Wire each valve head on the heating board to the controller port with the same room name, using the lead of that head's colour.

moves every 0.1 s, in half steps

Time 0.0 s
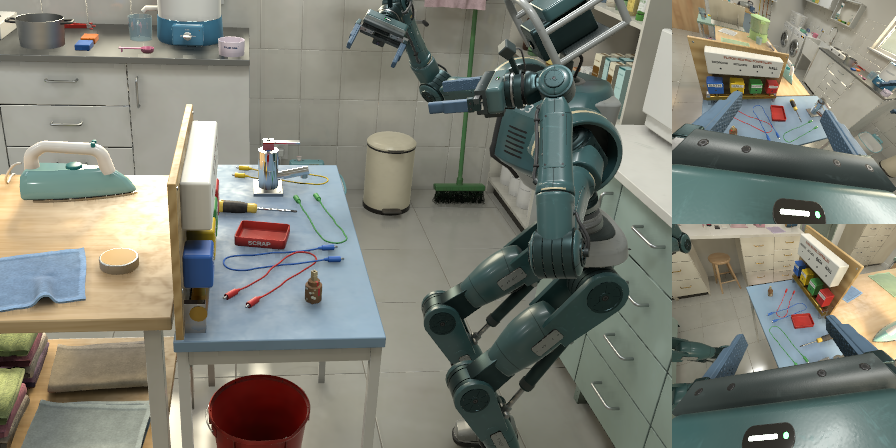C527 R529610707468545417407470519110e583647774 L554601590409525534533492594110e604647527

hold
B505501504
B516502515
B531504530
B545507543
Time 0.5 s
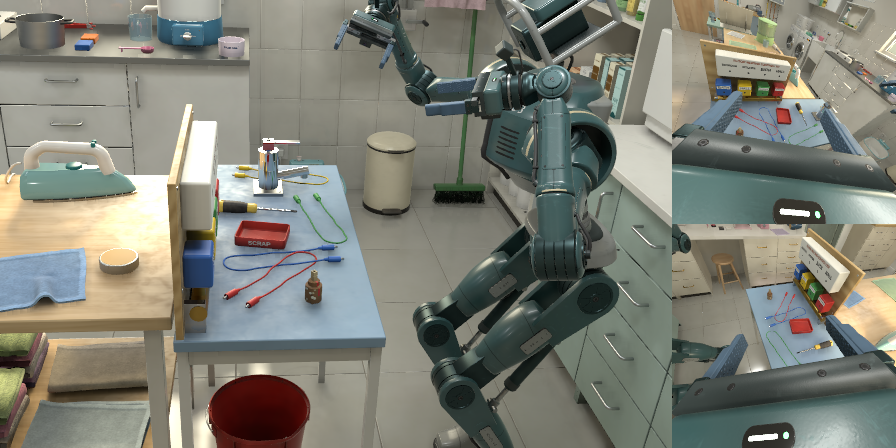C527 R518610699473545415406469514110e572647770 L550601584407525529528492596110e604647524

B554509551
B557509554
B555509553
B547507545
B533505532
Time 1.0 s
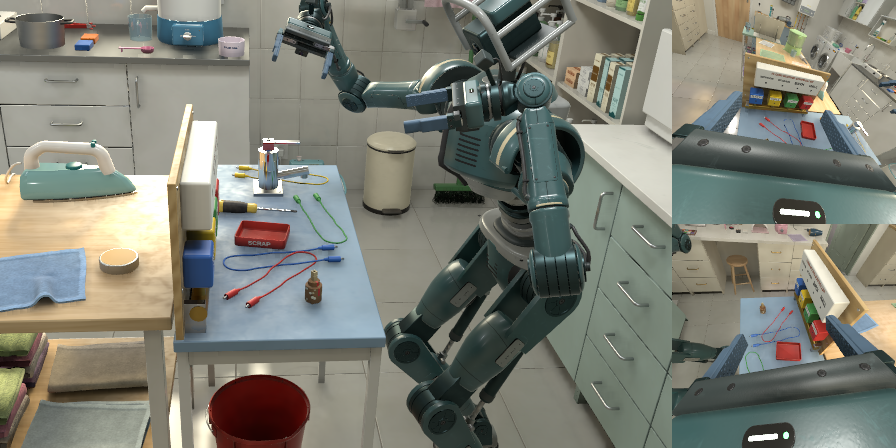C527 R484610669489546412405470496110e524647748 L536601561404525512510492599110e601647512

B518503518
hold
hold
hold
hold
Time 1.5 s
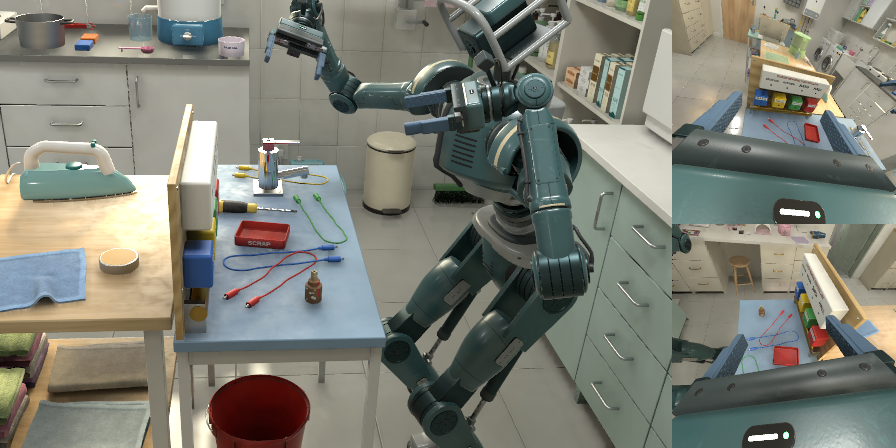C527 R482610666490545411405469495110e517647744 L536601559404525510508492599110e601647510

hold
hold
hold
L470500510500496496460
L441502517500490494460e476448493
L419510524499486490460e416456505
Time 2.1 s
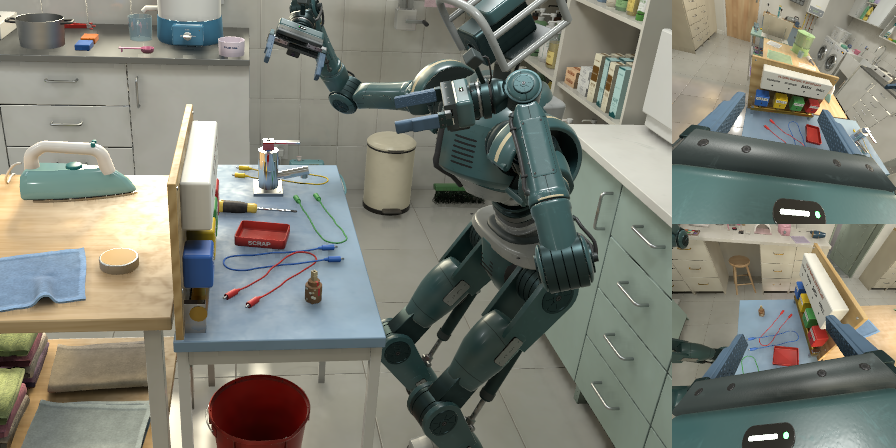C527 R482610665490545411405469495110e517647744 L531601561404527507505492600098e600642509

L403522529499484488460e381468521
L401540527499480486460e395474528
L407556525499478484460e410490531
L415572519501476484460e422506534
L423584512501474482466e434516534
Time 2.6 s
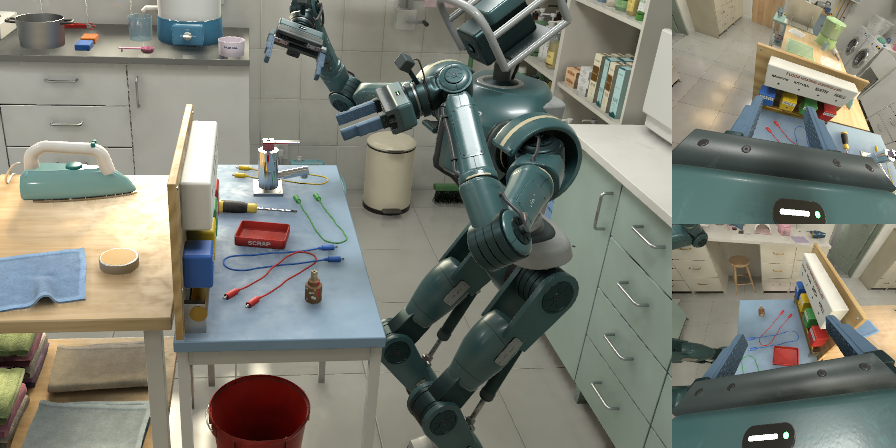C527 R482610666490545411405469495110e517647744 L507612568409539490486494599053e574637516

L432594508501474482500e455504526
L440600505503474482500e467494522
L444600505505472482500e467488520
L446600507507472482500e463484522
L446598509507472482500e461476524
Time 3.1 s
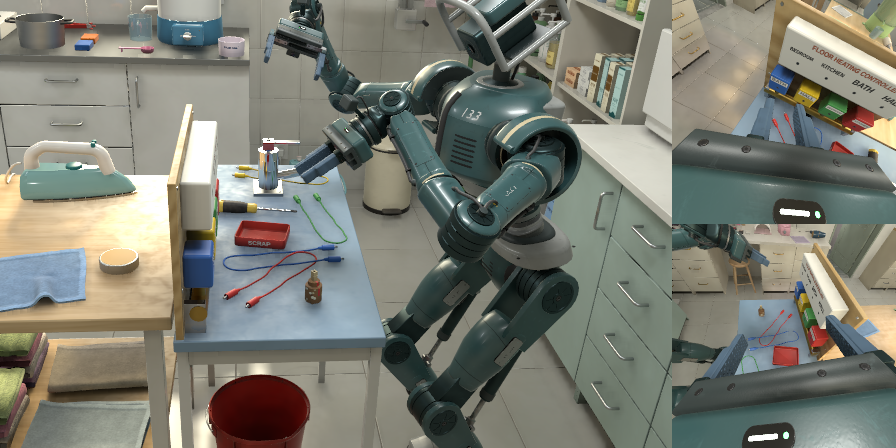C527 R481610665490545411405469495110e517647744 L492635569420553471464495593028e563636523

L446598509507472480507e454476535
L445596513509474481500e452484539
L445598515509474481500e447498551
L445596517511474483500e445516559
L443596519511474483500
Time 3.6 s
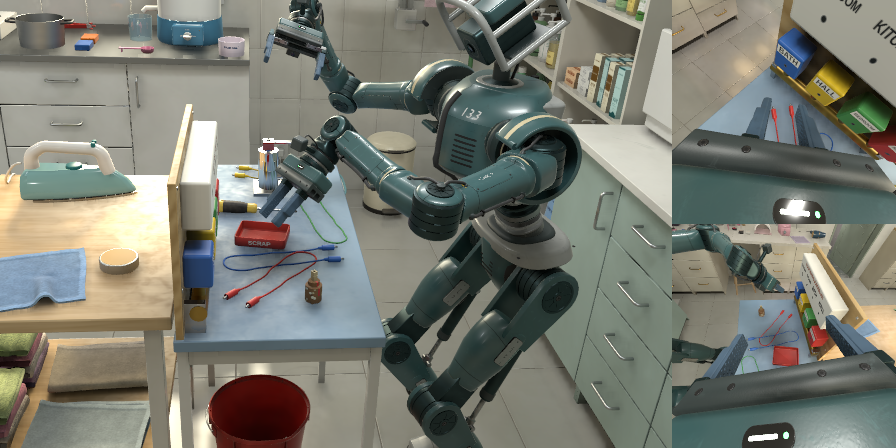C527 R481610665490545411405469495110e517647744 L476663573441568456439498579035e550634535

L445598515511476485500
L447600511511476485500
L450600505511478487500
L454598497511482489500
L462586492508488494500
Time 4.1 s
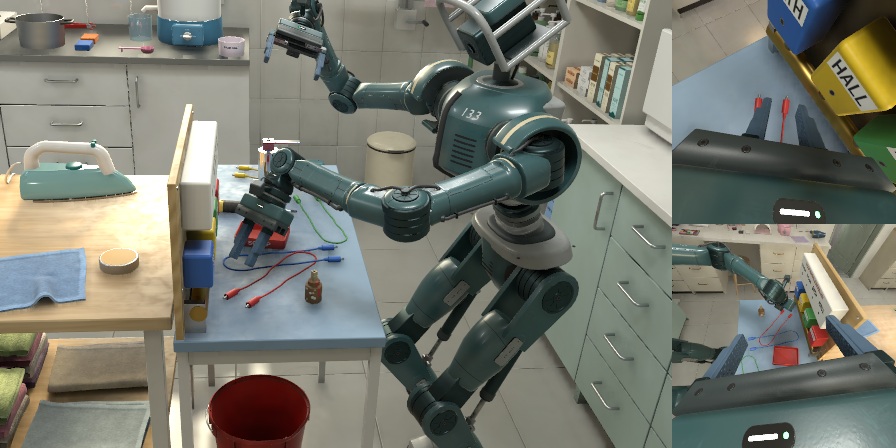C527 R481610666490545411405470495110e517647744 L462689575460579452423500564035e540644551

L471568490506492496500
L486540495
hold
L500502500
hold
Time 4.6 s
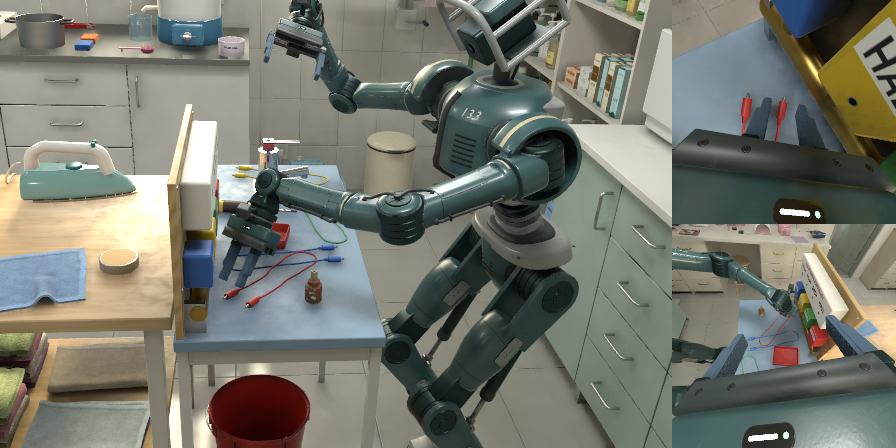C527 R481610665490545411405469495110e517647744 L458698573464580453421500561035e539648556

L500500500500500500493
L502504504
L504508506
L504510506502500498500
L502510502
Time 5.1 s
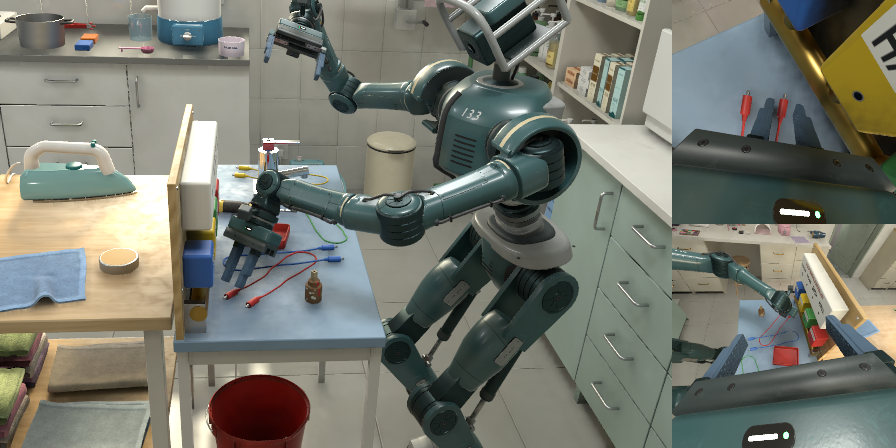C527 R481610666491545411405470495110e517647744 L459700574464581453421500561028e539649556

L500512502
L500512500
L500512500
L500512500
L500512500
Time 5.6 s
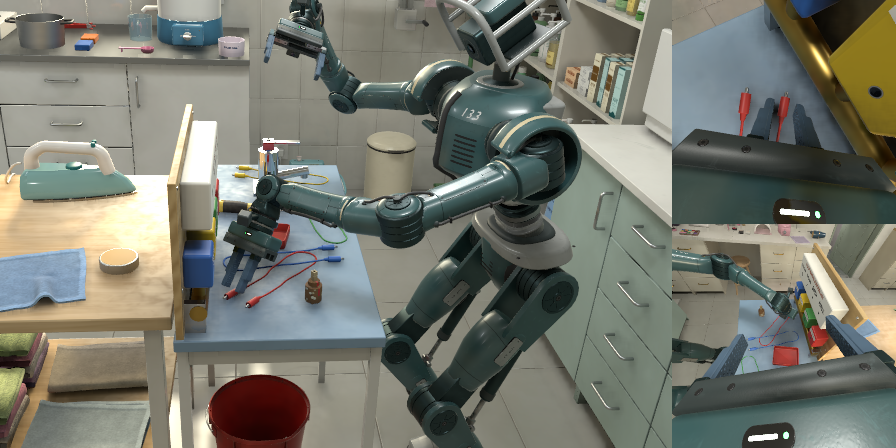C527 R481610665491545411405469495110e517647744 L459703574464581454421500561028e539650556

L500512500
L500512500
L498512500
L498510500
L500510500
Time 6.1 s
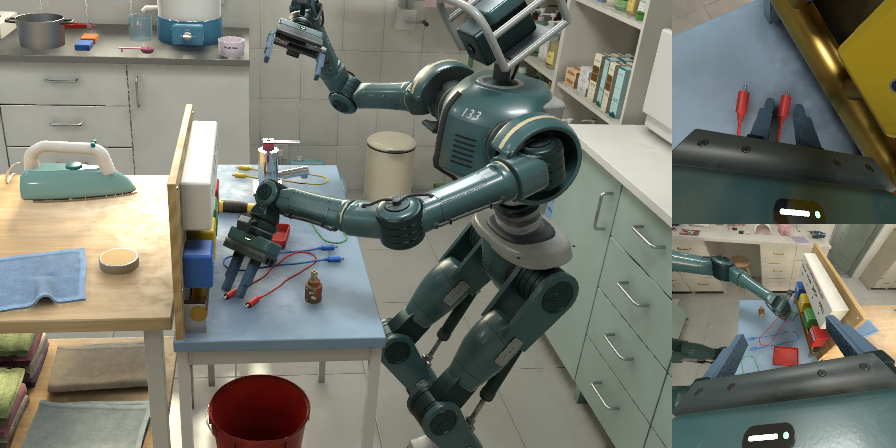C527 R482610666491545411405469495110e517647744 L458705574464581453421500561028e539651557

L500500500
hold
hold
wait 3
L500500502
L500498502500500500472
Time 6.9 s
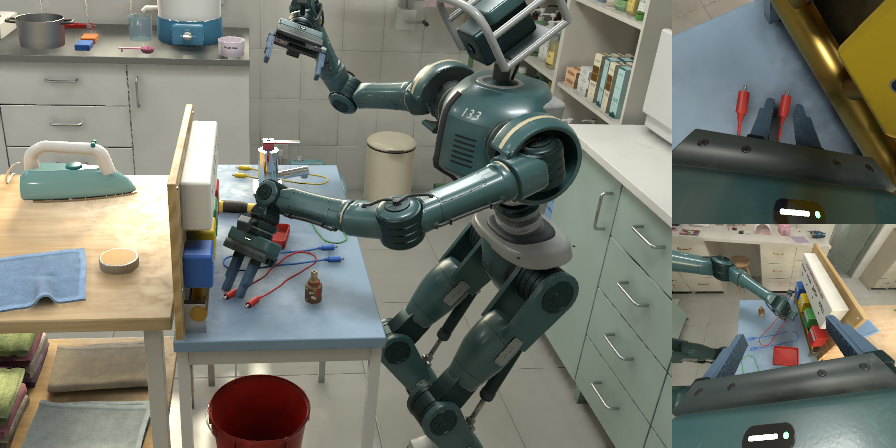C527 R481610666491545411405469495110e517647744 L458705574464581454421500561028e539651557

hold
hold
hold
hold
hold
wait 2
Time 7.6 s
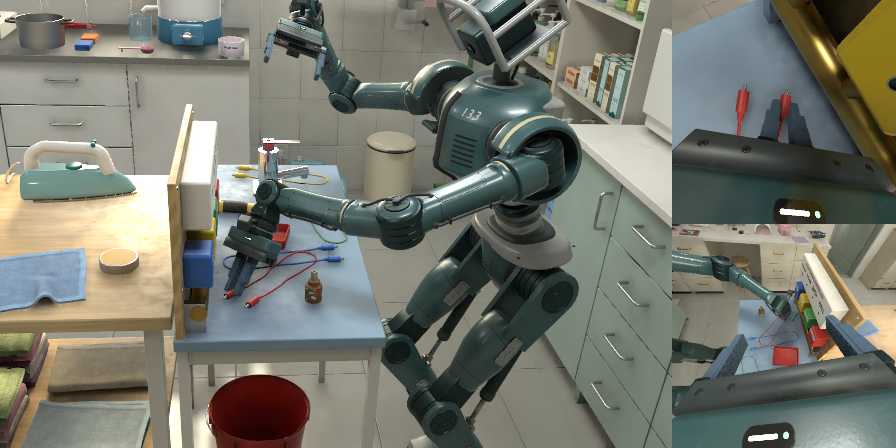C527 R481610665491545411405469495110e517647744 L458705575464581454421500561013e539651557

L510470501500504500500
L520440507500508500500
L526422531500518500500
L527422557500526500500
L524424579498534500500
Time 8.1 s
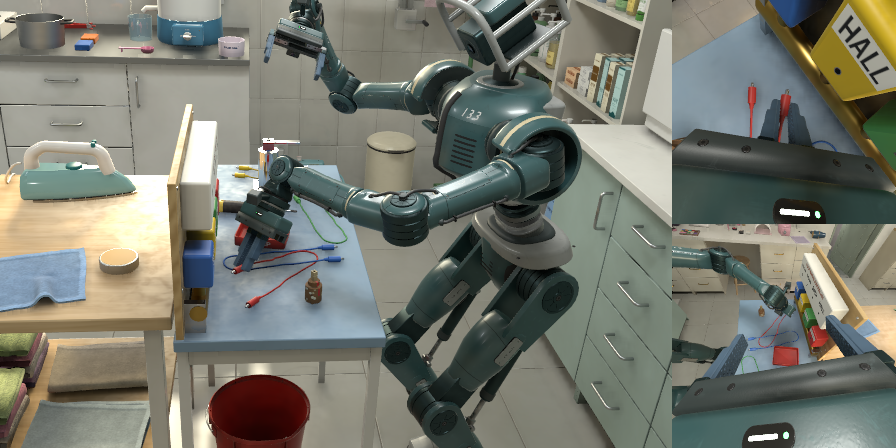C527 R481610665491545411405470495110e517647744 L463691581458581458429500570013e541645551

L523434589498538500500
L519440597500542500500
L514444601500544500500
L502456608500546500500
L490474613500546500500
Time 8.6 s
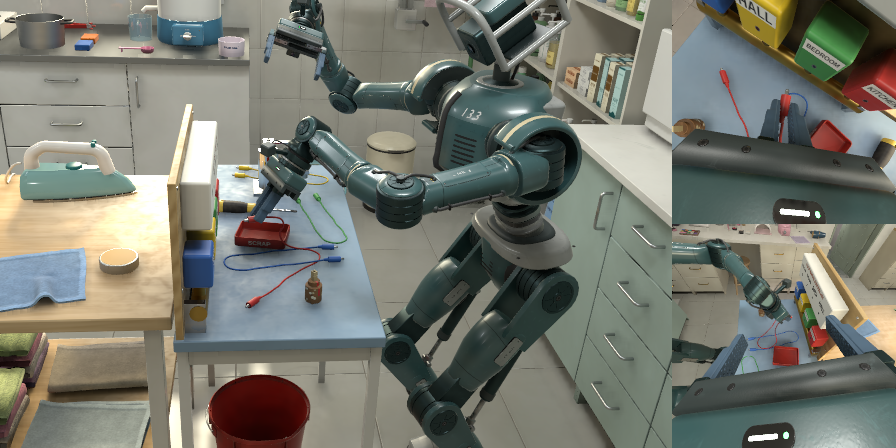C527 R481610665491545411405470495110e517647744 L468675606446581476461501592013e537639556

L474494610502542500500
L461510600502538500500
L452522573500526502500
L454526541500516502500
L471516516
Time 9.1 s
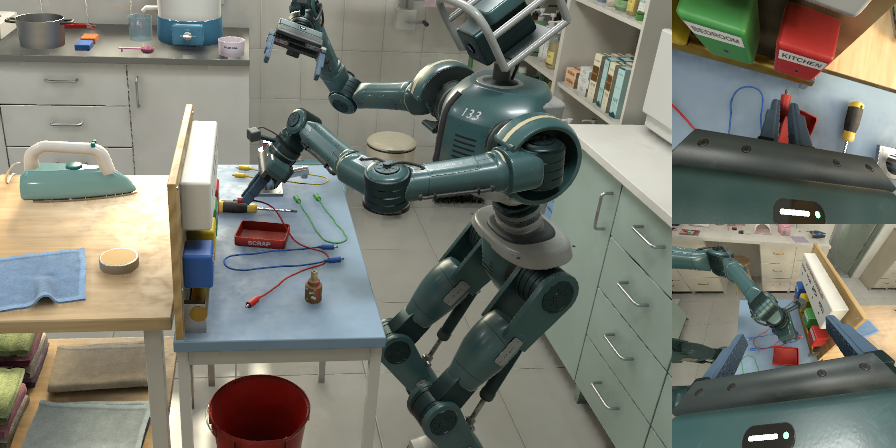C527 R481610666490545411405470495110e517647744 L459678629441581492488501599013e533639570

L488506503
hold
hold
hold
hold
L498500498
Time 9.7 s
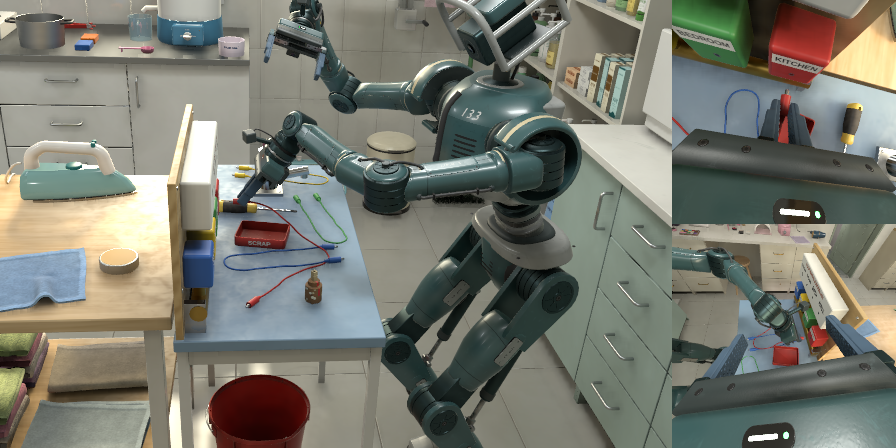C527 R481610666491545411405469495110e517647744 L457678629441580493489500599013e533639571

L494502498
L490502501
L488500501
L488500501
L488500499
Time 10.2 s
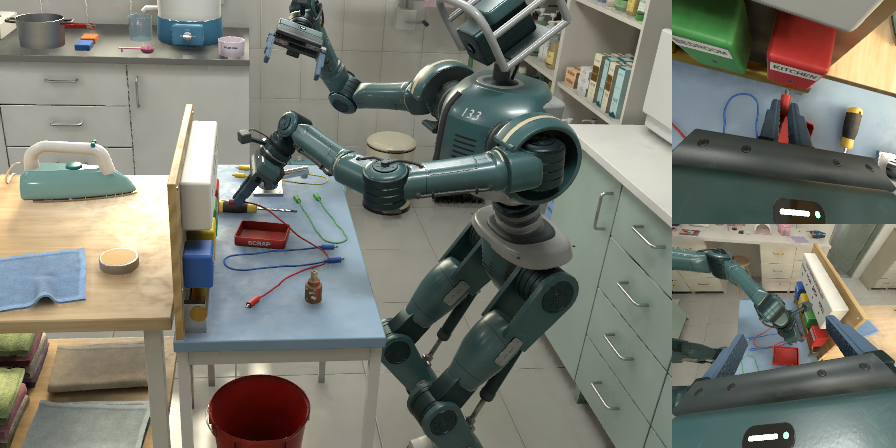C527 R481610665491545411405470495110e517647744 L454679629441580493489500599013e532639572

L488500499
L488498499
L488498499
L488500499
L490500499
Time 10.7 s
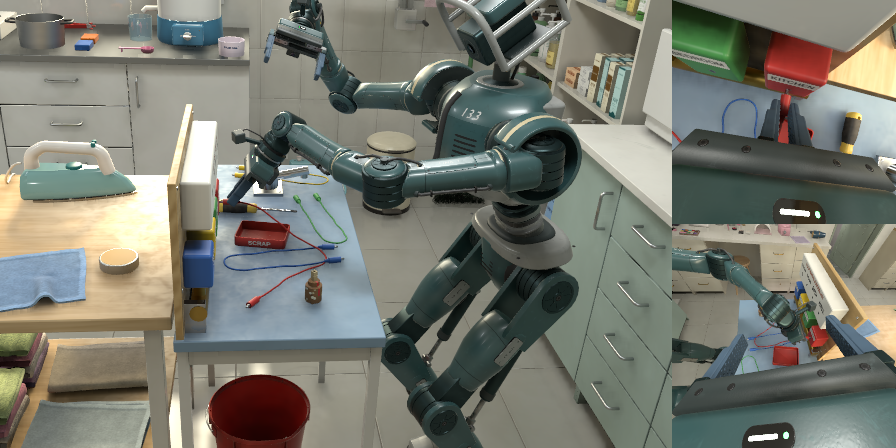C527 R481610665491545411405469495110e517647744 L451679628441581493489500599013e532639574

L490500499
L486500499
L484500497
L482500495
L480500495
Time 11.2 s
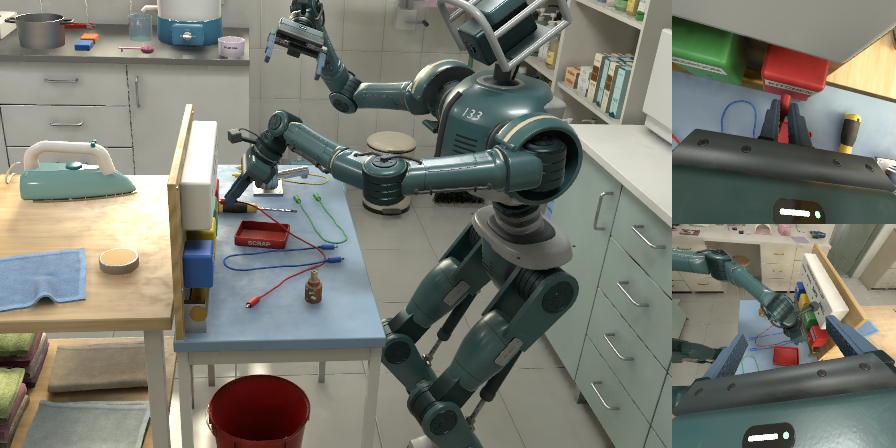C527 R482610665490545411405469495110e517647744 L449678629442581493489500599013e532638576

L478502495
L478502495
L474502493
L496504500500500500500
L496502498500500504500
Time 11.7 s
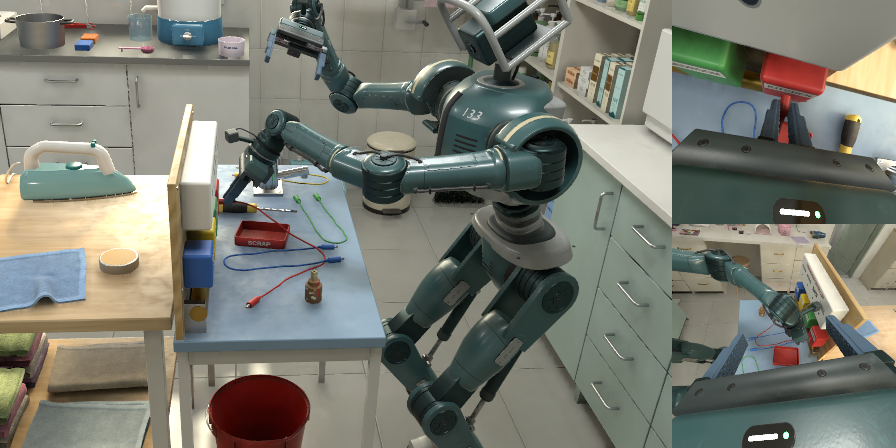C527 R481610666491545411405469495110e517647744 L449678628443582493489501599013e532638578

hold
hold
hold
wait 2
L500502498500500504500
L504500498
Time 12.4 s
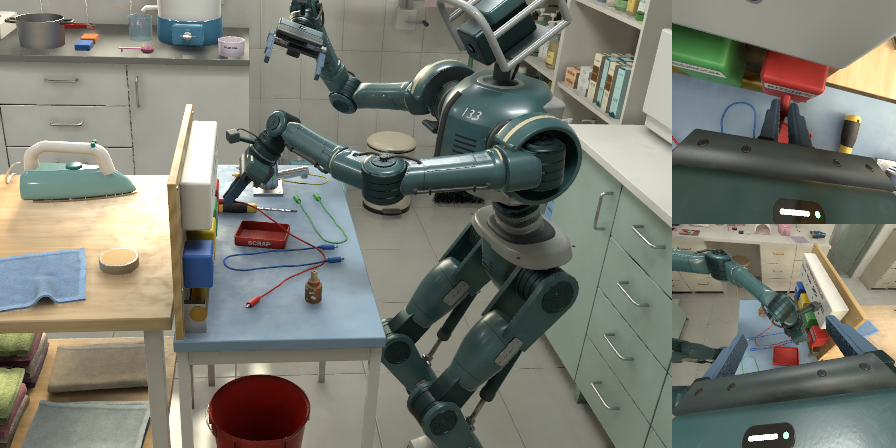C527 R481610666491545411405469495110e517647744 L449678628442581494489500599013e532638576

L504500500
hold
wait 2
L500500500500500500500
hold
hold
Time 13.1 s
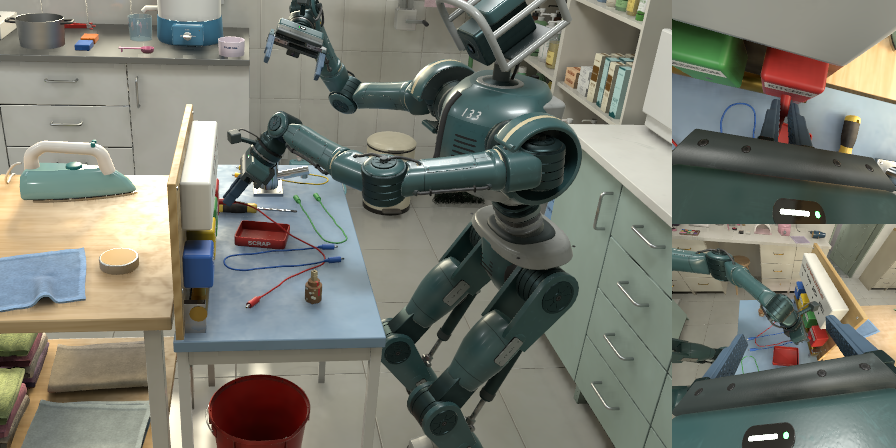C527 R481610665491545411405469495110e517647744 L449679628441580494490500599013e532638576

hold
L502500500500500500515
hold
hold
hold
L506490500
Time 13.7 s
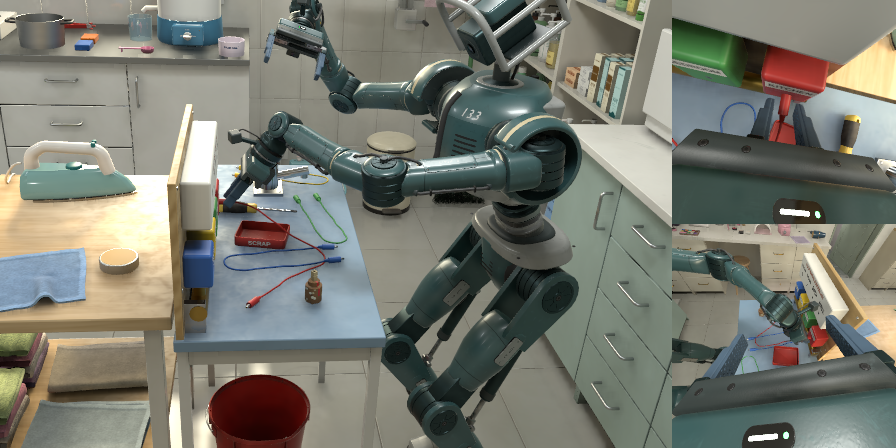C527 R481610665491545411405469495110e517647744 L449679628441580494490500599028e532638576

L522468501500498500500
L536450500
L540448494500496500500
L539458472500490498500
L541472440500484498500
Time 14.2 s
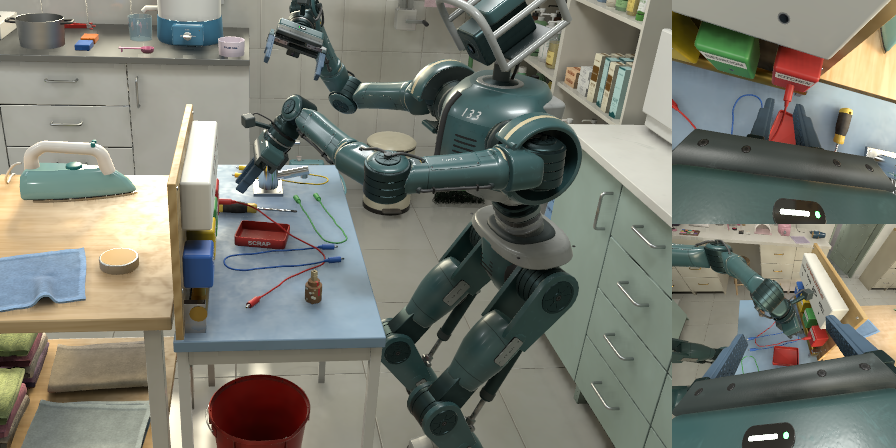C527 R481610666491545411405469495110e517647744 L458668626441580492486500599028e533634569

L543484409500478498500
L540494396500472498500
L538504392500466496507
L534514392502462496500
L530528390502458496500
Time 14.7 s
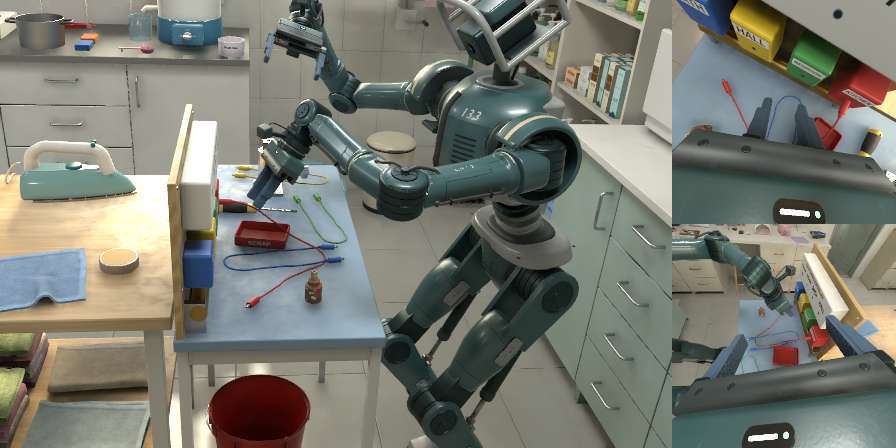C527 R481610666491545411405470495110e517647744 L468667600447581477460500592035e539634551

L524546395502454496500
L519562405502452494500
L513574415502450496500
L510586425502450496500
L504594436502452496500
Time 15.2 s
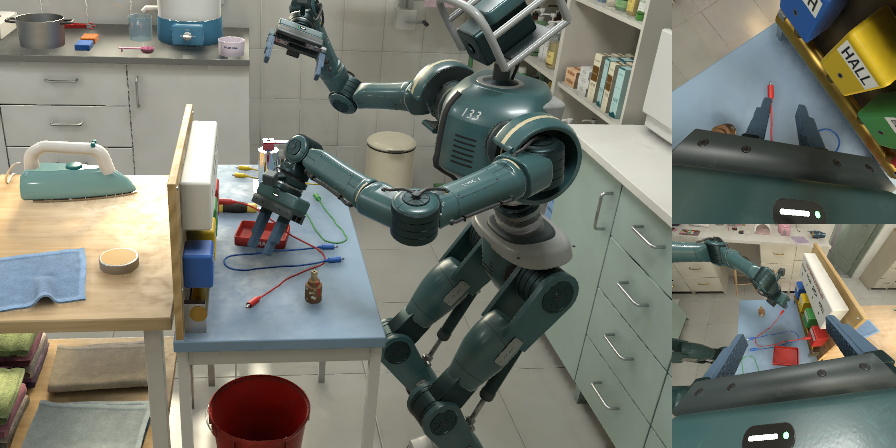C527 R481610665491545411405469495110e517647744 L472684575464584459425500566035e544643544

L501590450502458498500
L498576464500472500500
L497552476500486500500
L497524490500494500500
hold
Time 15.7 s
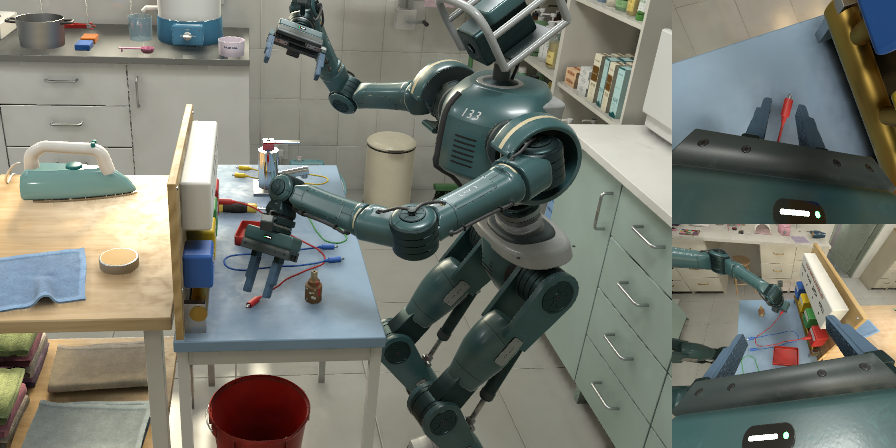C527 R481610665491545411405469495110e517647744 L472701567475584453412500547035e545650546

L500500502
hold
L500502500500502500493
L496504502500504500500
L494508502500508500500
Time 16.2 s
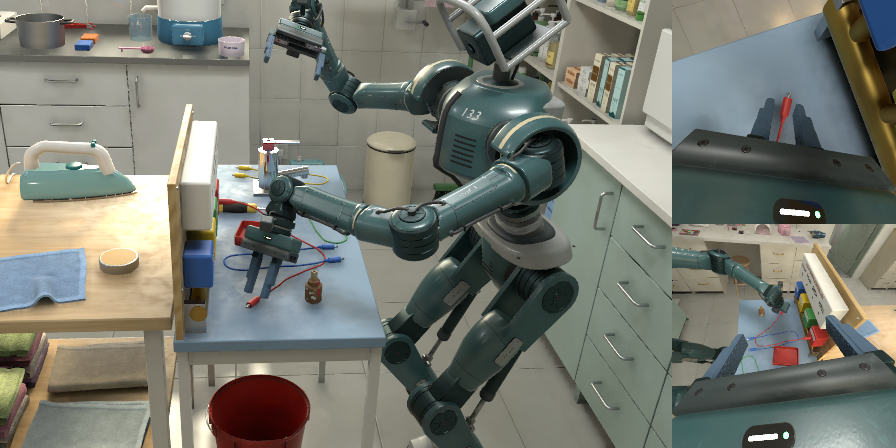C527 R481610665491545411405469495110e517647744 L471701567474584453413500549028e545651546

L494510504500508500500
L496512502500508500500
L498512502
L500512500
L500512500
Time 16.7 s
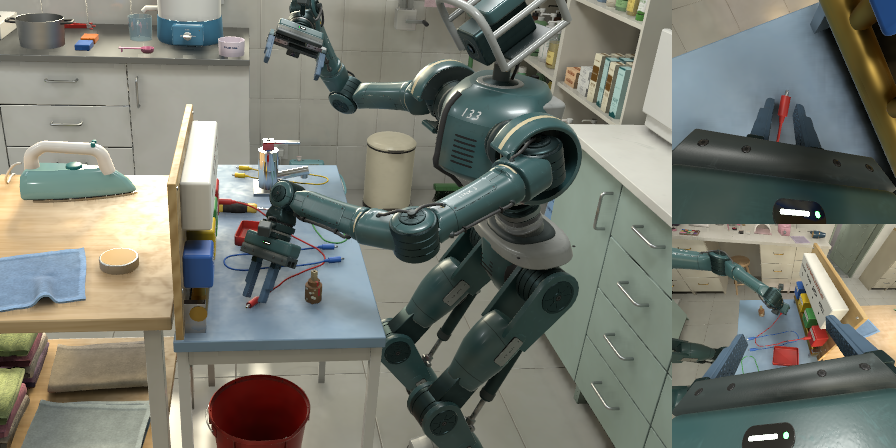C527 R481610665491545411405469495110e517647744 L471704567472584454415500553028e545652546

L500512500
L500512500
L500512500
L500512500
L500500500
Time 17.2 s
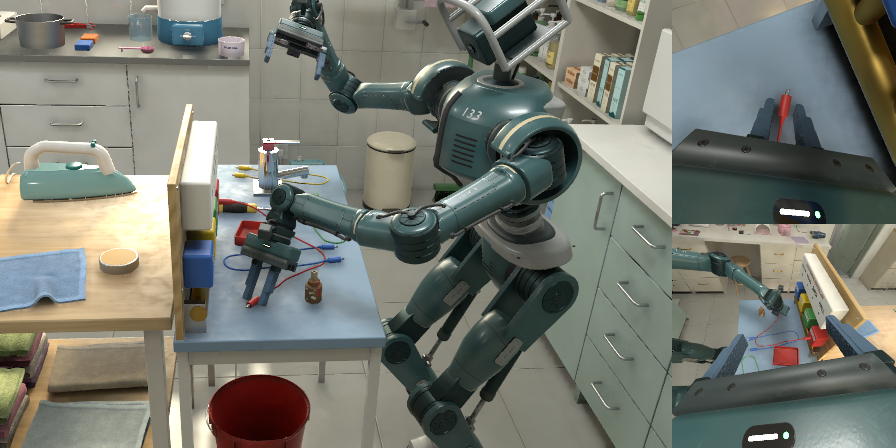C527 R482610666490545411405469495110e517647744 L471706568472584454415500553028e545653547

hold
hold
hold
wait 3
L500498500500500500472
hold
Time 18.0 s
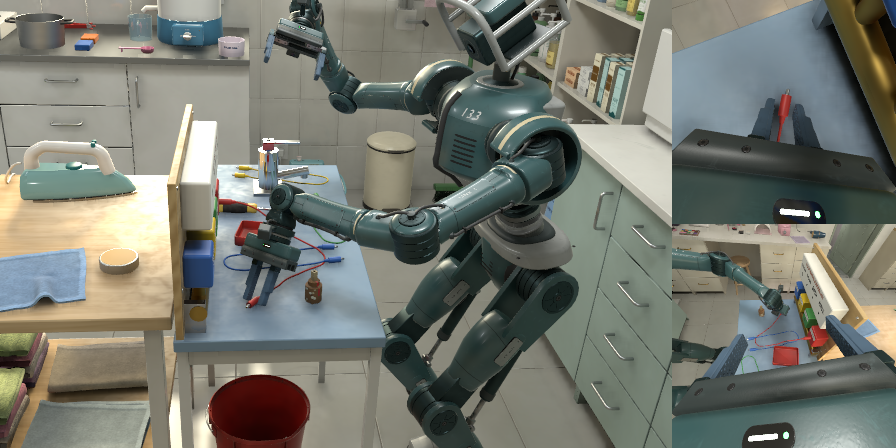C527 R481610666491545411405469495110e517647744 L471706568472584454415500553026e545652546

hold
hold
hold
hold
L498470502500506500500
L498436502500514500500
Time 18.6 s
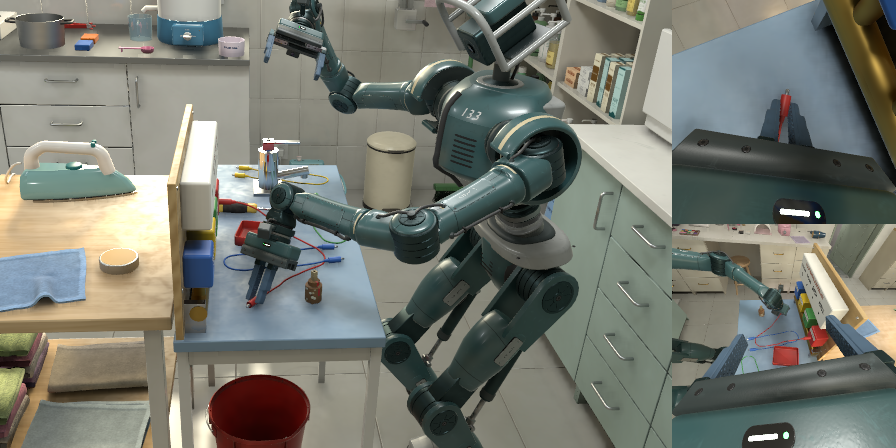C527 R481610665491545411405469495110e517647744 L471705568472584454415500553013e545652546

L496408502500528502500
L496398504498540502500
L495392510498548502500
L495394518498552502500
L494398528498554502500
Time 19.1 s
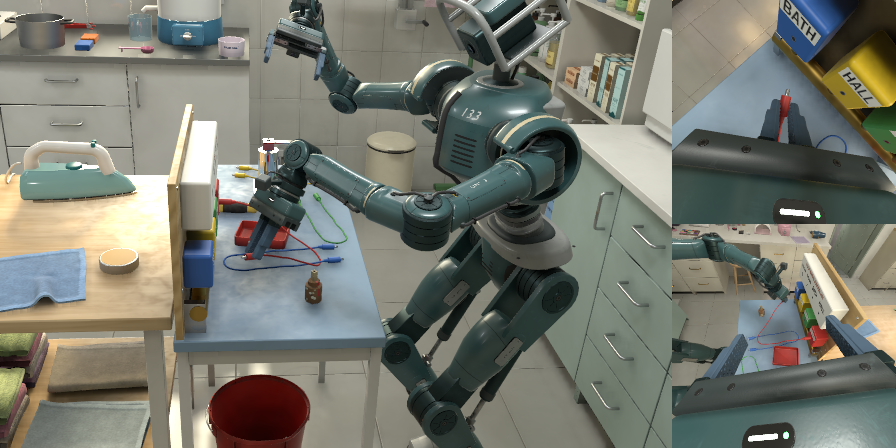C527 R481610666491545411405470495110e517647744 L469677570456583467440500580012e549639537

L494402538500554502500
L496402544500552504500
L498406544500548504500
L494426536500536502500
L485446527500526502500
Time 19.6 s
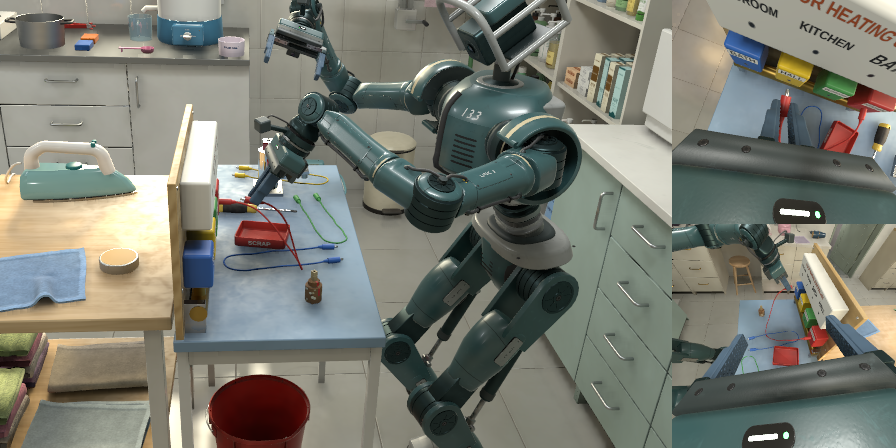C527 R482610665491545411405469495110e517647744 L468653580444582489480500598012e550629535

L469468514500516500500
L456484504500510500500
L468496500
hold
hold
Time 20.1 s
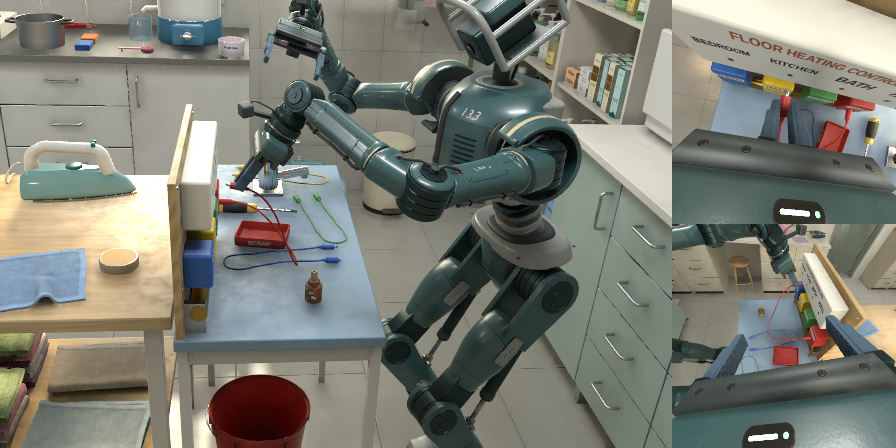C527 R481610665491545411405470495110e517647744 L461649582443582494489500599012e547627538

hold
hold
L496500500502502494500
L494500500501502486500
L492500500501502482500
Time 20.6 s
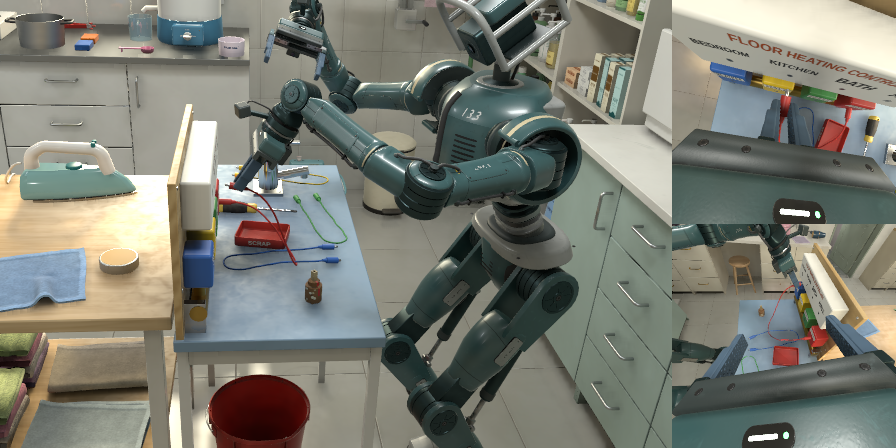C527 R481610665490545411405469495110e517647744 L461649582447585495489500599012e545626540

L492500498501500482500
L492500498503500482500
L494500498503500484500
L494500498501502484500
L492500500501502484500
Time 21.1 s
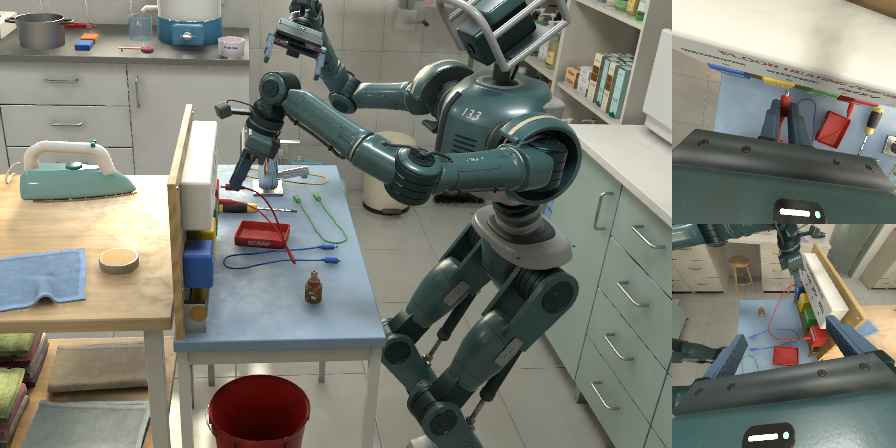C527 R481610665490545411405469495110e517647744 L459649582462592496490500599012e541623547

L492500500501500488500
L490500499
L490500497
L488500499
L488500499
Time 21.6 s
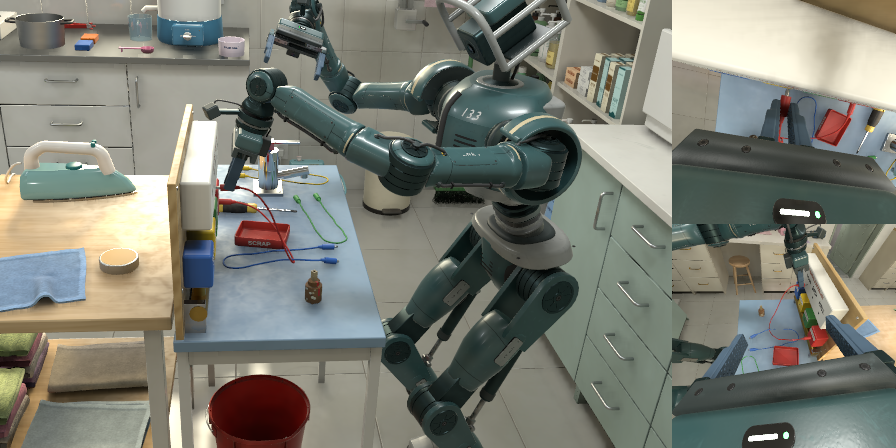C527 R481610665490545411405469495110e517647744 L456649581467594497490500599012e539621552

L488500499
L486500499
L482502499
L482502499
L480502499
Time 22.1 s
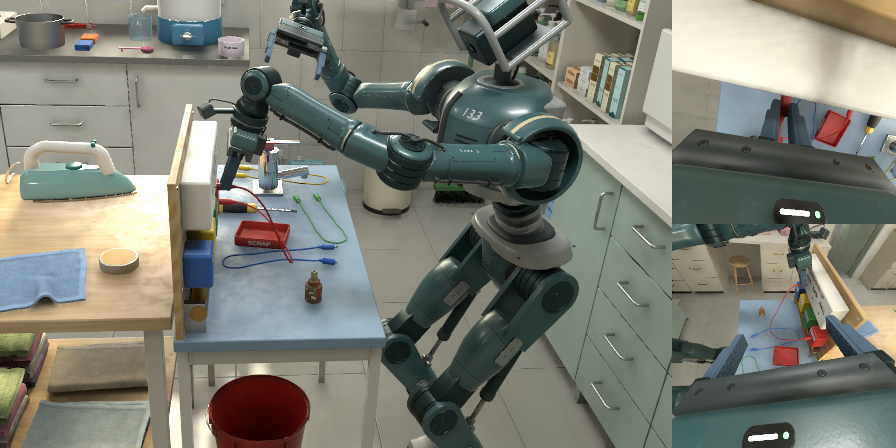C527 R482610665490545411405469495110e517647744 L454648581468595496489500599012e538620555

L478504499
L478504499
L474502499
L470502498500500506500
L494504500500500504500
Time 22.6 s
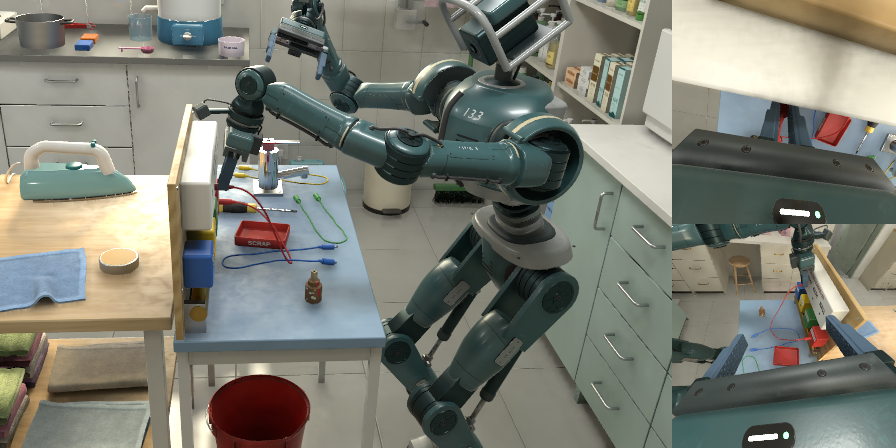C527 R482609665490545411405469495110e517647744 L453648581471596497490500599013e536619559

hold
hold
hold
L496502502
hold
L498502502500500504500
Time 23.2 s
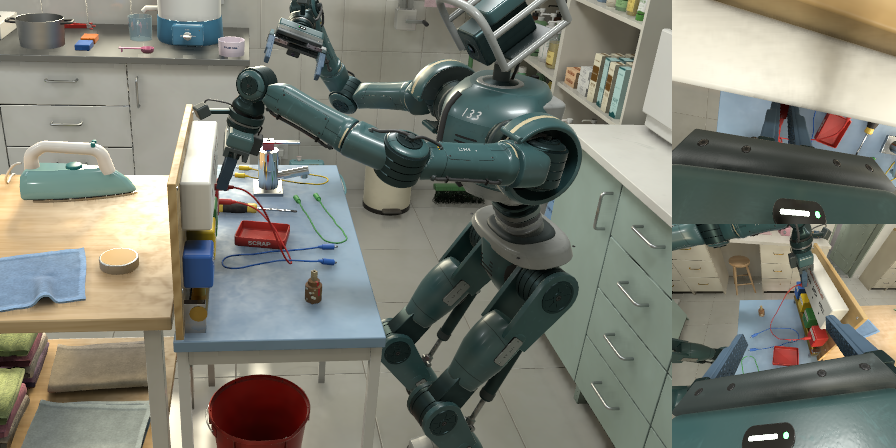C527 R482610665490545411405469495110e517647744 L453649581469595496490500599012e537619557

L502502504
L504502504
hold
hold
L500498500500500500500
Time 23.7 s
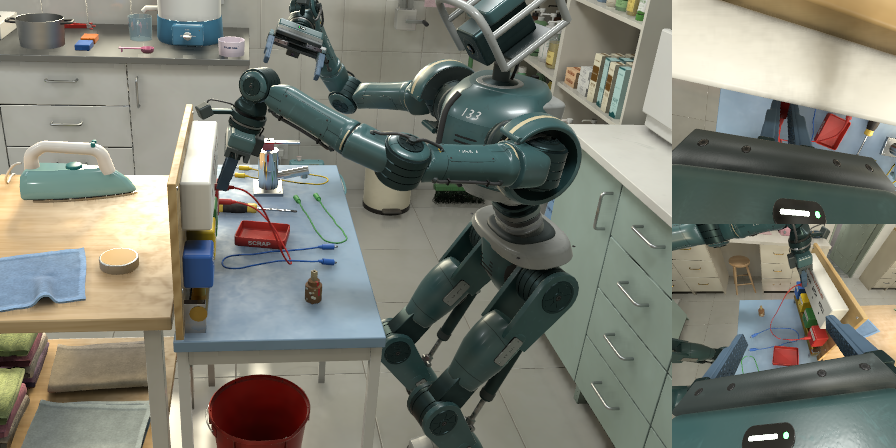C527 R481610665491545411405470495110e517647744 L453649581467594496489500599012e538620555

hold
hold
hold
L502500500500500500516
hold
hold
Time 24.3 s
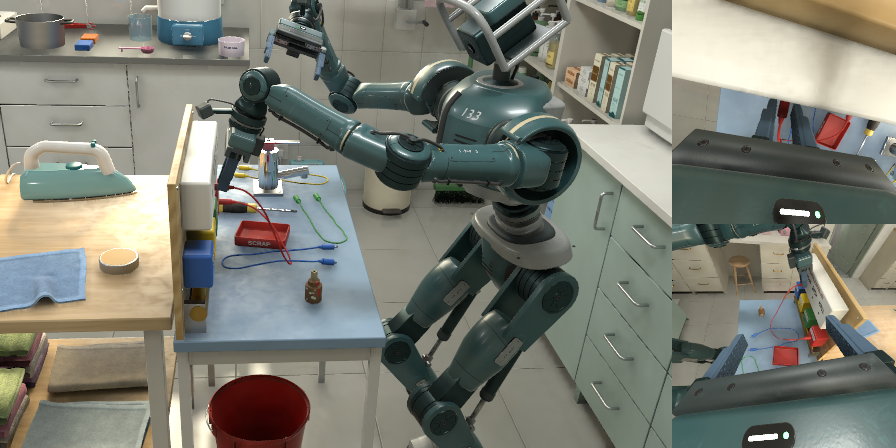C527 R481610666491545411405469495110e517647744 L453648581467594496489500599025e538620555

L500500500
R500502498500500500460 L500498500
R507508476502496500460 L514480503
R515518445504492498460 L532456504502502500500
R521528417506486498460 L542450498
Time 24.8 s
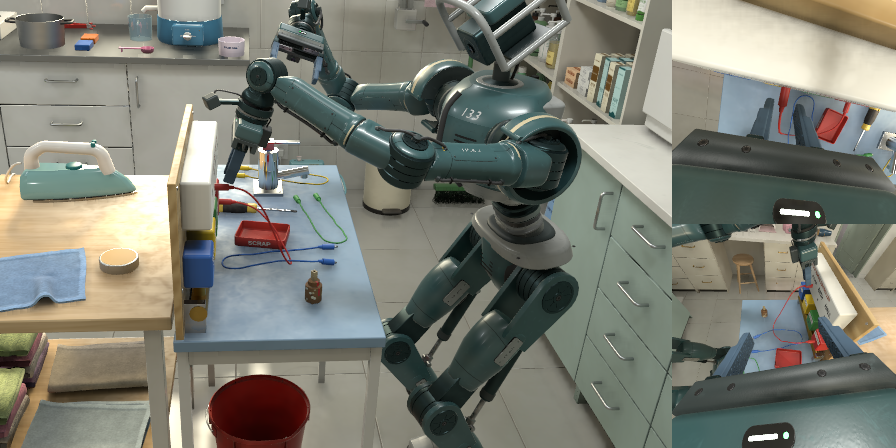C527 R483612658495547412405471490086e515647741 L458643581466594497490500599028e539618553

R527534402508480498460 L545458489500500502500
R530538398510476497460 L558476471498498504500
R532540398512474497460 L575488450498498506500
R537544400514470499464 L587500435500498506500
R539552406516466499500 L588506429500498506500
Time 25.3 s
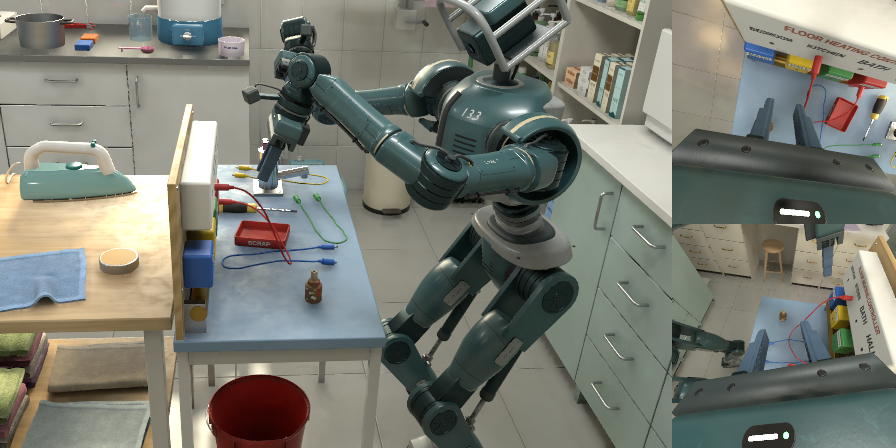C527 R492623631516556419410475464041e505649723 L476638570462592496489500599028e550619535

R538568420518462501500 L586510425498498508500
R536584432520458501500 L584510423498498508500
R531594446520456503500 L580510420498498508500
R526600457520452505508 L575512416498498508500
R522604465521450509500 L573510412499498510500
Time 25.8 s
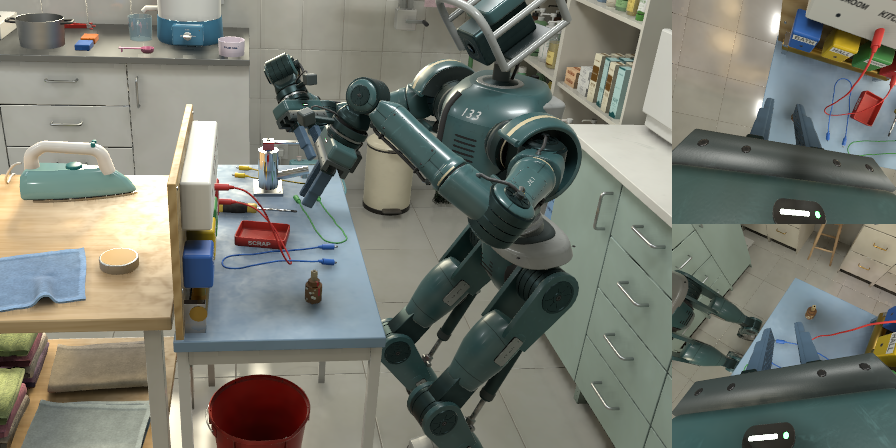C527 R500647615544570444433483427034e501652703 L497641549454589494487500599028e575626516

R520602469521450511500 L571510412499498510500
R519600475521450513500e497492448 L571510412498498508500
R517598479521450515500e493474452 L571510412498498508500
R515600483517450517500e494470456 L573508414499498510500
R513602487515448519500e499480452 L575508416499498510500
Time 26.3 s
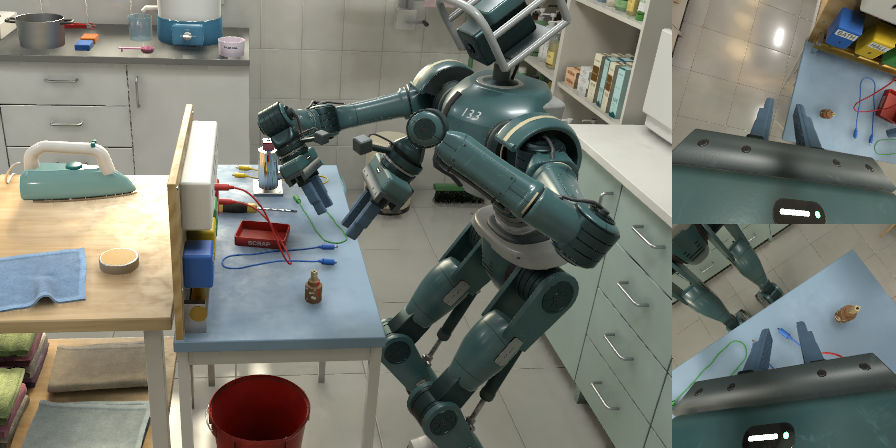C527 R504672610552582477471492405036e500649689 L514643528447584492485500599028e607629508

R514604493513450519500e505498454 L578508420498498508500
R514606499511452521500 L578508422498498506500
R512596503509462518500 L570506432498498504500
R510574505505476512500 L555504447
R504544504500488506500 L532504470500500502500
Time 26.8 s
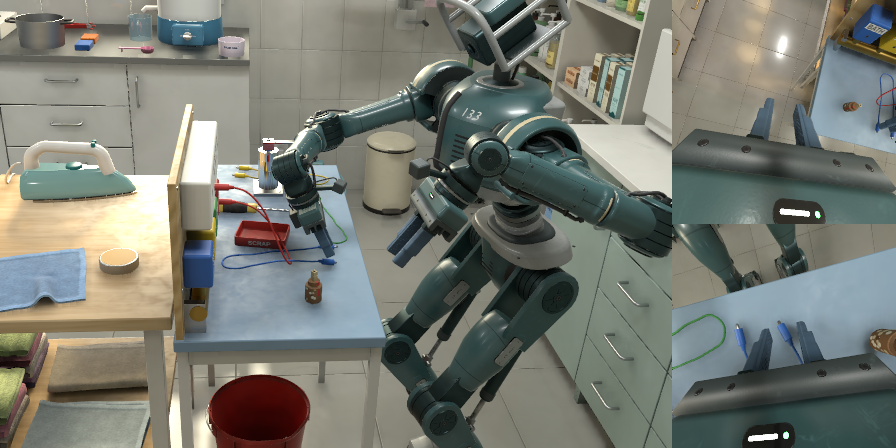C527 R508698610542591504509500400036e502652680 L533645508443581491484500599028e635626513

R502518502
R500502500500500500500
hold
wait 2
R500500500
R498504500
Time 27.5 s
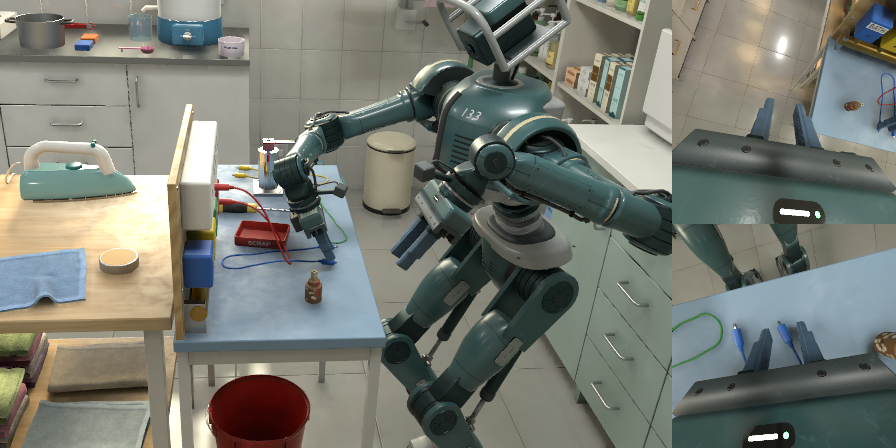C527 R508699610542591504510500401036e502653680 L534645508442581491484499599028e637625513

R494510500
R494512500
R494510500
R496510500
R498512500
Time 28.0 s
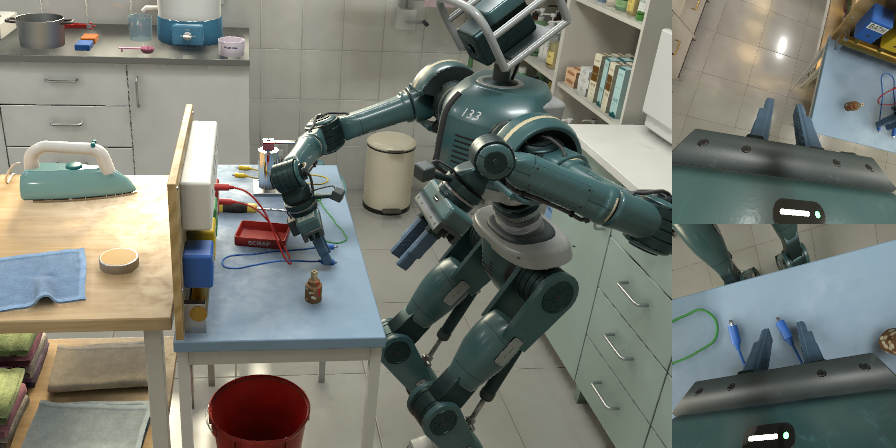C527 R506702610542591504510500401036e503654680 L534645508442581491484499599028e637625513

R500512500
R500512500
R500512500
R500512500
R500512500
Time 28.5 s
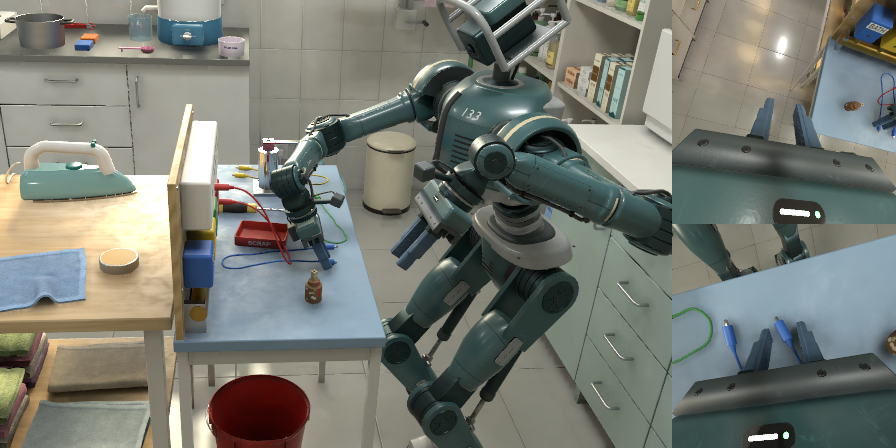C527 R507705610542591504510500401036e503655680 L534645508442581491484499599028e637625513

R500512500
R500510500
R500500500
hold
hold
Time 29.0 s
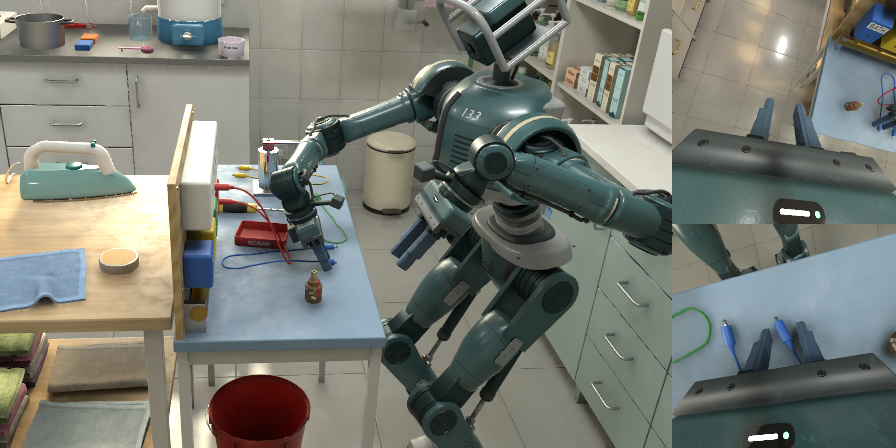C527 R507706610542591504510500401036e503655679 L534645508442581491484499599028e637625513

hold
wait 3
R500498500500500500464
hold
hold
hold
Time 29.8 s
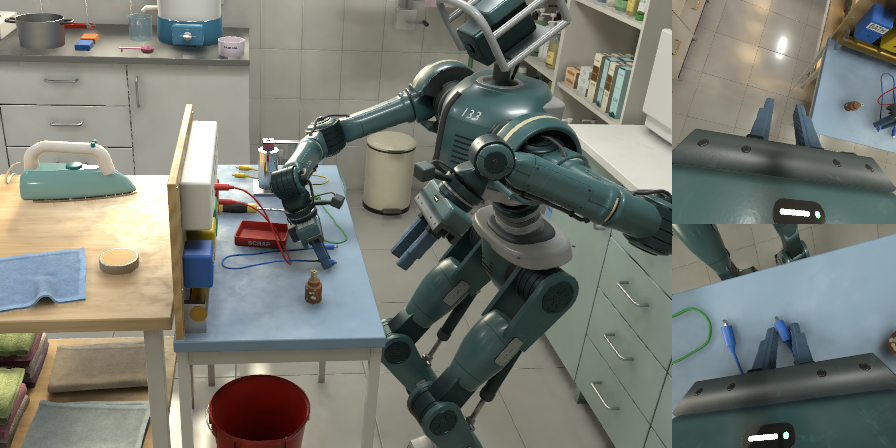C527 R507705610542591504510500401015e503655679 L534645508442581491484499599028e637625513

hold
hold
hold
hold
R500474498500508500500
R498446498500518498500
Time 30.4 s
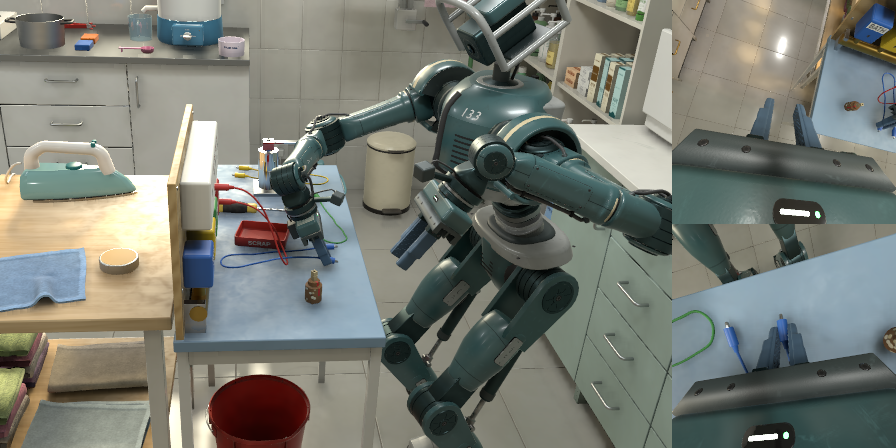C527 R506702609542591502506500400012e503655680 L534645508442581491484499599028e637625513

R496432496500534496500
R496434494500548496500
R492438494500554496500
R492442494500554494500
R492448492498554494500
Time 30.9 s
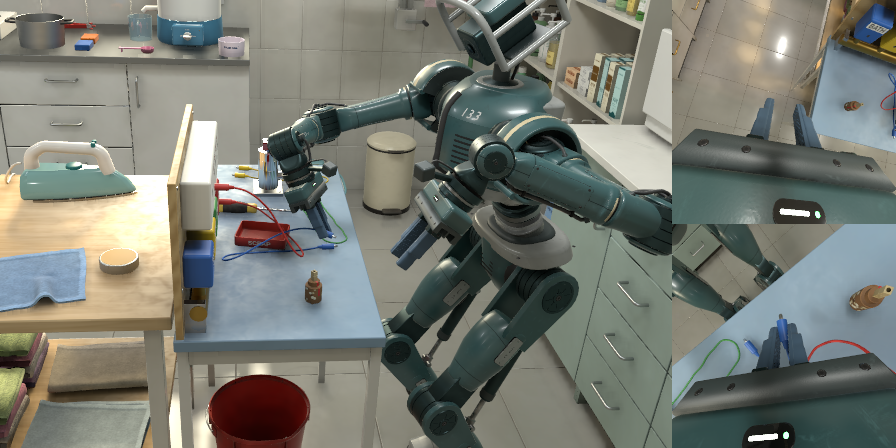C527 R505687608543589485467500405012e500650688 L534645508442581491484499599028e637625513

R489452491498554496500
R488456493498554496500
R486458493498554496500
R484462493498554496500
R482462493496554496500
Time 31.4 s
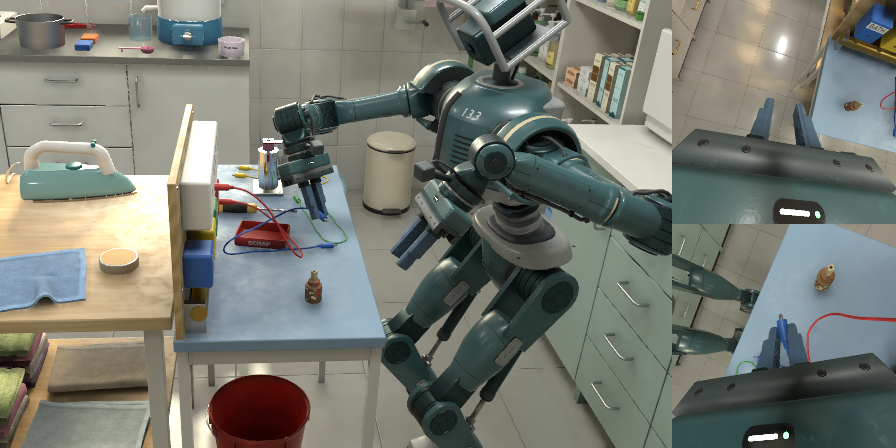C527 R501674606531587462423500436012e499647696 L534645508442581491484499599028e637625513

R480466493496554496500
R475468491496554496500
R473470491496554498500
R471472492496554498500
R470474494496554498500
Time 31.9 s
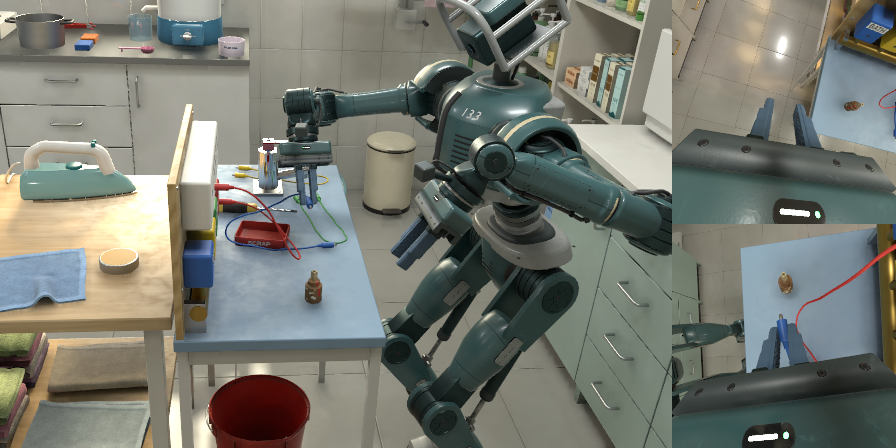C527 R495666604513585449403500476012e499644702 L534645508442581491484499599028e637625513

R468478494496554498500
R466480494496554500500
R466480494496556500500
R466480496496556500500
R466480496496554500500
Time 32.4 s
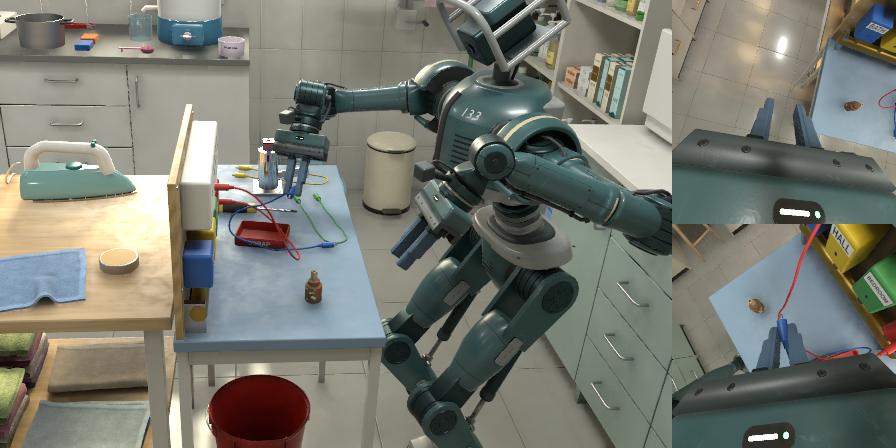C527 R485660603483583446405500530012e498641703 L534645508442581491484499599028e637625513

R466480496496554502500
R468480496496554502500
R466480498496556502500
R464482498496556502500
R466482498498554502500
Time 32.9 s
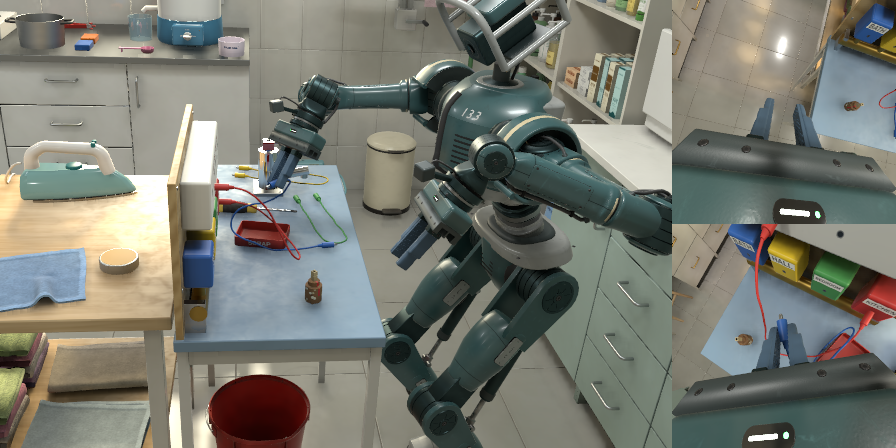C527 R476655602457580459431500572012e497636696 L534645508442581491484499599028e637625513

R464482498498554502500
R464482498498554504500
R462484500498554504500
R460486500498554504500
R458488500498552504500
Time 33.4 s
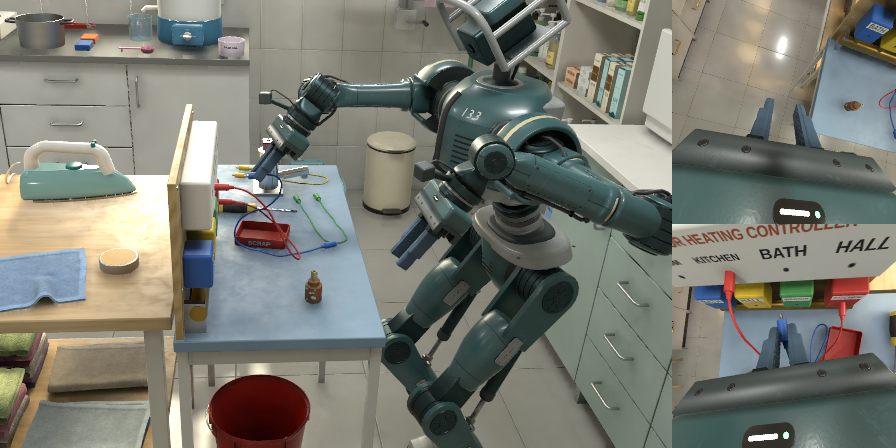C527 R466651602440578483474500596012e498630684 L534645508442581491484499599028e637625513

R458492500500538504500
R460494498500524502500
R474496499
hold
R500500500500500502500
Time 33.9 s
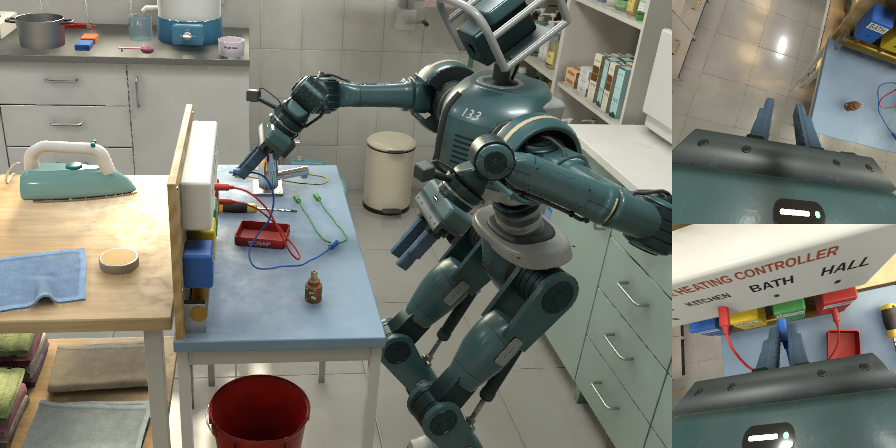C527 R459650602437577493489500599012e499628678 L534645508442581491484499599028e637625513

R500500500
R500500500500500500500
hold
hold
hold
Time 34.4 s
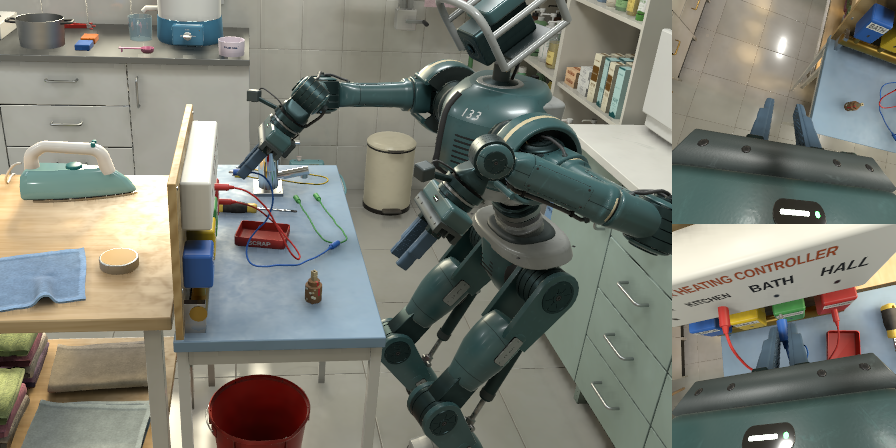C527 R459650602437577493489500599012e499628678 L534645508442581491484499599028e637625513

hold
hold
hold
hold
hold
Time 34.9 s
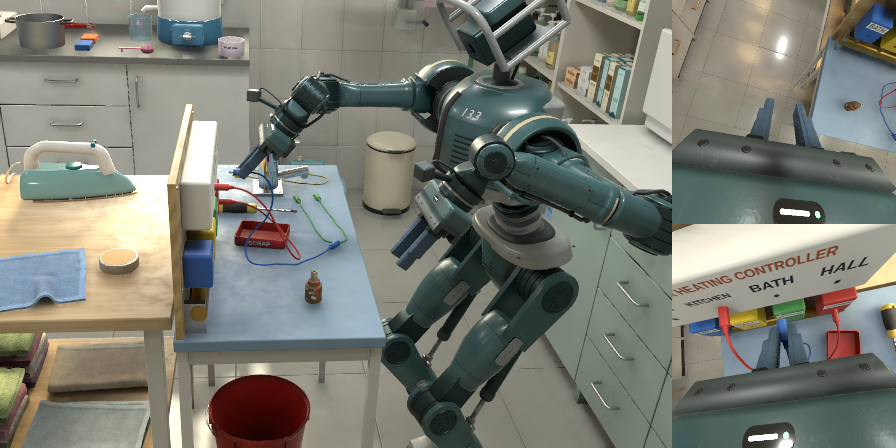C527 R459650602437577493489500599012e499628678 L534645508442581491484499599028e637625513

hold
R496498498500500496500
R494496496500502494500
R492496496
R490498497
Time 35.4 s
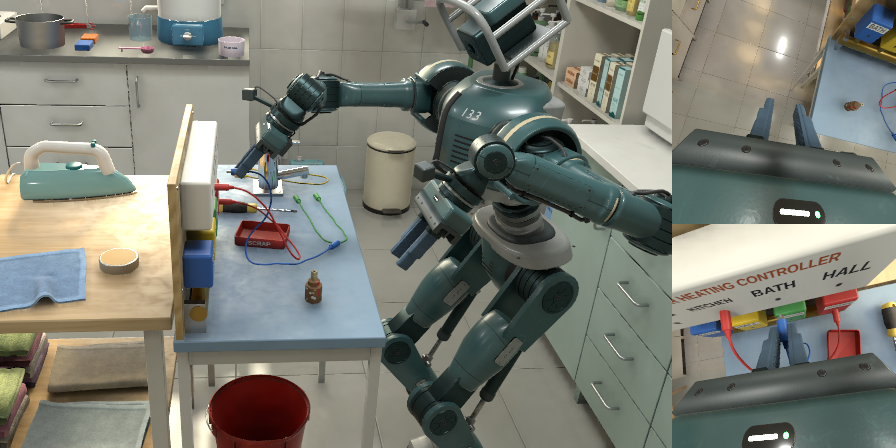C527 R457649601439579493490501599012e499627676 L534645508442581491484499599028e637625513

R488498499
R488500499
R488500499
R488500499
R488500499
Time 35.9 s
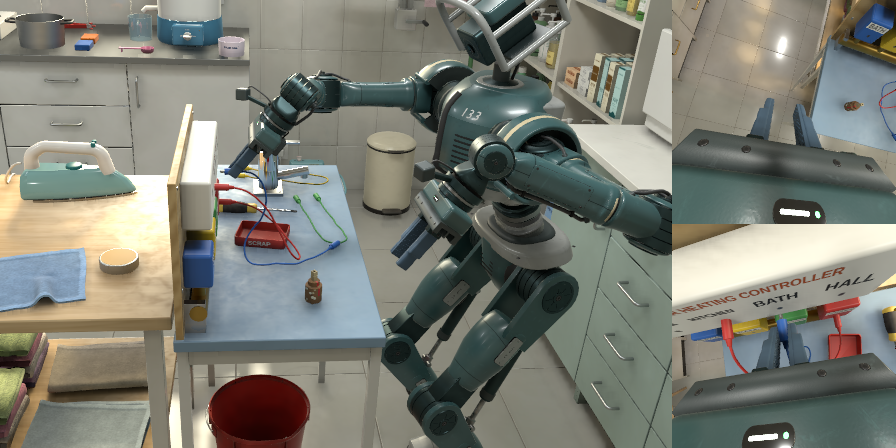C527 R454649601439579493490501599012e500627676 L534645508442581491484499599028e637625513

R488500499
R488500499
R490500499
R490500499
R488500499
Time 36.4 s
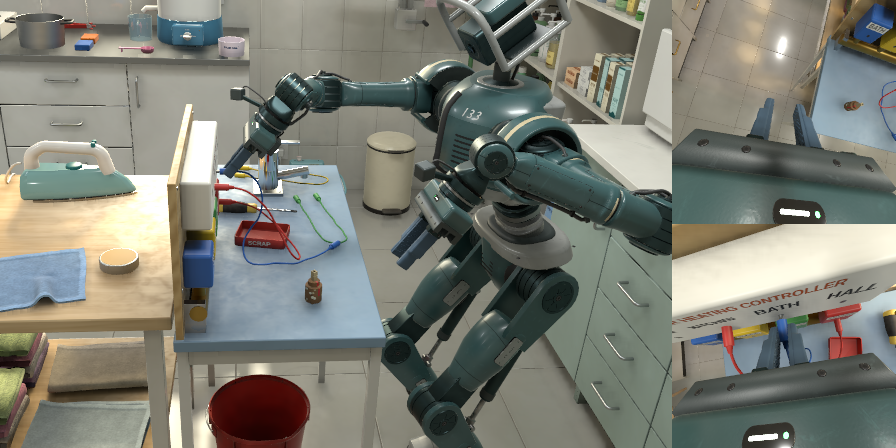C527 R452649601439579493490500599012e500627675 L534645508442581491484499599028e637625513

R484500499500500500500
R482500497
R480502497
R480502497
R478500497
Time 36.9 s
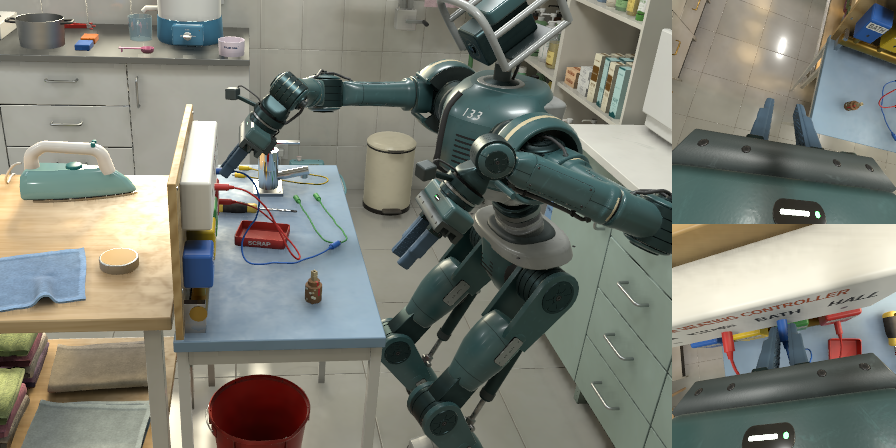C527 R450649601440580494490500599012e500626674 L534645508442581491484499599028e637625513

R474500495
R470500496
R496502498498500502500
R496502498498500504500
hold
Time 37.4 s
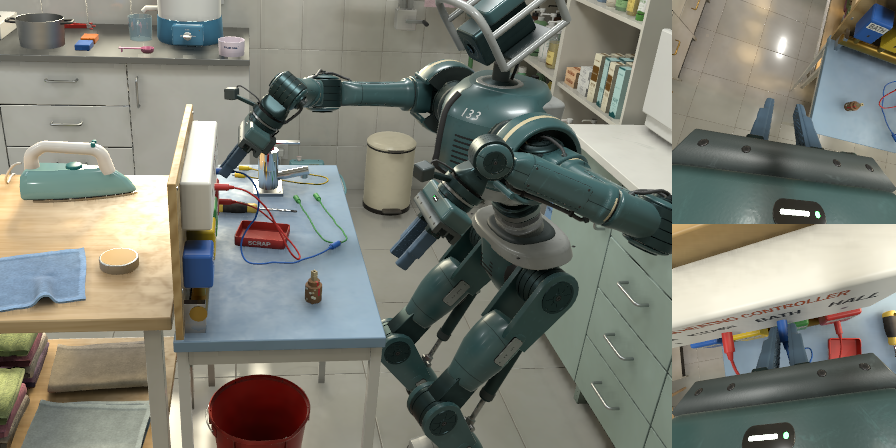C527 R450649601441580494490500600012e500626674 L534645508442581491484499599028e637625513

hold
hold
hold
R500500498498498504500
R502500500
R504500500
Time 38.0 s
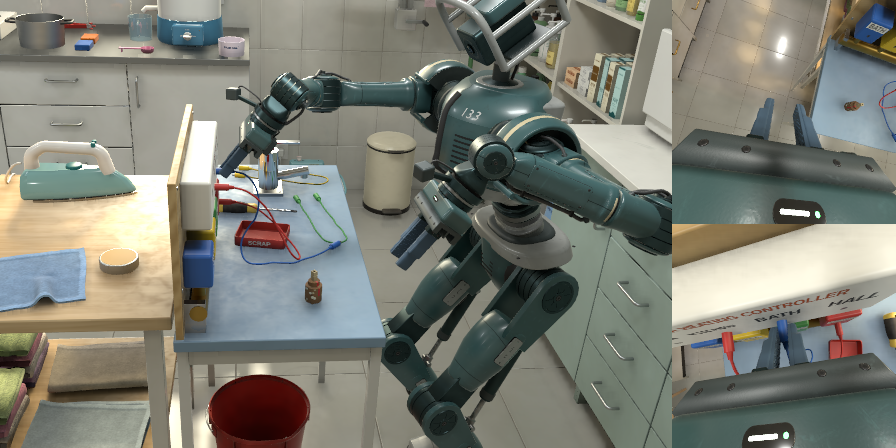C527 R450649601439579493490500599012e500626674 L534645508442581491484499599028e637625513

hold
hold
R504500500500500500516
hold
hold
hold
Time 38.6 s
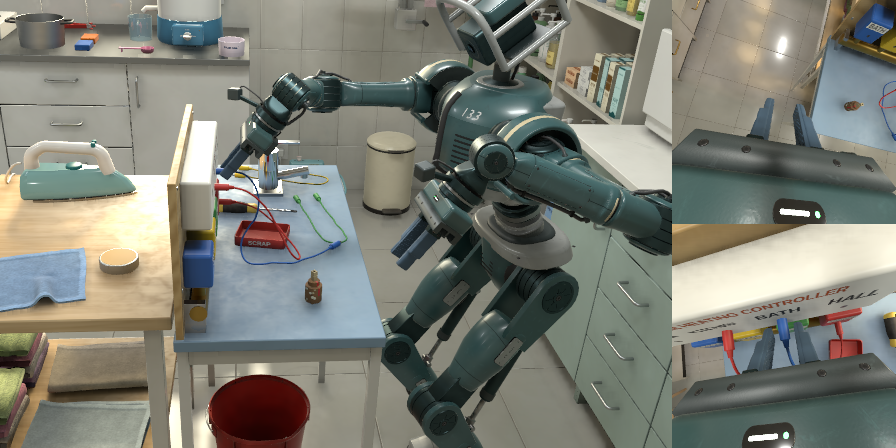C527 R451649601439579493490500599028e500626675 L534645508442581491484499599028e637625513

R508486500 L495504516500506500500
R520460501 L485512547500518500500
R529446508 L476522579500530500500
R527454519500498500500 L469528600500540500500
R522472541500496498500 L468532610500548500500
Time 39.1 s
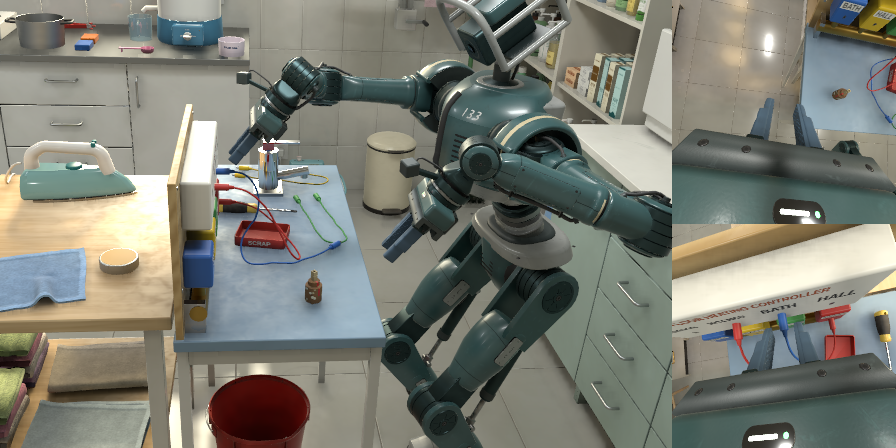C527 R456640602439579493489501599028e500622676 L530649522442581503504499600028e633626512

R520490571502494498500 L468532612498554500500
R517502597502492498500 L472532612498556500500
R516510609500492500500 L476532607500556500500
R514512611500490498500 L480534601500556500500
R512512613502488498500 L483534599500558500500
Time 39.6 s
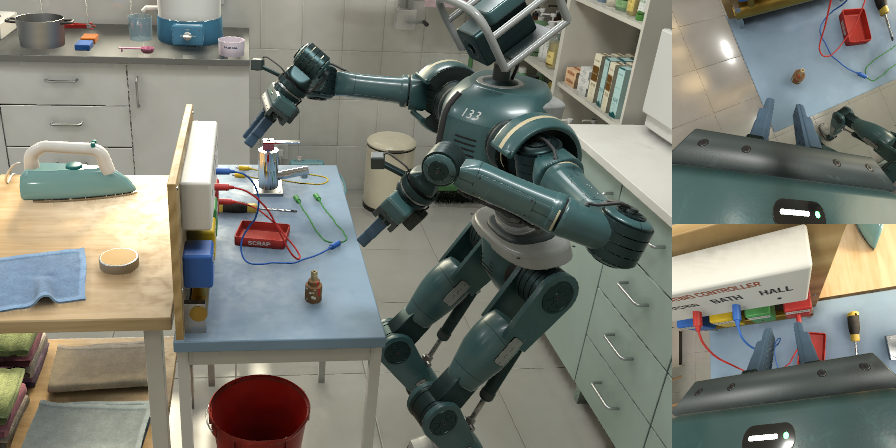C527 R460640623440579489483500599028e497626701 L523657548449581527547500588028e619630509

R508508616502488498500 L485534599500556500500
R506504614502490498500 L487534595500554500500e424520498
R506500614500490498500 L487536593500556500500
R506498614500490498500 L487532591500556500500
R506498614502490498500 L489534593500556500500
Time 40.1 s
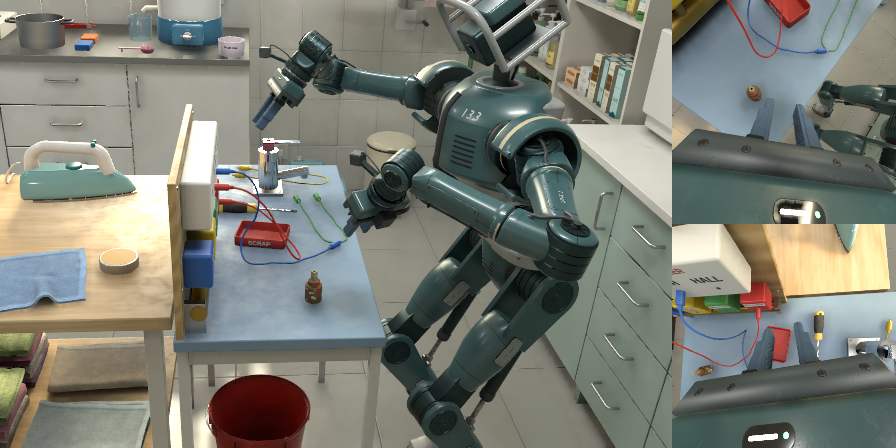C527 R463640657442580483472500596028e506631732 L520667576472581551587500548028e598637509

R506502614502490498500 L487532593500556500500
R508506612500490498500 L487530591500556500507
R512508613500490498500 L485530595500556500500
R514512613502492500500 L483532597500556500500
R514514611502494500500 L481534595500554500500
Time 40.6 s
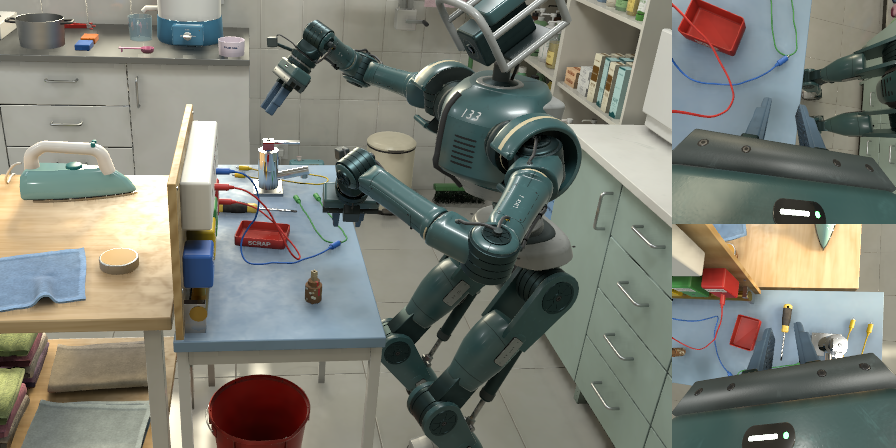C527 R466642687445580478463500593028e528632757 L517675601501581558600499498035e571645520

R514512613500494498500 L483542595500554502500
R512512613500494498500 L485550595500554502500
R512510602500496500500 L487564587500552500500
R509508584500496500500 L488576579500548500500
R505504556 L493578562500538502500
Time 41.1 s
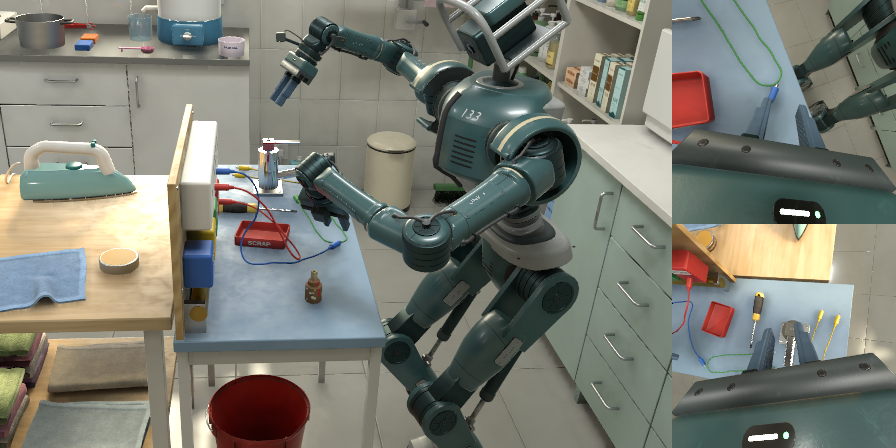C527 R470645714446581476459500591028e555625770 L513690625529581551587499452035e548653542

R501502524 L496570544500524502500
R500500504 L499548524500512502500
L500522508
L500504500500500500500
L500498500500500500500
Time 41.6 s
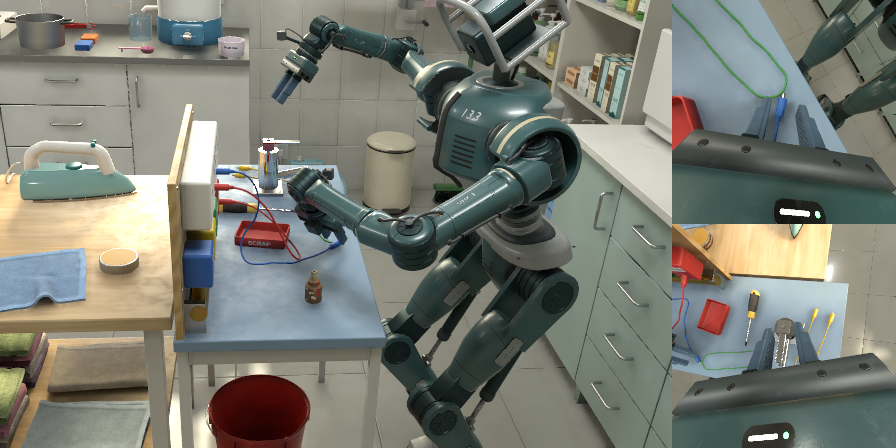C527 R470645717446581475458500591028e558624771 L513701631534581547581500441035e545658550

hold
L498500500500502500493
L496506500500506500500
L496508502500508500500
L496510502500506500500
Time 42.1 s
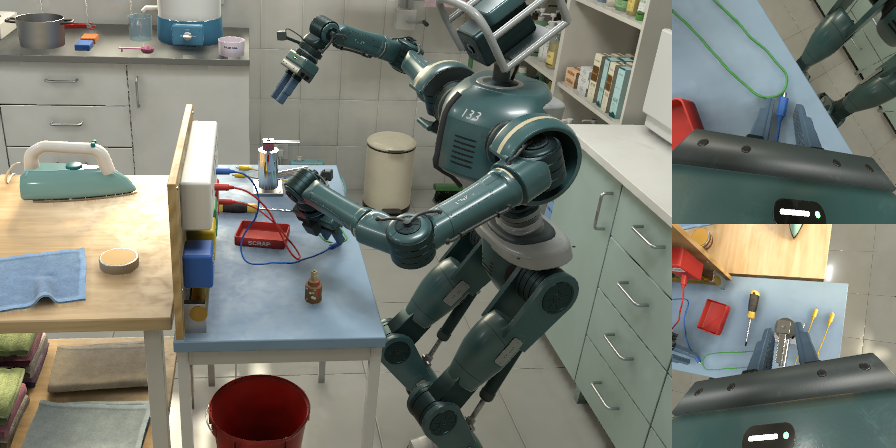C527 R470645717446581476458500591028e558624771 L512701631536581546579500439028e544658552

L498512500
L500512500
L500512500
L500512500
L500512500
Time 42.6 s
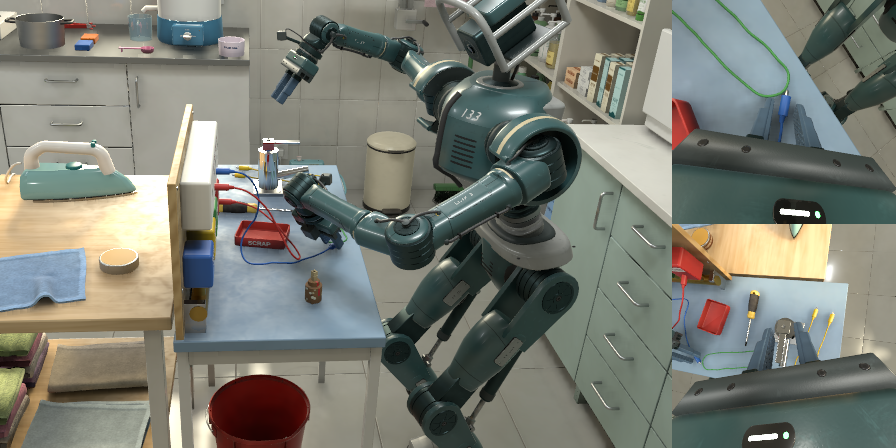C527 R470645717446581476458500591028e558624771 L512705632536581545578500437028e545659552

L500512500
L500512500
L500512500
L500500500
hold
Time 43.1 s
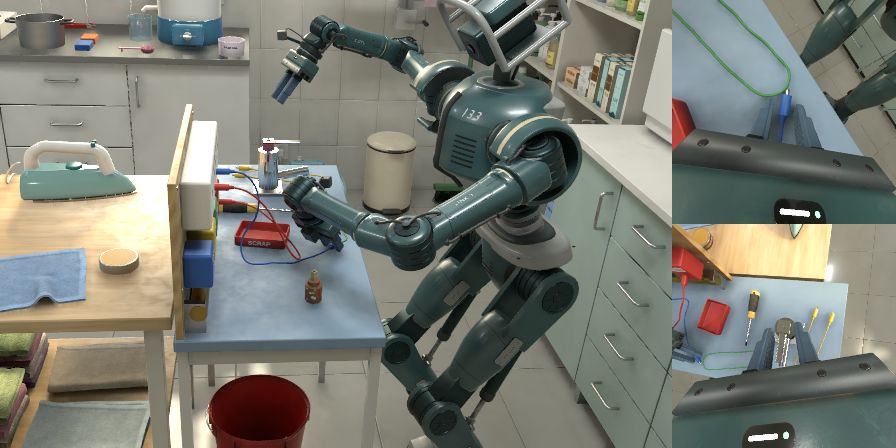C527 R470645717446581476458500591028e558624771 L512706632537581545578500437028e545659553

hold
hold
hold
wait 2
L500498500500500500472
hold
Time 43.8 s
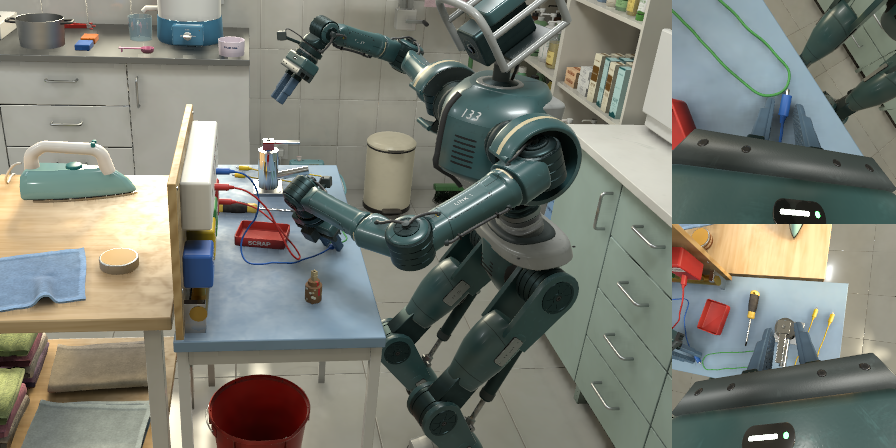C527 R470645717446581476458500591028e558624771 L512706632536581545578500437022e545659553

hold
hold
hold
hold
hold
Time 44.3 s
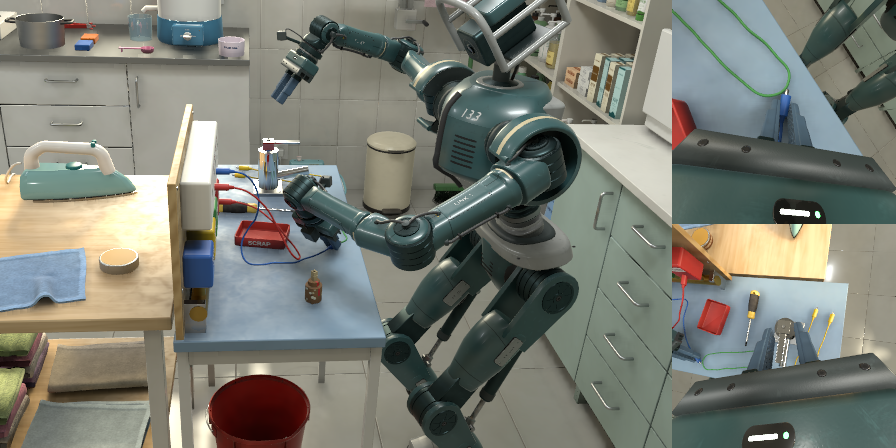C527 R470645717446581476458500591028e558624771 L512706632536581545578500437013e545659553

L498468492500492500500
L491436482500484500500
L482412467500468500500
L476406455502454500500
L469408448502446500500
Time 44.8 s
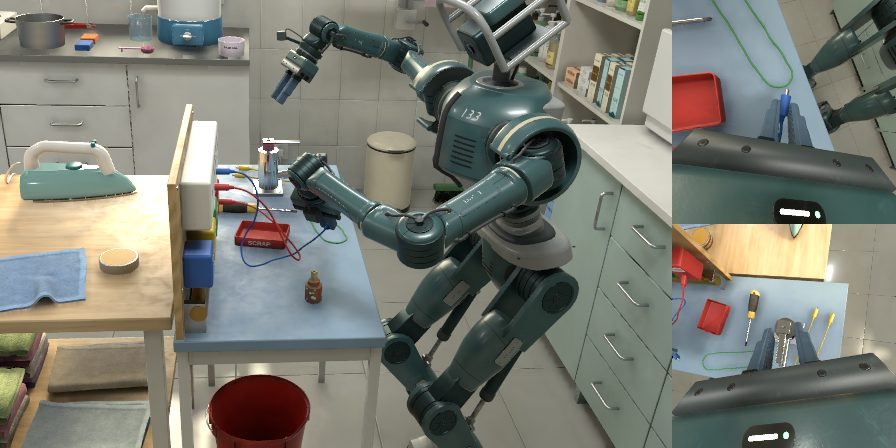C527 R470645717446581475458500591028e558624771 L508687624522581554592501461013e547653543

L467416444502444498500
L467424444500444498500
L469428444500444500500
L469430444502444500500
L469432444502444500500
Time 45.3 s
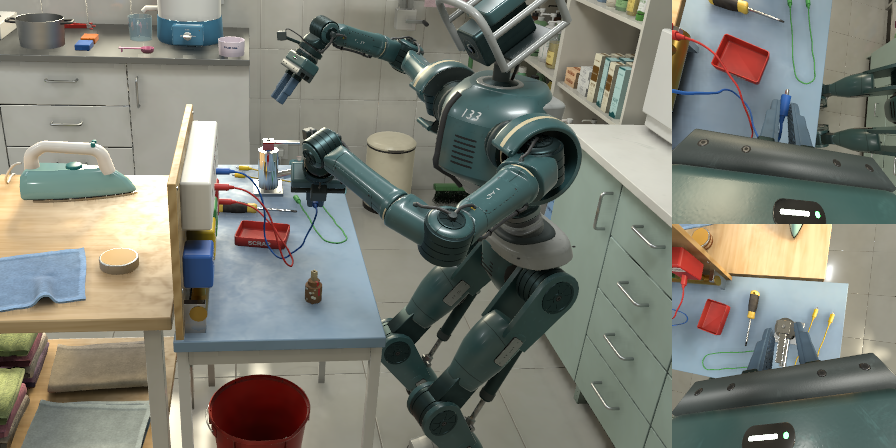C527 R470645717446581476458500591028e558624771 L499668609493581559599500511013e556643530

L469434444502444500500
L469434446504444500500
L469434446506444502500
L467434448506444504500
L463440442506444504500
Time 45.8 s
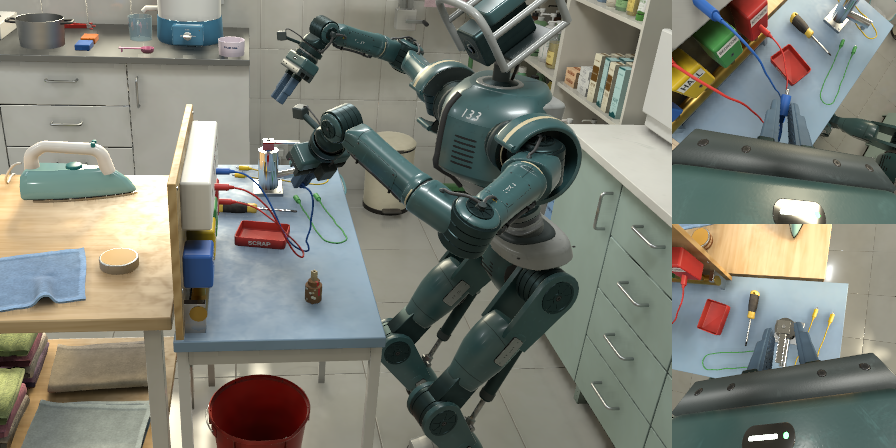C527 R470645717446581476458500591028e558624771 L490650595463578550581500559013e564635522

L456454434504444502500
L452484427502444502500
L450514421500442500500
L451540419500442498500
L454554420498444496500
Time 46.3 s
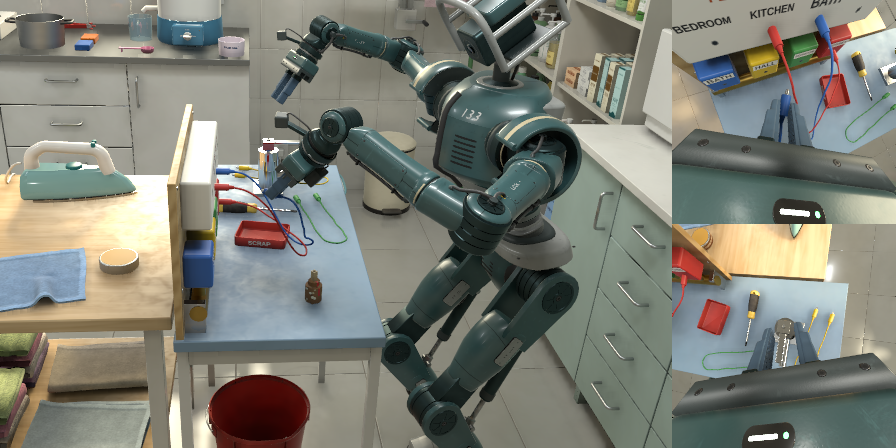C527 R470645717446581476458500591028e558624771 L477651575442578526541500591013e568632520

L454568422498444494500
L456576426498444492500
L460588432500446492500
L465590440500452494500
L472580455500466498500e489522511
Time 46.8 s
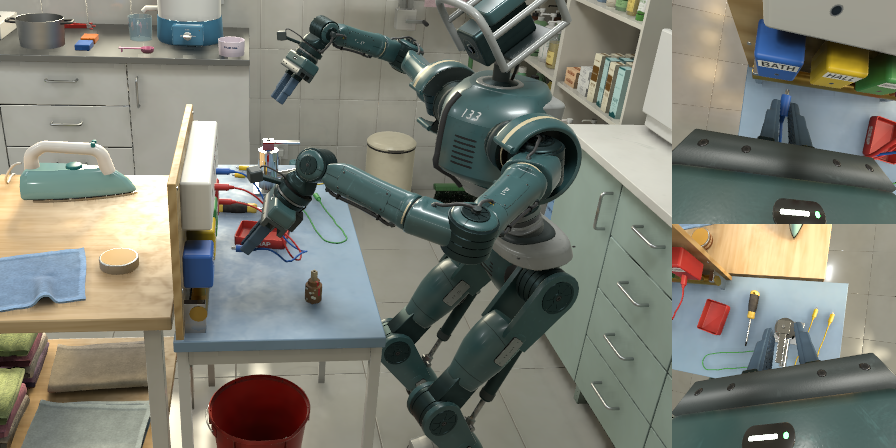C527 R470645717446581476458500591028e558624771 L467670559441581499498500600013e564637522

L478562469500480500500
L489534485
hold
L500502500
hold
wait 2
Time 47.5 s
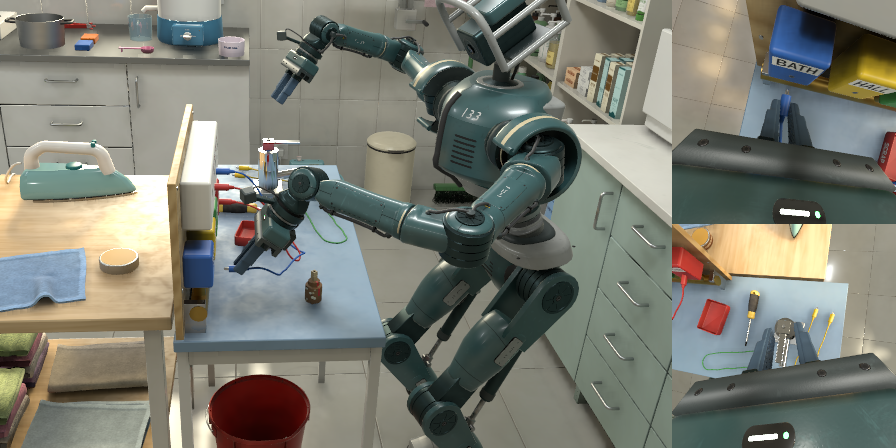C527 R470645717446581476458500591028e558624771 L464679554441581494490500599013e563640523

L496500502500498500500
L492502504500496500500
L488502503
L488500501
L488500499
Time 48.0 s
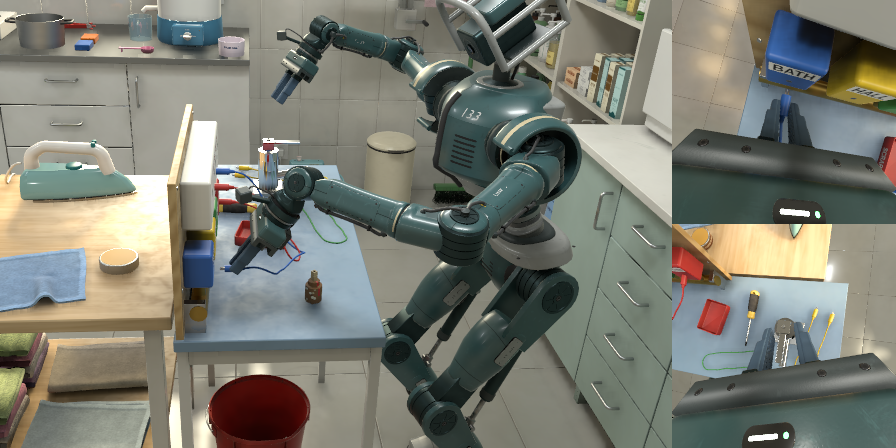C527 R470645717446581476458500591028e558624771 L462679555442581493488500599013e561640525

L488500499
L488500499
L490498499
L490500499
L488500499
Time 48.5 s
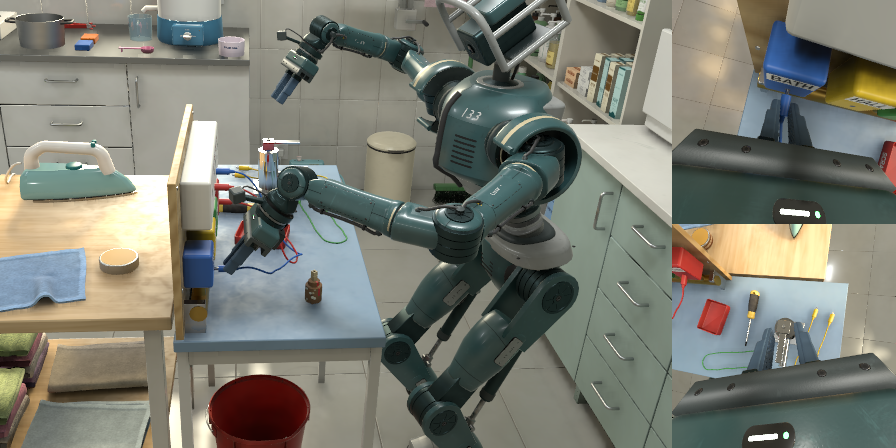C527 R470645717446581476458500591028e558624771 L459679555442581493488500599013e559640526

L488500499
L484500499
L482502499
L482502499
L482502499
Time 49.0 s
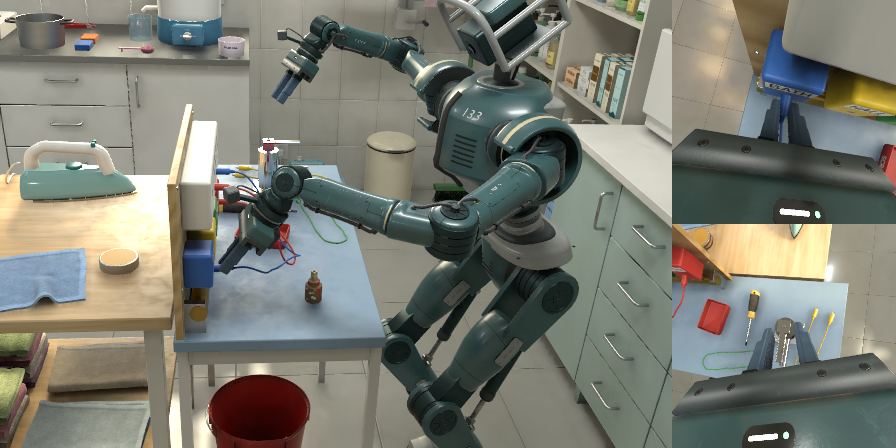C527 R470645717446581476458500591028e558624771 L457679554442581493488500599013e557640528

L480502499
L476502497
L472502498
L496502500500500504500
hold
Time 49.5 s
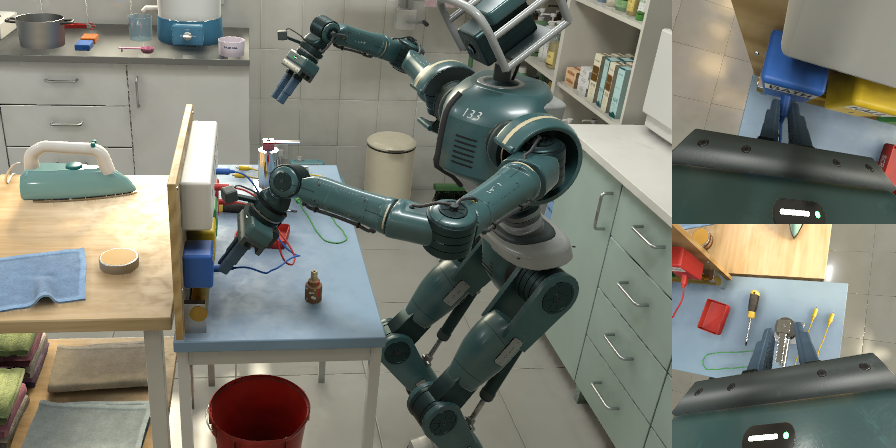C527 R470645717446581476458500591028e558624771 L457679554443582493488500599013e557640528

hold
hold
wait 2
L500502504500500504500
L502502504
L504502504
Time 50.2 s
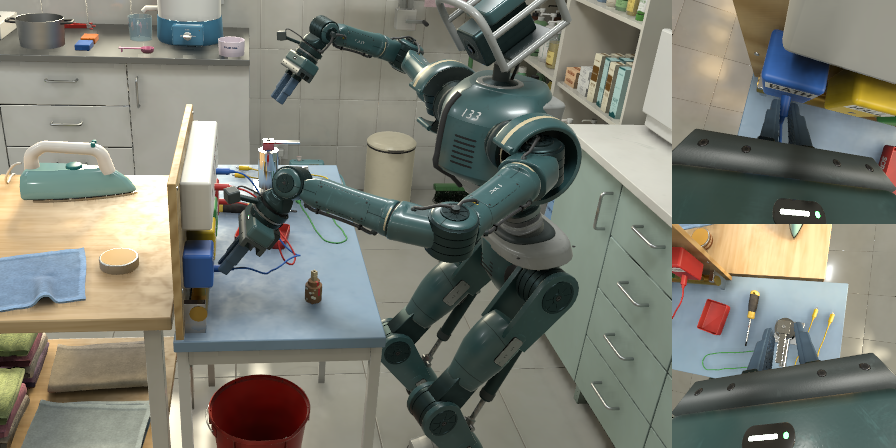C527 R470645717446581476458500591028e558624771 L457679554441581493487500599013e558640527

hold
L504500504500500498500
hold
hold
L500498500500500500500
hold
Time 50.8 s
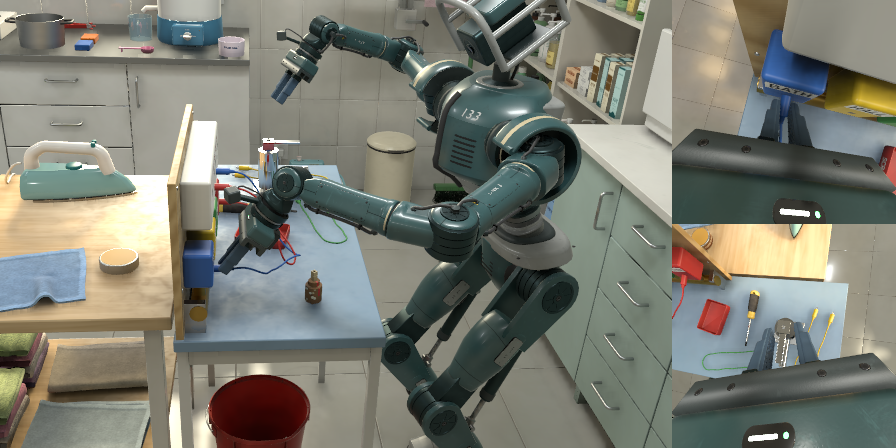C527 R470645717446581476458500591028e558624771 L457679554441581492487500599013e558640528

hold
hold
L502500500500500500515
hold
hold
L500500500
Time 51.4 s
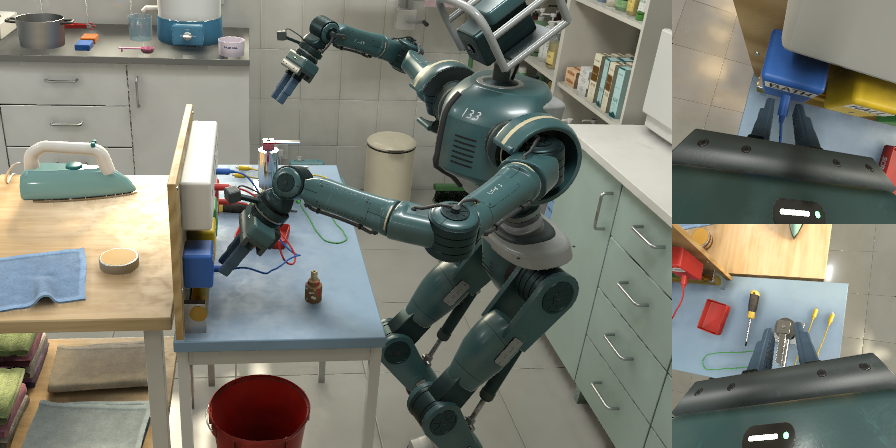C527 R470645717446581476458500591028e558624771 L457679554441581492487500599028e558640527

R500502498 L500498500
R501512482500512500500 L510480501
R500524458500528500500 L524454505
R503536442500542500500 L534440500
R507542440500550498500 L538444492
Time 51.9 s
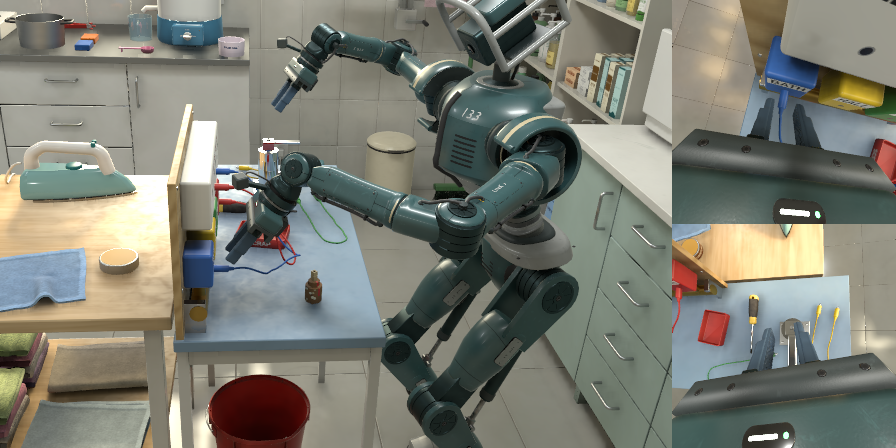C527 R470649710443581486475500597028e551626769 L461671555441581492487500599028e560637525

R513542445500556498500 L553450475
R517540451500558500500 L570454458
R522542457500556500500 L583462445
R524546461500556500507 L587468441
R524552467500556500500e424536436 L585474441
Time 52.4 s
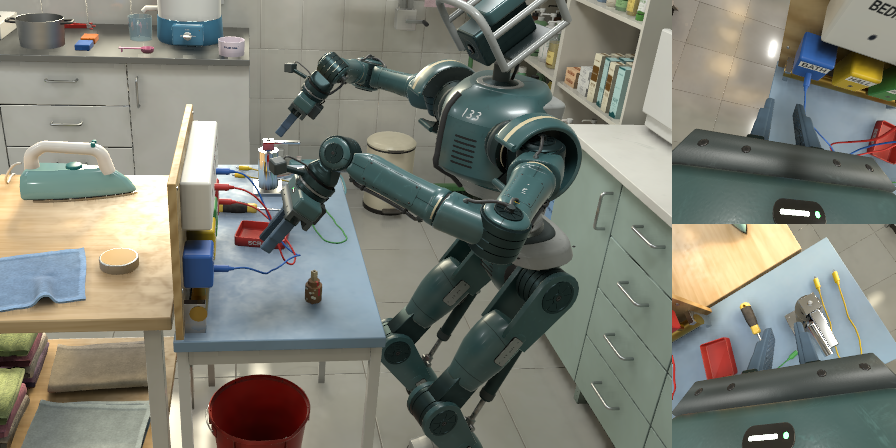C527 R474661697444581515525500597029e528637757 L480660543441581492487500599028e577633514

R522556471500558500500e432526438 L587480437500498498500
R521560477498558500500e445508445 L587484435
R521564481498556498500e451482447 L585484435500498500500
R521568489500556498500e460478456 L585482435
R522572497500556500500e468486462 L585480435
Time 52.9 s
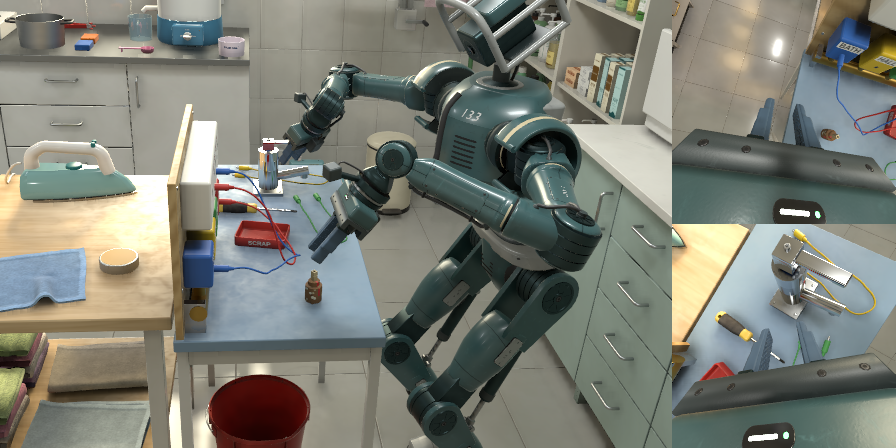C527 R479676691456581538566500575035e514638742 L500655528442581491485500599028e603631508

R526584507500556500500e476496469 L583476435500498498500
R529590514498554500500e482498473 L585476437500498498500
R527582517498544498500e491506484 L587472443
R523564517498528498500 L587472451
R515540511500514500500 L578474468
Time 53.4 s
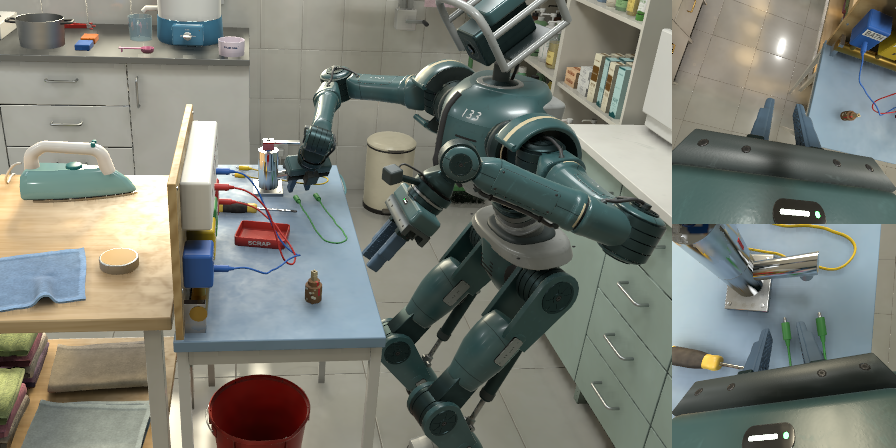C527 R487698694478582554593500537035e510639737 L525648510442581491484500599028e628628510

R506518506500506500500 L565478482
L538488492
hold
L500500500
L498500500500498500500
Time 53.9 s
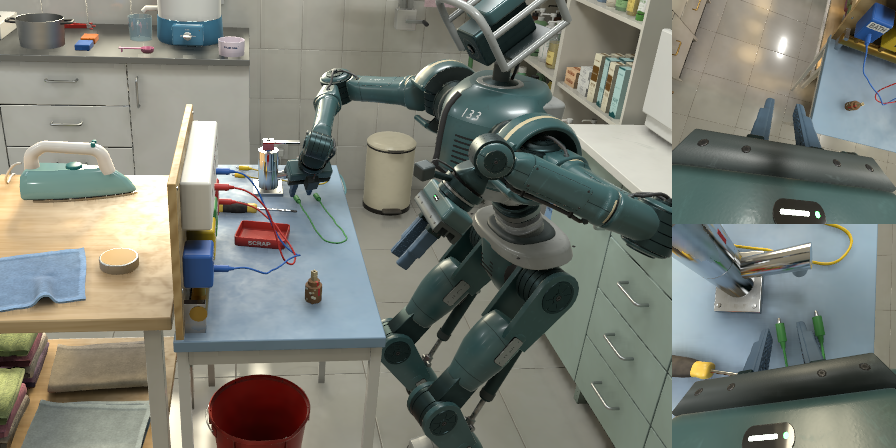C527 R487700694480582554594500535035e510640737 L534645508442581491484500599028e636627513

hold
hold
R498500500500500500493
R498504498
R496508498
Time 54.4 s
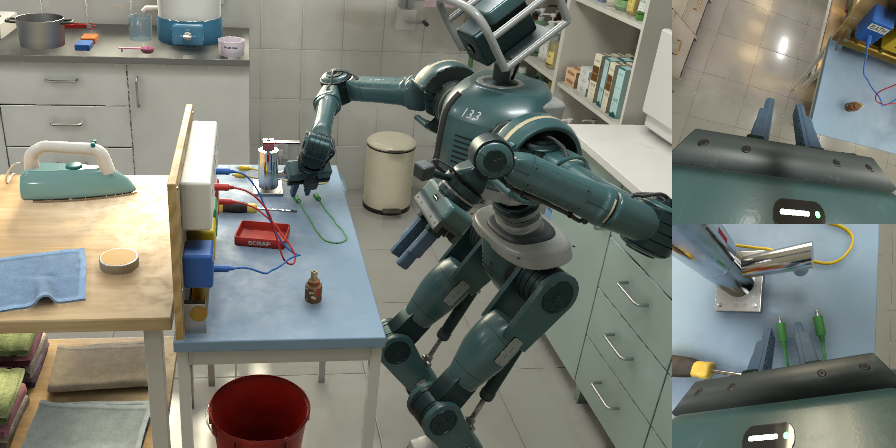C527 R487700694480582554594500535028e510640737 L534645508442581490483500599028e636627513

R494510496500502500500
R494508496
R494508496500502500500
R496510498
R498512498
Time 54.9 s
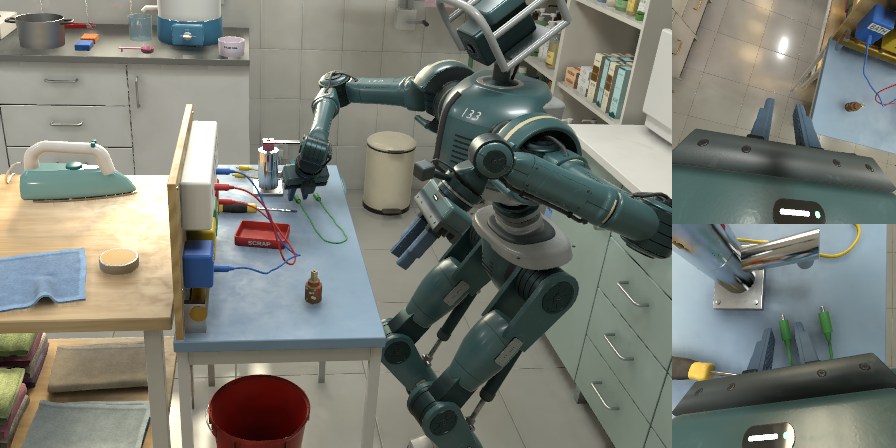C527 R486703694481582555594500533028e509641735 L534645508442581490483500599028e636627513

R500512500
R502512500
R502512500
R500512500
R500500500
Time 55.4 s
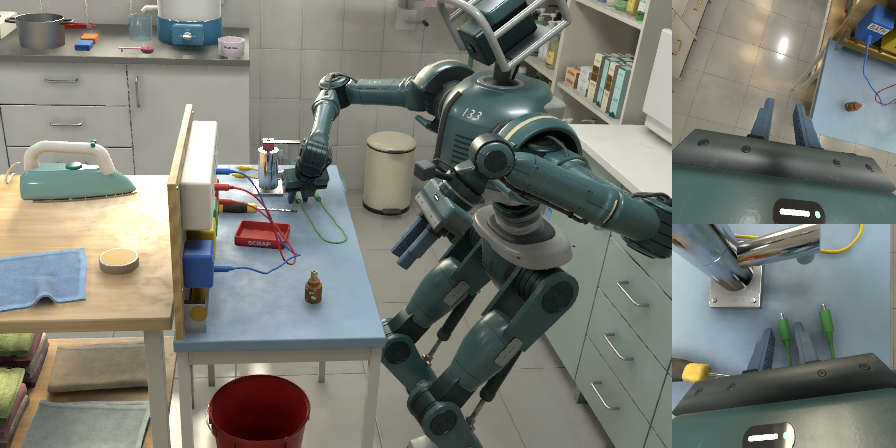C527 R486705694480581555594500533028e509642735 L534645508442581490483500599028e636627513

hold
hold
hold
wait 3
R500498500500500500472
hold
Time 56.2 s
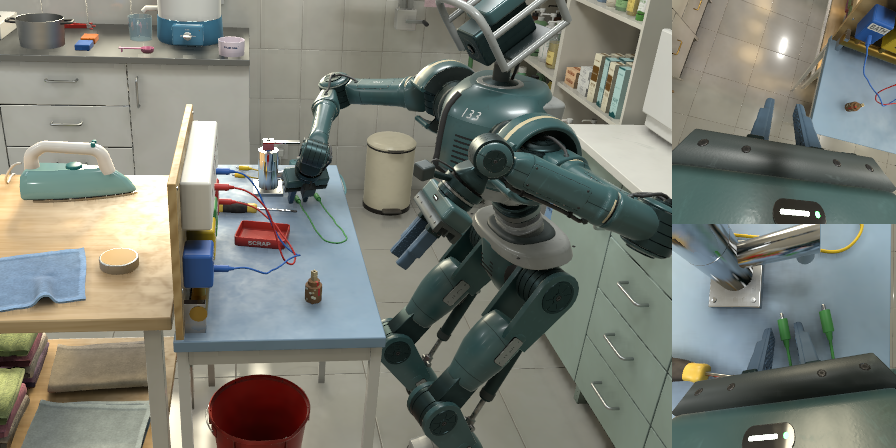C527 R486705693481582555594500533025e509642735 L534645508442581490483500599028e636627513

hold
hold
hold
hold
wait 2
R498470494500498500500
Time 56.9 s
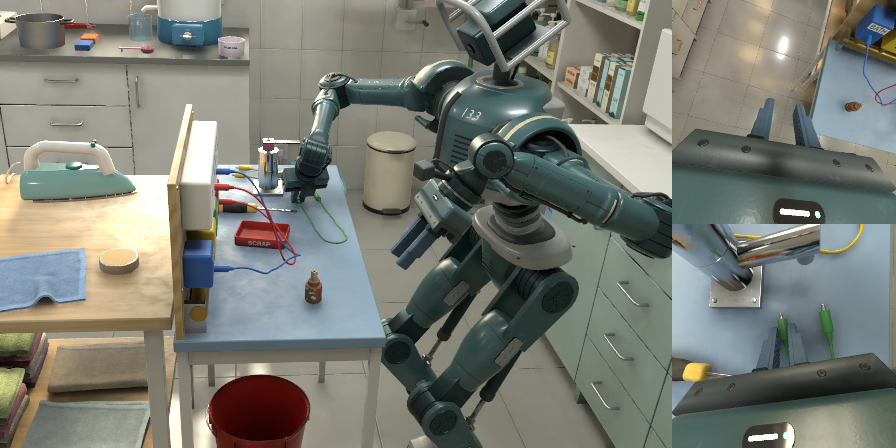C527 R486705693481582555594500533012e509642735 L534645508442581490483500599028e636627513

R495436484500494500500e492464496
R490416464500490500500e479436475
R487412447500484500500e472418457 Le498504498
R482410431502480500500e473406445
R480416425502476500500e478404433 Le502496500
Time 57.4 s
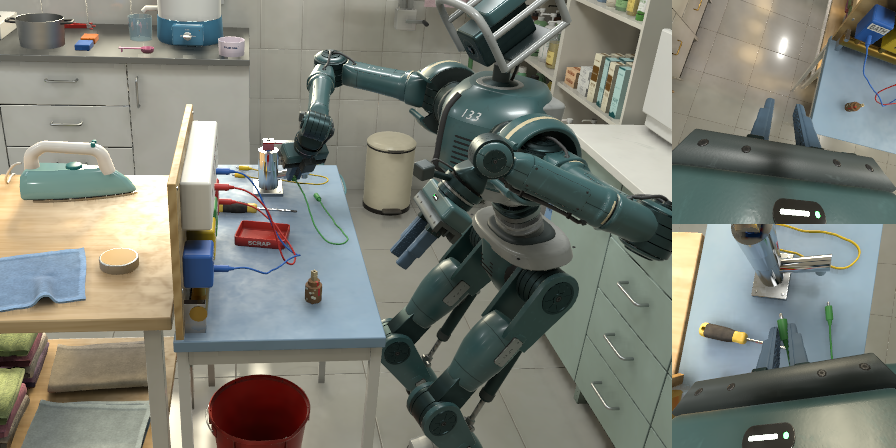C527 R482682681473581551589500546012e504625727 L534645508442581490483500599028e636628513

R479426417500472500500e486406429
R481434411500470500500e496404424
R489446402500468500500e500424420
R494454396500464500500e500450422
R498458394500460500500
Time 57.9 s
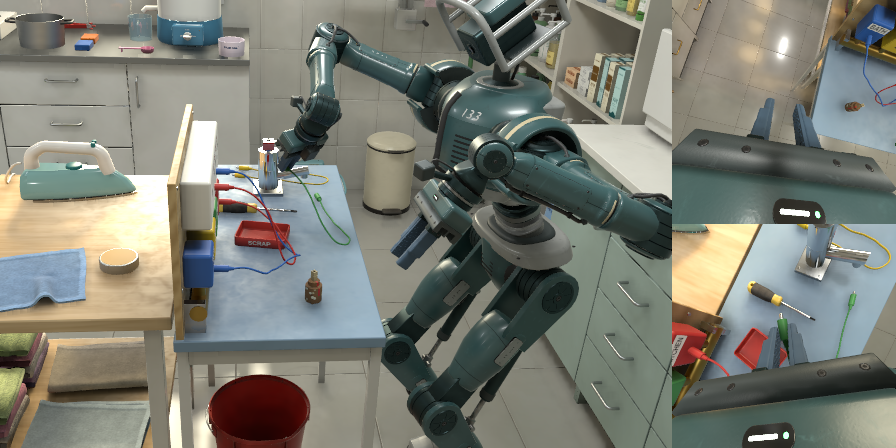C527 R479667655460581542571499570012e502604707 L534645508442581490483500599028e636627513

R502456394500456502500
R502454390500454504500
R498464390500452502500
R488494394500452500500
R477526403498452500500
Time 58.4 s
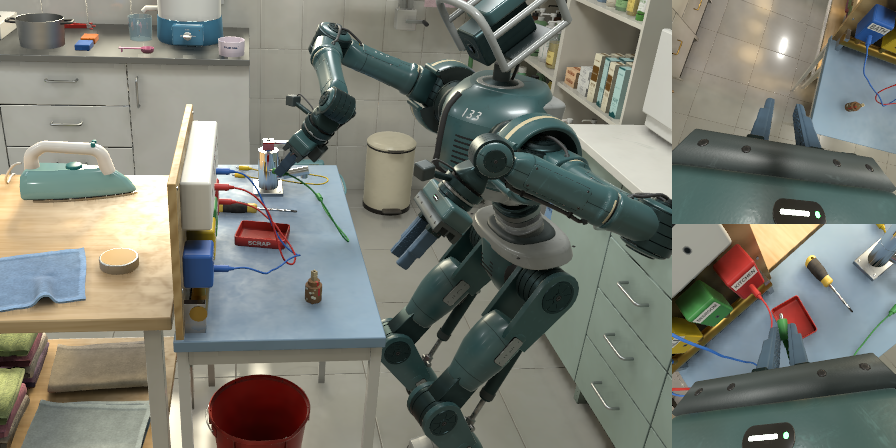C527 R477660627445581522536500593012e503600690 L534645508442581490483500599028e636627513

R465558418498452498500
R456578430498450498500
R444580437498452498500
R438568437498456500500
R439542445498468500500
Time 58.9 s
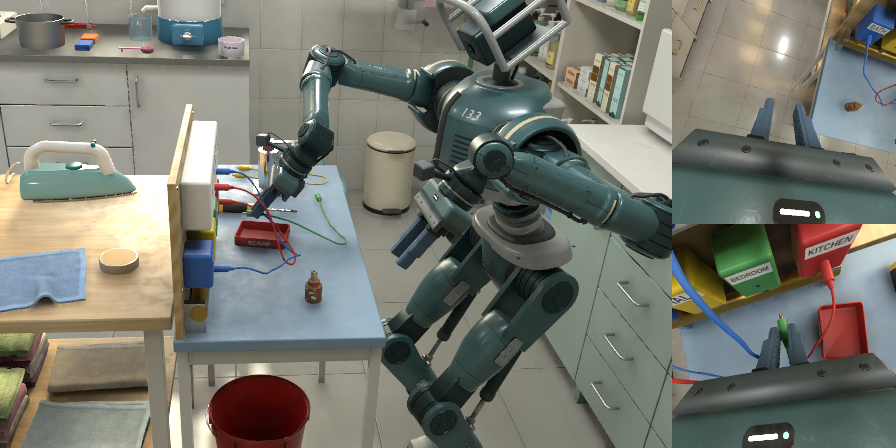C527 R464677609442581497495500600012e500612683 L534645508442581490483500599028e636627513

R450518459500482500500
R469504476500492500500
hold
hold
hold
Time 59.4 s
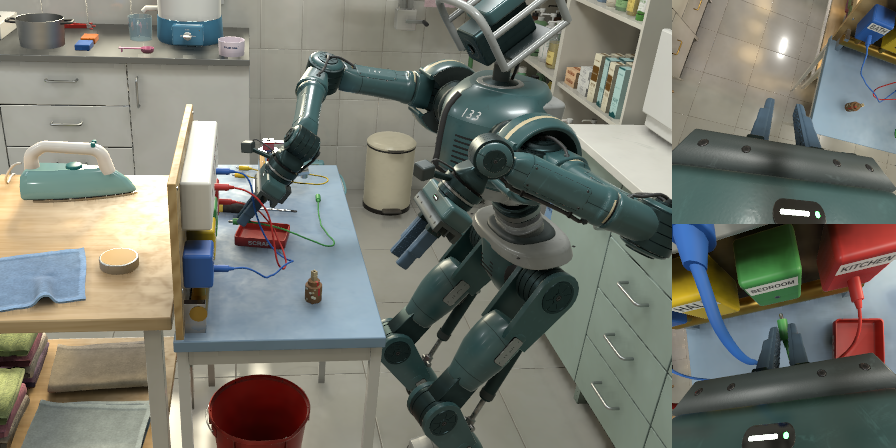C527 R458678604442581494489500599012e500616680 L534645508442581490483500599028e636627513

hold
hold
hold
R496500500
R490498499
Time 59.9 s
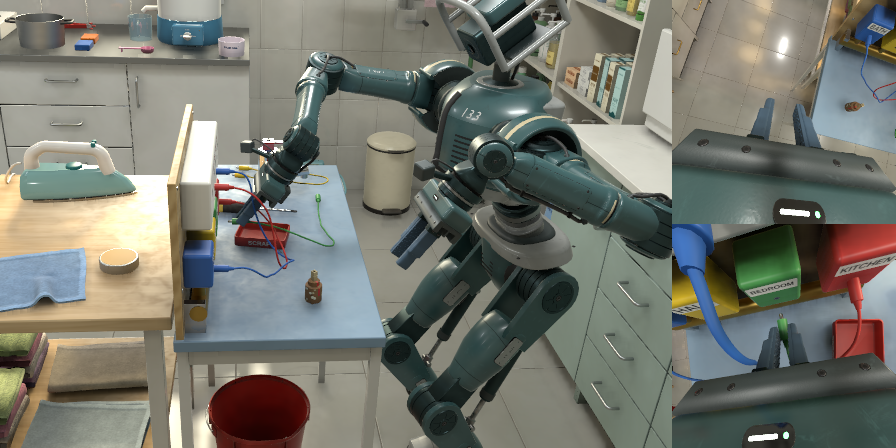C527 R458678604442581494489500599012e500616680 L534645508442581490483500599028e636627513

R488498497
R488498497
R490500499
R488500499
R488500499
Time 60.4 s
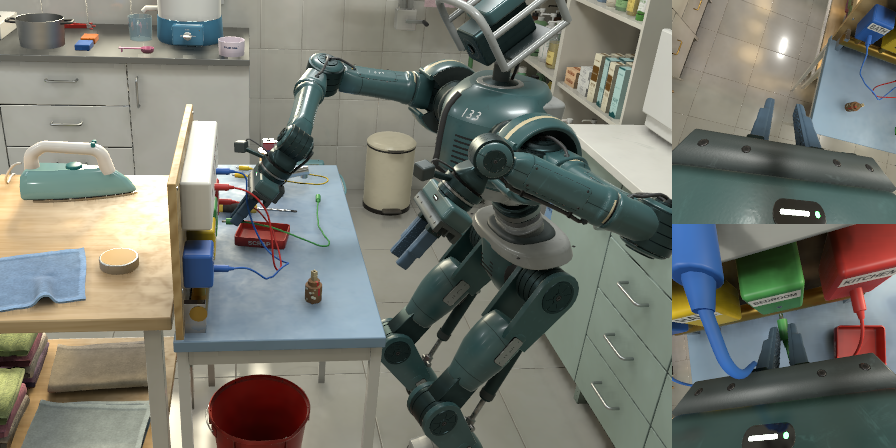C527 R455678604442581494489500599012e500616679 L534645508442581490483500599028e636627513

R488500499
R490500499
R490500499
R488500499
R488498499
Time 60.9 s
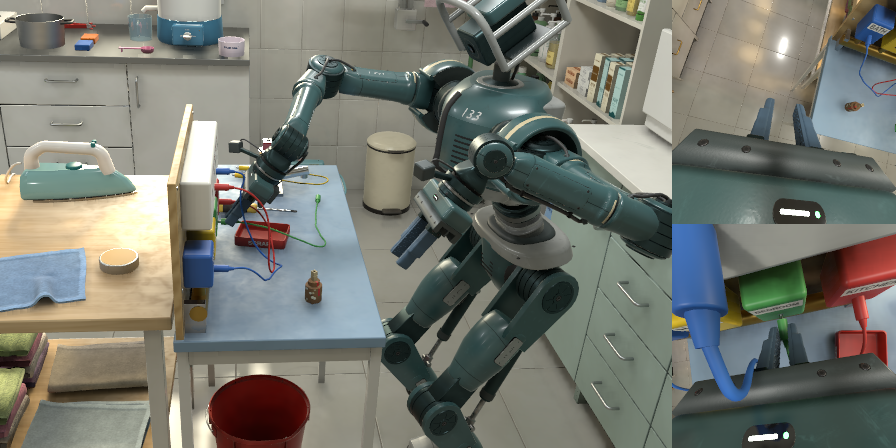C527 R452678603442582494489500599012e500617678 L534645508442581490483500599028e636627513

R484498499
R482500499
R482500499
R480500497
R480500497
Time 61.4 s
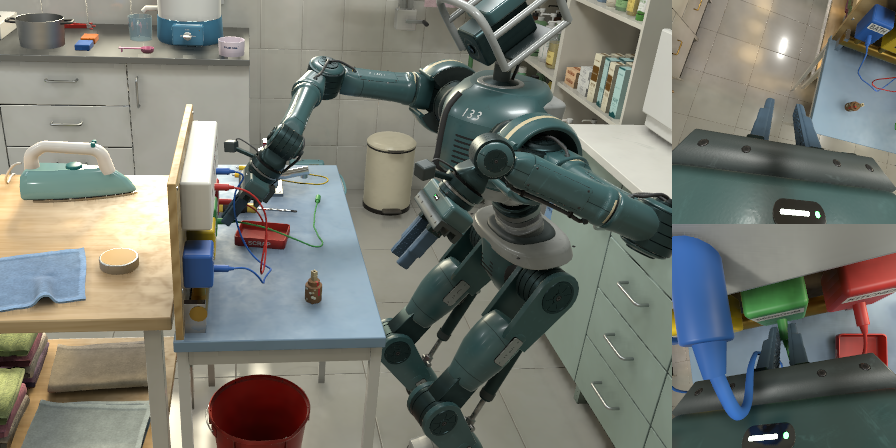C527 R450678603443582494490500599012e500618677 L534645508442581490483500599028e636627513

R476500497
R470500498
R496504498500500500500
R496502500498500504500
hold
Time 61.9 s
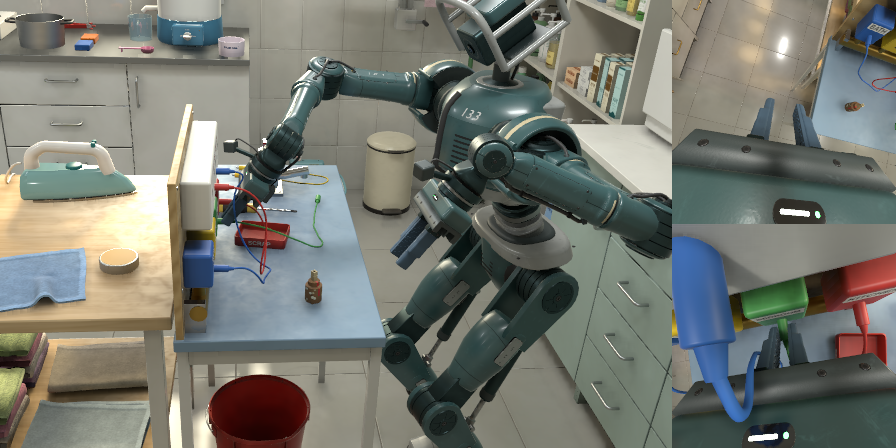C527 R450678603443582495490500599012e500618677 L534645508442581490483500599028e636627513

hold
hold
hold
R496500500498500502500
R500500500
R502500500
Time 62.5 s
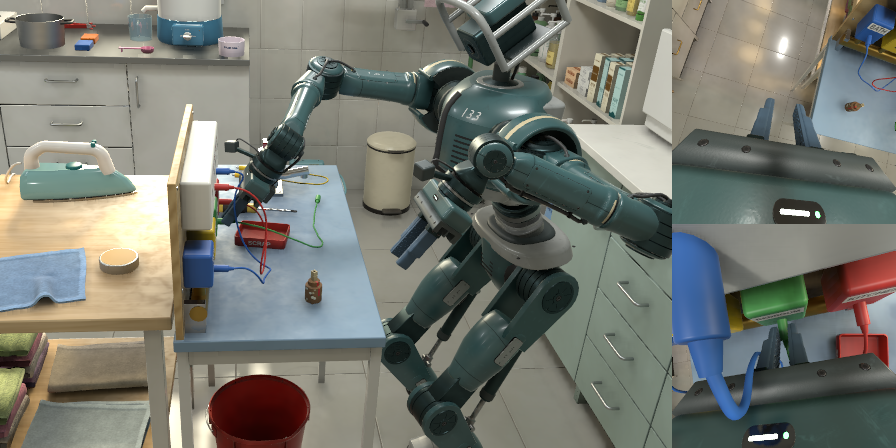C527 R450678603443582494490500599012e500618678 L534645508442581490483500599028e636627513

R504500500500500502500
hold
hold
R504500500500498500516
hold
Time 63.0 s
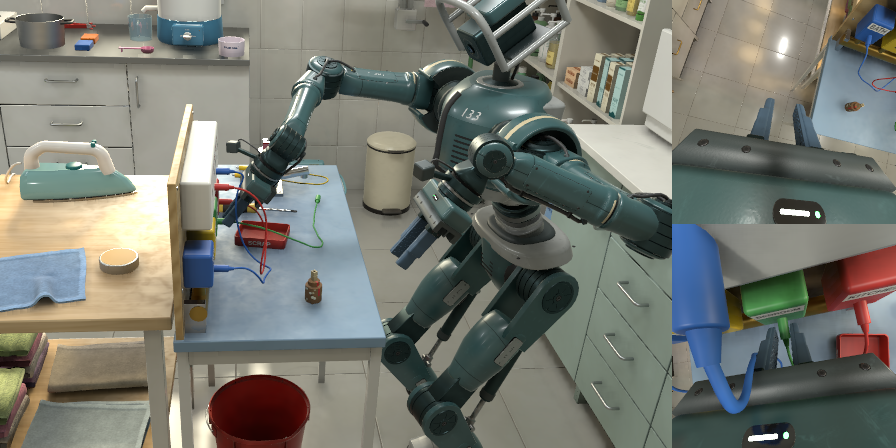C527 R451678603442581493489500599023e500618678 L534645508442581490483500599028e636627513

R500498502500500500500
R498500502
R502496502 L498502504
R518476503 L492508531500506500500
R532454504 L481516561500512500500
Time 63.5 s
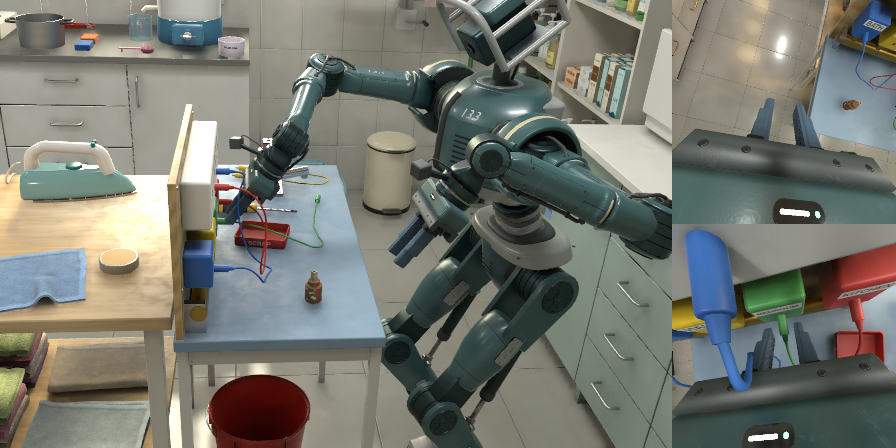C527 R453674604442581493489500599028e500616679 L532646512442581492486500599028e636627513

R535450514 L473520588500516502500
R532460528 L468524602500520502500
R525470559500498500500 L468528612500522500500
R519478587500494500500 L468528610500524500500
R514484605502494498500 L470526610500526502500
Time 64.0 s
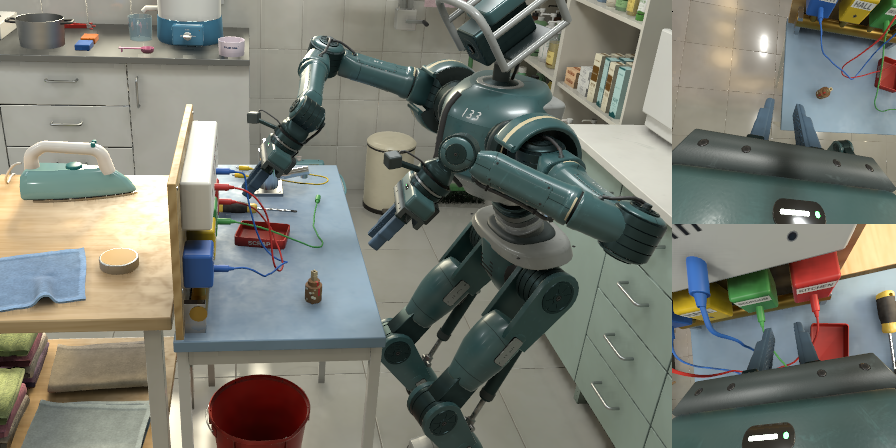C527 R460665618442581492487501599028e500609693 L525653539441581503506500600028e626628510

R512486612502494498500e512484615 L470526612500528502500
R510480612500494500500e523484619 L470526614500528502500
R510474612500492500500 L472526614500530502500
R510470608502492500500 L474526612500530502500e418510497
R508466608502492498500 L474528612502532502500e410510505
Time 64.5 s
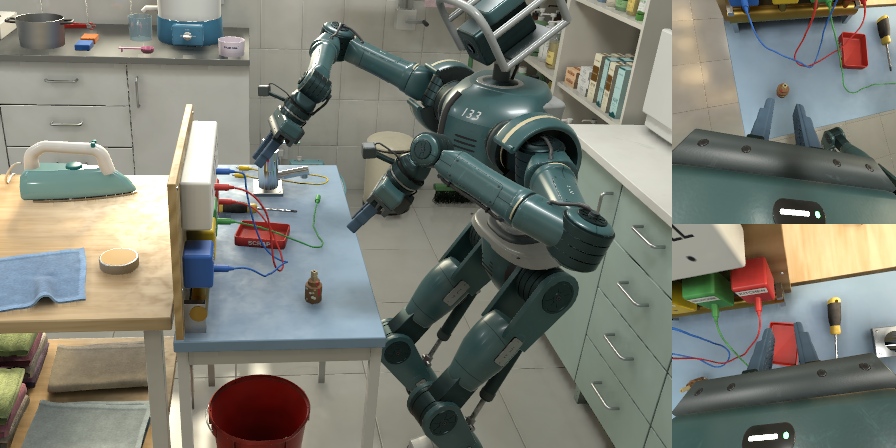C527 R464659647442581488480500598028e506606724 L518660570442579519532500595028e606631508

R508466606500490498500 L476526613502532502500
R508468606500490500500 L478526613502534502500
R508470608502490500500 L478524613500534502500
R506476610502490500500 L480526615500534502500
R506480612500488500500 L484526615502536502500
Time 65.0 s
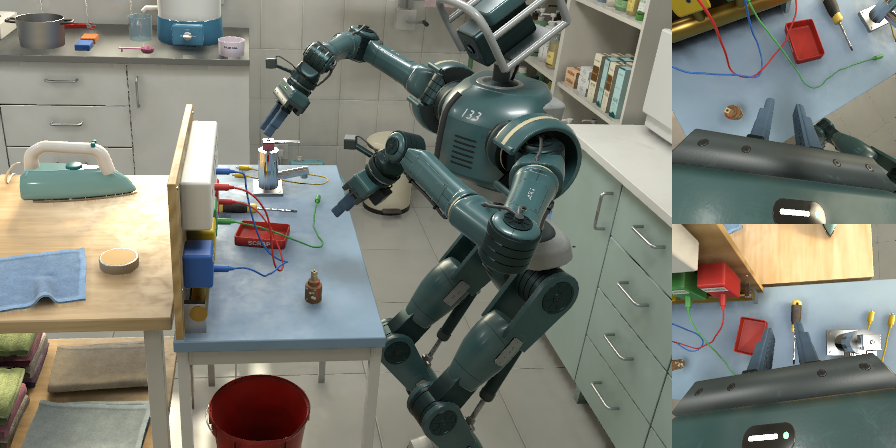C527 R466651676444581483471500596028e524613751 L513667600450578537560500580028e579637514

R506484612500488500500 L486524615502536502500e410518547
R508486610500488500500 L486524613502536502500e415516553
R506484610502490500500 L486524613502536502500e417518561
R506484610502490500500 L488526613502534502500e423520564
R508484606500490500500 L486524615502534502500
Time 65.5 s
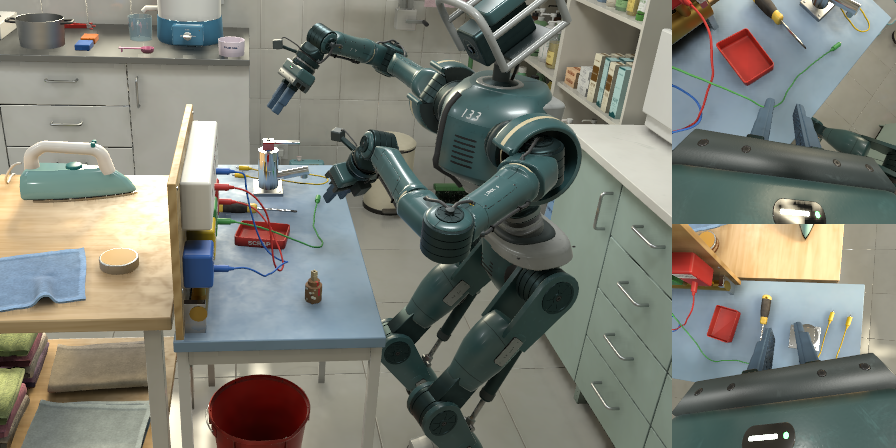C527 R468647705446581477461500592028e546627767 L510673630464577552582500557028e556642529

R507484590500492500500 L486526611502534502500
R504488568 L486526611502534502507
R502492536 L486526609504534500500
L484526611504534500500
L484530609502532502500
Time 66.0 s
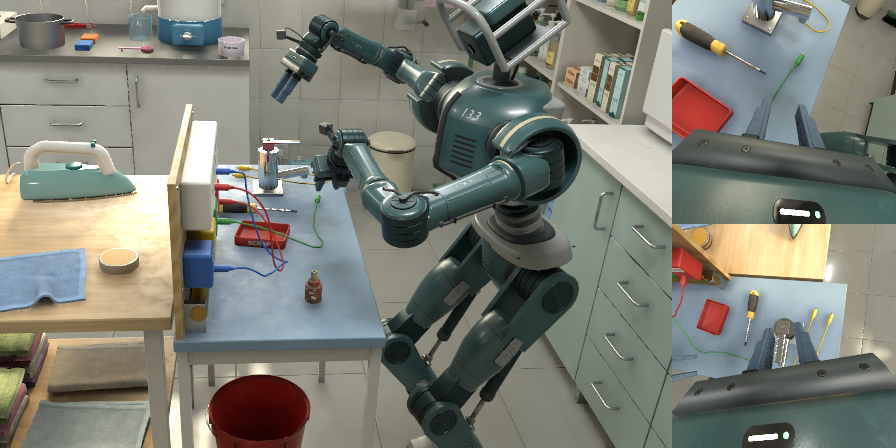C527 R470645717447581475458500591028e554632770 L506680657480576562595500531035e541647552

L486532607502530502500
L486538605502530500500
L484546601502528500500
L483554595502526500500
L485558589502524500500
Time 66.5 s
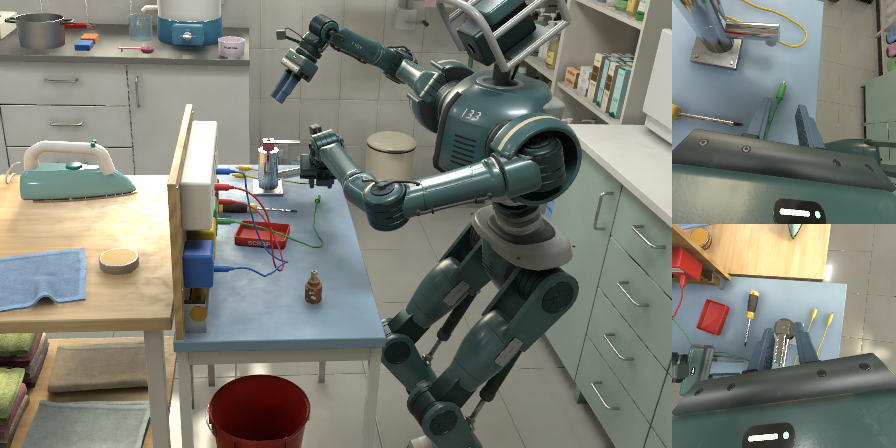C527 R469645717447581476459500591028e554632770 L503692687499575566600500502035e535653579

L488558571502518500500
L491548549502510500500
R500500500 L493528524
hold
hold
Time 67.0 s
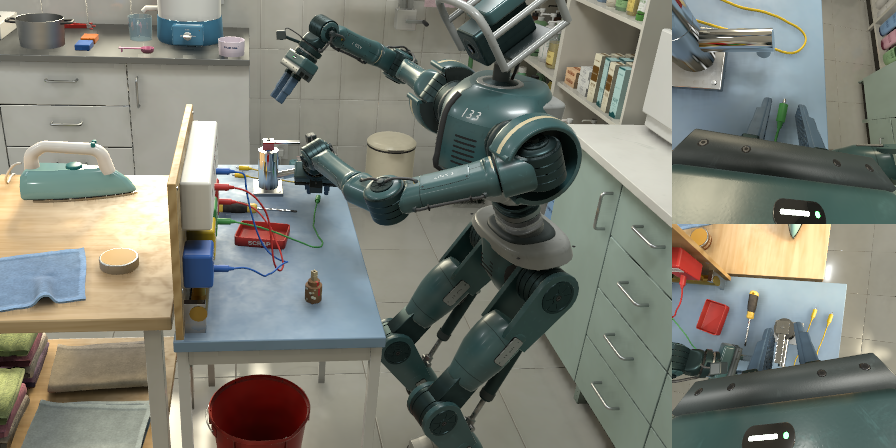C527 R469645717447581476459500591028e554632770 L501700697504574567600500495035e536657594

hold
hold
L500502498500500502493
L500506498500502502500
L502510496500504500500
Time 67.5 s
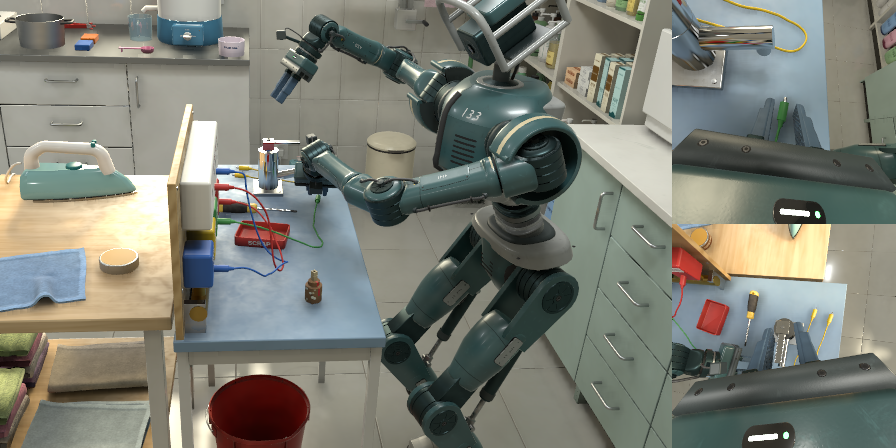C527 R469645717447581476459500591028e554632770 L501701696504574567600501494028e536657594

L502510496
L500510494500502500500
L500510496
L500512498500502500500
L500512500
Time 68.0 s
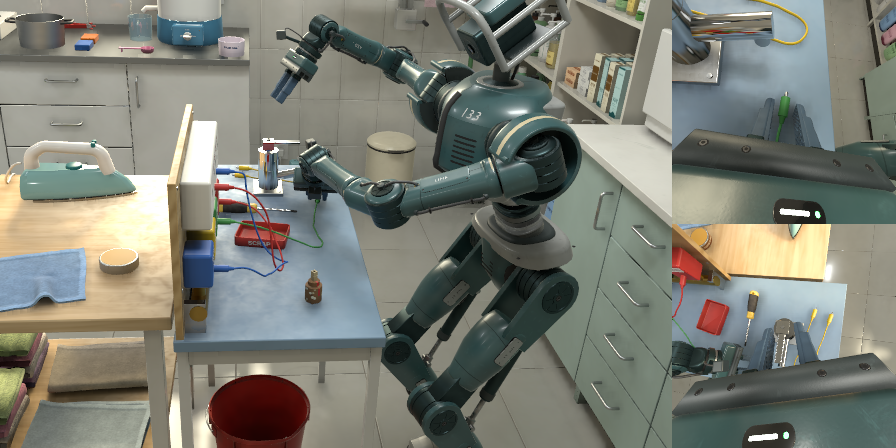C527 R469645717447581476459500591028e554632770 L501704695505574567600500492028e537659594

L502512500
L500512500
L500512500
L500500500
hold
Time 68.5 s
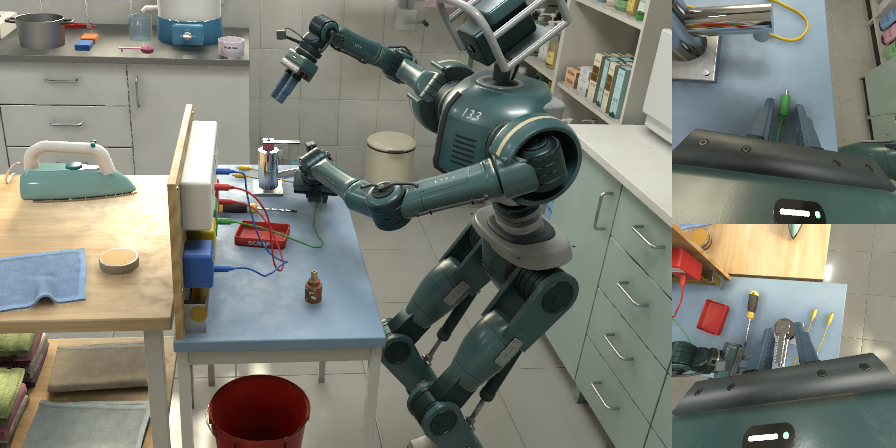C527 R469645717447581476459500591028e554632770 L501705695505574567600500492028e537660594

hold
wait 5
L500498500500500500472
hold
hold
hold
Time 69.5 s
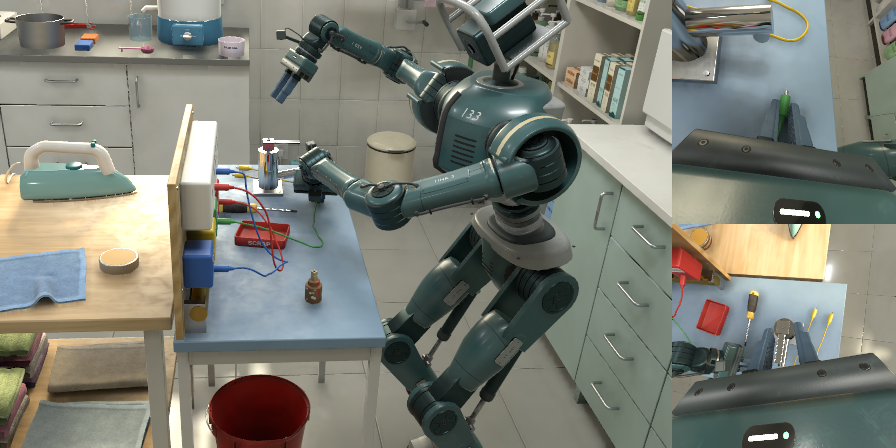C527 R469645717447581476459500591028e554632770 L501705695505574567600500492013e537660594

hold
hold
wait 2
L500468492500496500500
L495436480500490500500
L490416460500480500500
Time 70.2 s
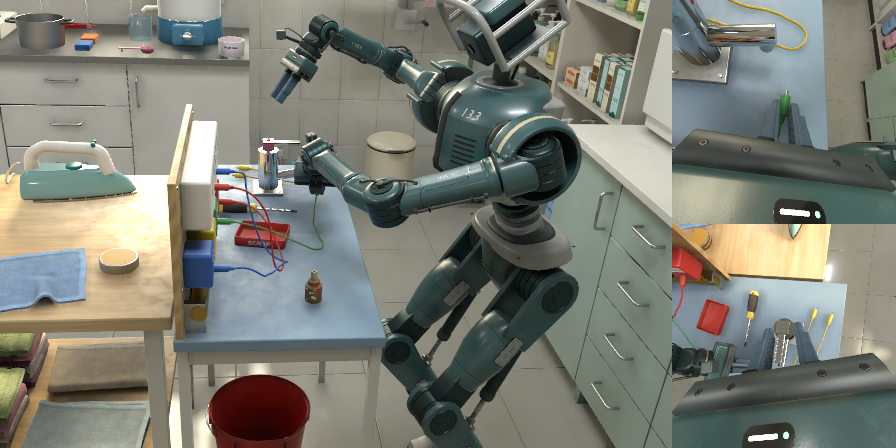C527 R469645717447581476459500591028e554632770 L501696692501574567600501497013e536657590

L485414441500472500500
L482416425500466500500
L481422417500462500500
L481426413502460498500
L481428411502460498500
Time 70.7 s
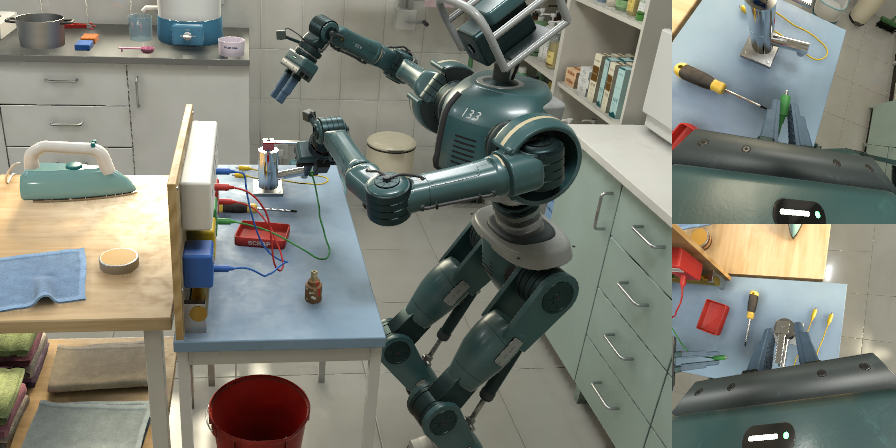C527 R469645717447581476459500591028e554632770 L496676671479574564595500530013e534645568

L481426409500460498500
L481428411500460500500
L481428411500458500500
L483428409500458498500
L485426409500458498500
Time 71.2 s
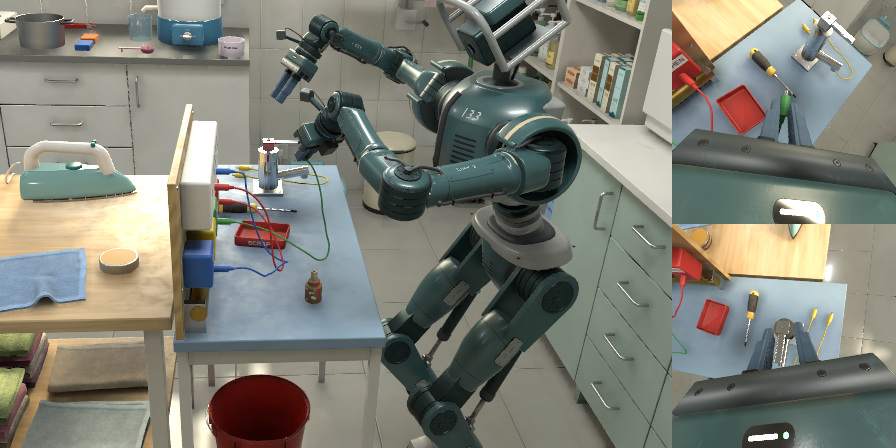C527 R469645717447581476459500591028e554632770 L490656647457574552577500564013e539633551

L485428411500460500500
L485428409500462500500
L485430407500462500500
L485432407500462498500
L483432407500464498500
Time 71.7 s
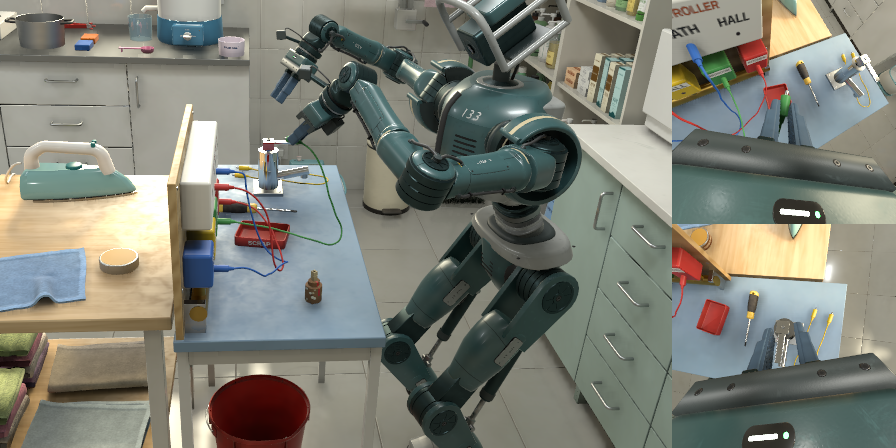C527 R469645717447581476459500591028e554632770 L486637623442574534550500587013e546622539

L483432403500466500500
L483436401500466500500
L481440401500468500500
L477446401498470500500
L472456395498472500500
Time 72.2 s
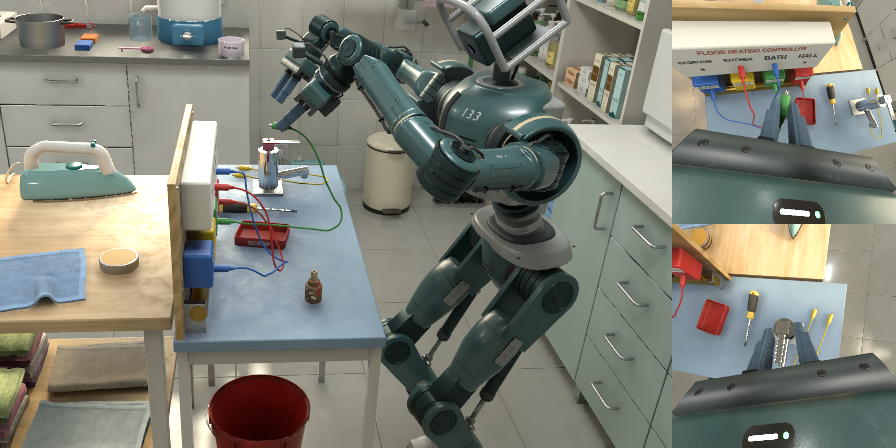C527 R469645717447581476459500591028e554632770 L480621596434574515523500597013e554614532

L468470392500472500500
L462496392500474500500
L458524398500476500500
L459556412500478500500
L462580430500480500500
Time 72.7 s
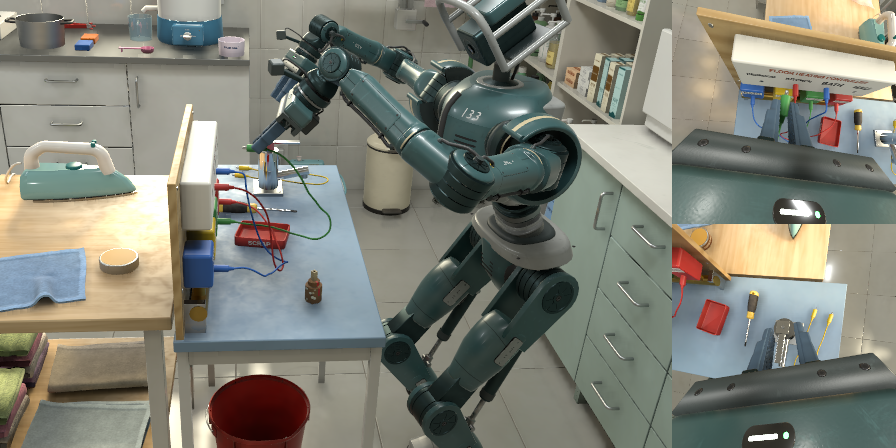C527 R469645717447581476459500591028e554632770 L471625572433574502503500600013e559616527

L467596448500482500500
L470600460500482500500
L476586473498488500500
L485566483498494500500
L494534492
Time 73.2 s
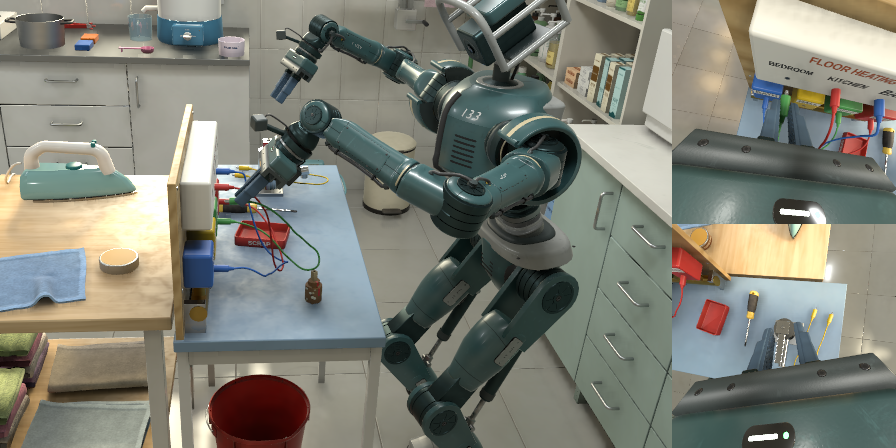C527 R469645717447581476459500591028e554632770 L464648562433574493490500600013e560627525

L498512498
hold
hold
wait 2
L498500500500498500500
L494500498500496500500
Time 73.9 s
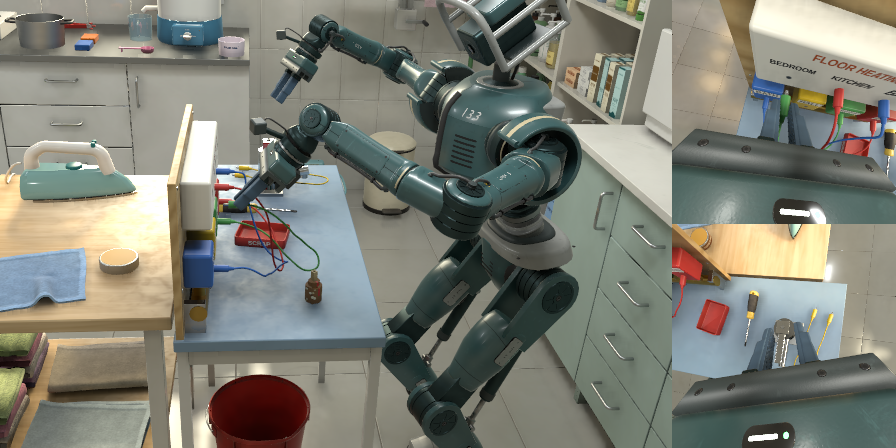C527 R469645717447581476459500591028e554632770 L463649562433574493489500599013e560628525

L490498499
L488498499
L488500499
L488500499
L488500499
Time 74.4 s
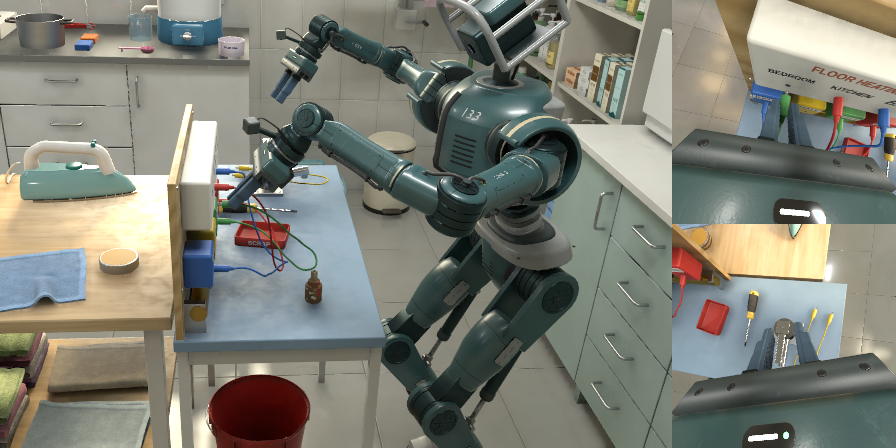C527 R469645717447581476459500591028e554632770 L460649562433574492488500599013e558627526

L488500499
L490500499
L490500499
L488500499
L488500499
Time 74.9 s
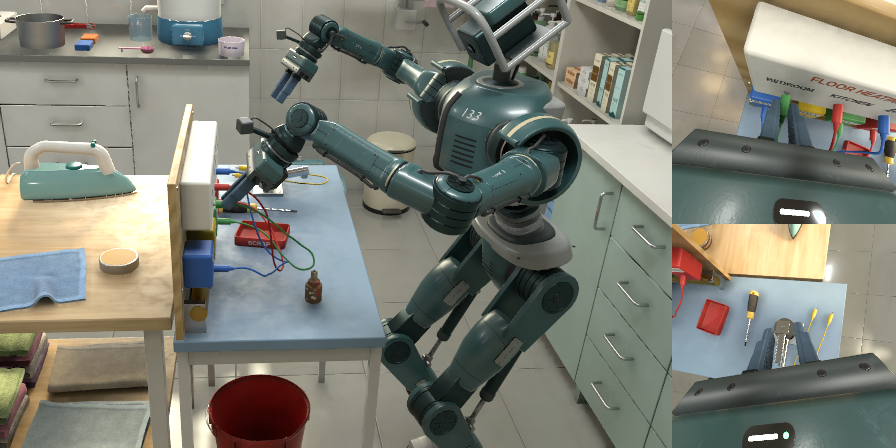C527 R470644717447581476459500591028e554632770 L457649562433574492488500599013e556627528

L486500499
L484500497500500502500
L482500497
L480500497
L478500497
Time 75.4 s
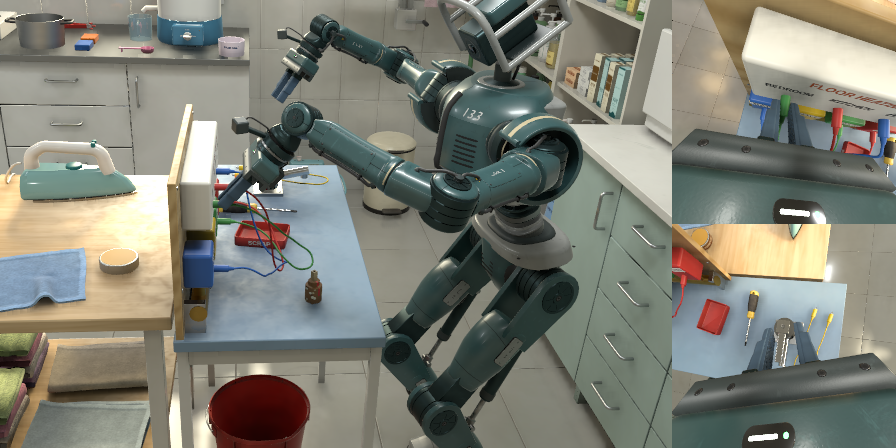C527 R470644717446581476459500591028e554632770 L456649561434575492489500599013e555627529

L474500497
L496504500500500500500
L496502500500500504500
hold
hold
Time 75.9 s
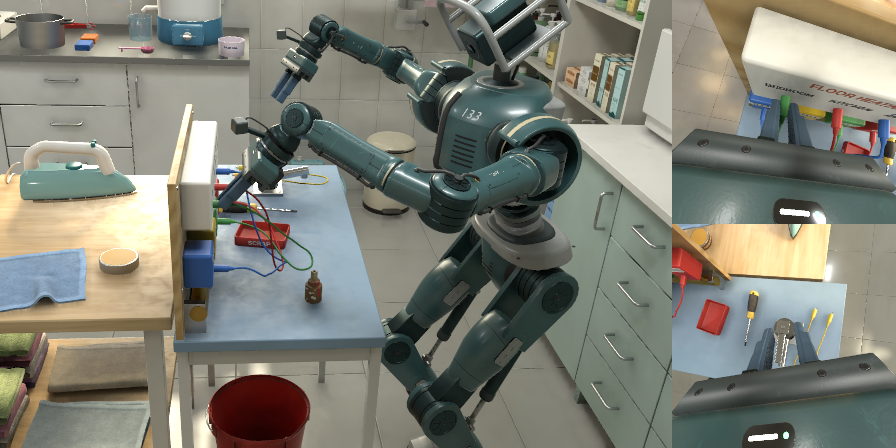C527 R470644717447581476459500591028e554632770 L456649561434575492488500599013e555627529

hold
hold
L498500500500500504500
L502500502
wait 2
L502500502500500500500
hold
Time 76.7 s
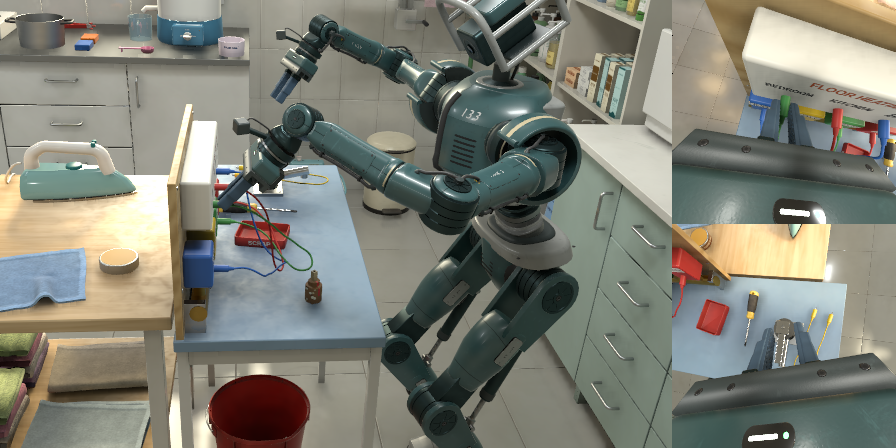C527 R469645717447581476459500591028e554632770 L456649561433574492488500599013e556628529

L502500502500500500515
hold
hold
hold
R496502502 L502496500
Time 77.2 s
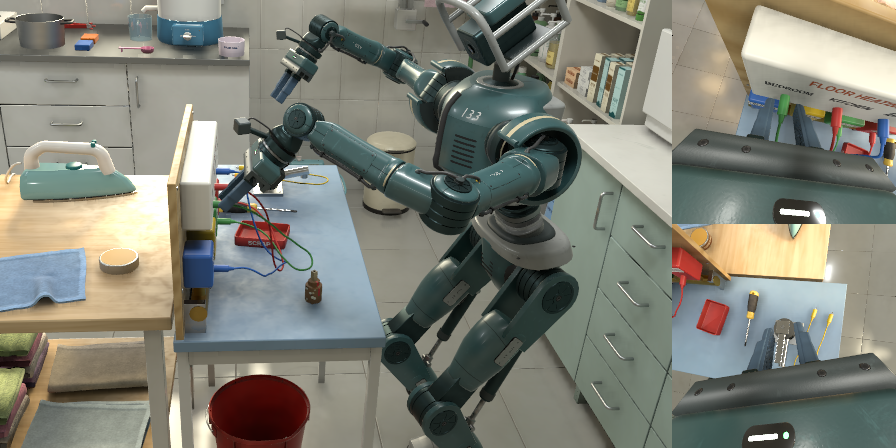C527 R469645717447581476459500591028e554632770 L456649562433574492488500599028e556628529

R473510512500498500500 L512472501
R447520523500496498500 L522448501
R434532540502494498500 L530446498
R435542552502494498514 L536460492500500498500
R447558553502492498500 L555480473
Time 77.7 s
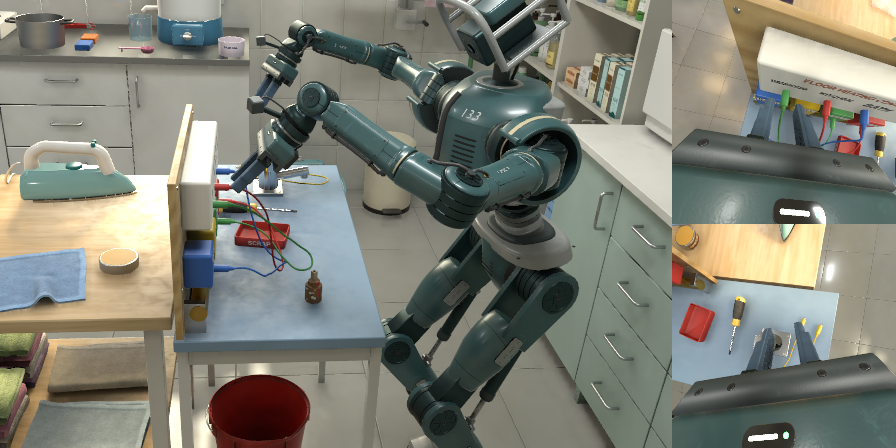C527 R455652727449582474454500589034e550629769 L463638560433574492488500599028e558623526

R459574550502492498500 L576500454500498498500
R468588540502492500500 L587514441502498496500
R470598532502492500500 L591518435502498494500
R473606520500492498500 L590518431
R478606505500492498500 L586516429500498496500
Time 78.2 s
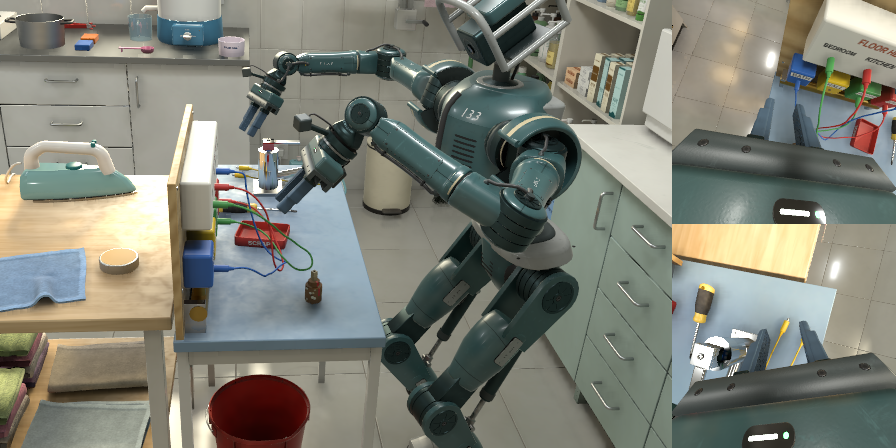C527 R448675735453583471448500586042e547629767 L484641546435576491487500599028e579626514

R483608489502492498500 L584512425500498494500
R487602477502494500500 L582508425500498494500
R492584472500496500500 L584508427502498494500
R497562476e473496487 L588506429e556504493
R499532484e486496493 L593504435500498496500e606496498
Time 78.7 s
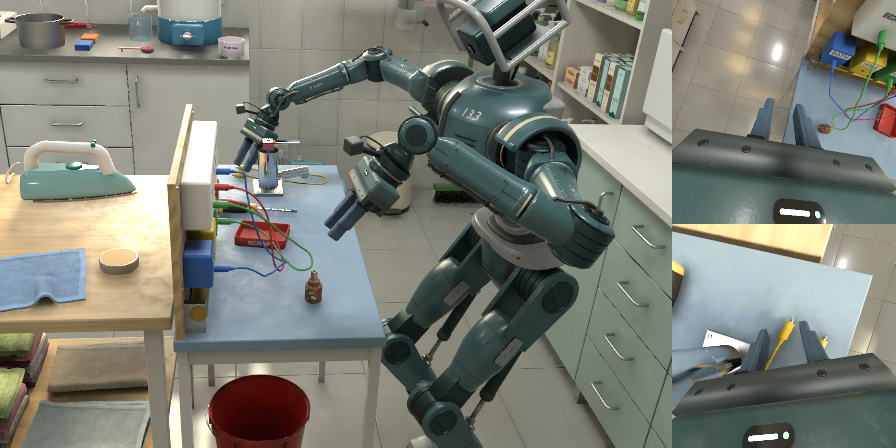C527 R445700730455584469444500583042e538629764 L508643525440579491485500599028e605629508

Re494500498 L595506441500498496500
L599502440
L591506443502500496500
L575506450e579500520
R500500500 L556504461e557502519
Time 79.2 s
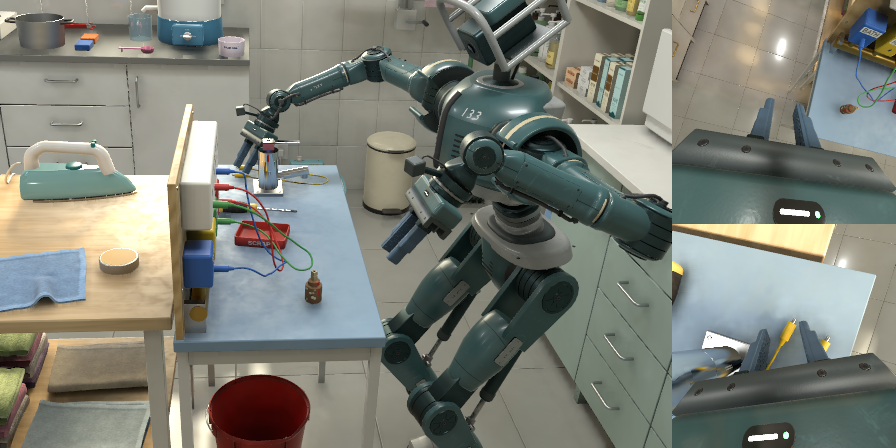C527 R445700729455584469444500583042e538630763 L530645511441581491484499599028e633627512

L531502478e529504508
L510502491
hold
hold
R500502500
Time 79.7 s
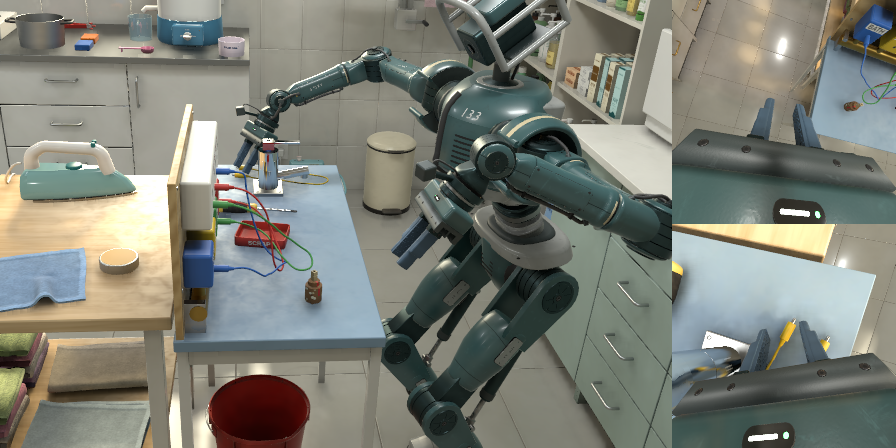C527 R445700729455584469444500583042e538630763 L534645508442581491484499599028e637628513

R498506500502502498500
R496508500502506498500
R496510500
R500512500
R500514500
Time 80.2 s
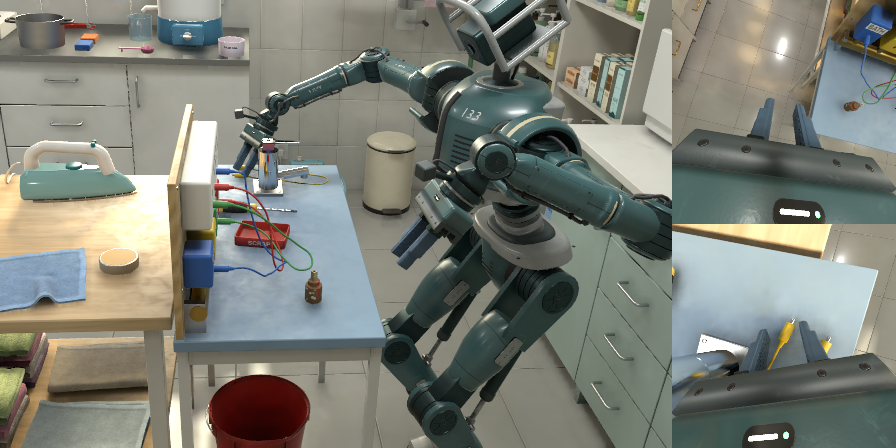C527 R444703729455585471446500584042e537630763 L534645508442581491484500599028e637628513

R500512500
R500510500
R500512500
R500512500
R500512500
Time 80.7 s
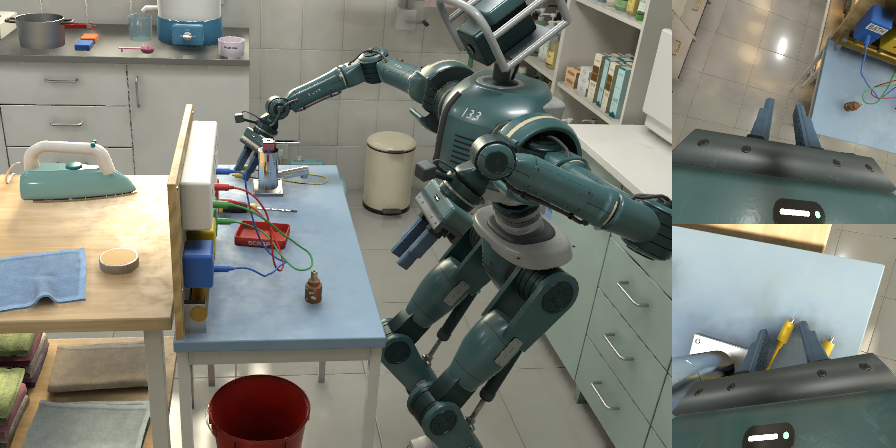C527 R444705729455584471446500584042e536630762 L534645508442581491484499599028e636628513

R500514500
R500500500
hold
hold
hold
hold
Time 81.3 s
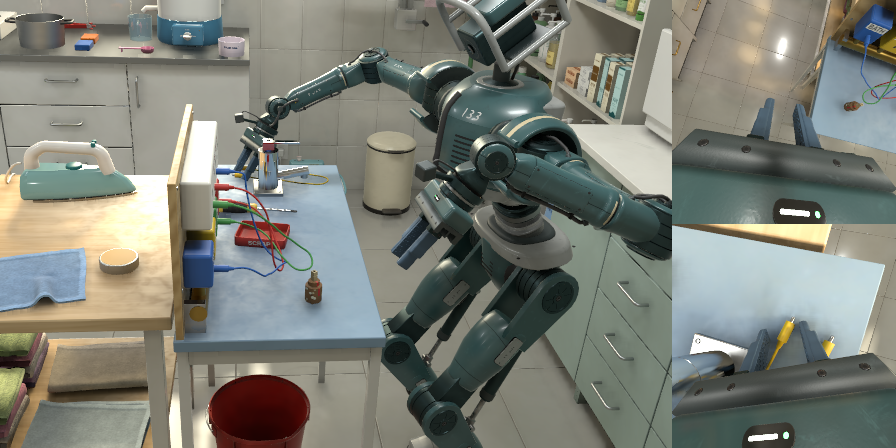C527 R444705729455585471446500584042e536630762 L534645508442581491484500599028e636628513

hold
hold
R498498498500500500460
R500498498500500500460
R500498500500500500462
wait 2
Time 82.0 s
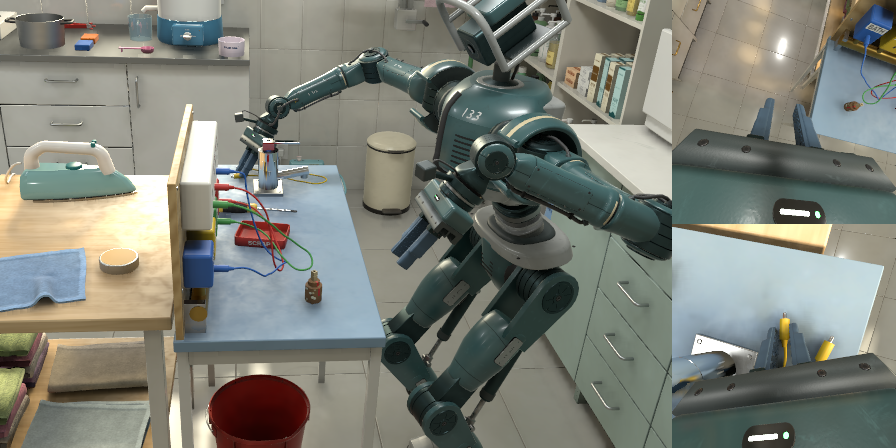C527 R444705729455584471446500584014e536630762 L534645508442581491484500599028e636628513

hold
hold
hold
R492472504500502500500
R482438509
R472402508500504500500
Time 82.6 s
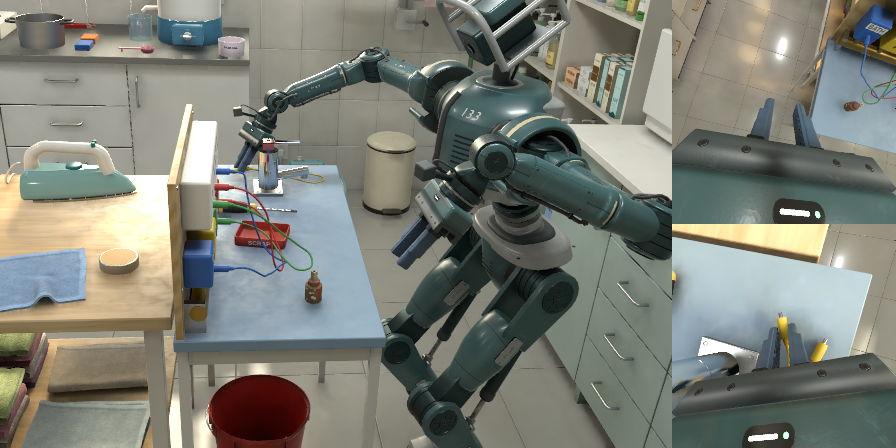C527 R442699730455584472447500585013e537629763 L534645508442581491484500599028e636628513

R466386504500504500500
R460372500500506500500
R458372498500506500500
R456370496500506500500e467460474
R456372496500506500500
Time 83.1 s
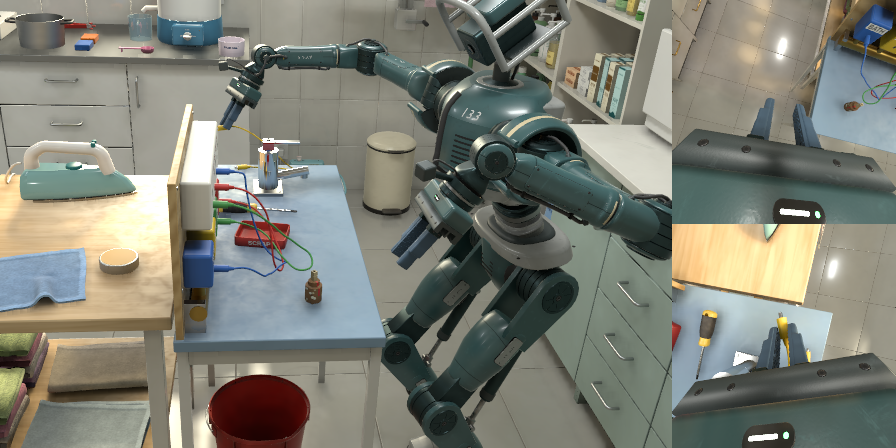C527 R432667730454584473451501587013e531623759 L534645508442581491484500599028e636627513

R456370494500508502500
R458374494500508502500
R458372492500508504500
R461370488498506506500
R467370482495508512500
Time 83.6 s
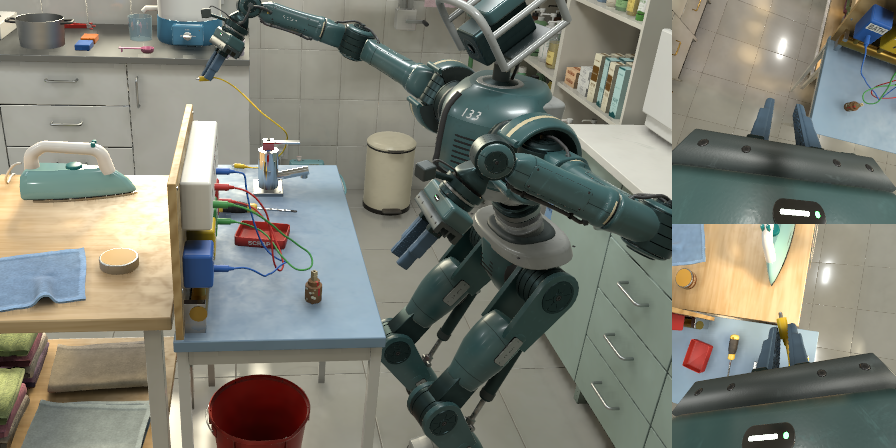C527 R421632728450583476457500590013e520610747 L534645508442581491484500599028e637627513

R475366475493508518500
R486368469493508518500
R500372460493508516500e502446468
R517376451493508516500e515450483
R535384442495508516500e524456497
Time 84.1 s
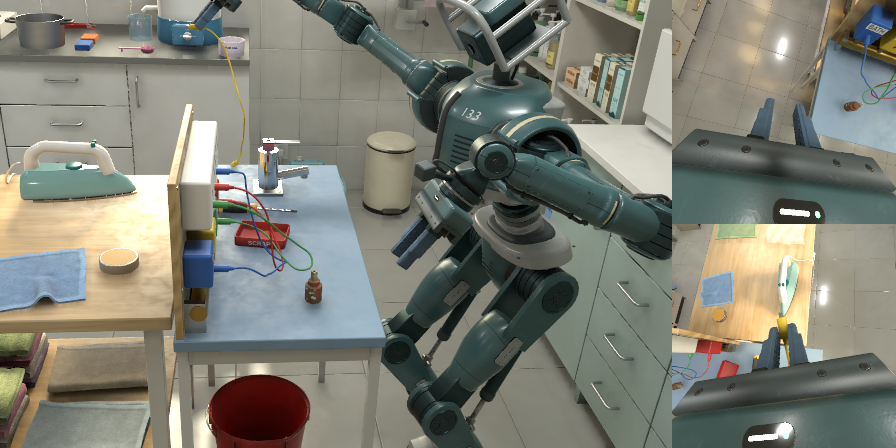C527 R419601721437574475463500593013e519597737 L534645508442581491484500599028e637627513

R555400435495508514500
R568412428495508512500
R582430425497506510500
R590442423496506508500
R596456423496506508500
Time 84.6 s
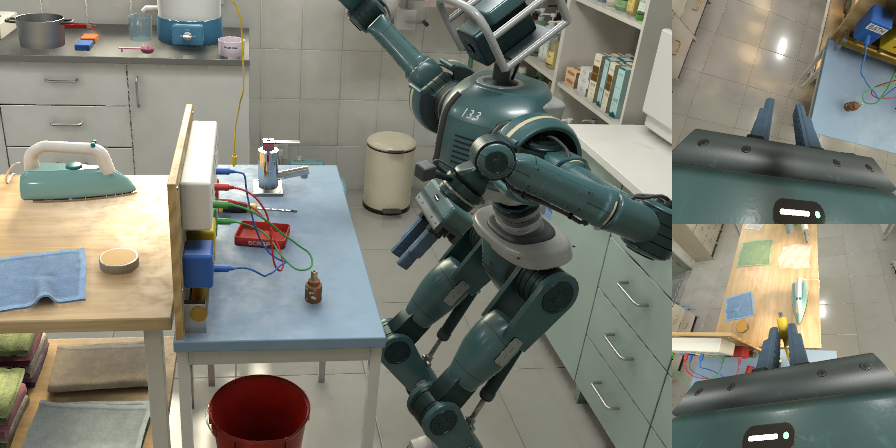C527 R438576700427564477470500595013e527590741 L534645508442581491484500599028e636628513

R600466420496508506500
R600474418498508504500
R599482414498506504500e524466491
R597496411500506502500
R593512413500506498500
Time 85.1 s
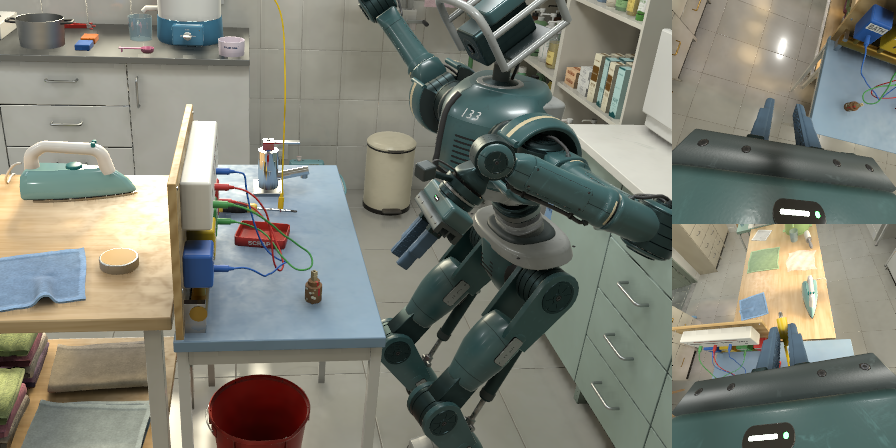C527 R464569677422559481477500597013e533582741 L534645508442581491484500599028e636628513

R581538411502506494500
R569564416501506490500
R548594425503506484500e490484468
R527614436503506482500e482494471
R513624443503506480500e472502469
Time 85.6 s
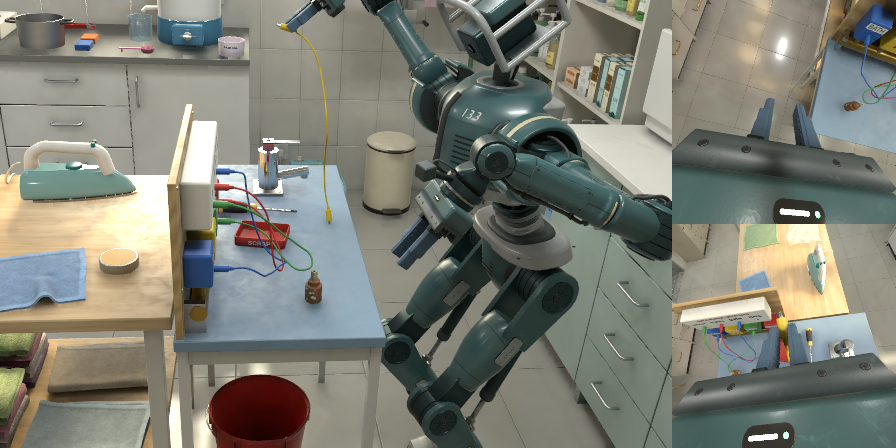C527 R480588656427567487482500598013e532577733 L534645508442581491484500599028e636628513

R509624445501504482500e466504464
R509624441501504482500
R507622442503504482500
R501620440503504480500
R488616437503504480500
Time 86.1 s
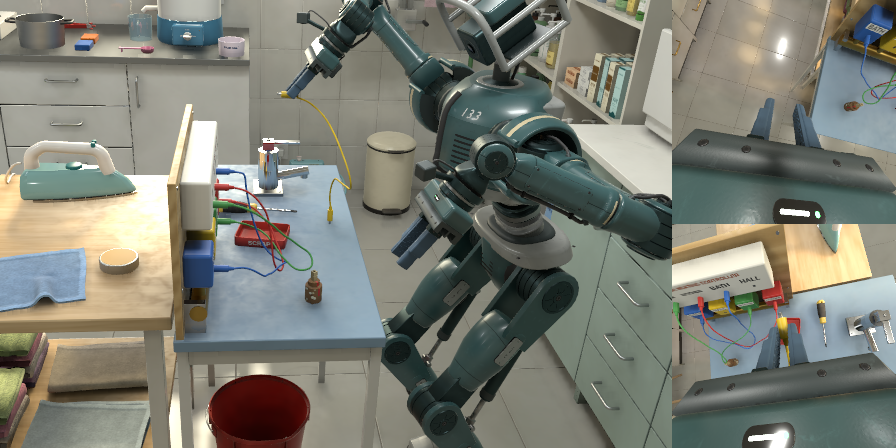C527 R481621641439579492487500599013e521579720 L534645508442581491484500599028e637627513

R462604436501504484500e454524426
R436592437501504488500e456530424
R417574442500504494500e460538430
R409560449e464542436
R420542460498502502500
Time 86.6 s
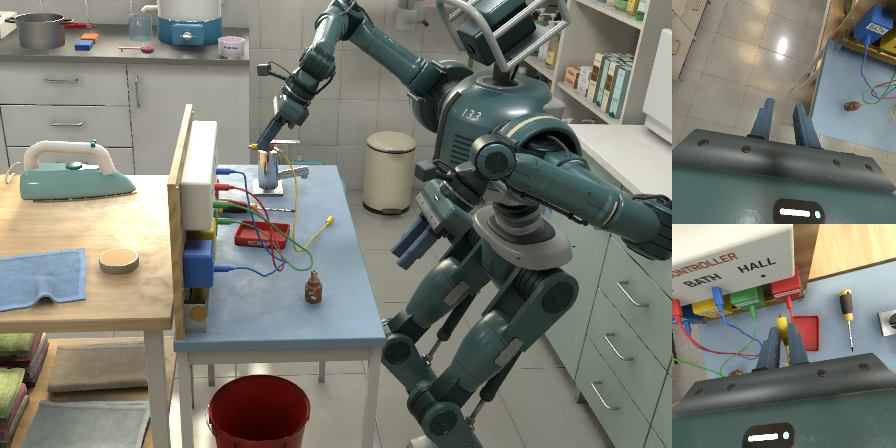C527 R467643626447585495491500600013e509588700 L534645508442581491484500599028e636628513

R438526473
R465510486
hold
hold
hold
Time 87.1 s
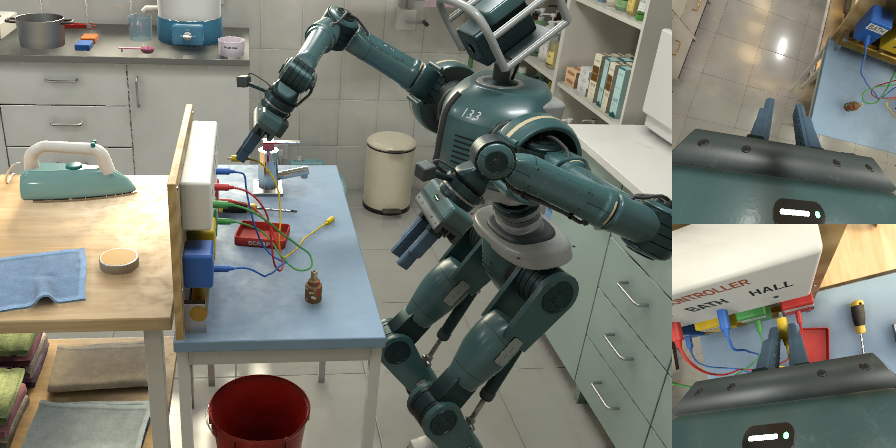C527 R456648622446584495491500600013e507592696 L534645508442581491484500599028e636628513

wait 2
R498498500
R492496498
R490496497
R490496497
R490498497
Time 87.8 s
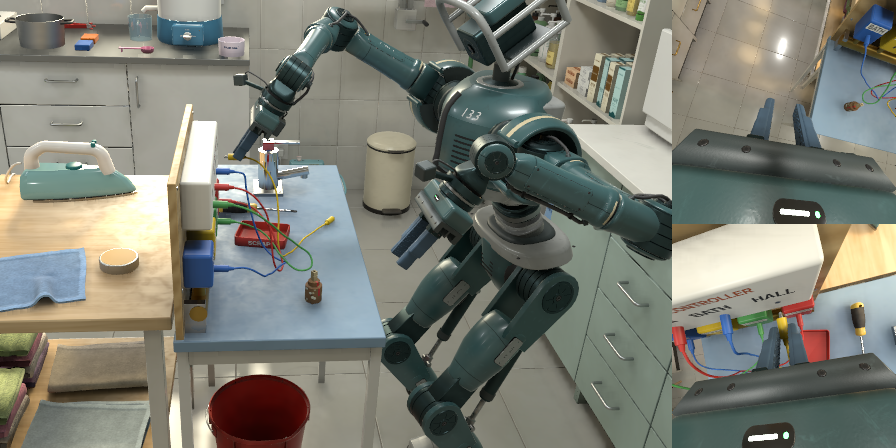C527 R455647621446584495491500600013e506592695 L534645508442581491484500599028e636628513

R488498499
R488500499
R490500499
R490500499
R488500499
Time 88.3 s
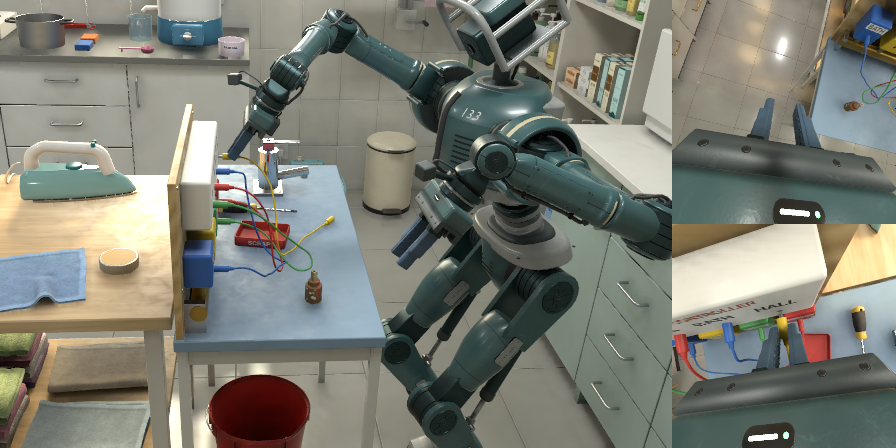C527 R452647621446584495491500600013e506593694 L534645508442581491484500599028e636628513

R488500499
R486500499
R484500499
R482500497
R480500497
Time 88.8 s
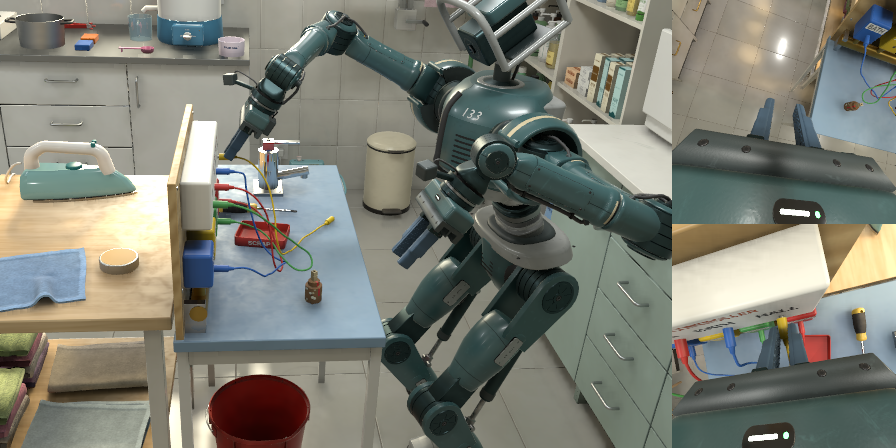C527 R450647621447585495491500600013e506594692 L534645508442581491484500599028e637628513

R478500497
R478500497
R474500497
R468500496
R464498496
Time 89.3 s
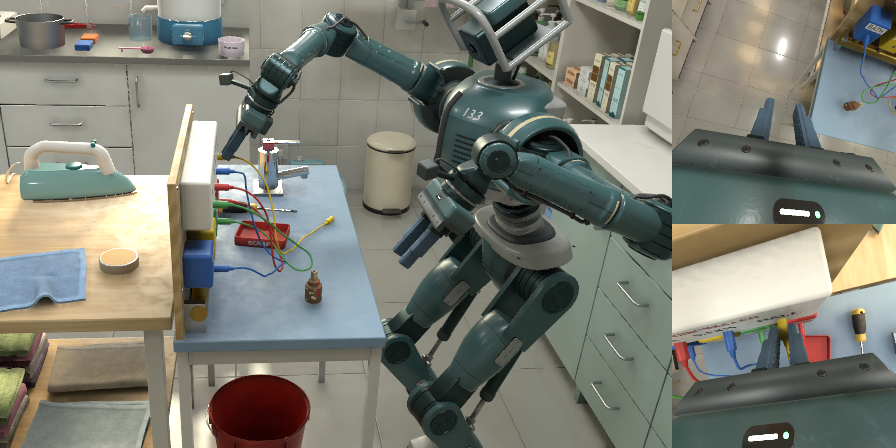C527 R448647620449586496491499600014e505595691 L534645508441581491484500599028e637628513

R498504498500500500500
hold
hold
hold
hold
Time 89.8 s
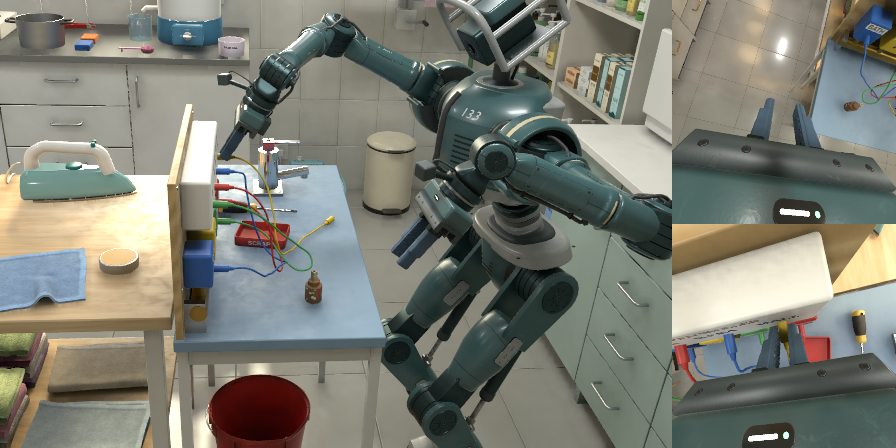C527 R448647620448585496491499600013e505595691 L534645508442581491484500599028e636627513

hold
R508504500
R512504499
hold
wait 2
R502498500500500500500
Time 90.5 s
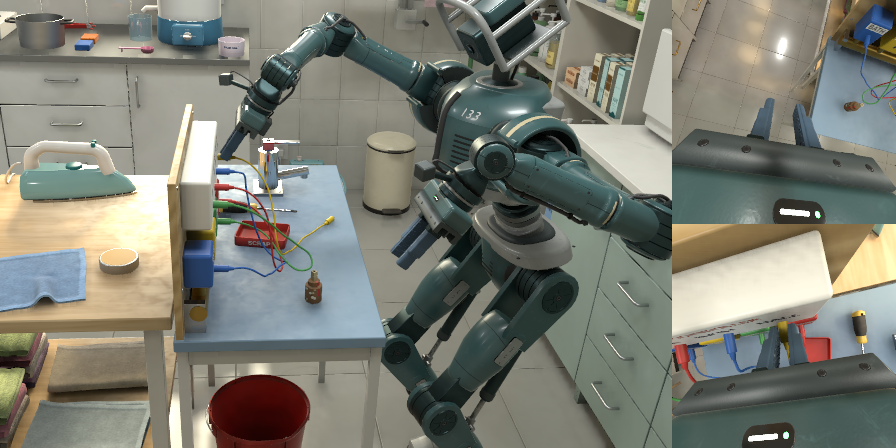C527 R448647620447585496491500600013e505595692 L534645508442581491484500599028e636628513

hold
hold
hold
R500500500
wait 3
R500500500500500500515
hold
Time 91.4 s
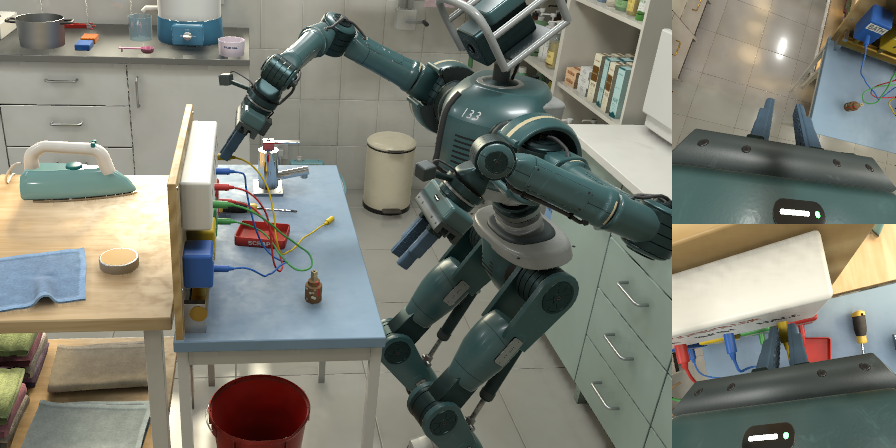C527 R448647620447585496491500600013e505595692 L534645508442581491484500599028e636628513

hold
hold
R506496502 L498502506500502500500
R528480502500500496500 L490510533500510500500
R548464505 L479518563500518500500
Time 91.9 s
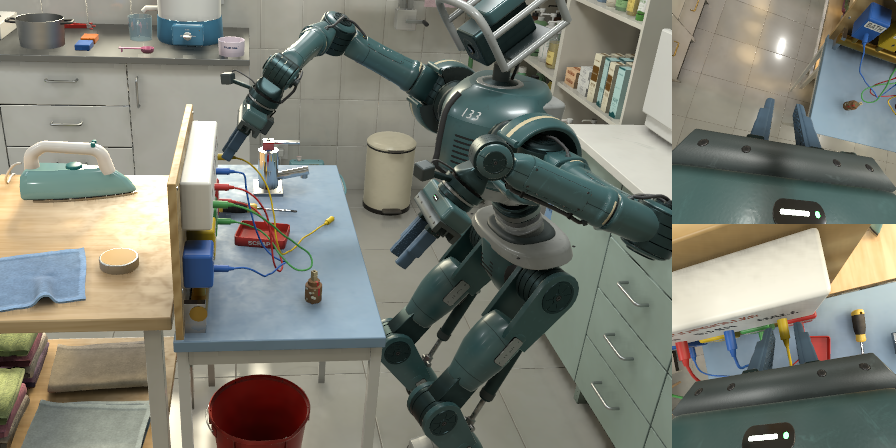C527 R450646621448585496491500600028e506594693 L533646511442581493487499599028e636627513

R549462513502498498500 L473524588500528500500
R537470524 L469528600500534500500
R525482553500496500500 L468530606500538500500
R518492581498492502500 L470530608500540500500
R511500600498490502500 L472528610500544500500
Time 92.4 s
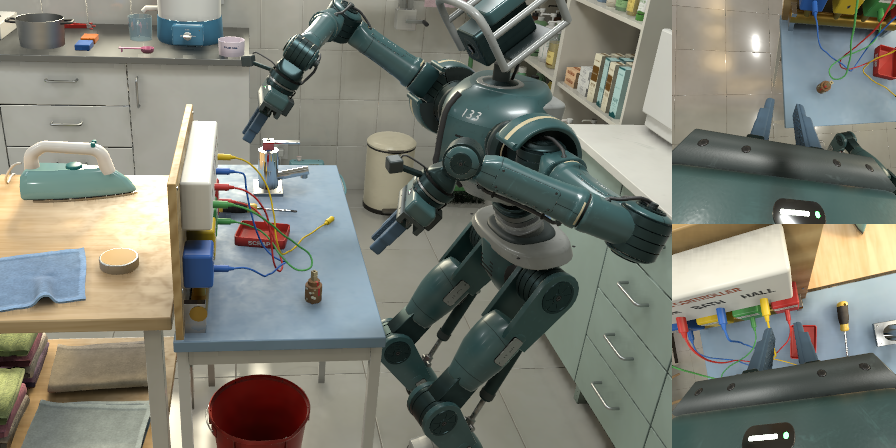C527 R460639631448585494487500599028e509590707 L526653537442581511517499598028e628628510

R508506606500490502500 L472528610500546500500
R508508604500490500500e530518609 L472530608500546500500
R510506606500488502500 L474530610500548500500
R510504606500488502500 L478528609500548500500e418508495
R510506606500488502500 L480528609500548500500e412508501
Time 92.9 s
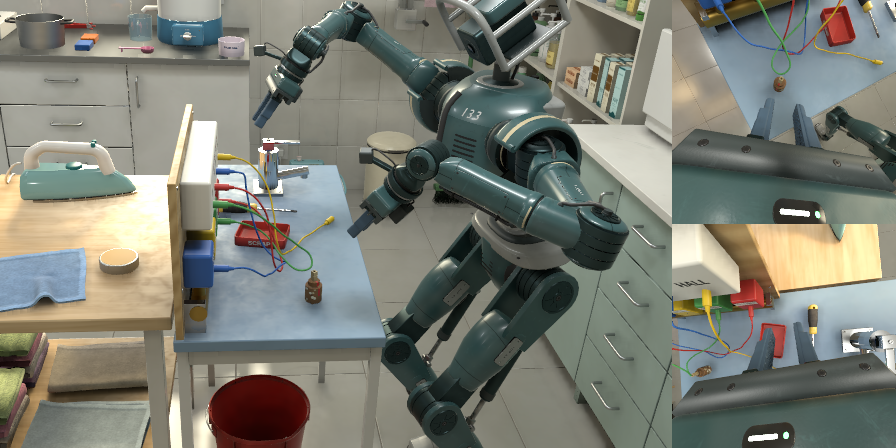C527 R463640659447584487477500597028e518596736 L519661566452581534557499582028e609630508

R512506606500488502500 L484528609498550500500
R512504606500488502500 L486528611500550500500
R512504606500488502500 L490526611500550500500
R514504605500488500500 L492526609500550500500
R514506605500490500500 L492526609500550502500
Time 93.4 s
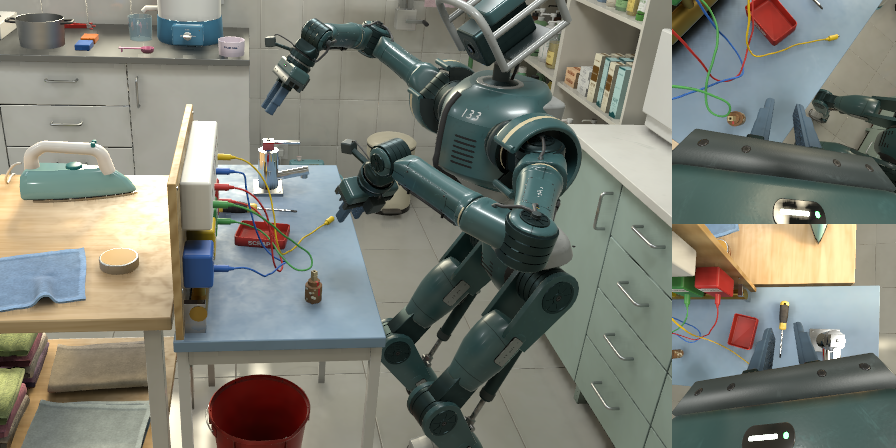C527 R466642687447583481466500594028e534613759 L517668595472581551588500548028e583635512

R514508603498490502500 L488526609500548502500e398518548
R514510603500490502500 L486526607500548500500e399514556
R511510600500492502500 L484526607500548500507
R509510584500494500500 L484528605500546500500
R507506560 L482528603500544500500
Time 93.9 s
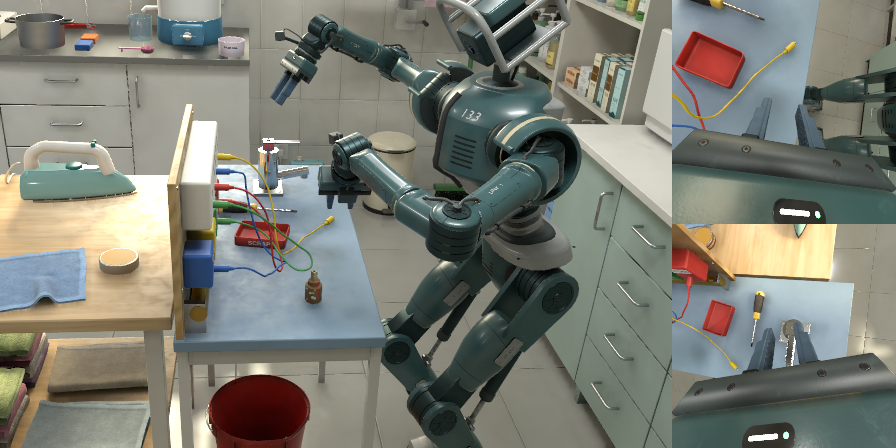C527 R470644713448582476459501591028e551631769 L513675624497581558600500505035e556640529

R504504532 L481534599500542500500
L483540599500540500500
L487548595502538500500
L489556591502536502500
L493566583500532502500
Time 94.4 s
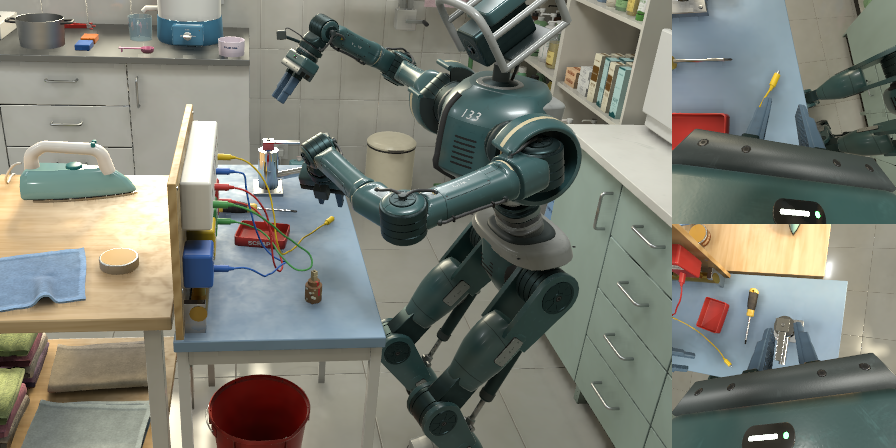C527 R470645717448582476459500591028e553633770 L510687649519581555595500468035e539647555

L496568576500528502500
L499562560500520500500
L500548542500512500500
L501526520
hold
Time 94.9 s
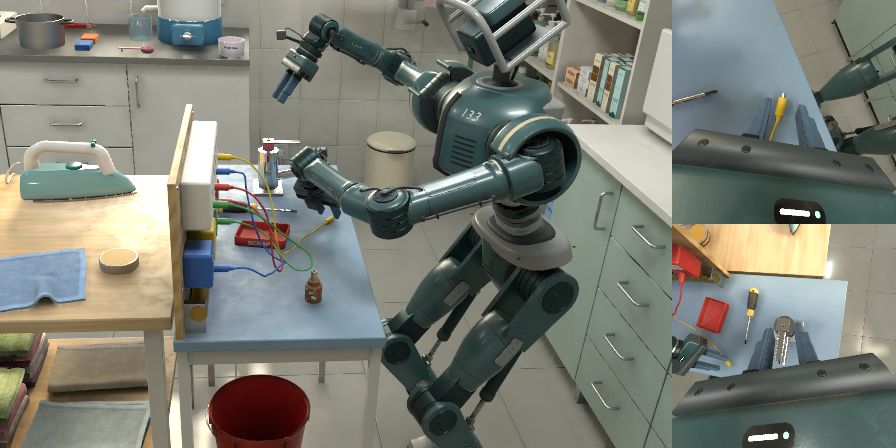C527 R470645717448582476459500591028e553633769 L510701663528581551588500453035e536654572

hold
hold
hold
L498500500500500500493
L498502500500502502500
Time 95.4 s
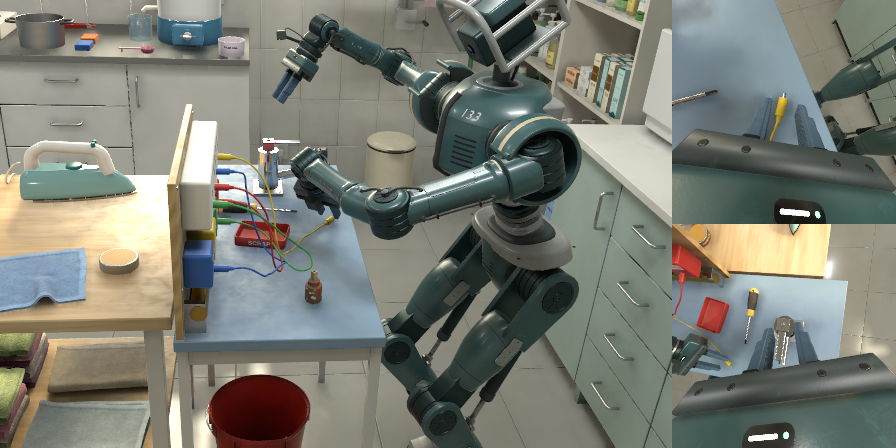C527 R470645717448582476459500591028e553633770 L509701663527581552588500453029e536654572

L496506500500506502500
L496510502500506500500
L498512502
L500512500
L500512500
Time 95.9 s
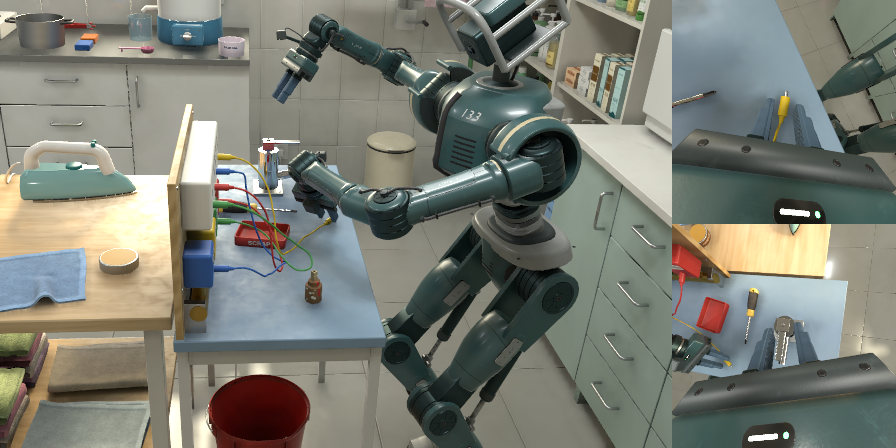C527 R470645717448582476459500591028e553633770 L509703663529581551587500450028e536654573

L500512500
L500512500
L500512500
L500512500
L500512500
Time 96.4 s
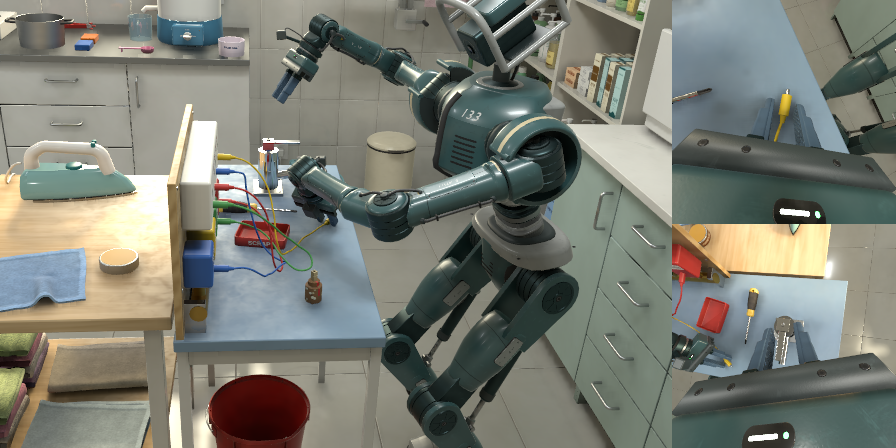C527 R470645717448582476459500591028e553633769 L509706663529581551587500450028e536656574

L500500500
hold
hold
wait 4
L500498500500500500472
hold
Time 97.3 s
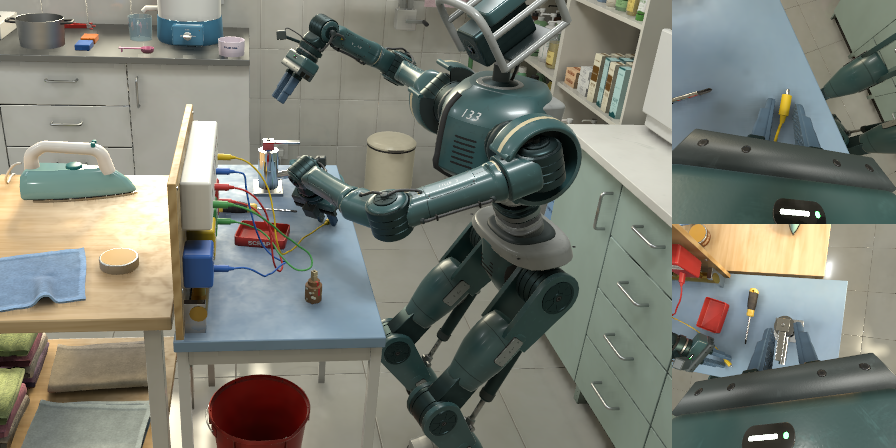C527 R470645717448582476459500591028e553633770 L509706663529581551587500450022e536656574

hold
hold
hold
hold
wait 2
L500470494500496500500
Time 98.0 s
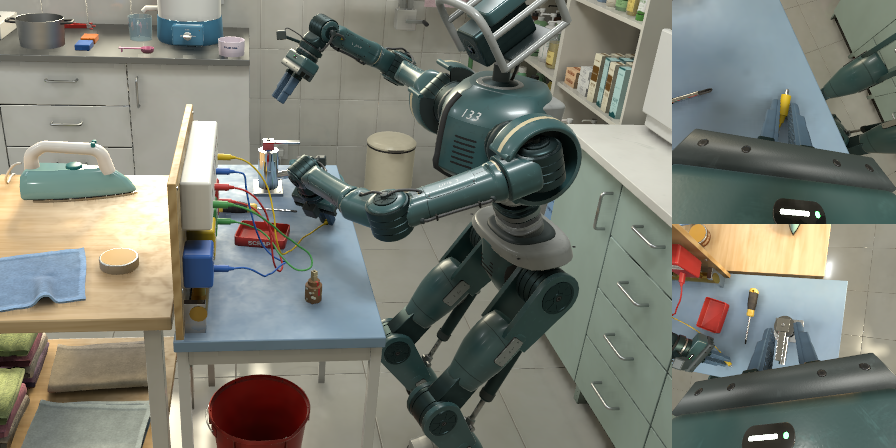C527 R470645717448582476459500591028e553633769 L509705663529581551587500451012e536656574

L499436486500488500500
L498412472500476500500
L498402460500466500500
L497402448502458500500
L497406444502454498500
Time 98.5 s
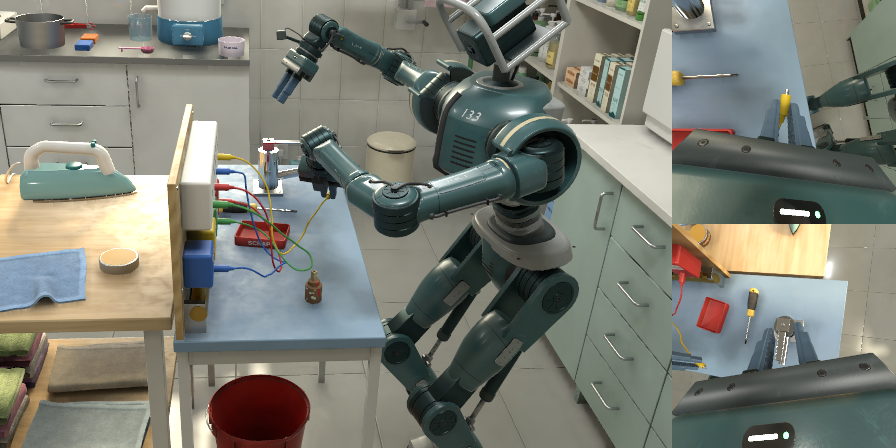C527 R470645717448582476459500591028e553633769 L508684655515581556596501473012e537645559

L497406438502450498500
L496408436500448498500
L496414434502446500500
L494420434504446500500
L492428432506448500500
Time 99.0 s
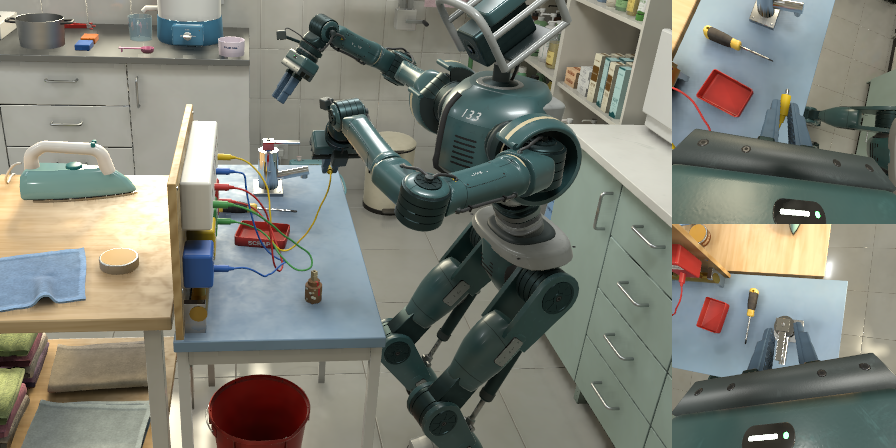C527 R470645717448582476459501591028e553633770 L506659636484580558597501525012e546632539

L490438426506446500500
L483464417504446500500
L475494411502448500500
L467516408500446498500
L463530410498446498500
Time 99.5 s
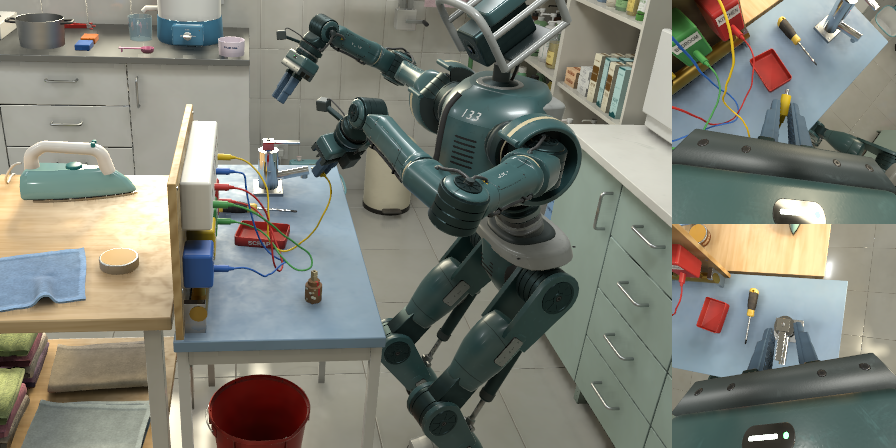C527 R470645717448582476459500591028e553633770 L501654616460578548577500564012e559627526

L457540412496444496500
L453544416498444496500
L445546419498444496500
L442546421498446498500
L432546428500446498500e487510511
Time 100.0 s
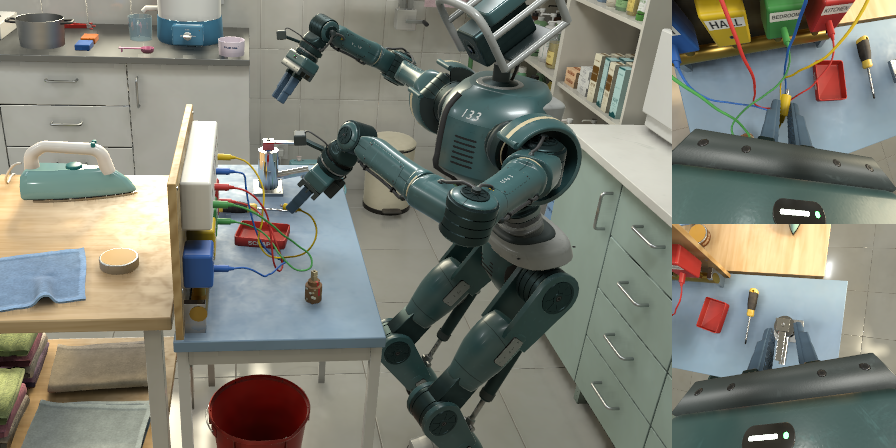C527 R470645717448582476459500591028e553633770 L486666592443580518531500595012e563630522

L420548432500446498500
L413548443500450498500
L413546455500454500500
L424538468500466500500
L441530483500482500500
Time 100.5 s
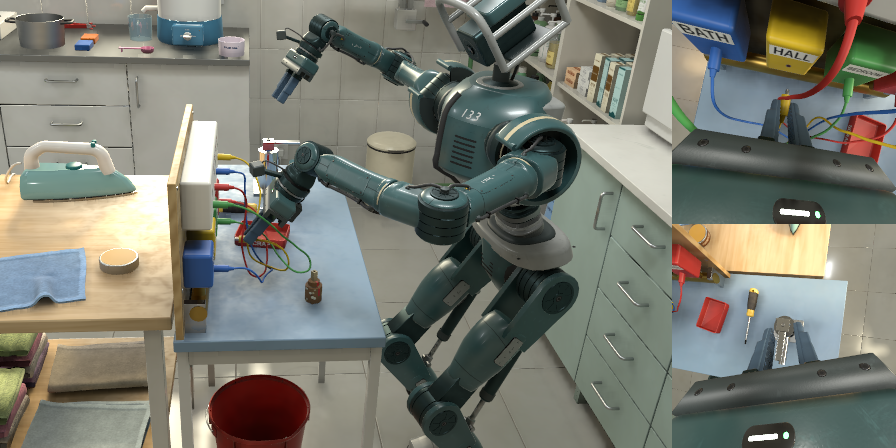C527 R470645717448582476459500591028e553633770 L465678580442581496492500600012e554634531

L466516494500492502500
hold
L500500500
hold
hold
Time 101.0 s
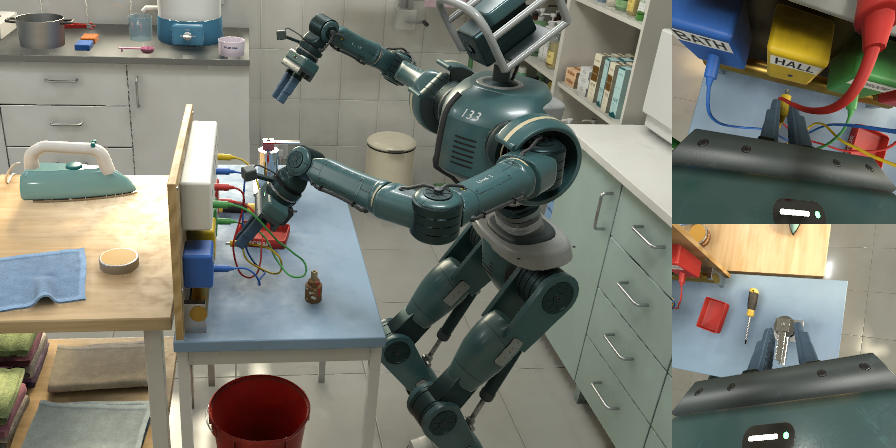C527 R470645717448582476459500591028e553633769 L462679580441580495490500600012e551635533

hold
hold
hold
L496500500500500498500
L492500498
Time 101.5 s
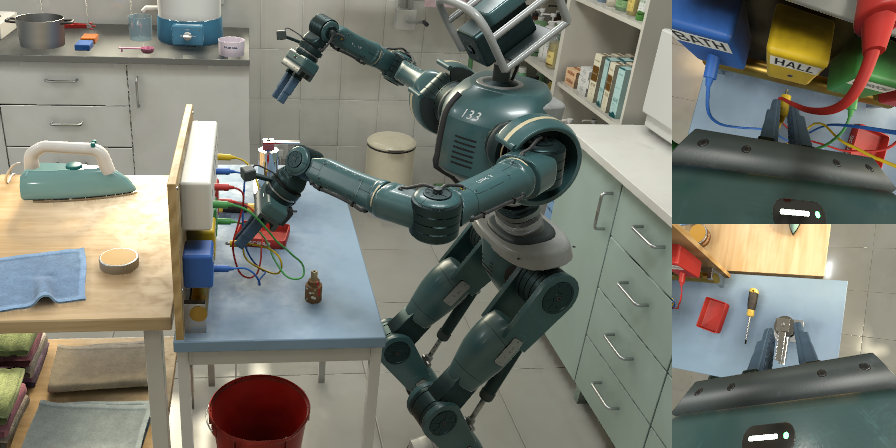C527 R470645717448582476459500591028e553633769 L461679580441581495490500600012e551635533

L490500499500498498500
L488500499
L488500499
L488500499
L488500501
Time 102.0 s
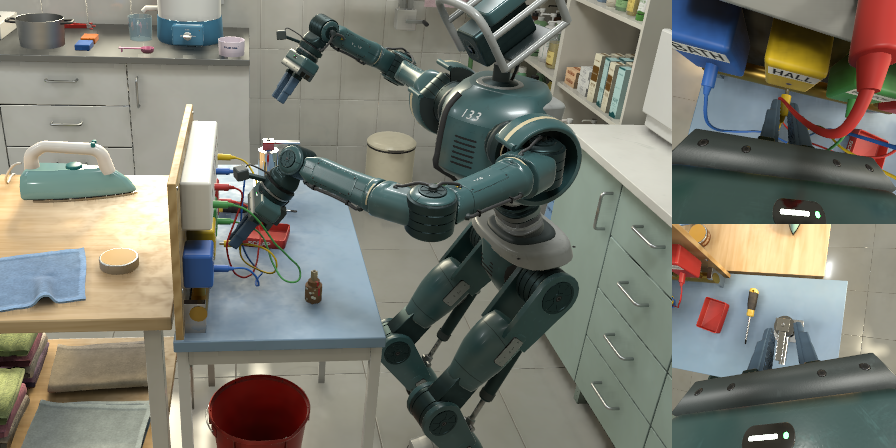C527 R470645717448582476459500591028e553633770 L458679579442581494489500599012e549635535

L488500499
L488500499
L488500499
L488500499
L484500497
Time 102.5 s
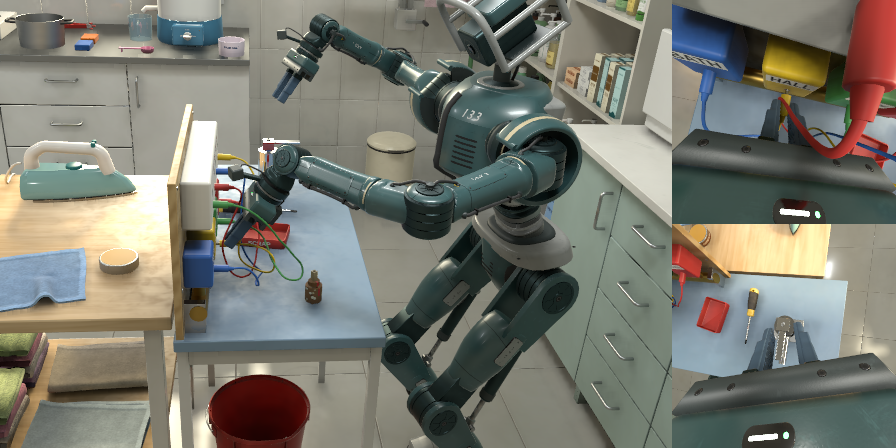C527 R471645717448582476459500591028e553633769 L456679579443582494489500599012e548635537

L482500497
L480502497
L476502497
L474500497
L472500498
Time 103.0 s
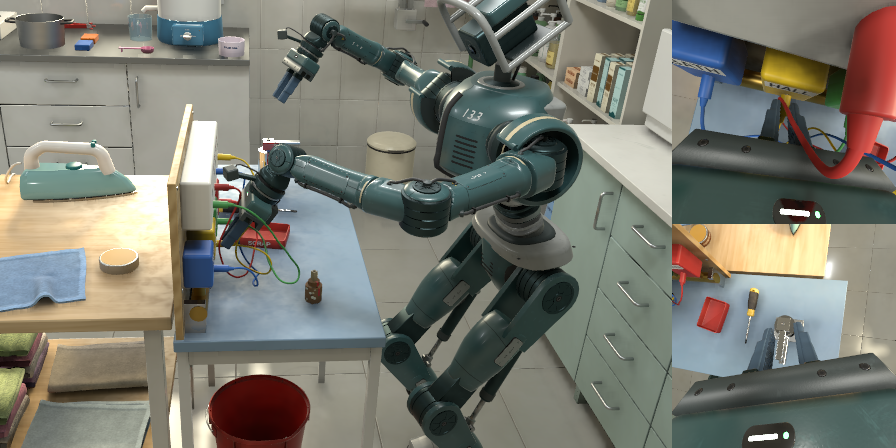C527 R471644717448582476459500591028e553633769 L455679579444583494489500599012e547635539

L498502500500500502500
L500502500
hold
hold
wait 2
L502500502500502504500
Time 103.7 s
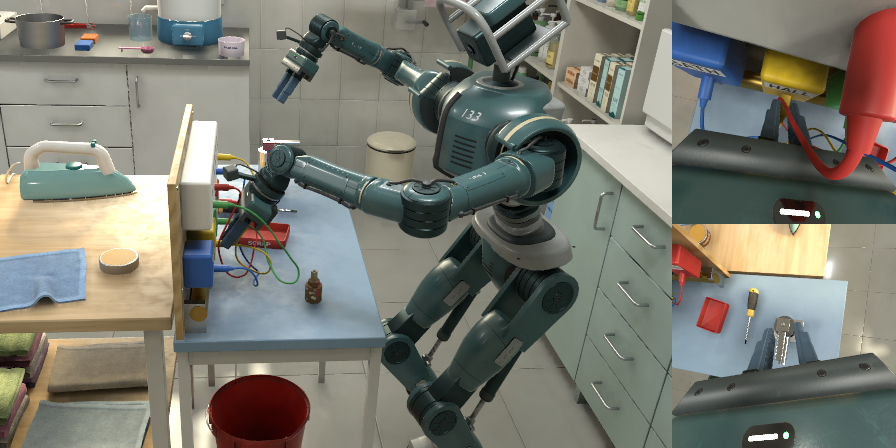C527 R470645717448582476459500591028e553633770 L455679579443582494489500599012e547635538

L506500502
hold
hold
L502498500500500500500
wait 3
L500500500
hold
hold
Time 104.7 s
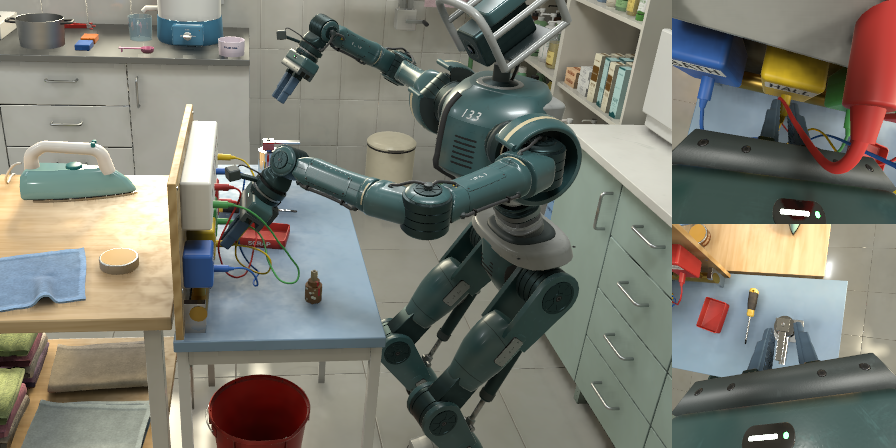C527 R470645717448582476459500591028e553633769 L455679579442581494490500599012e548635537

hold
L500500500500500500516
hold
hold
hold
hold
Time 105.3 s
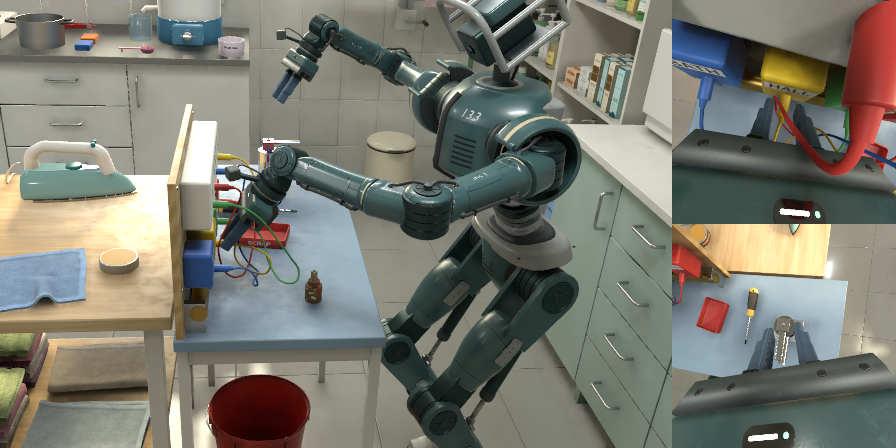C527 R470645717448582476459500591028e553633770 L455679579442581494490500599028e548635537

L514484501
L534460504500500498500
L552436507
L563424509500500498500
L567418508
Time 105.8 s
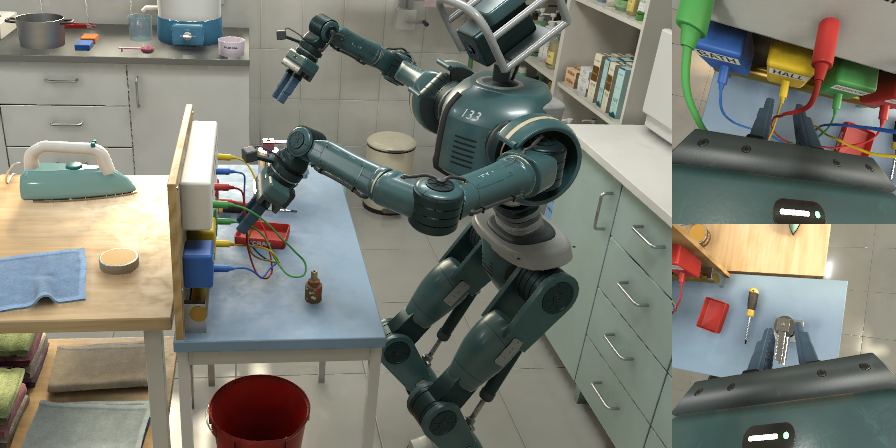C527 R470645717448582476459500591028e553633769 L464668580442581494490500599028e552630533

L570416506500500496500
L574418504
L576420500502500496500
L578422492502500496500
L581428482500500494500
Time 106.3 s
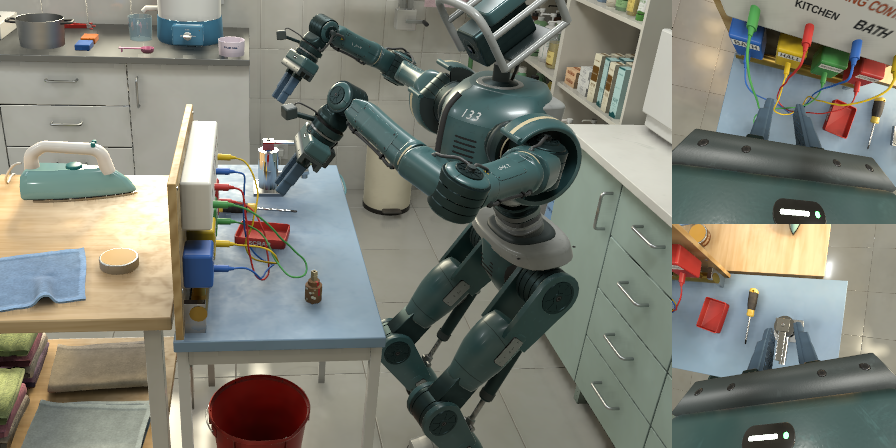C527 R470645717448582476459500591028e553633770 L482648580444582494489500599028e560620526

L583434471e552468467
L582442461500502496500e562472465
L572452458
L558464463
L537480476
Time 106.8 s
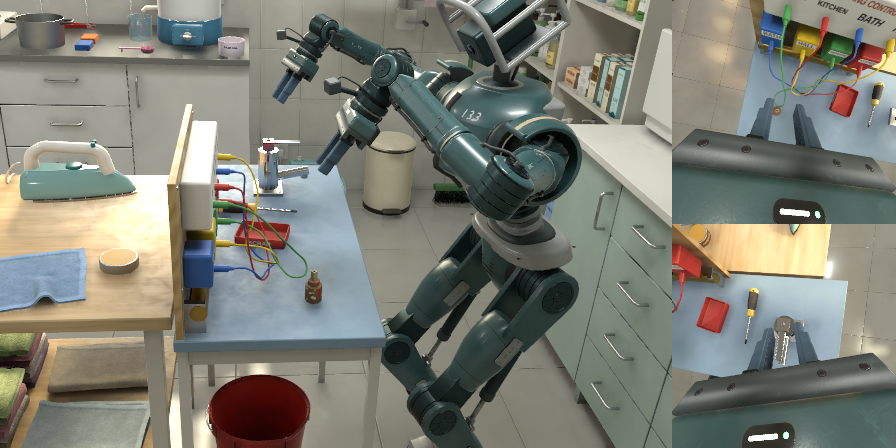C527 R470645717448582476459500591028e553633769 L503632570446584494490501599028e574615518

hold
hold
L500500500
hold
hold
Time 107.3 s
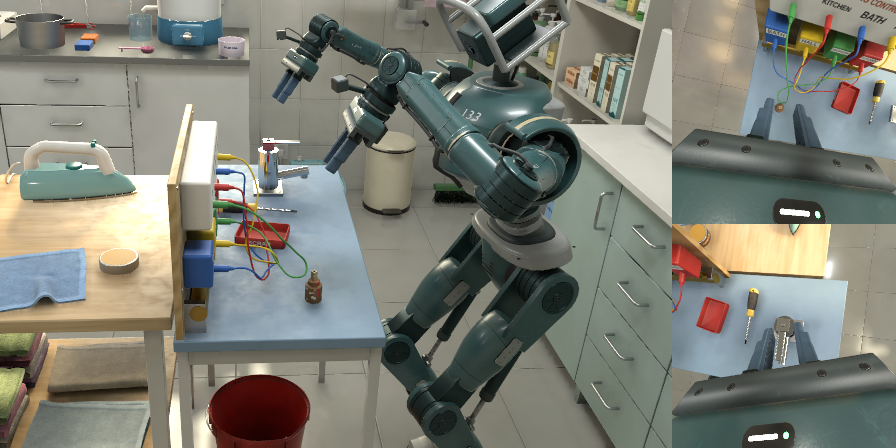C527 R470645717448582476459500591028e553633770 L505631569446584494490501599028e576615517

hold
hold
hold
hold
hold
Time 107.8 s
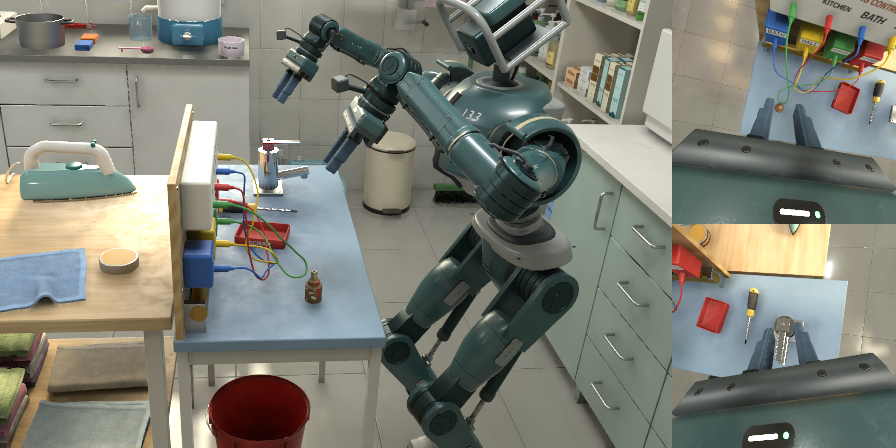C527 R470645717448582476459500591028e553633769 L505631569446584494490501599028e576615517

hold
hold
hold
hold
hold
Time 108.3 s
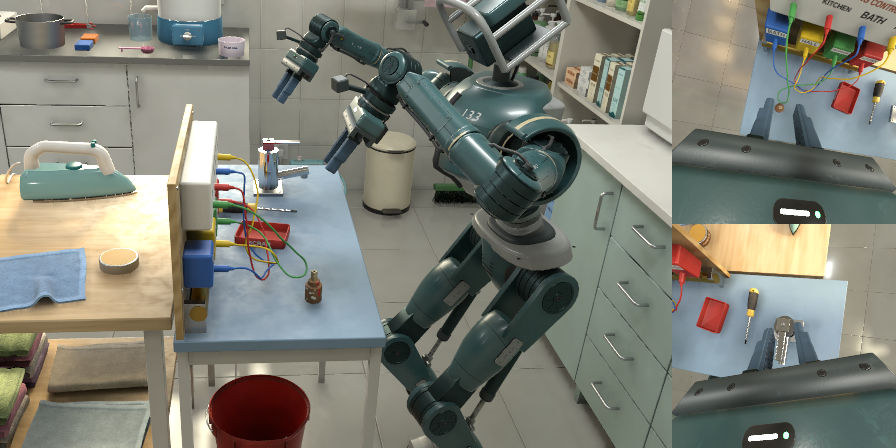C527 R470645717448582476459500591028e553633769 L505631569446584494490501599028e576615517

done
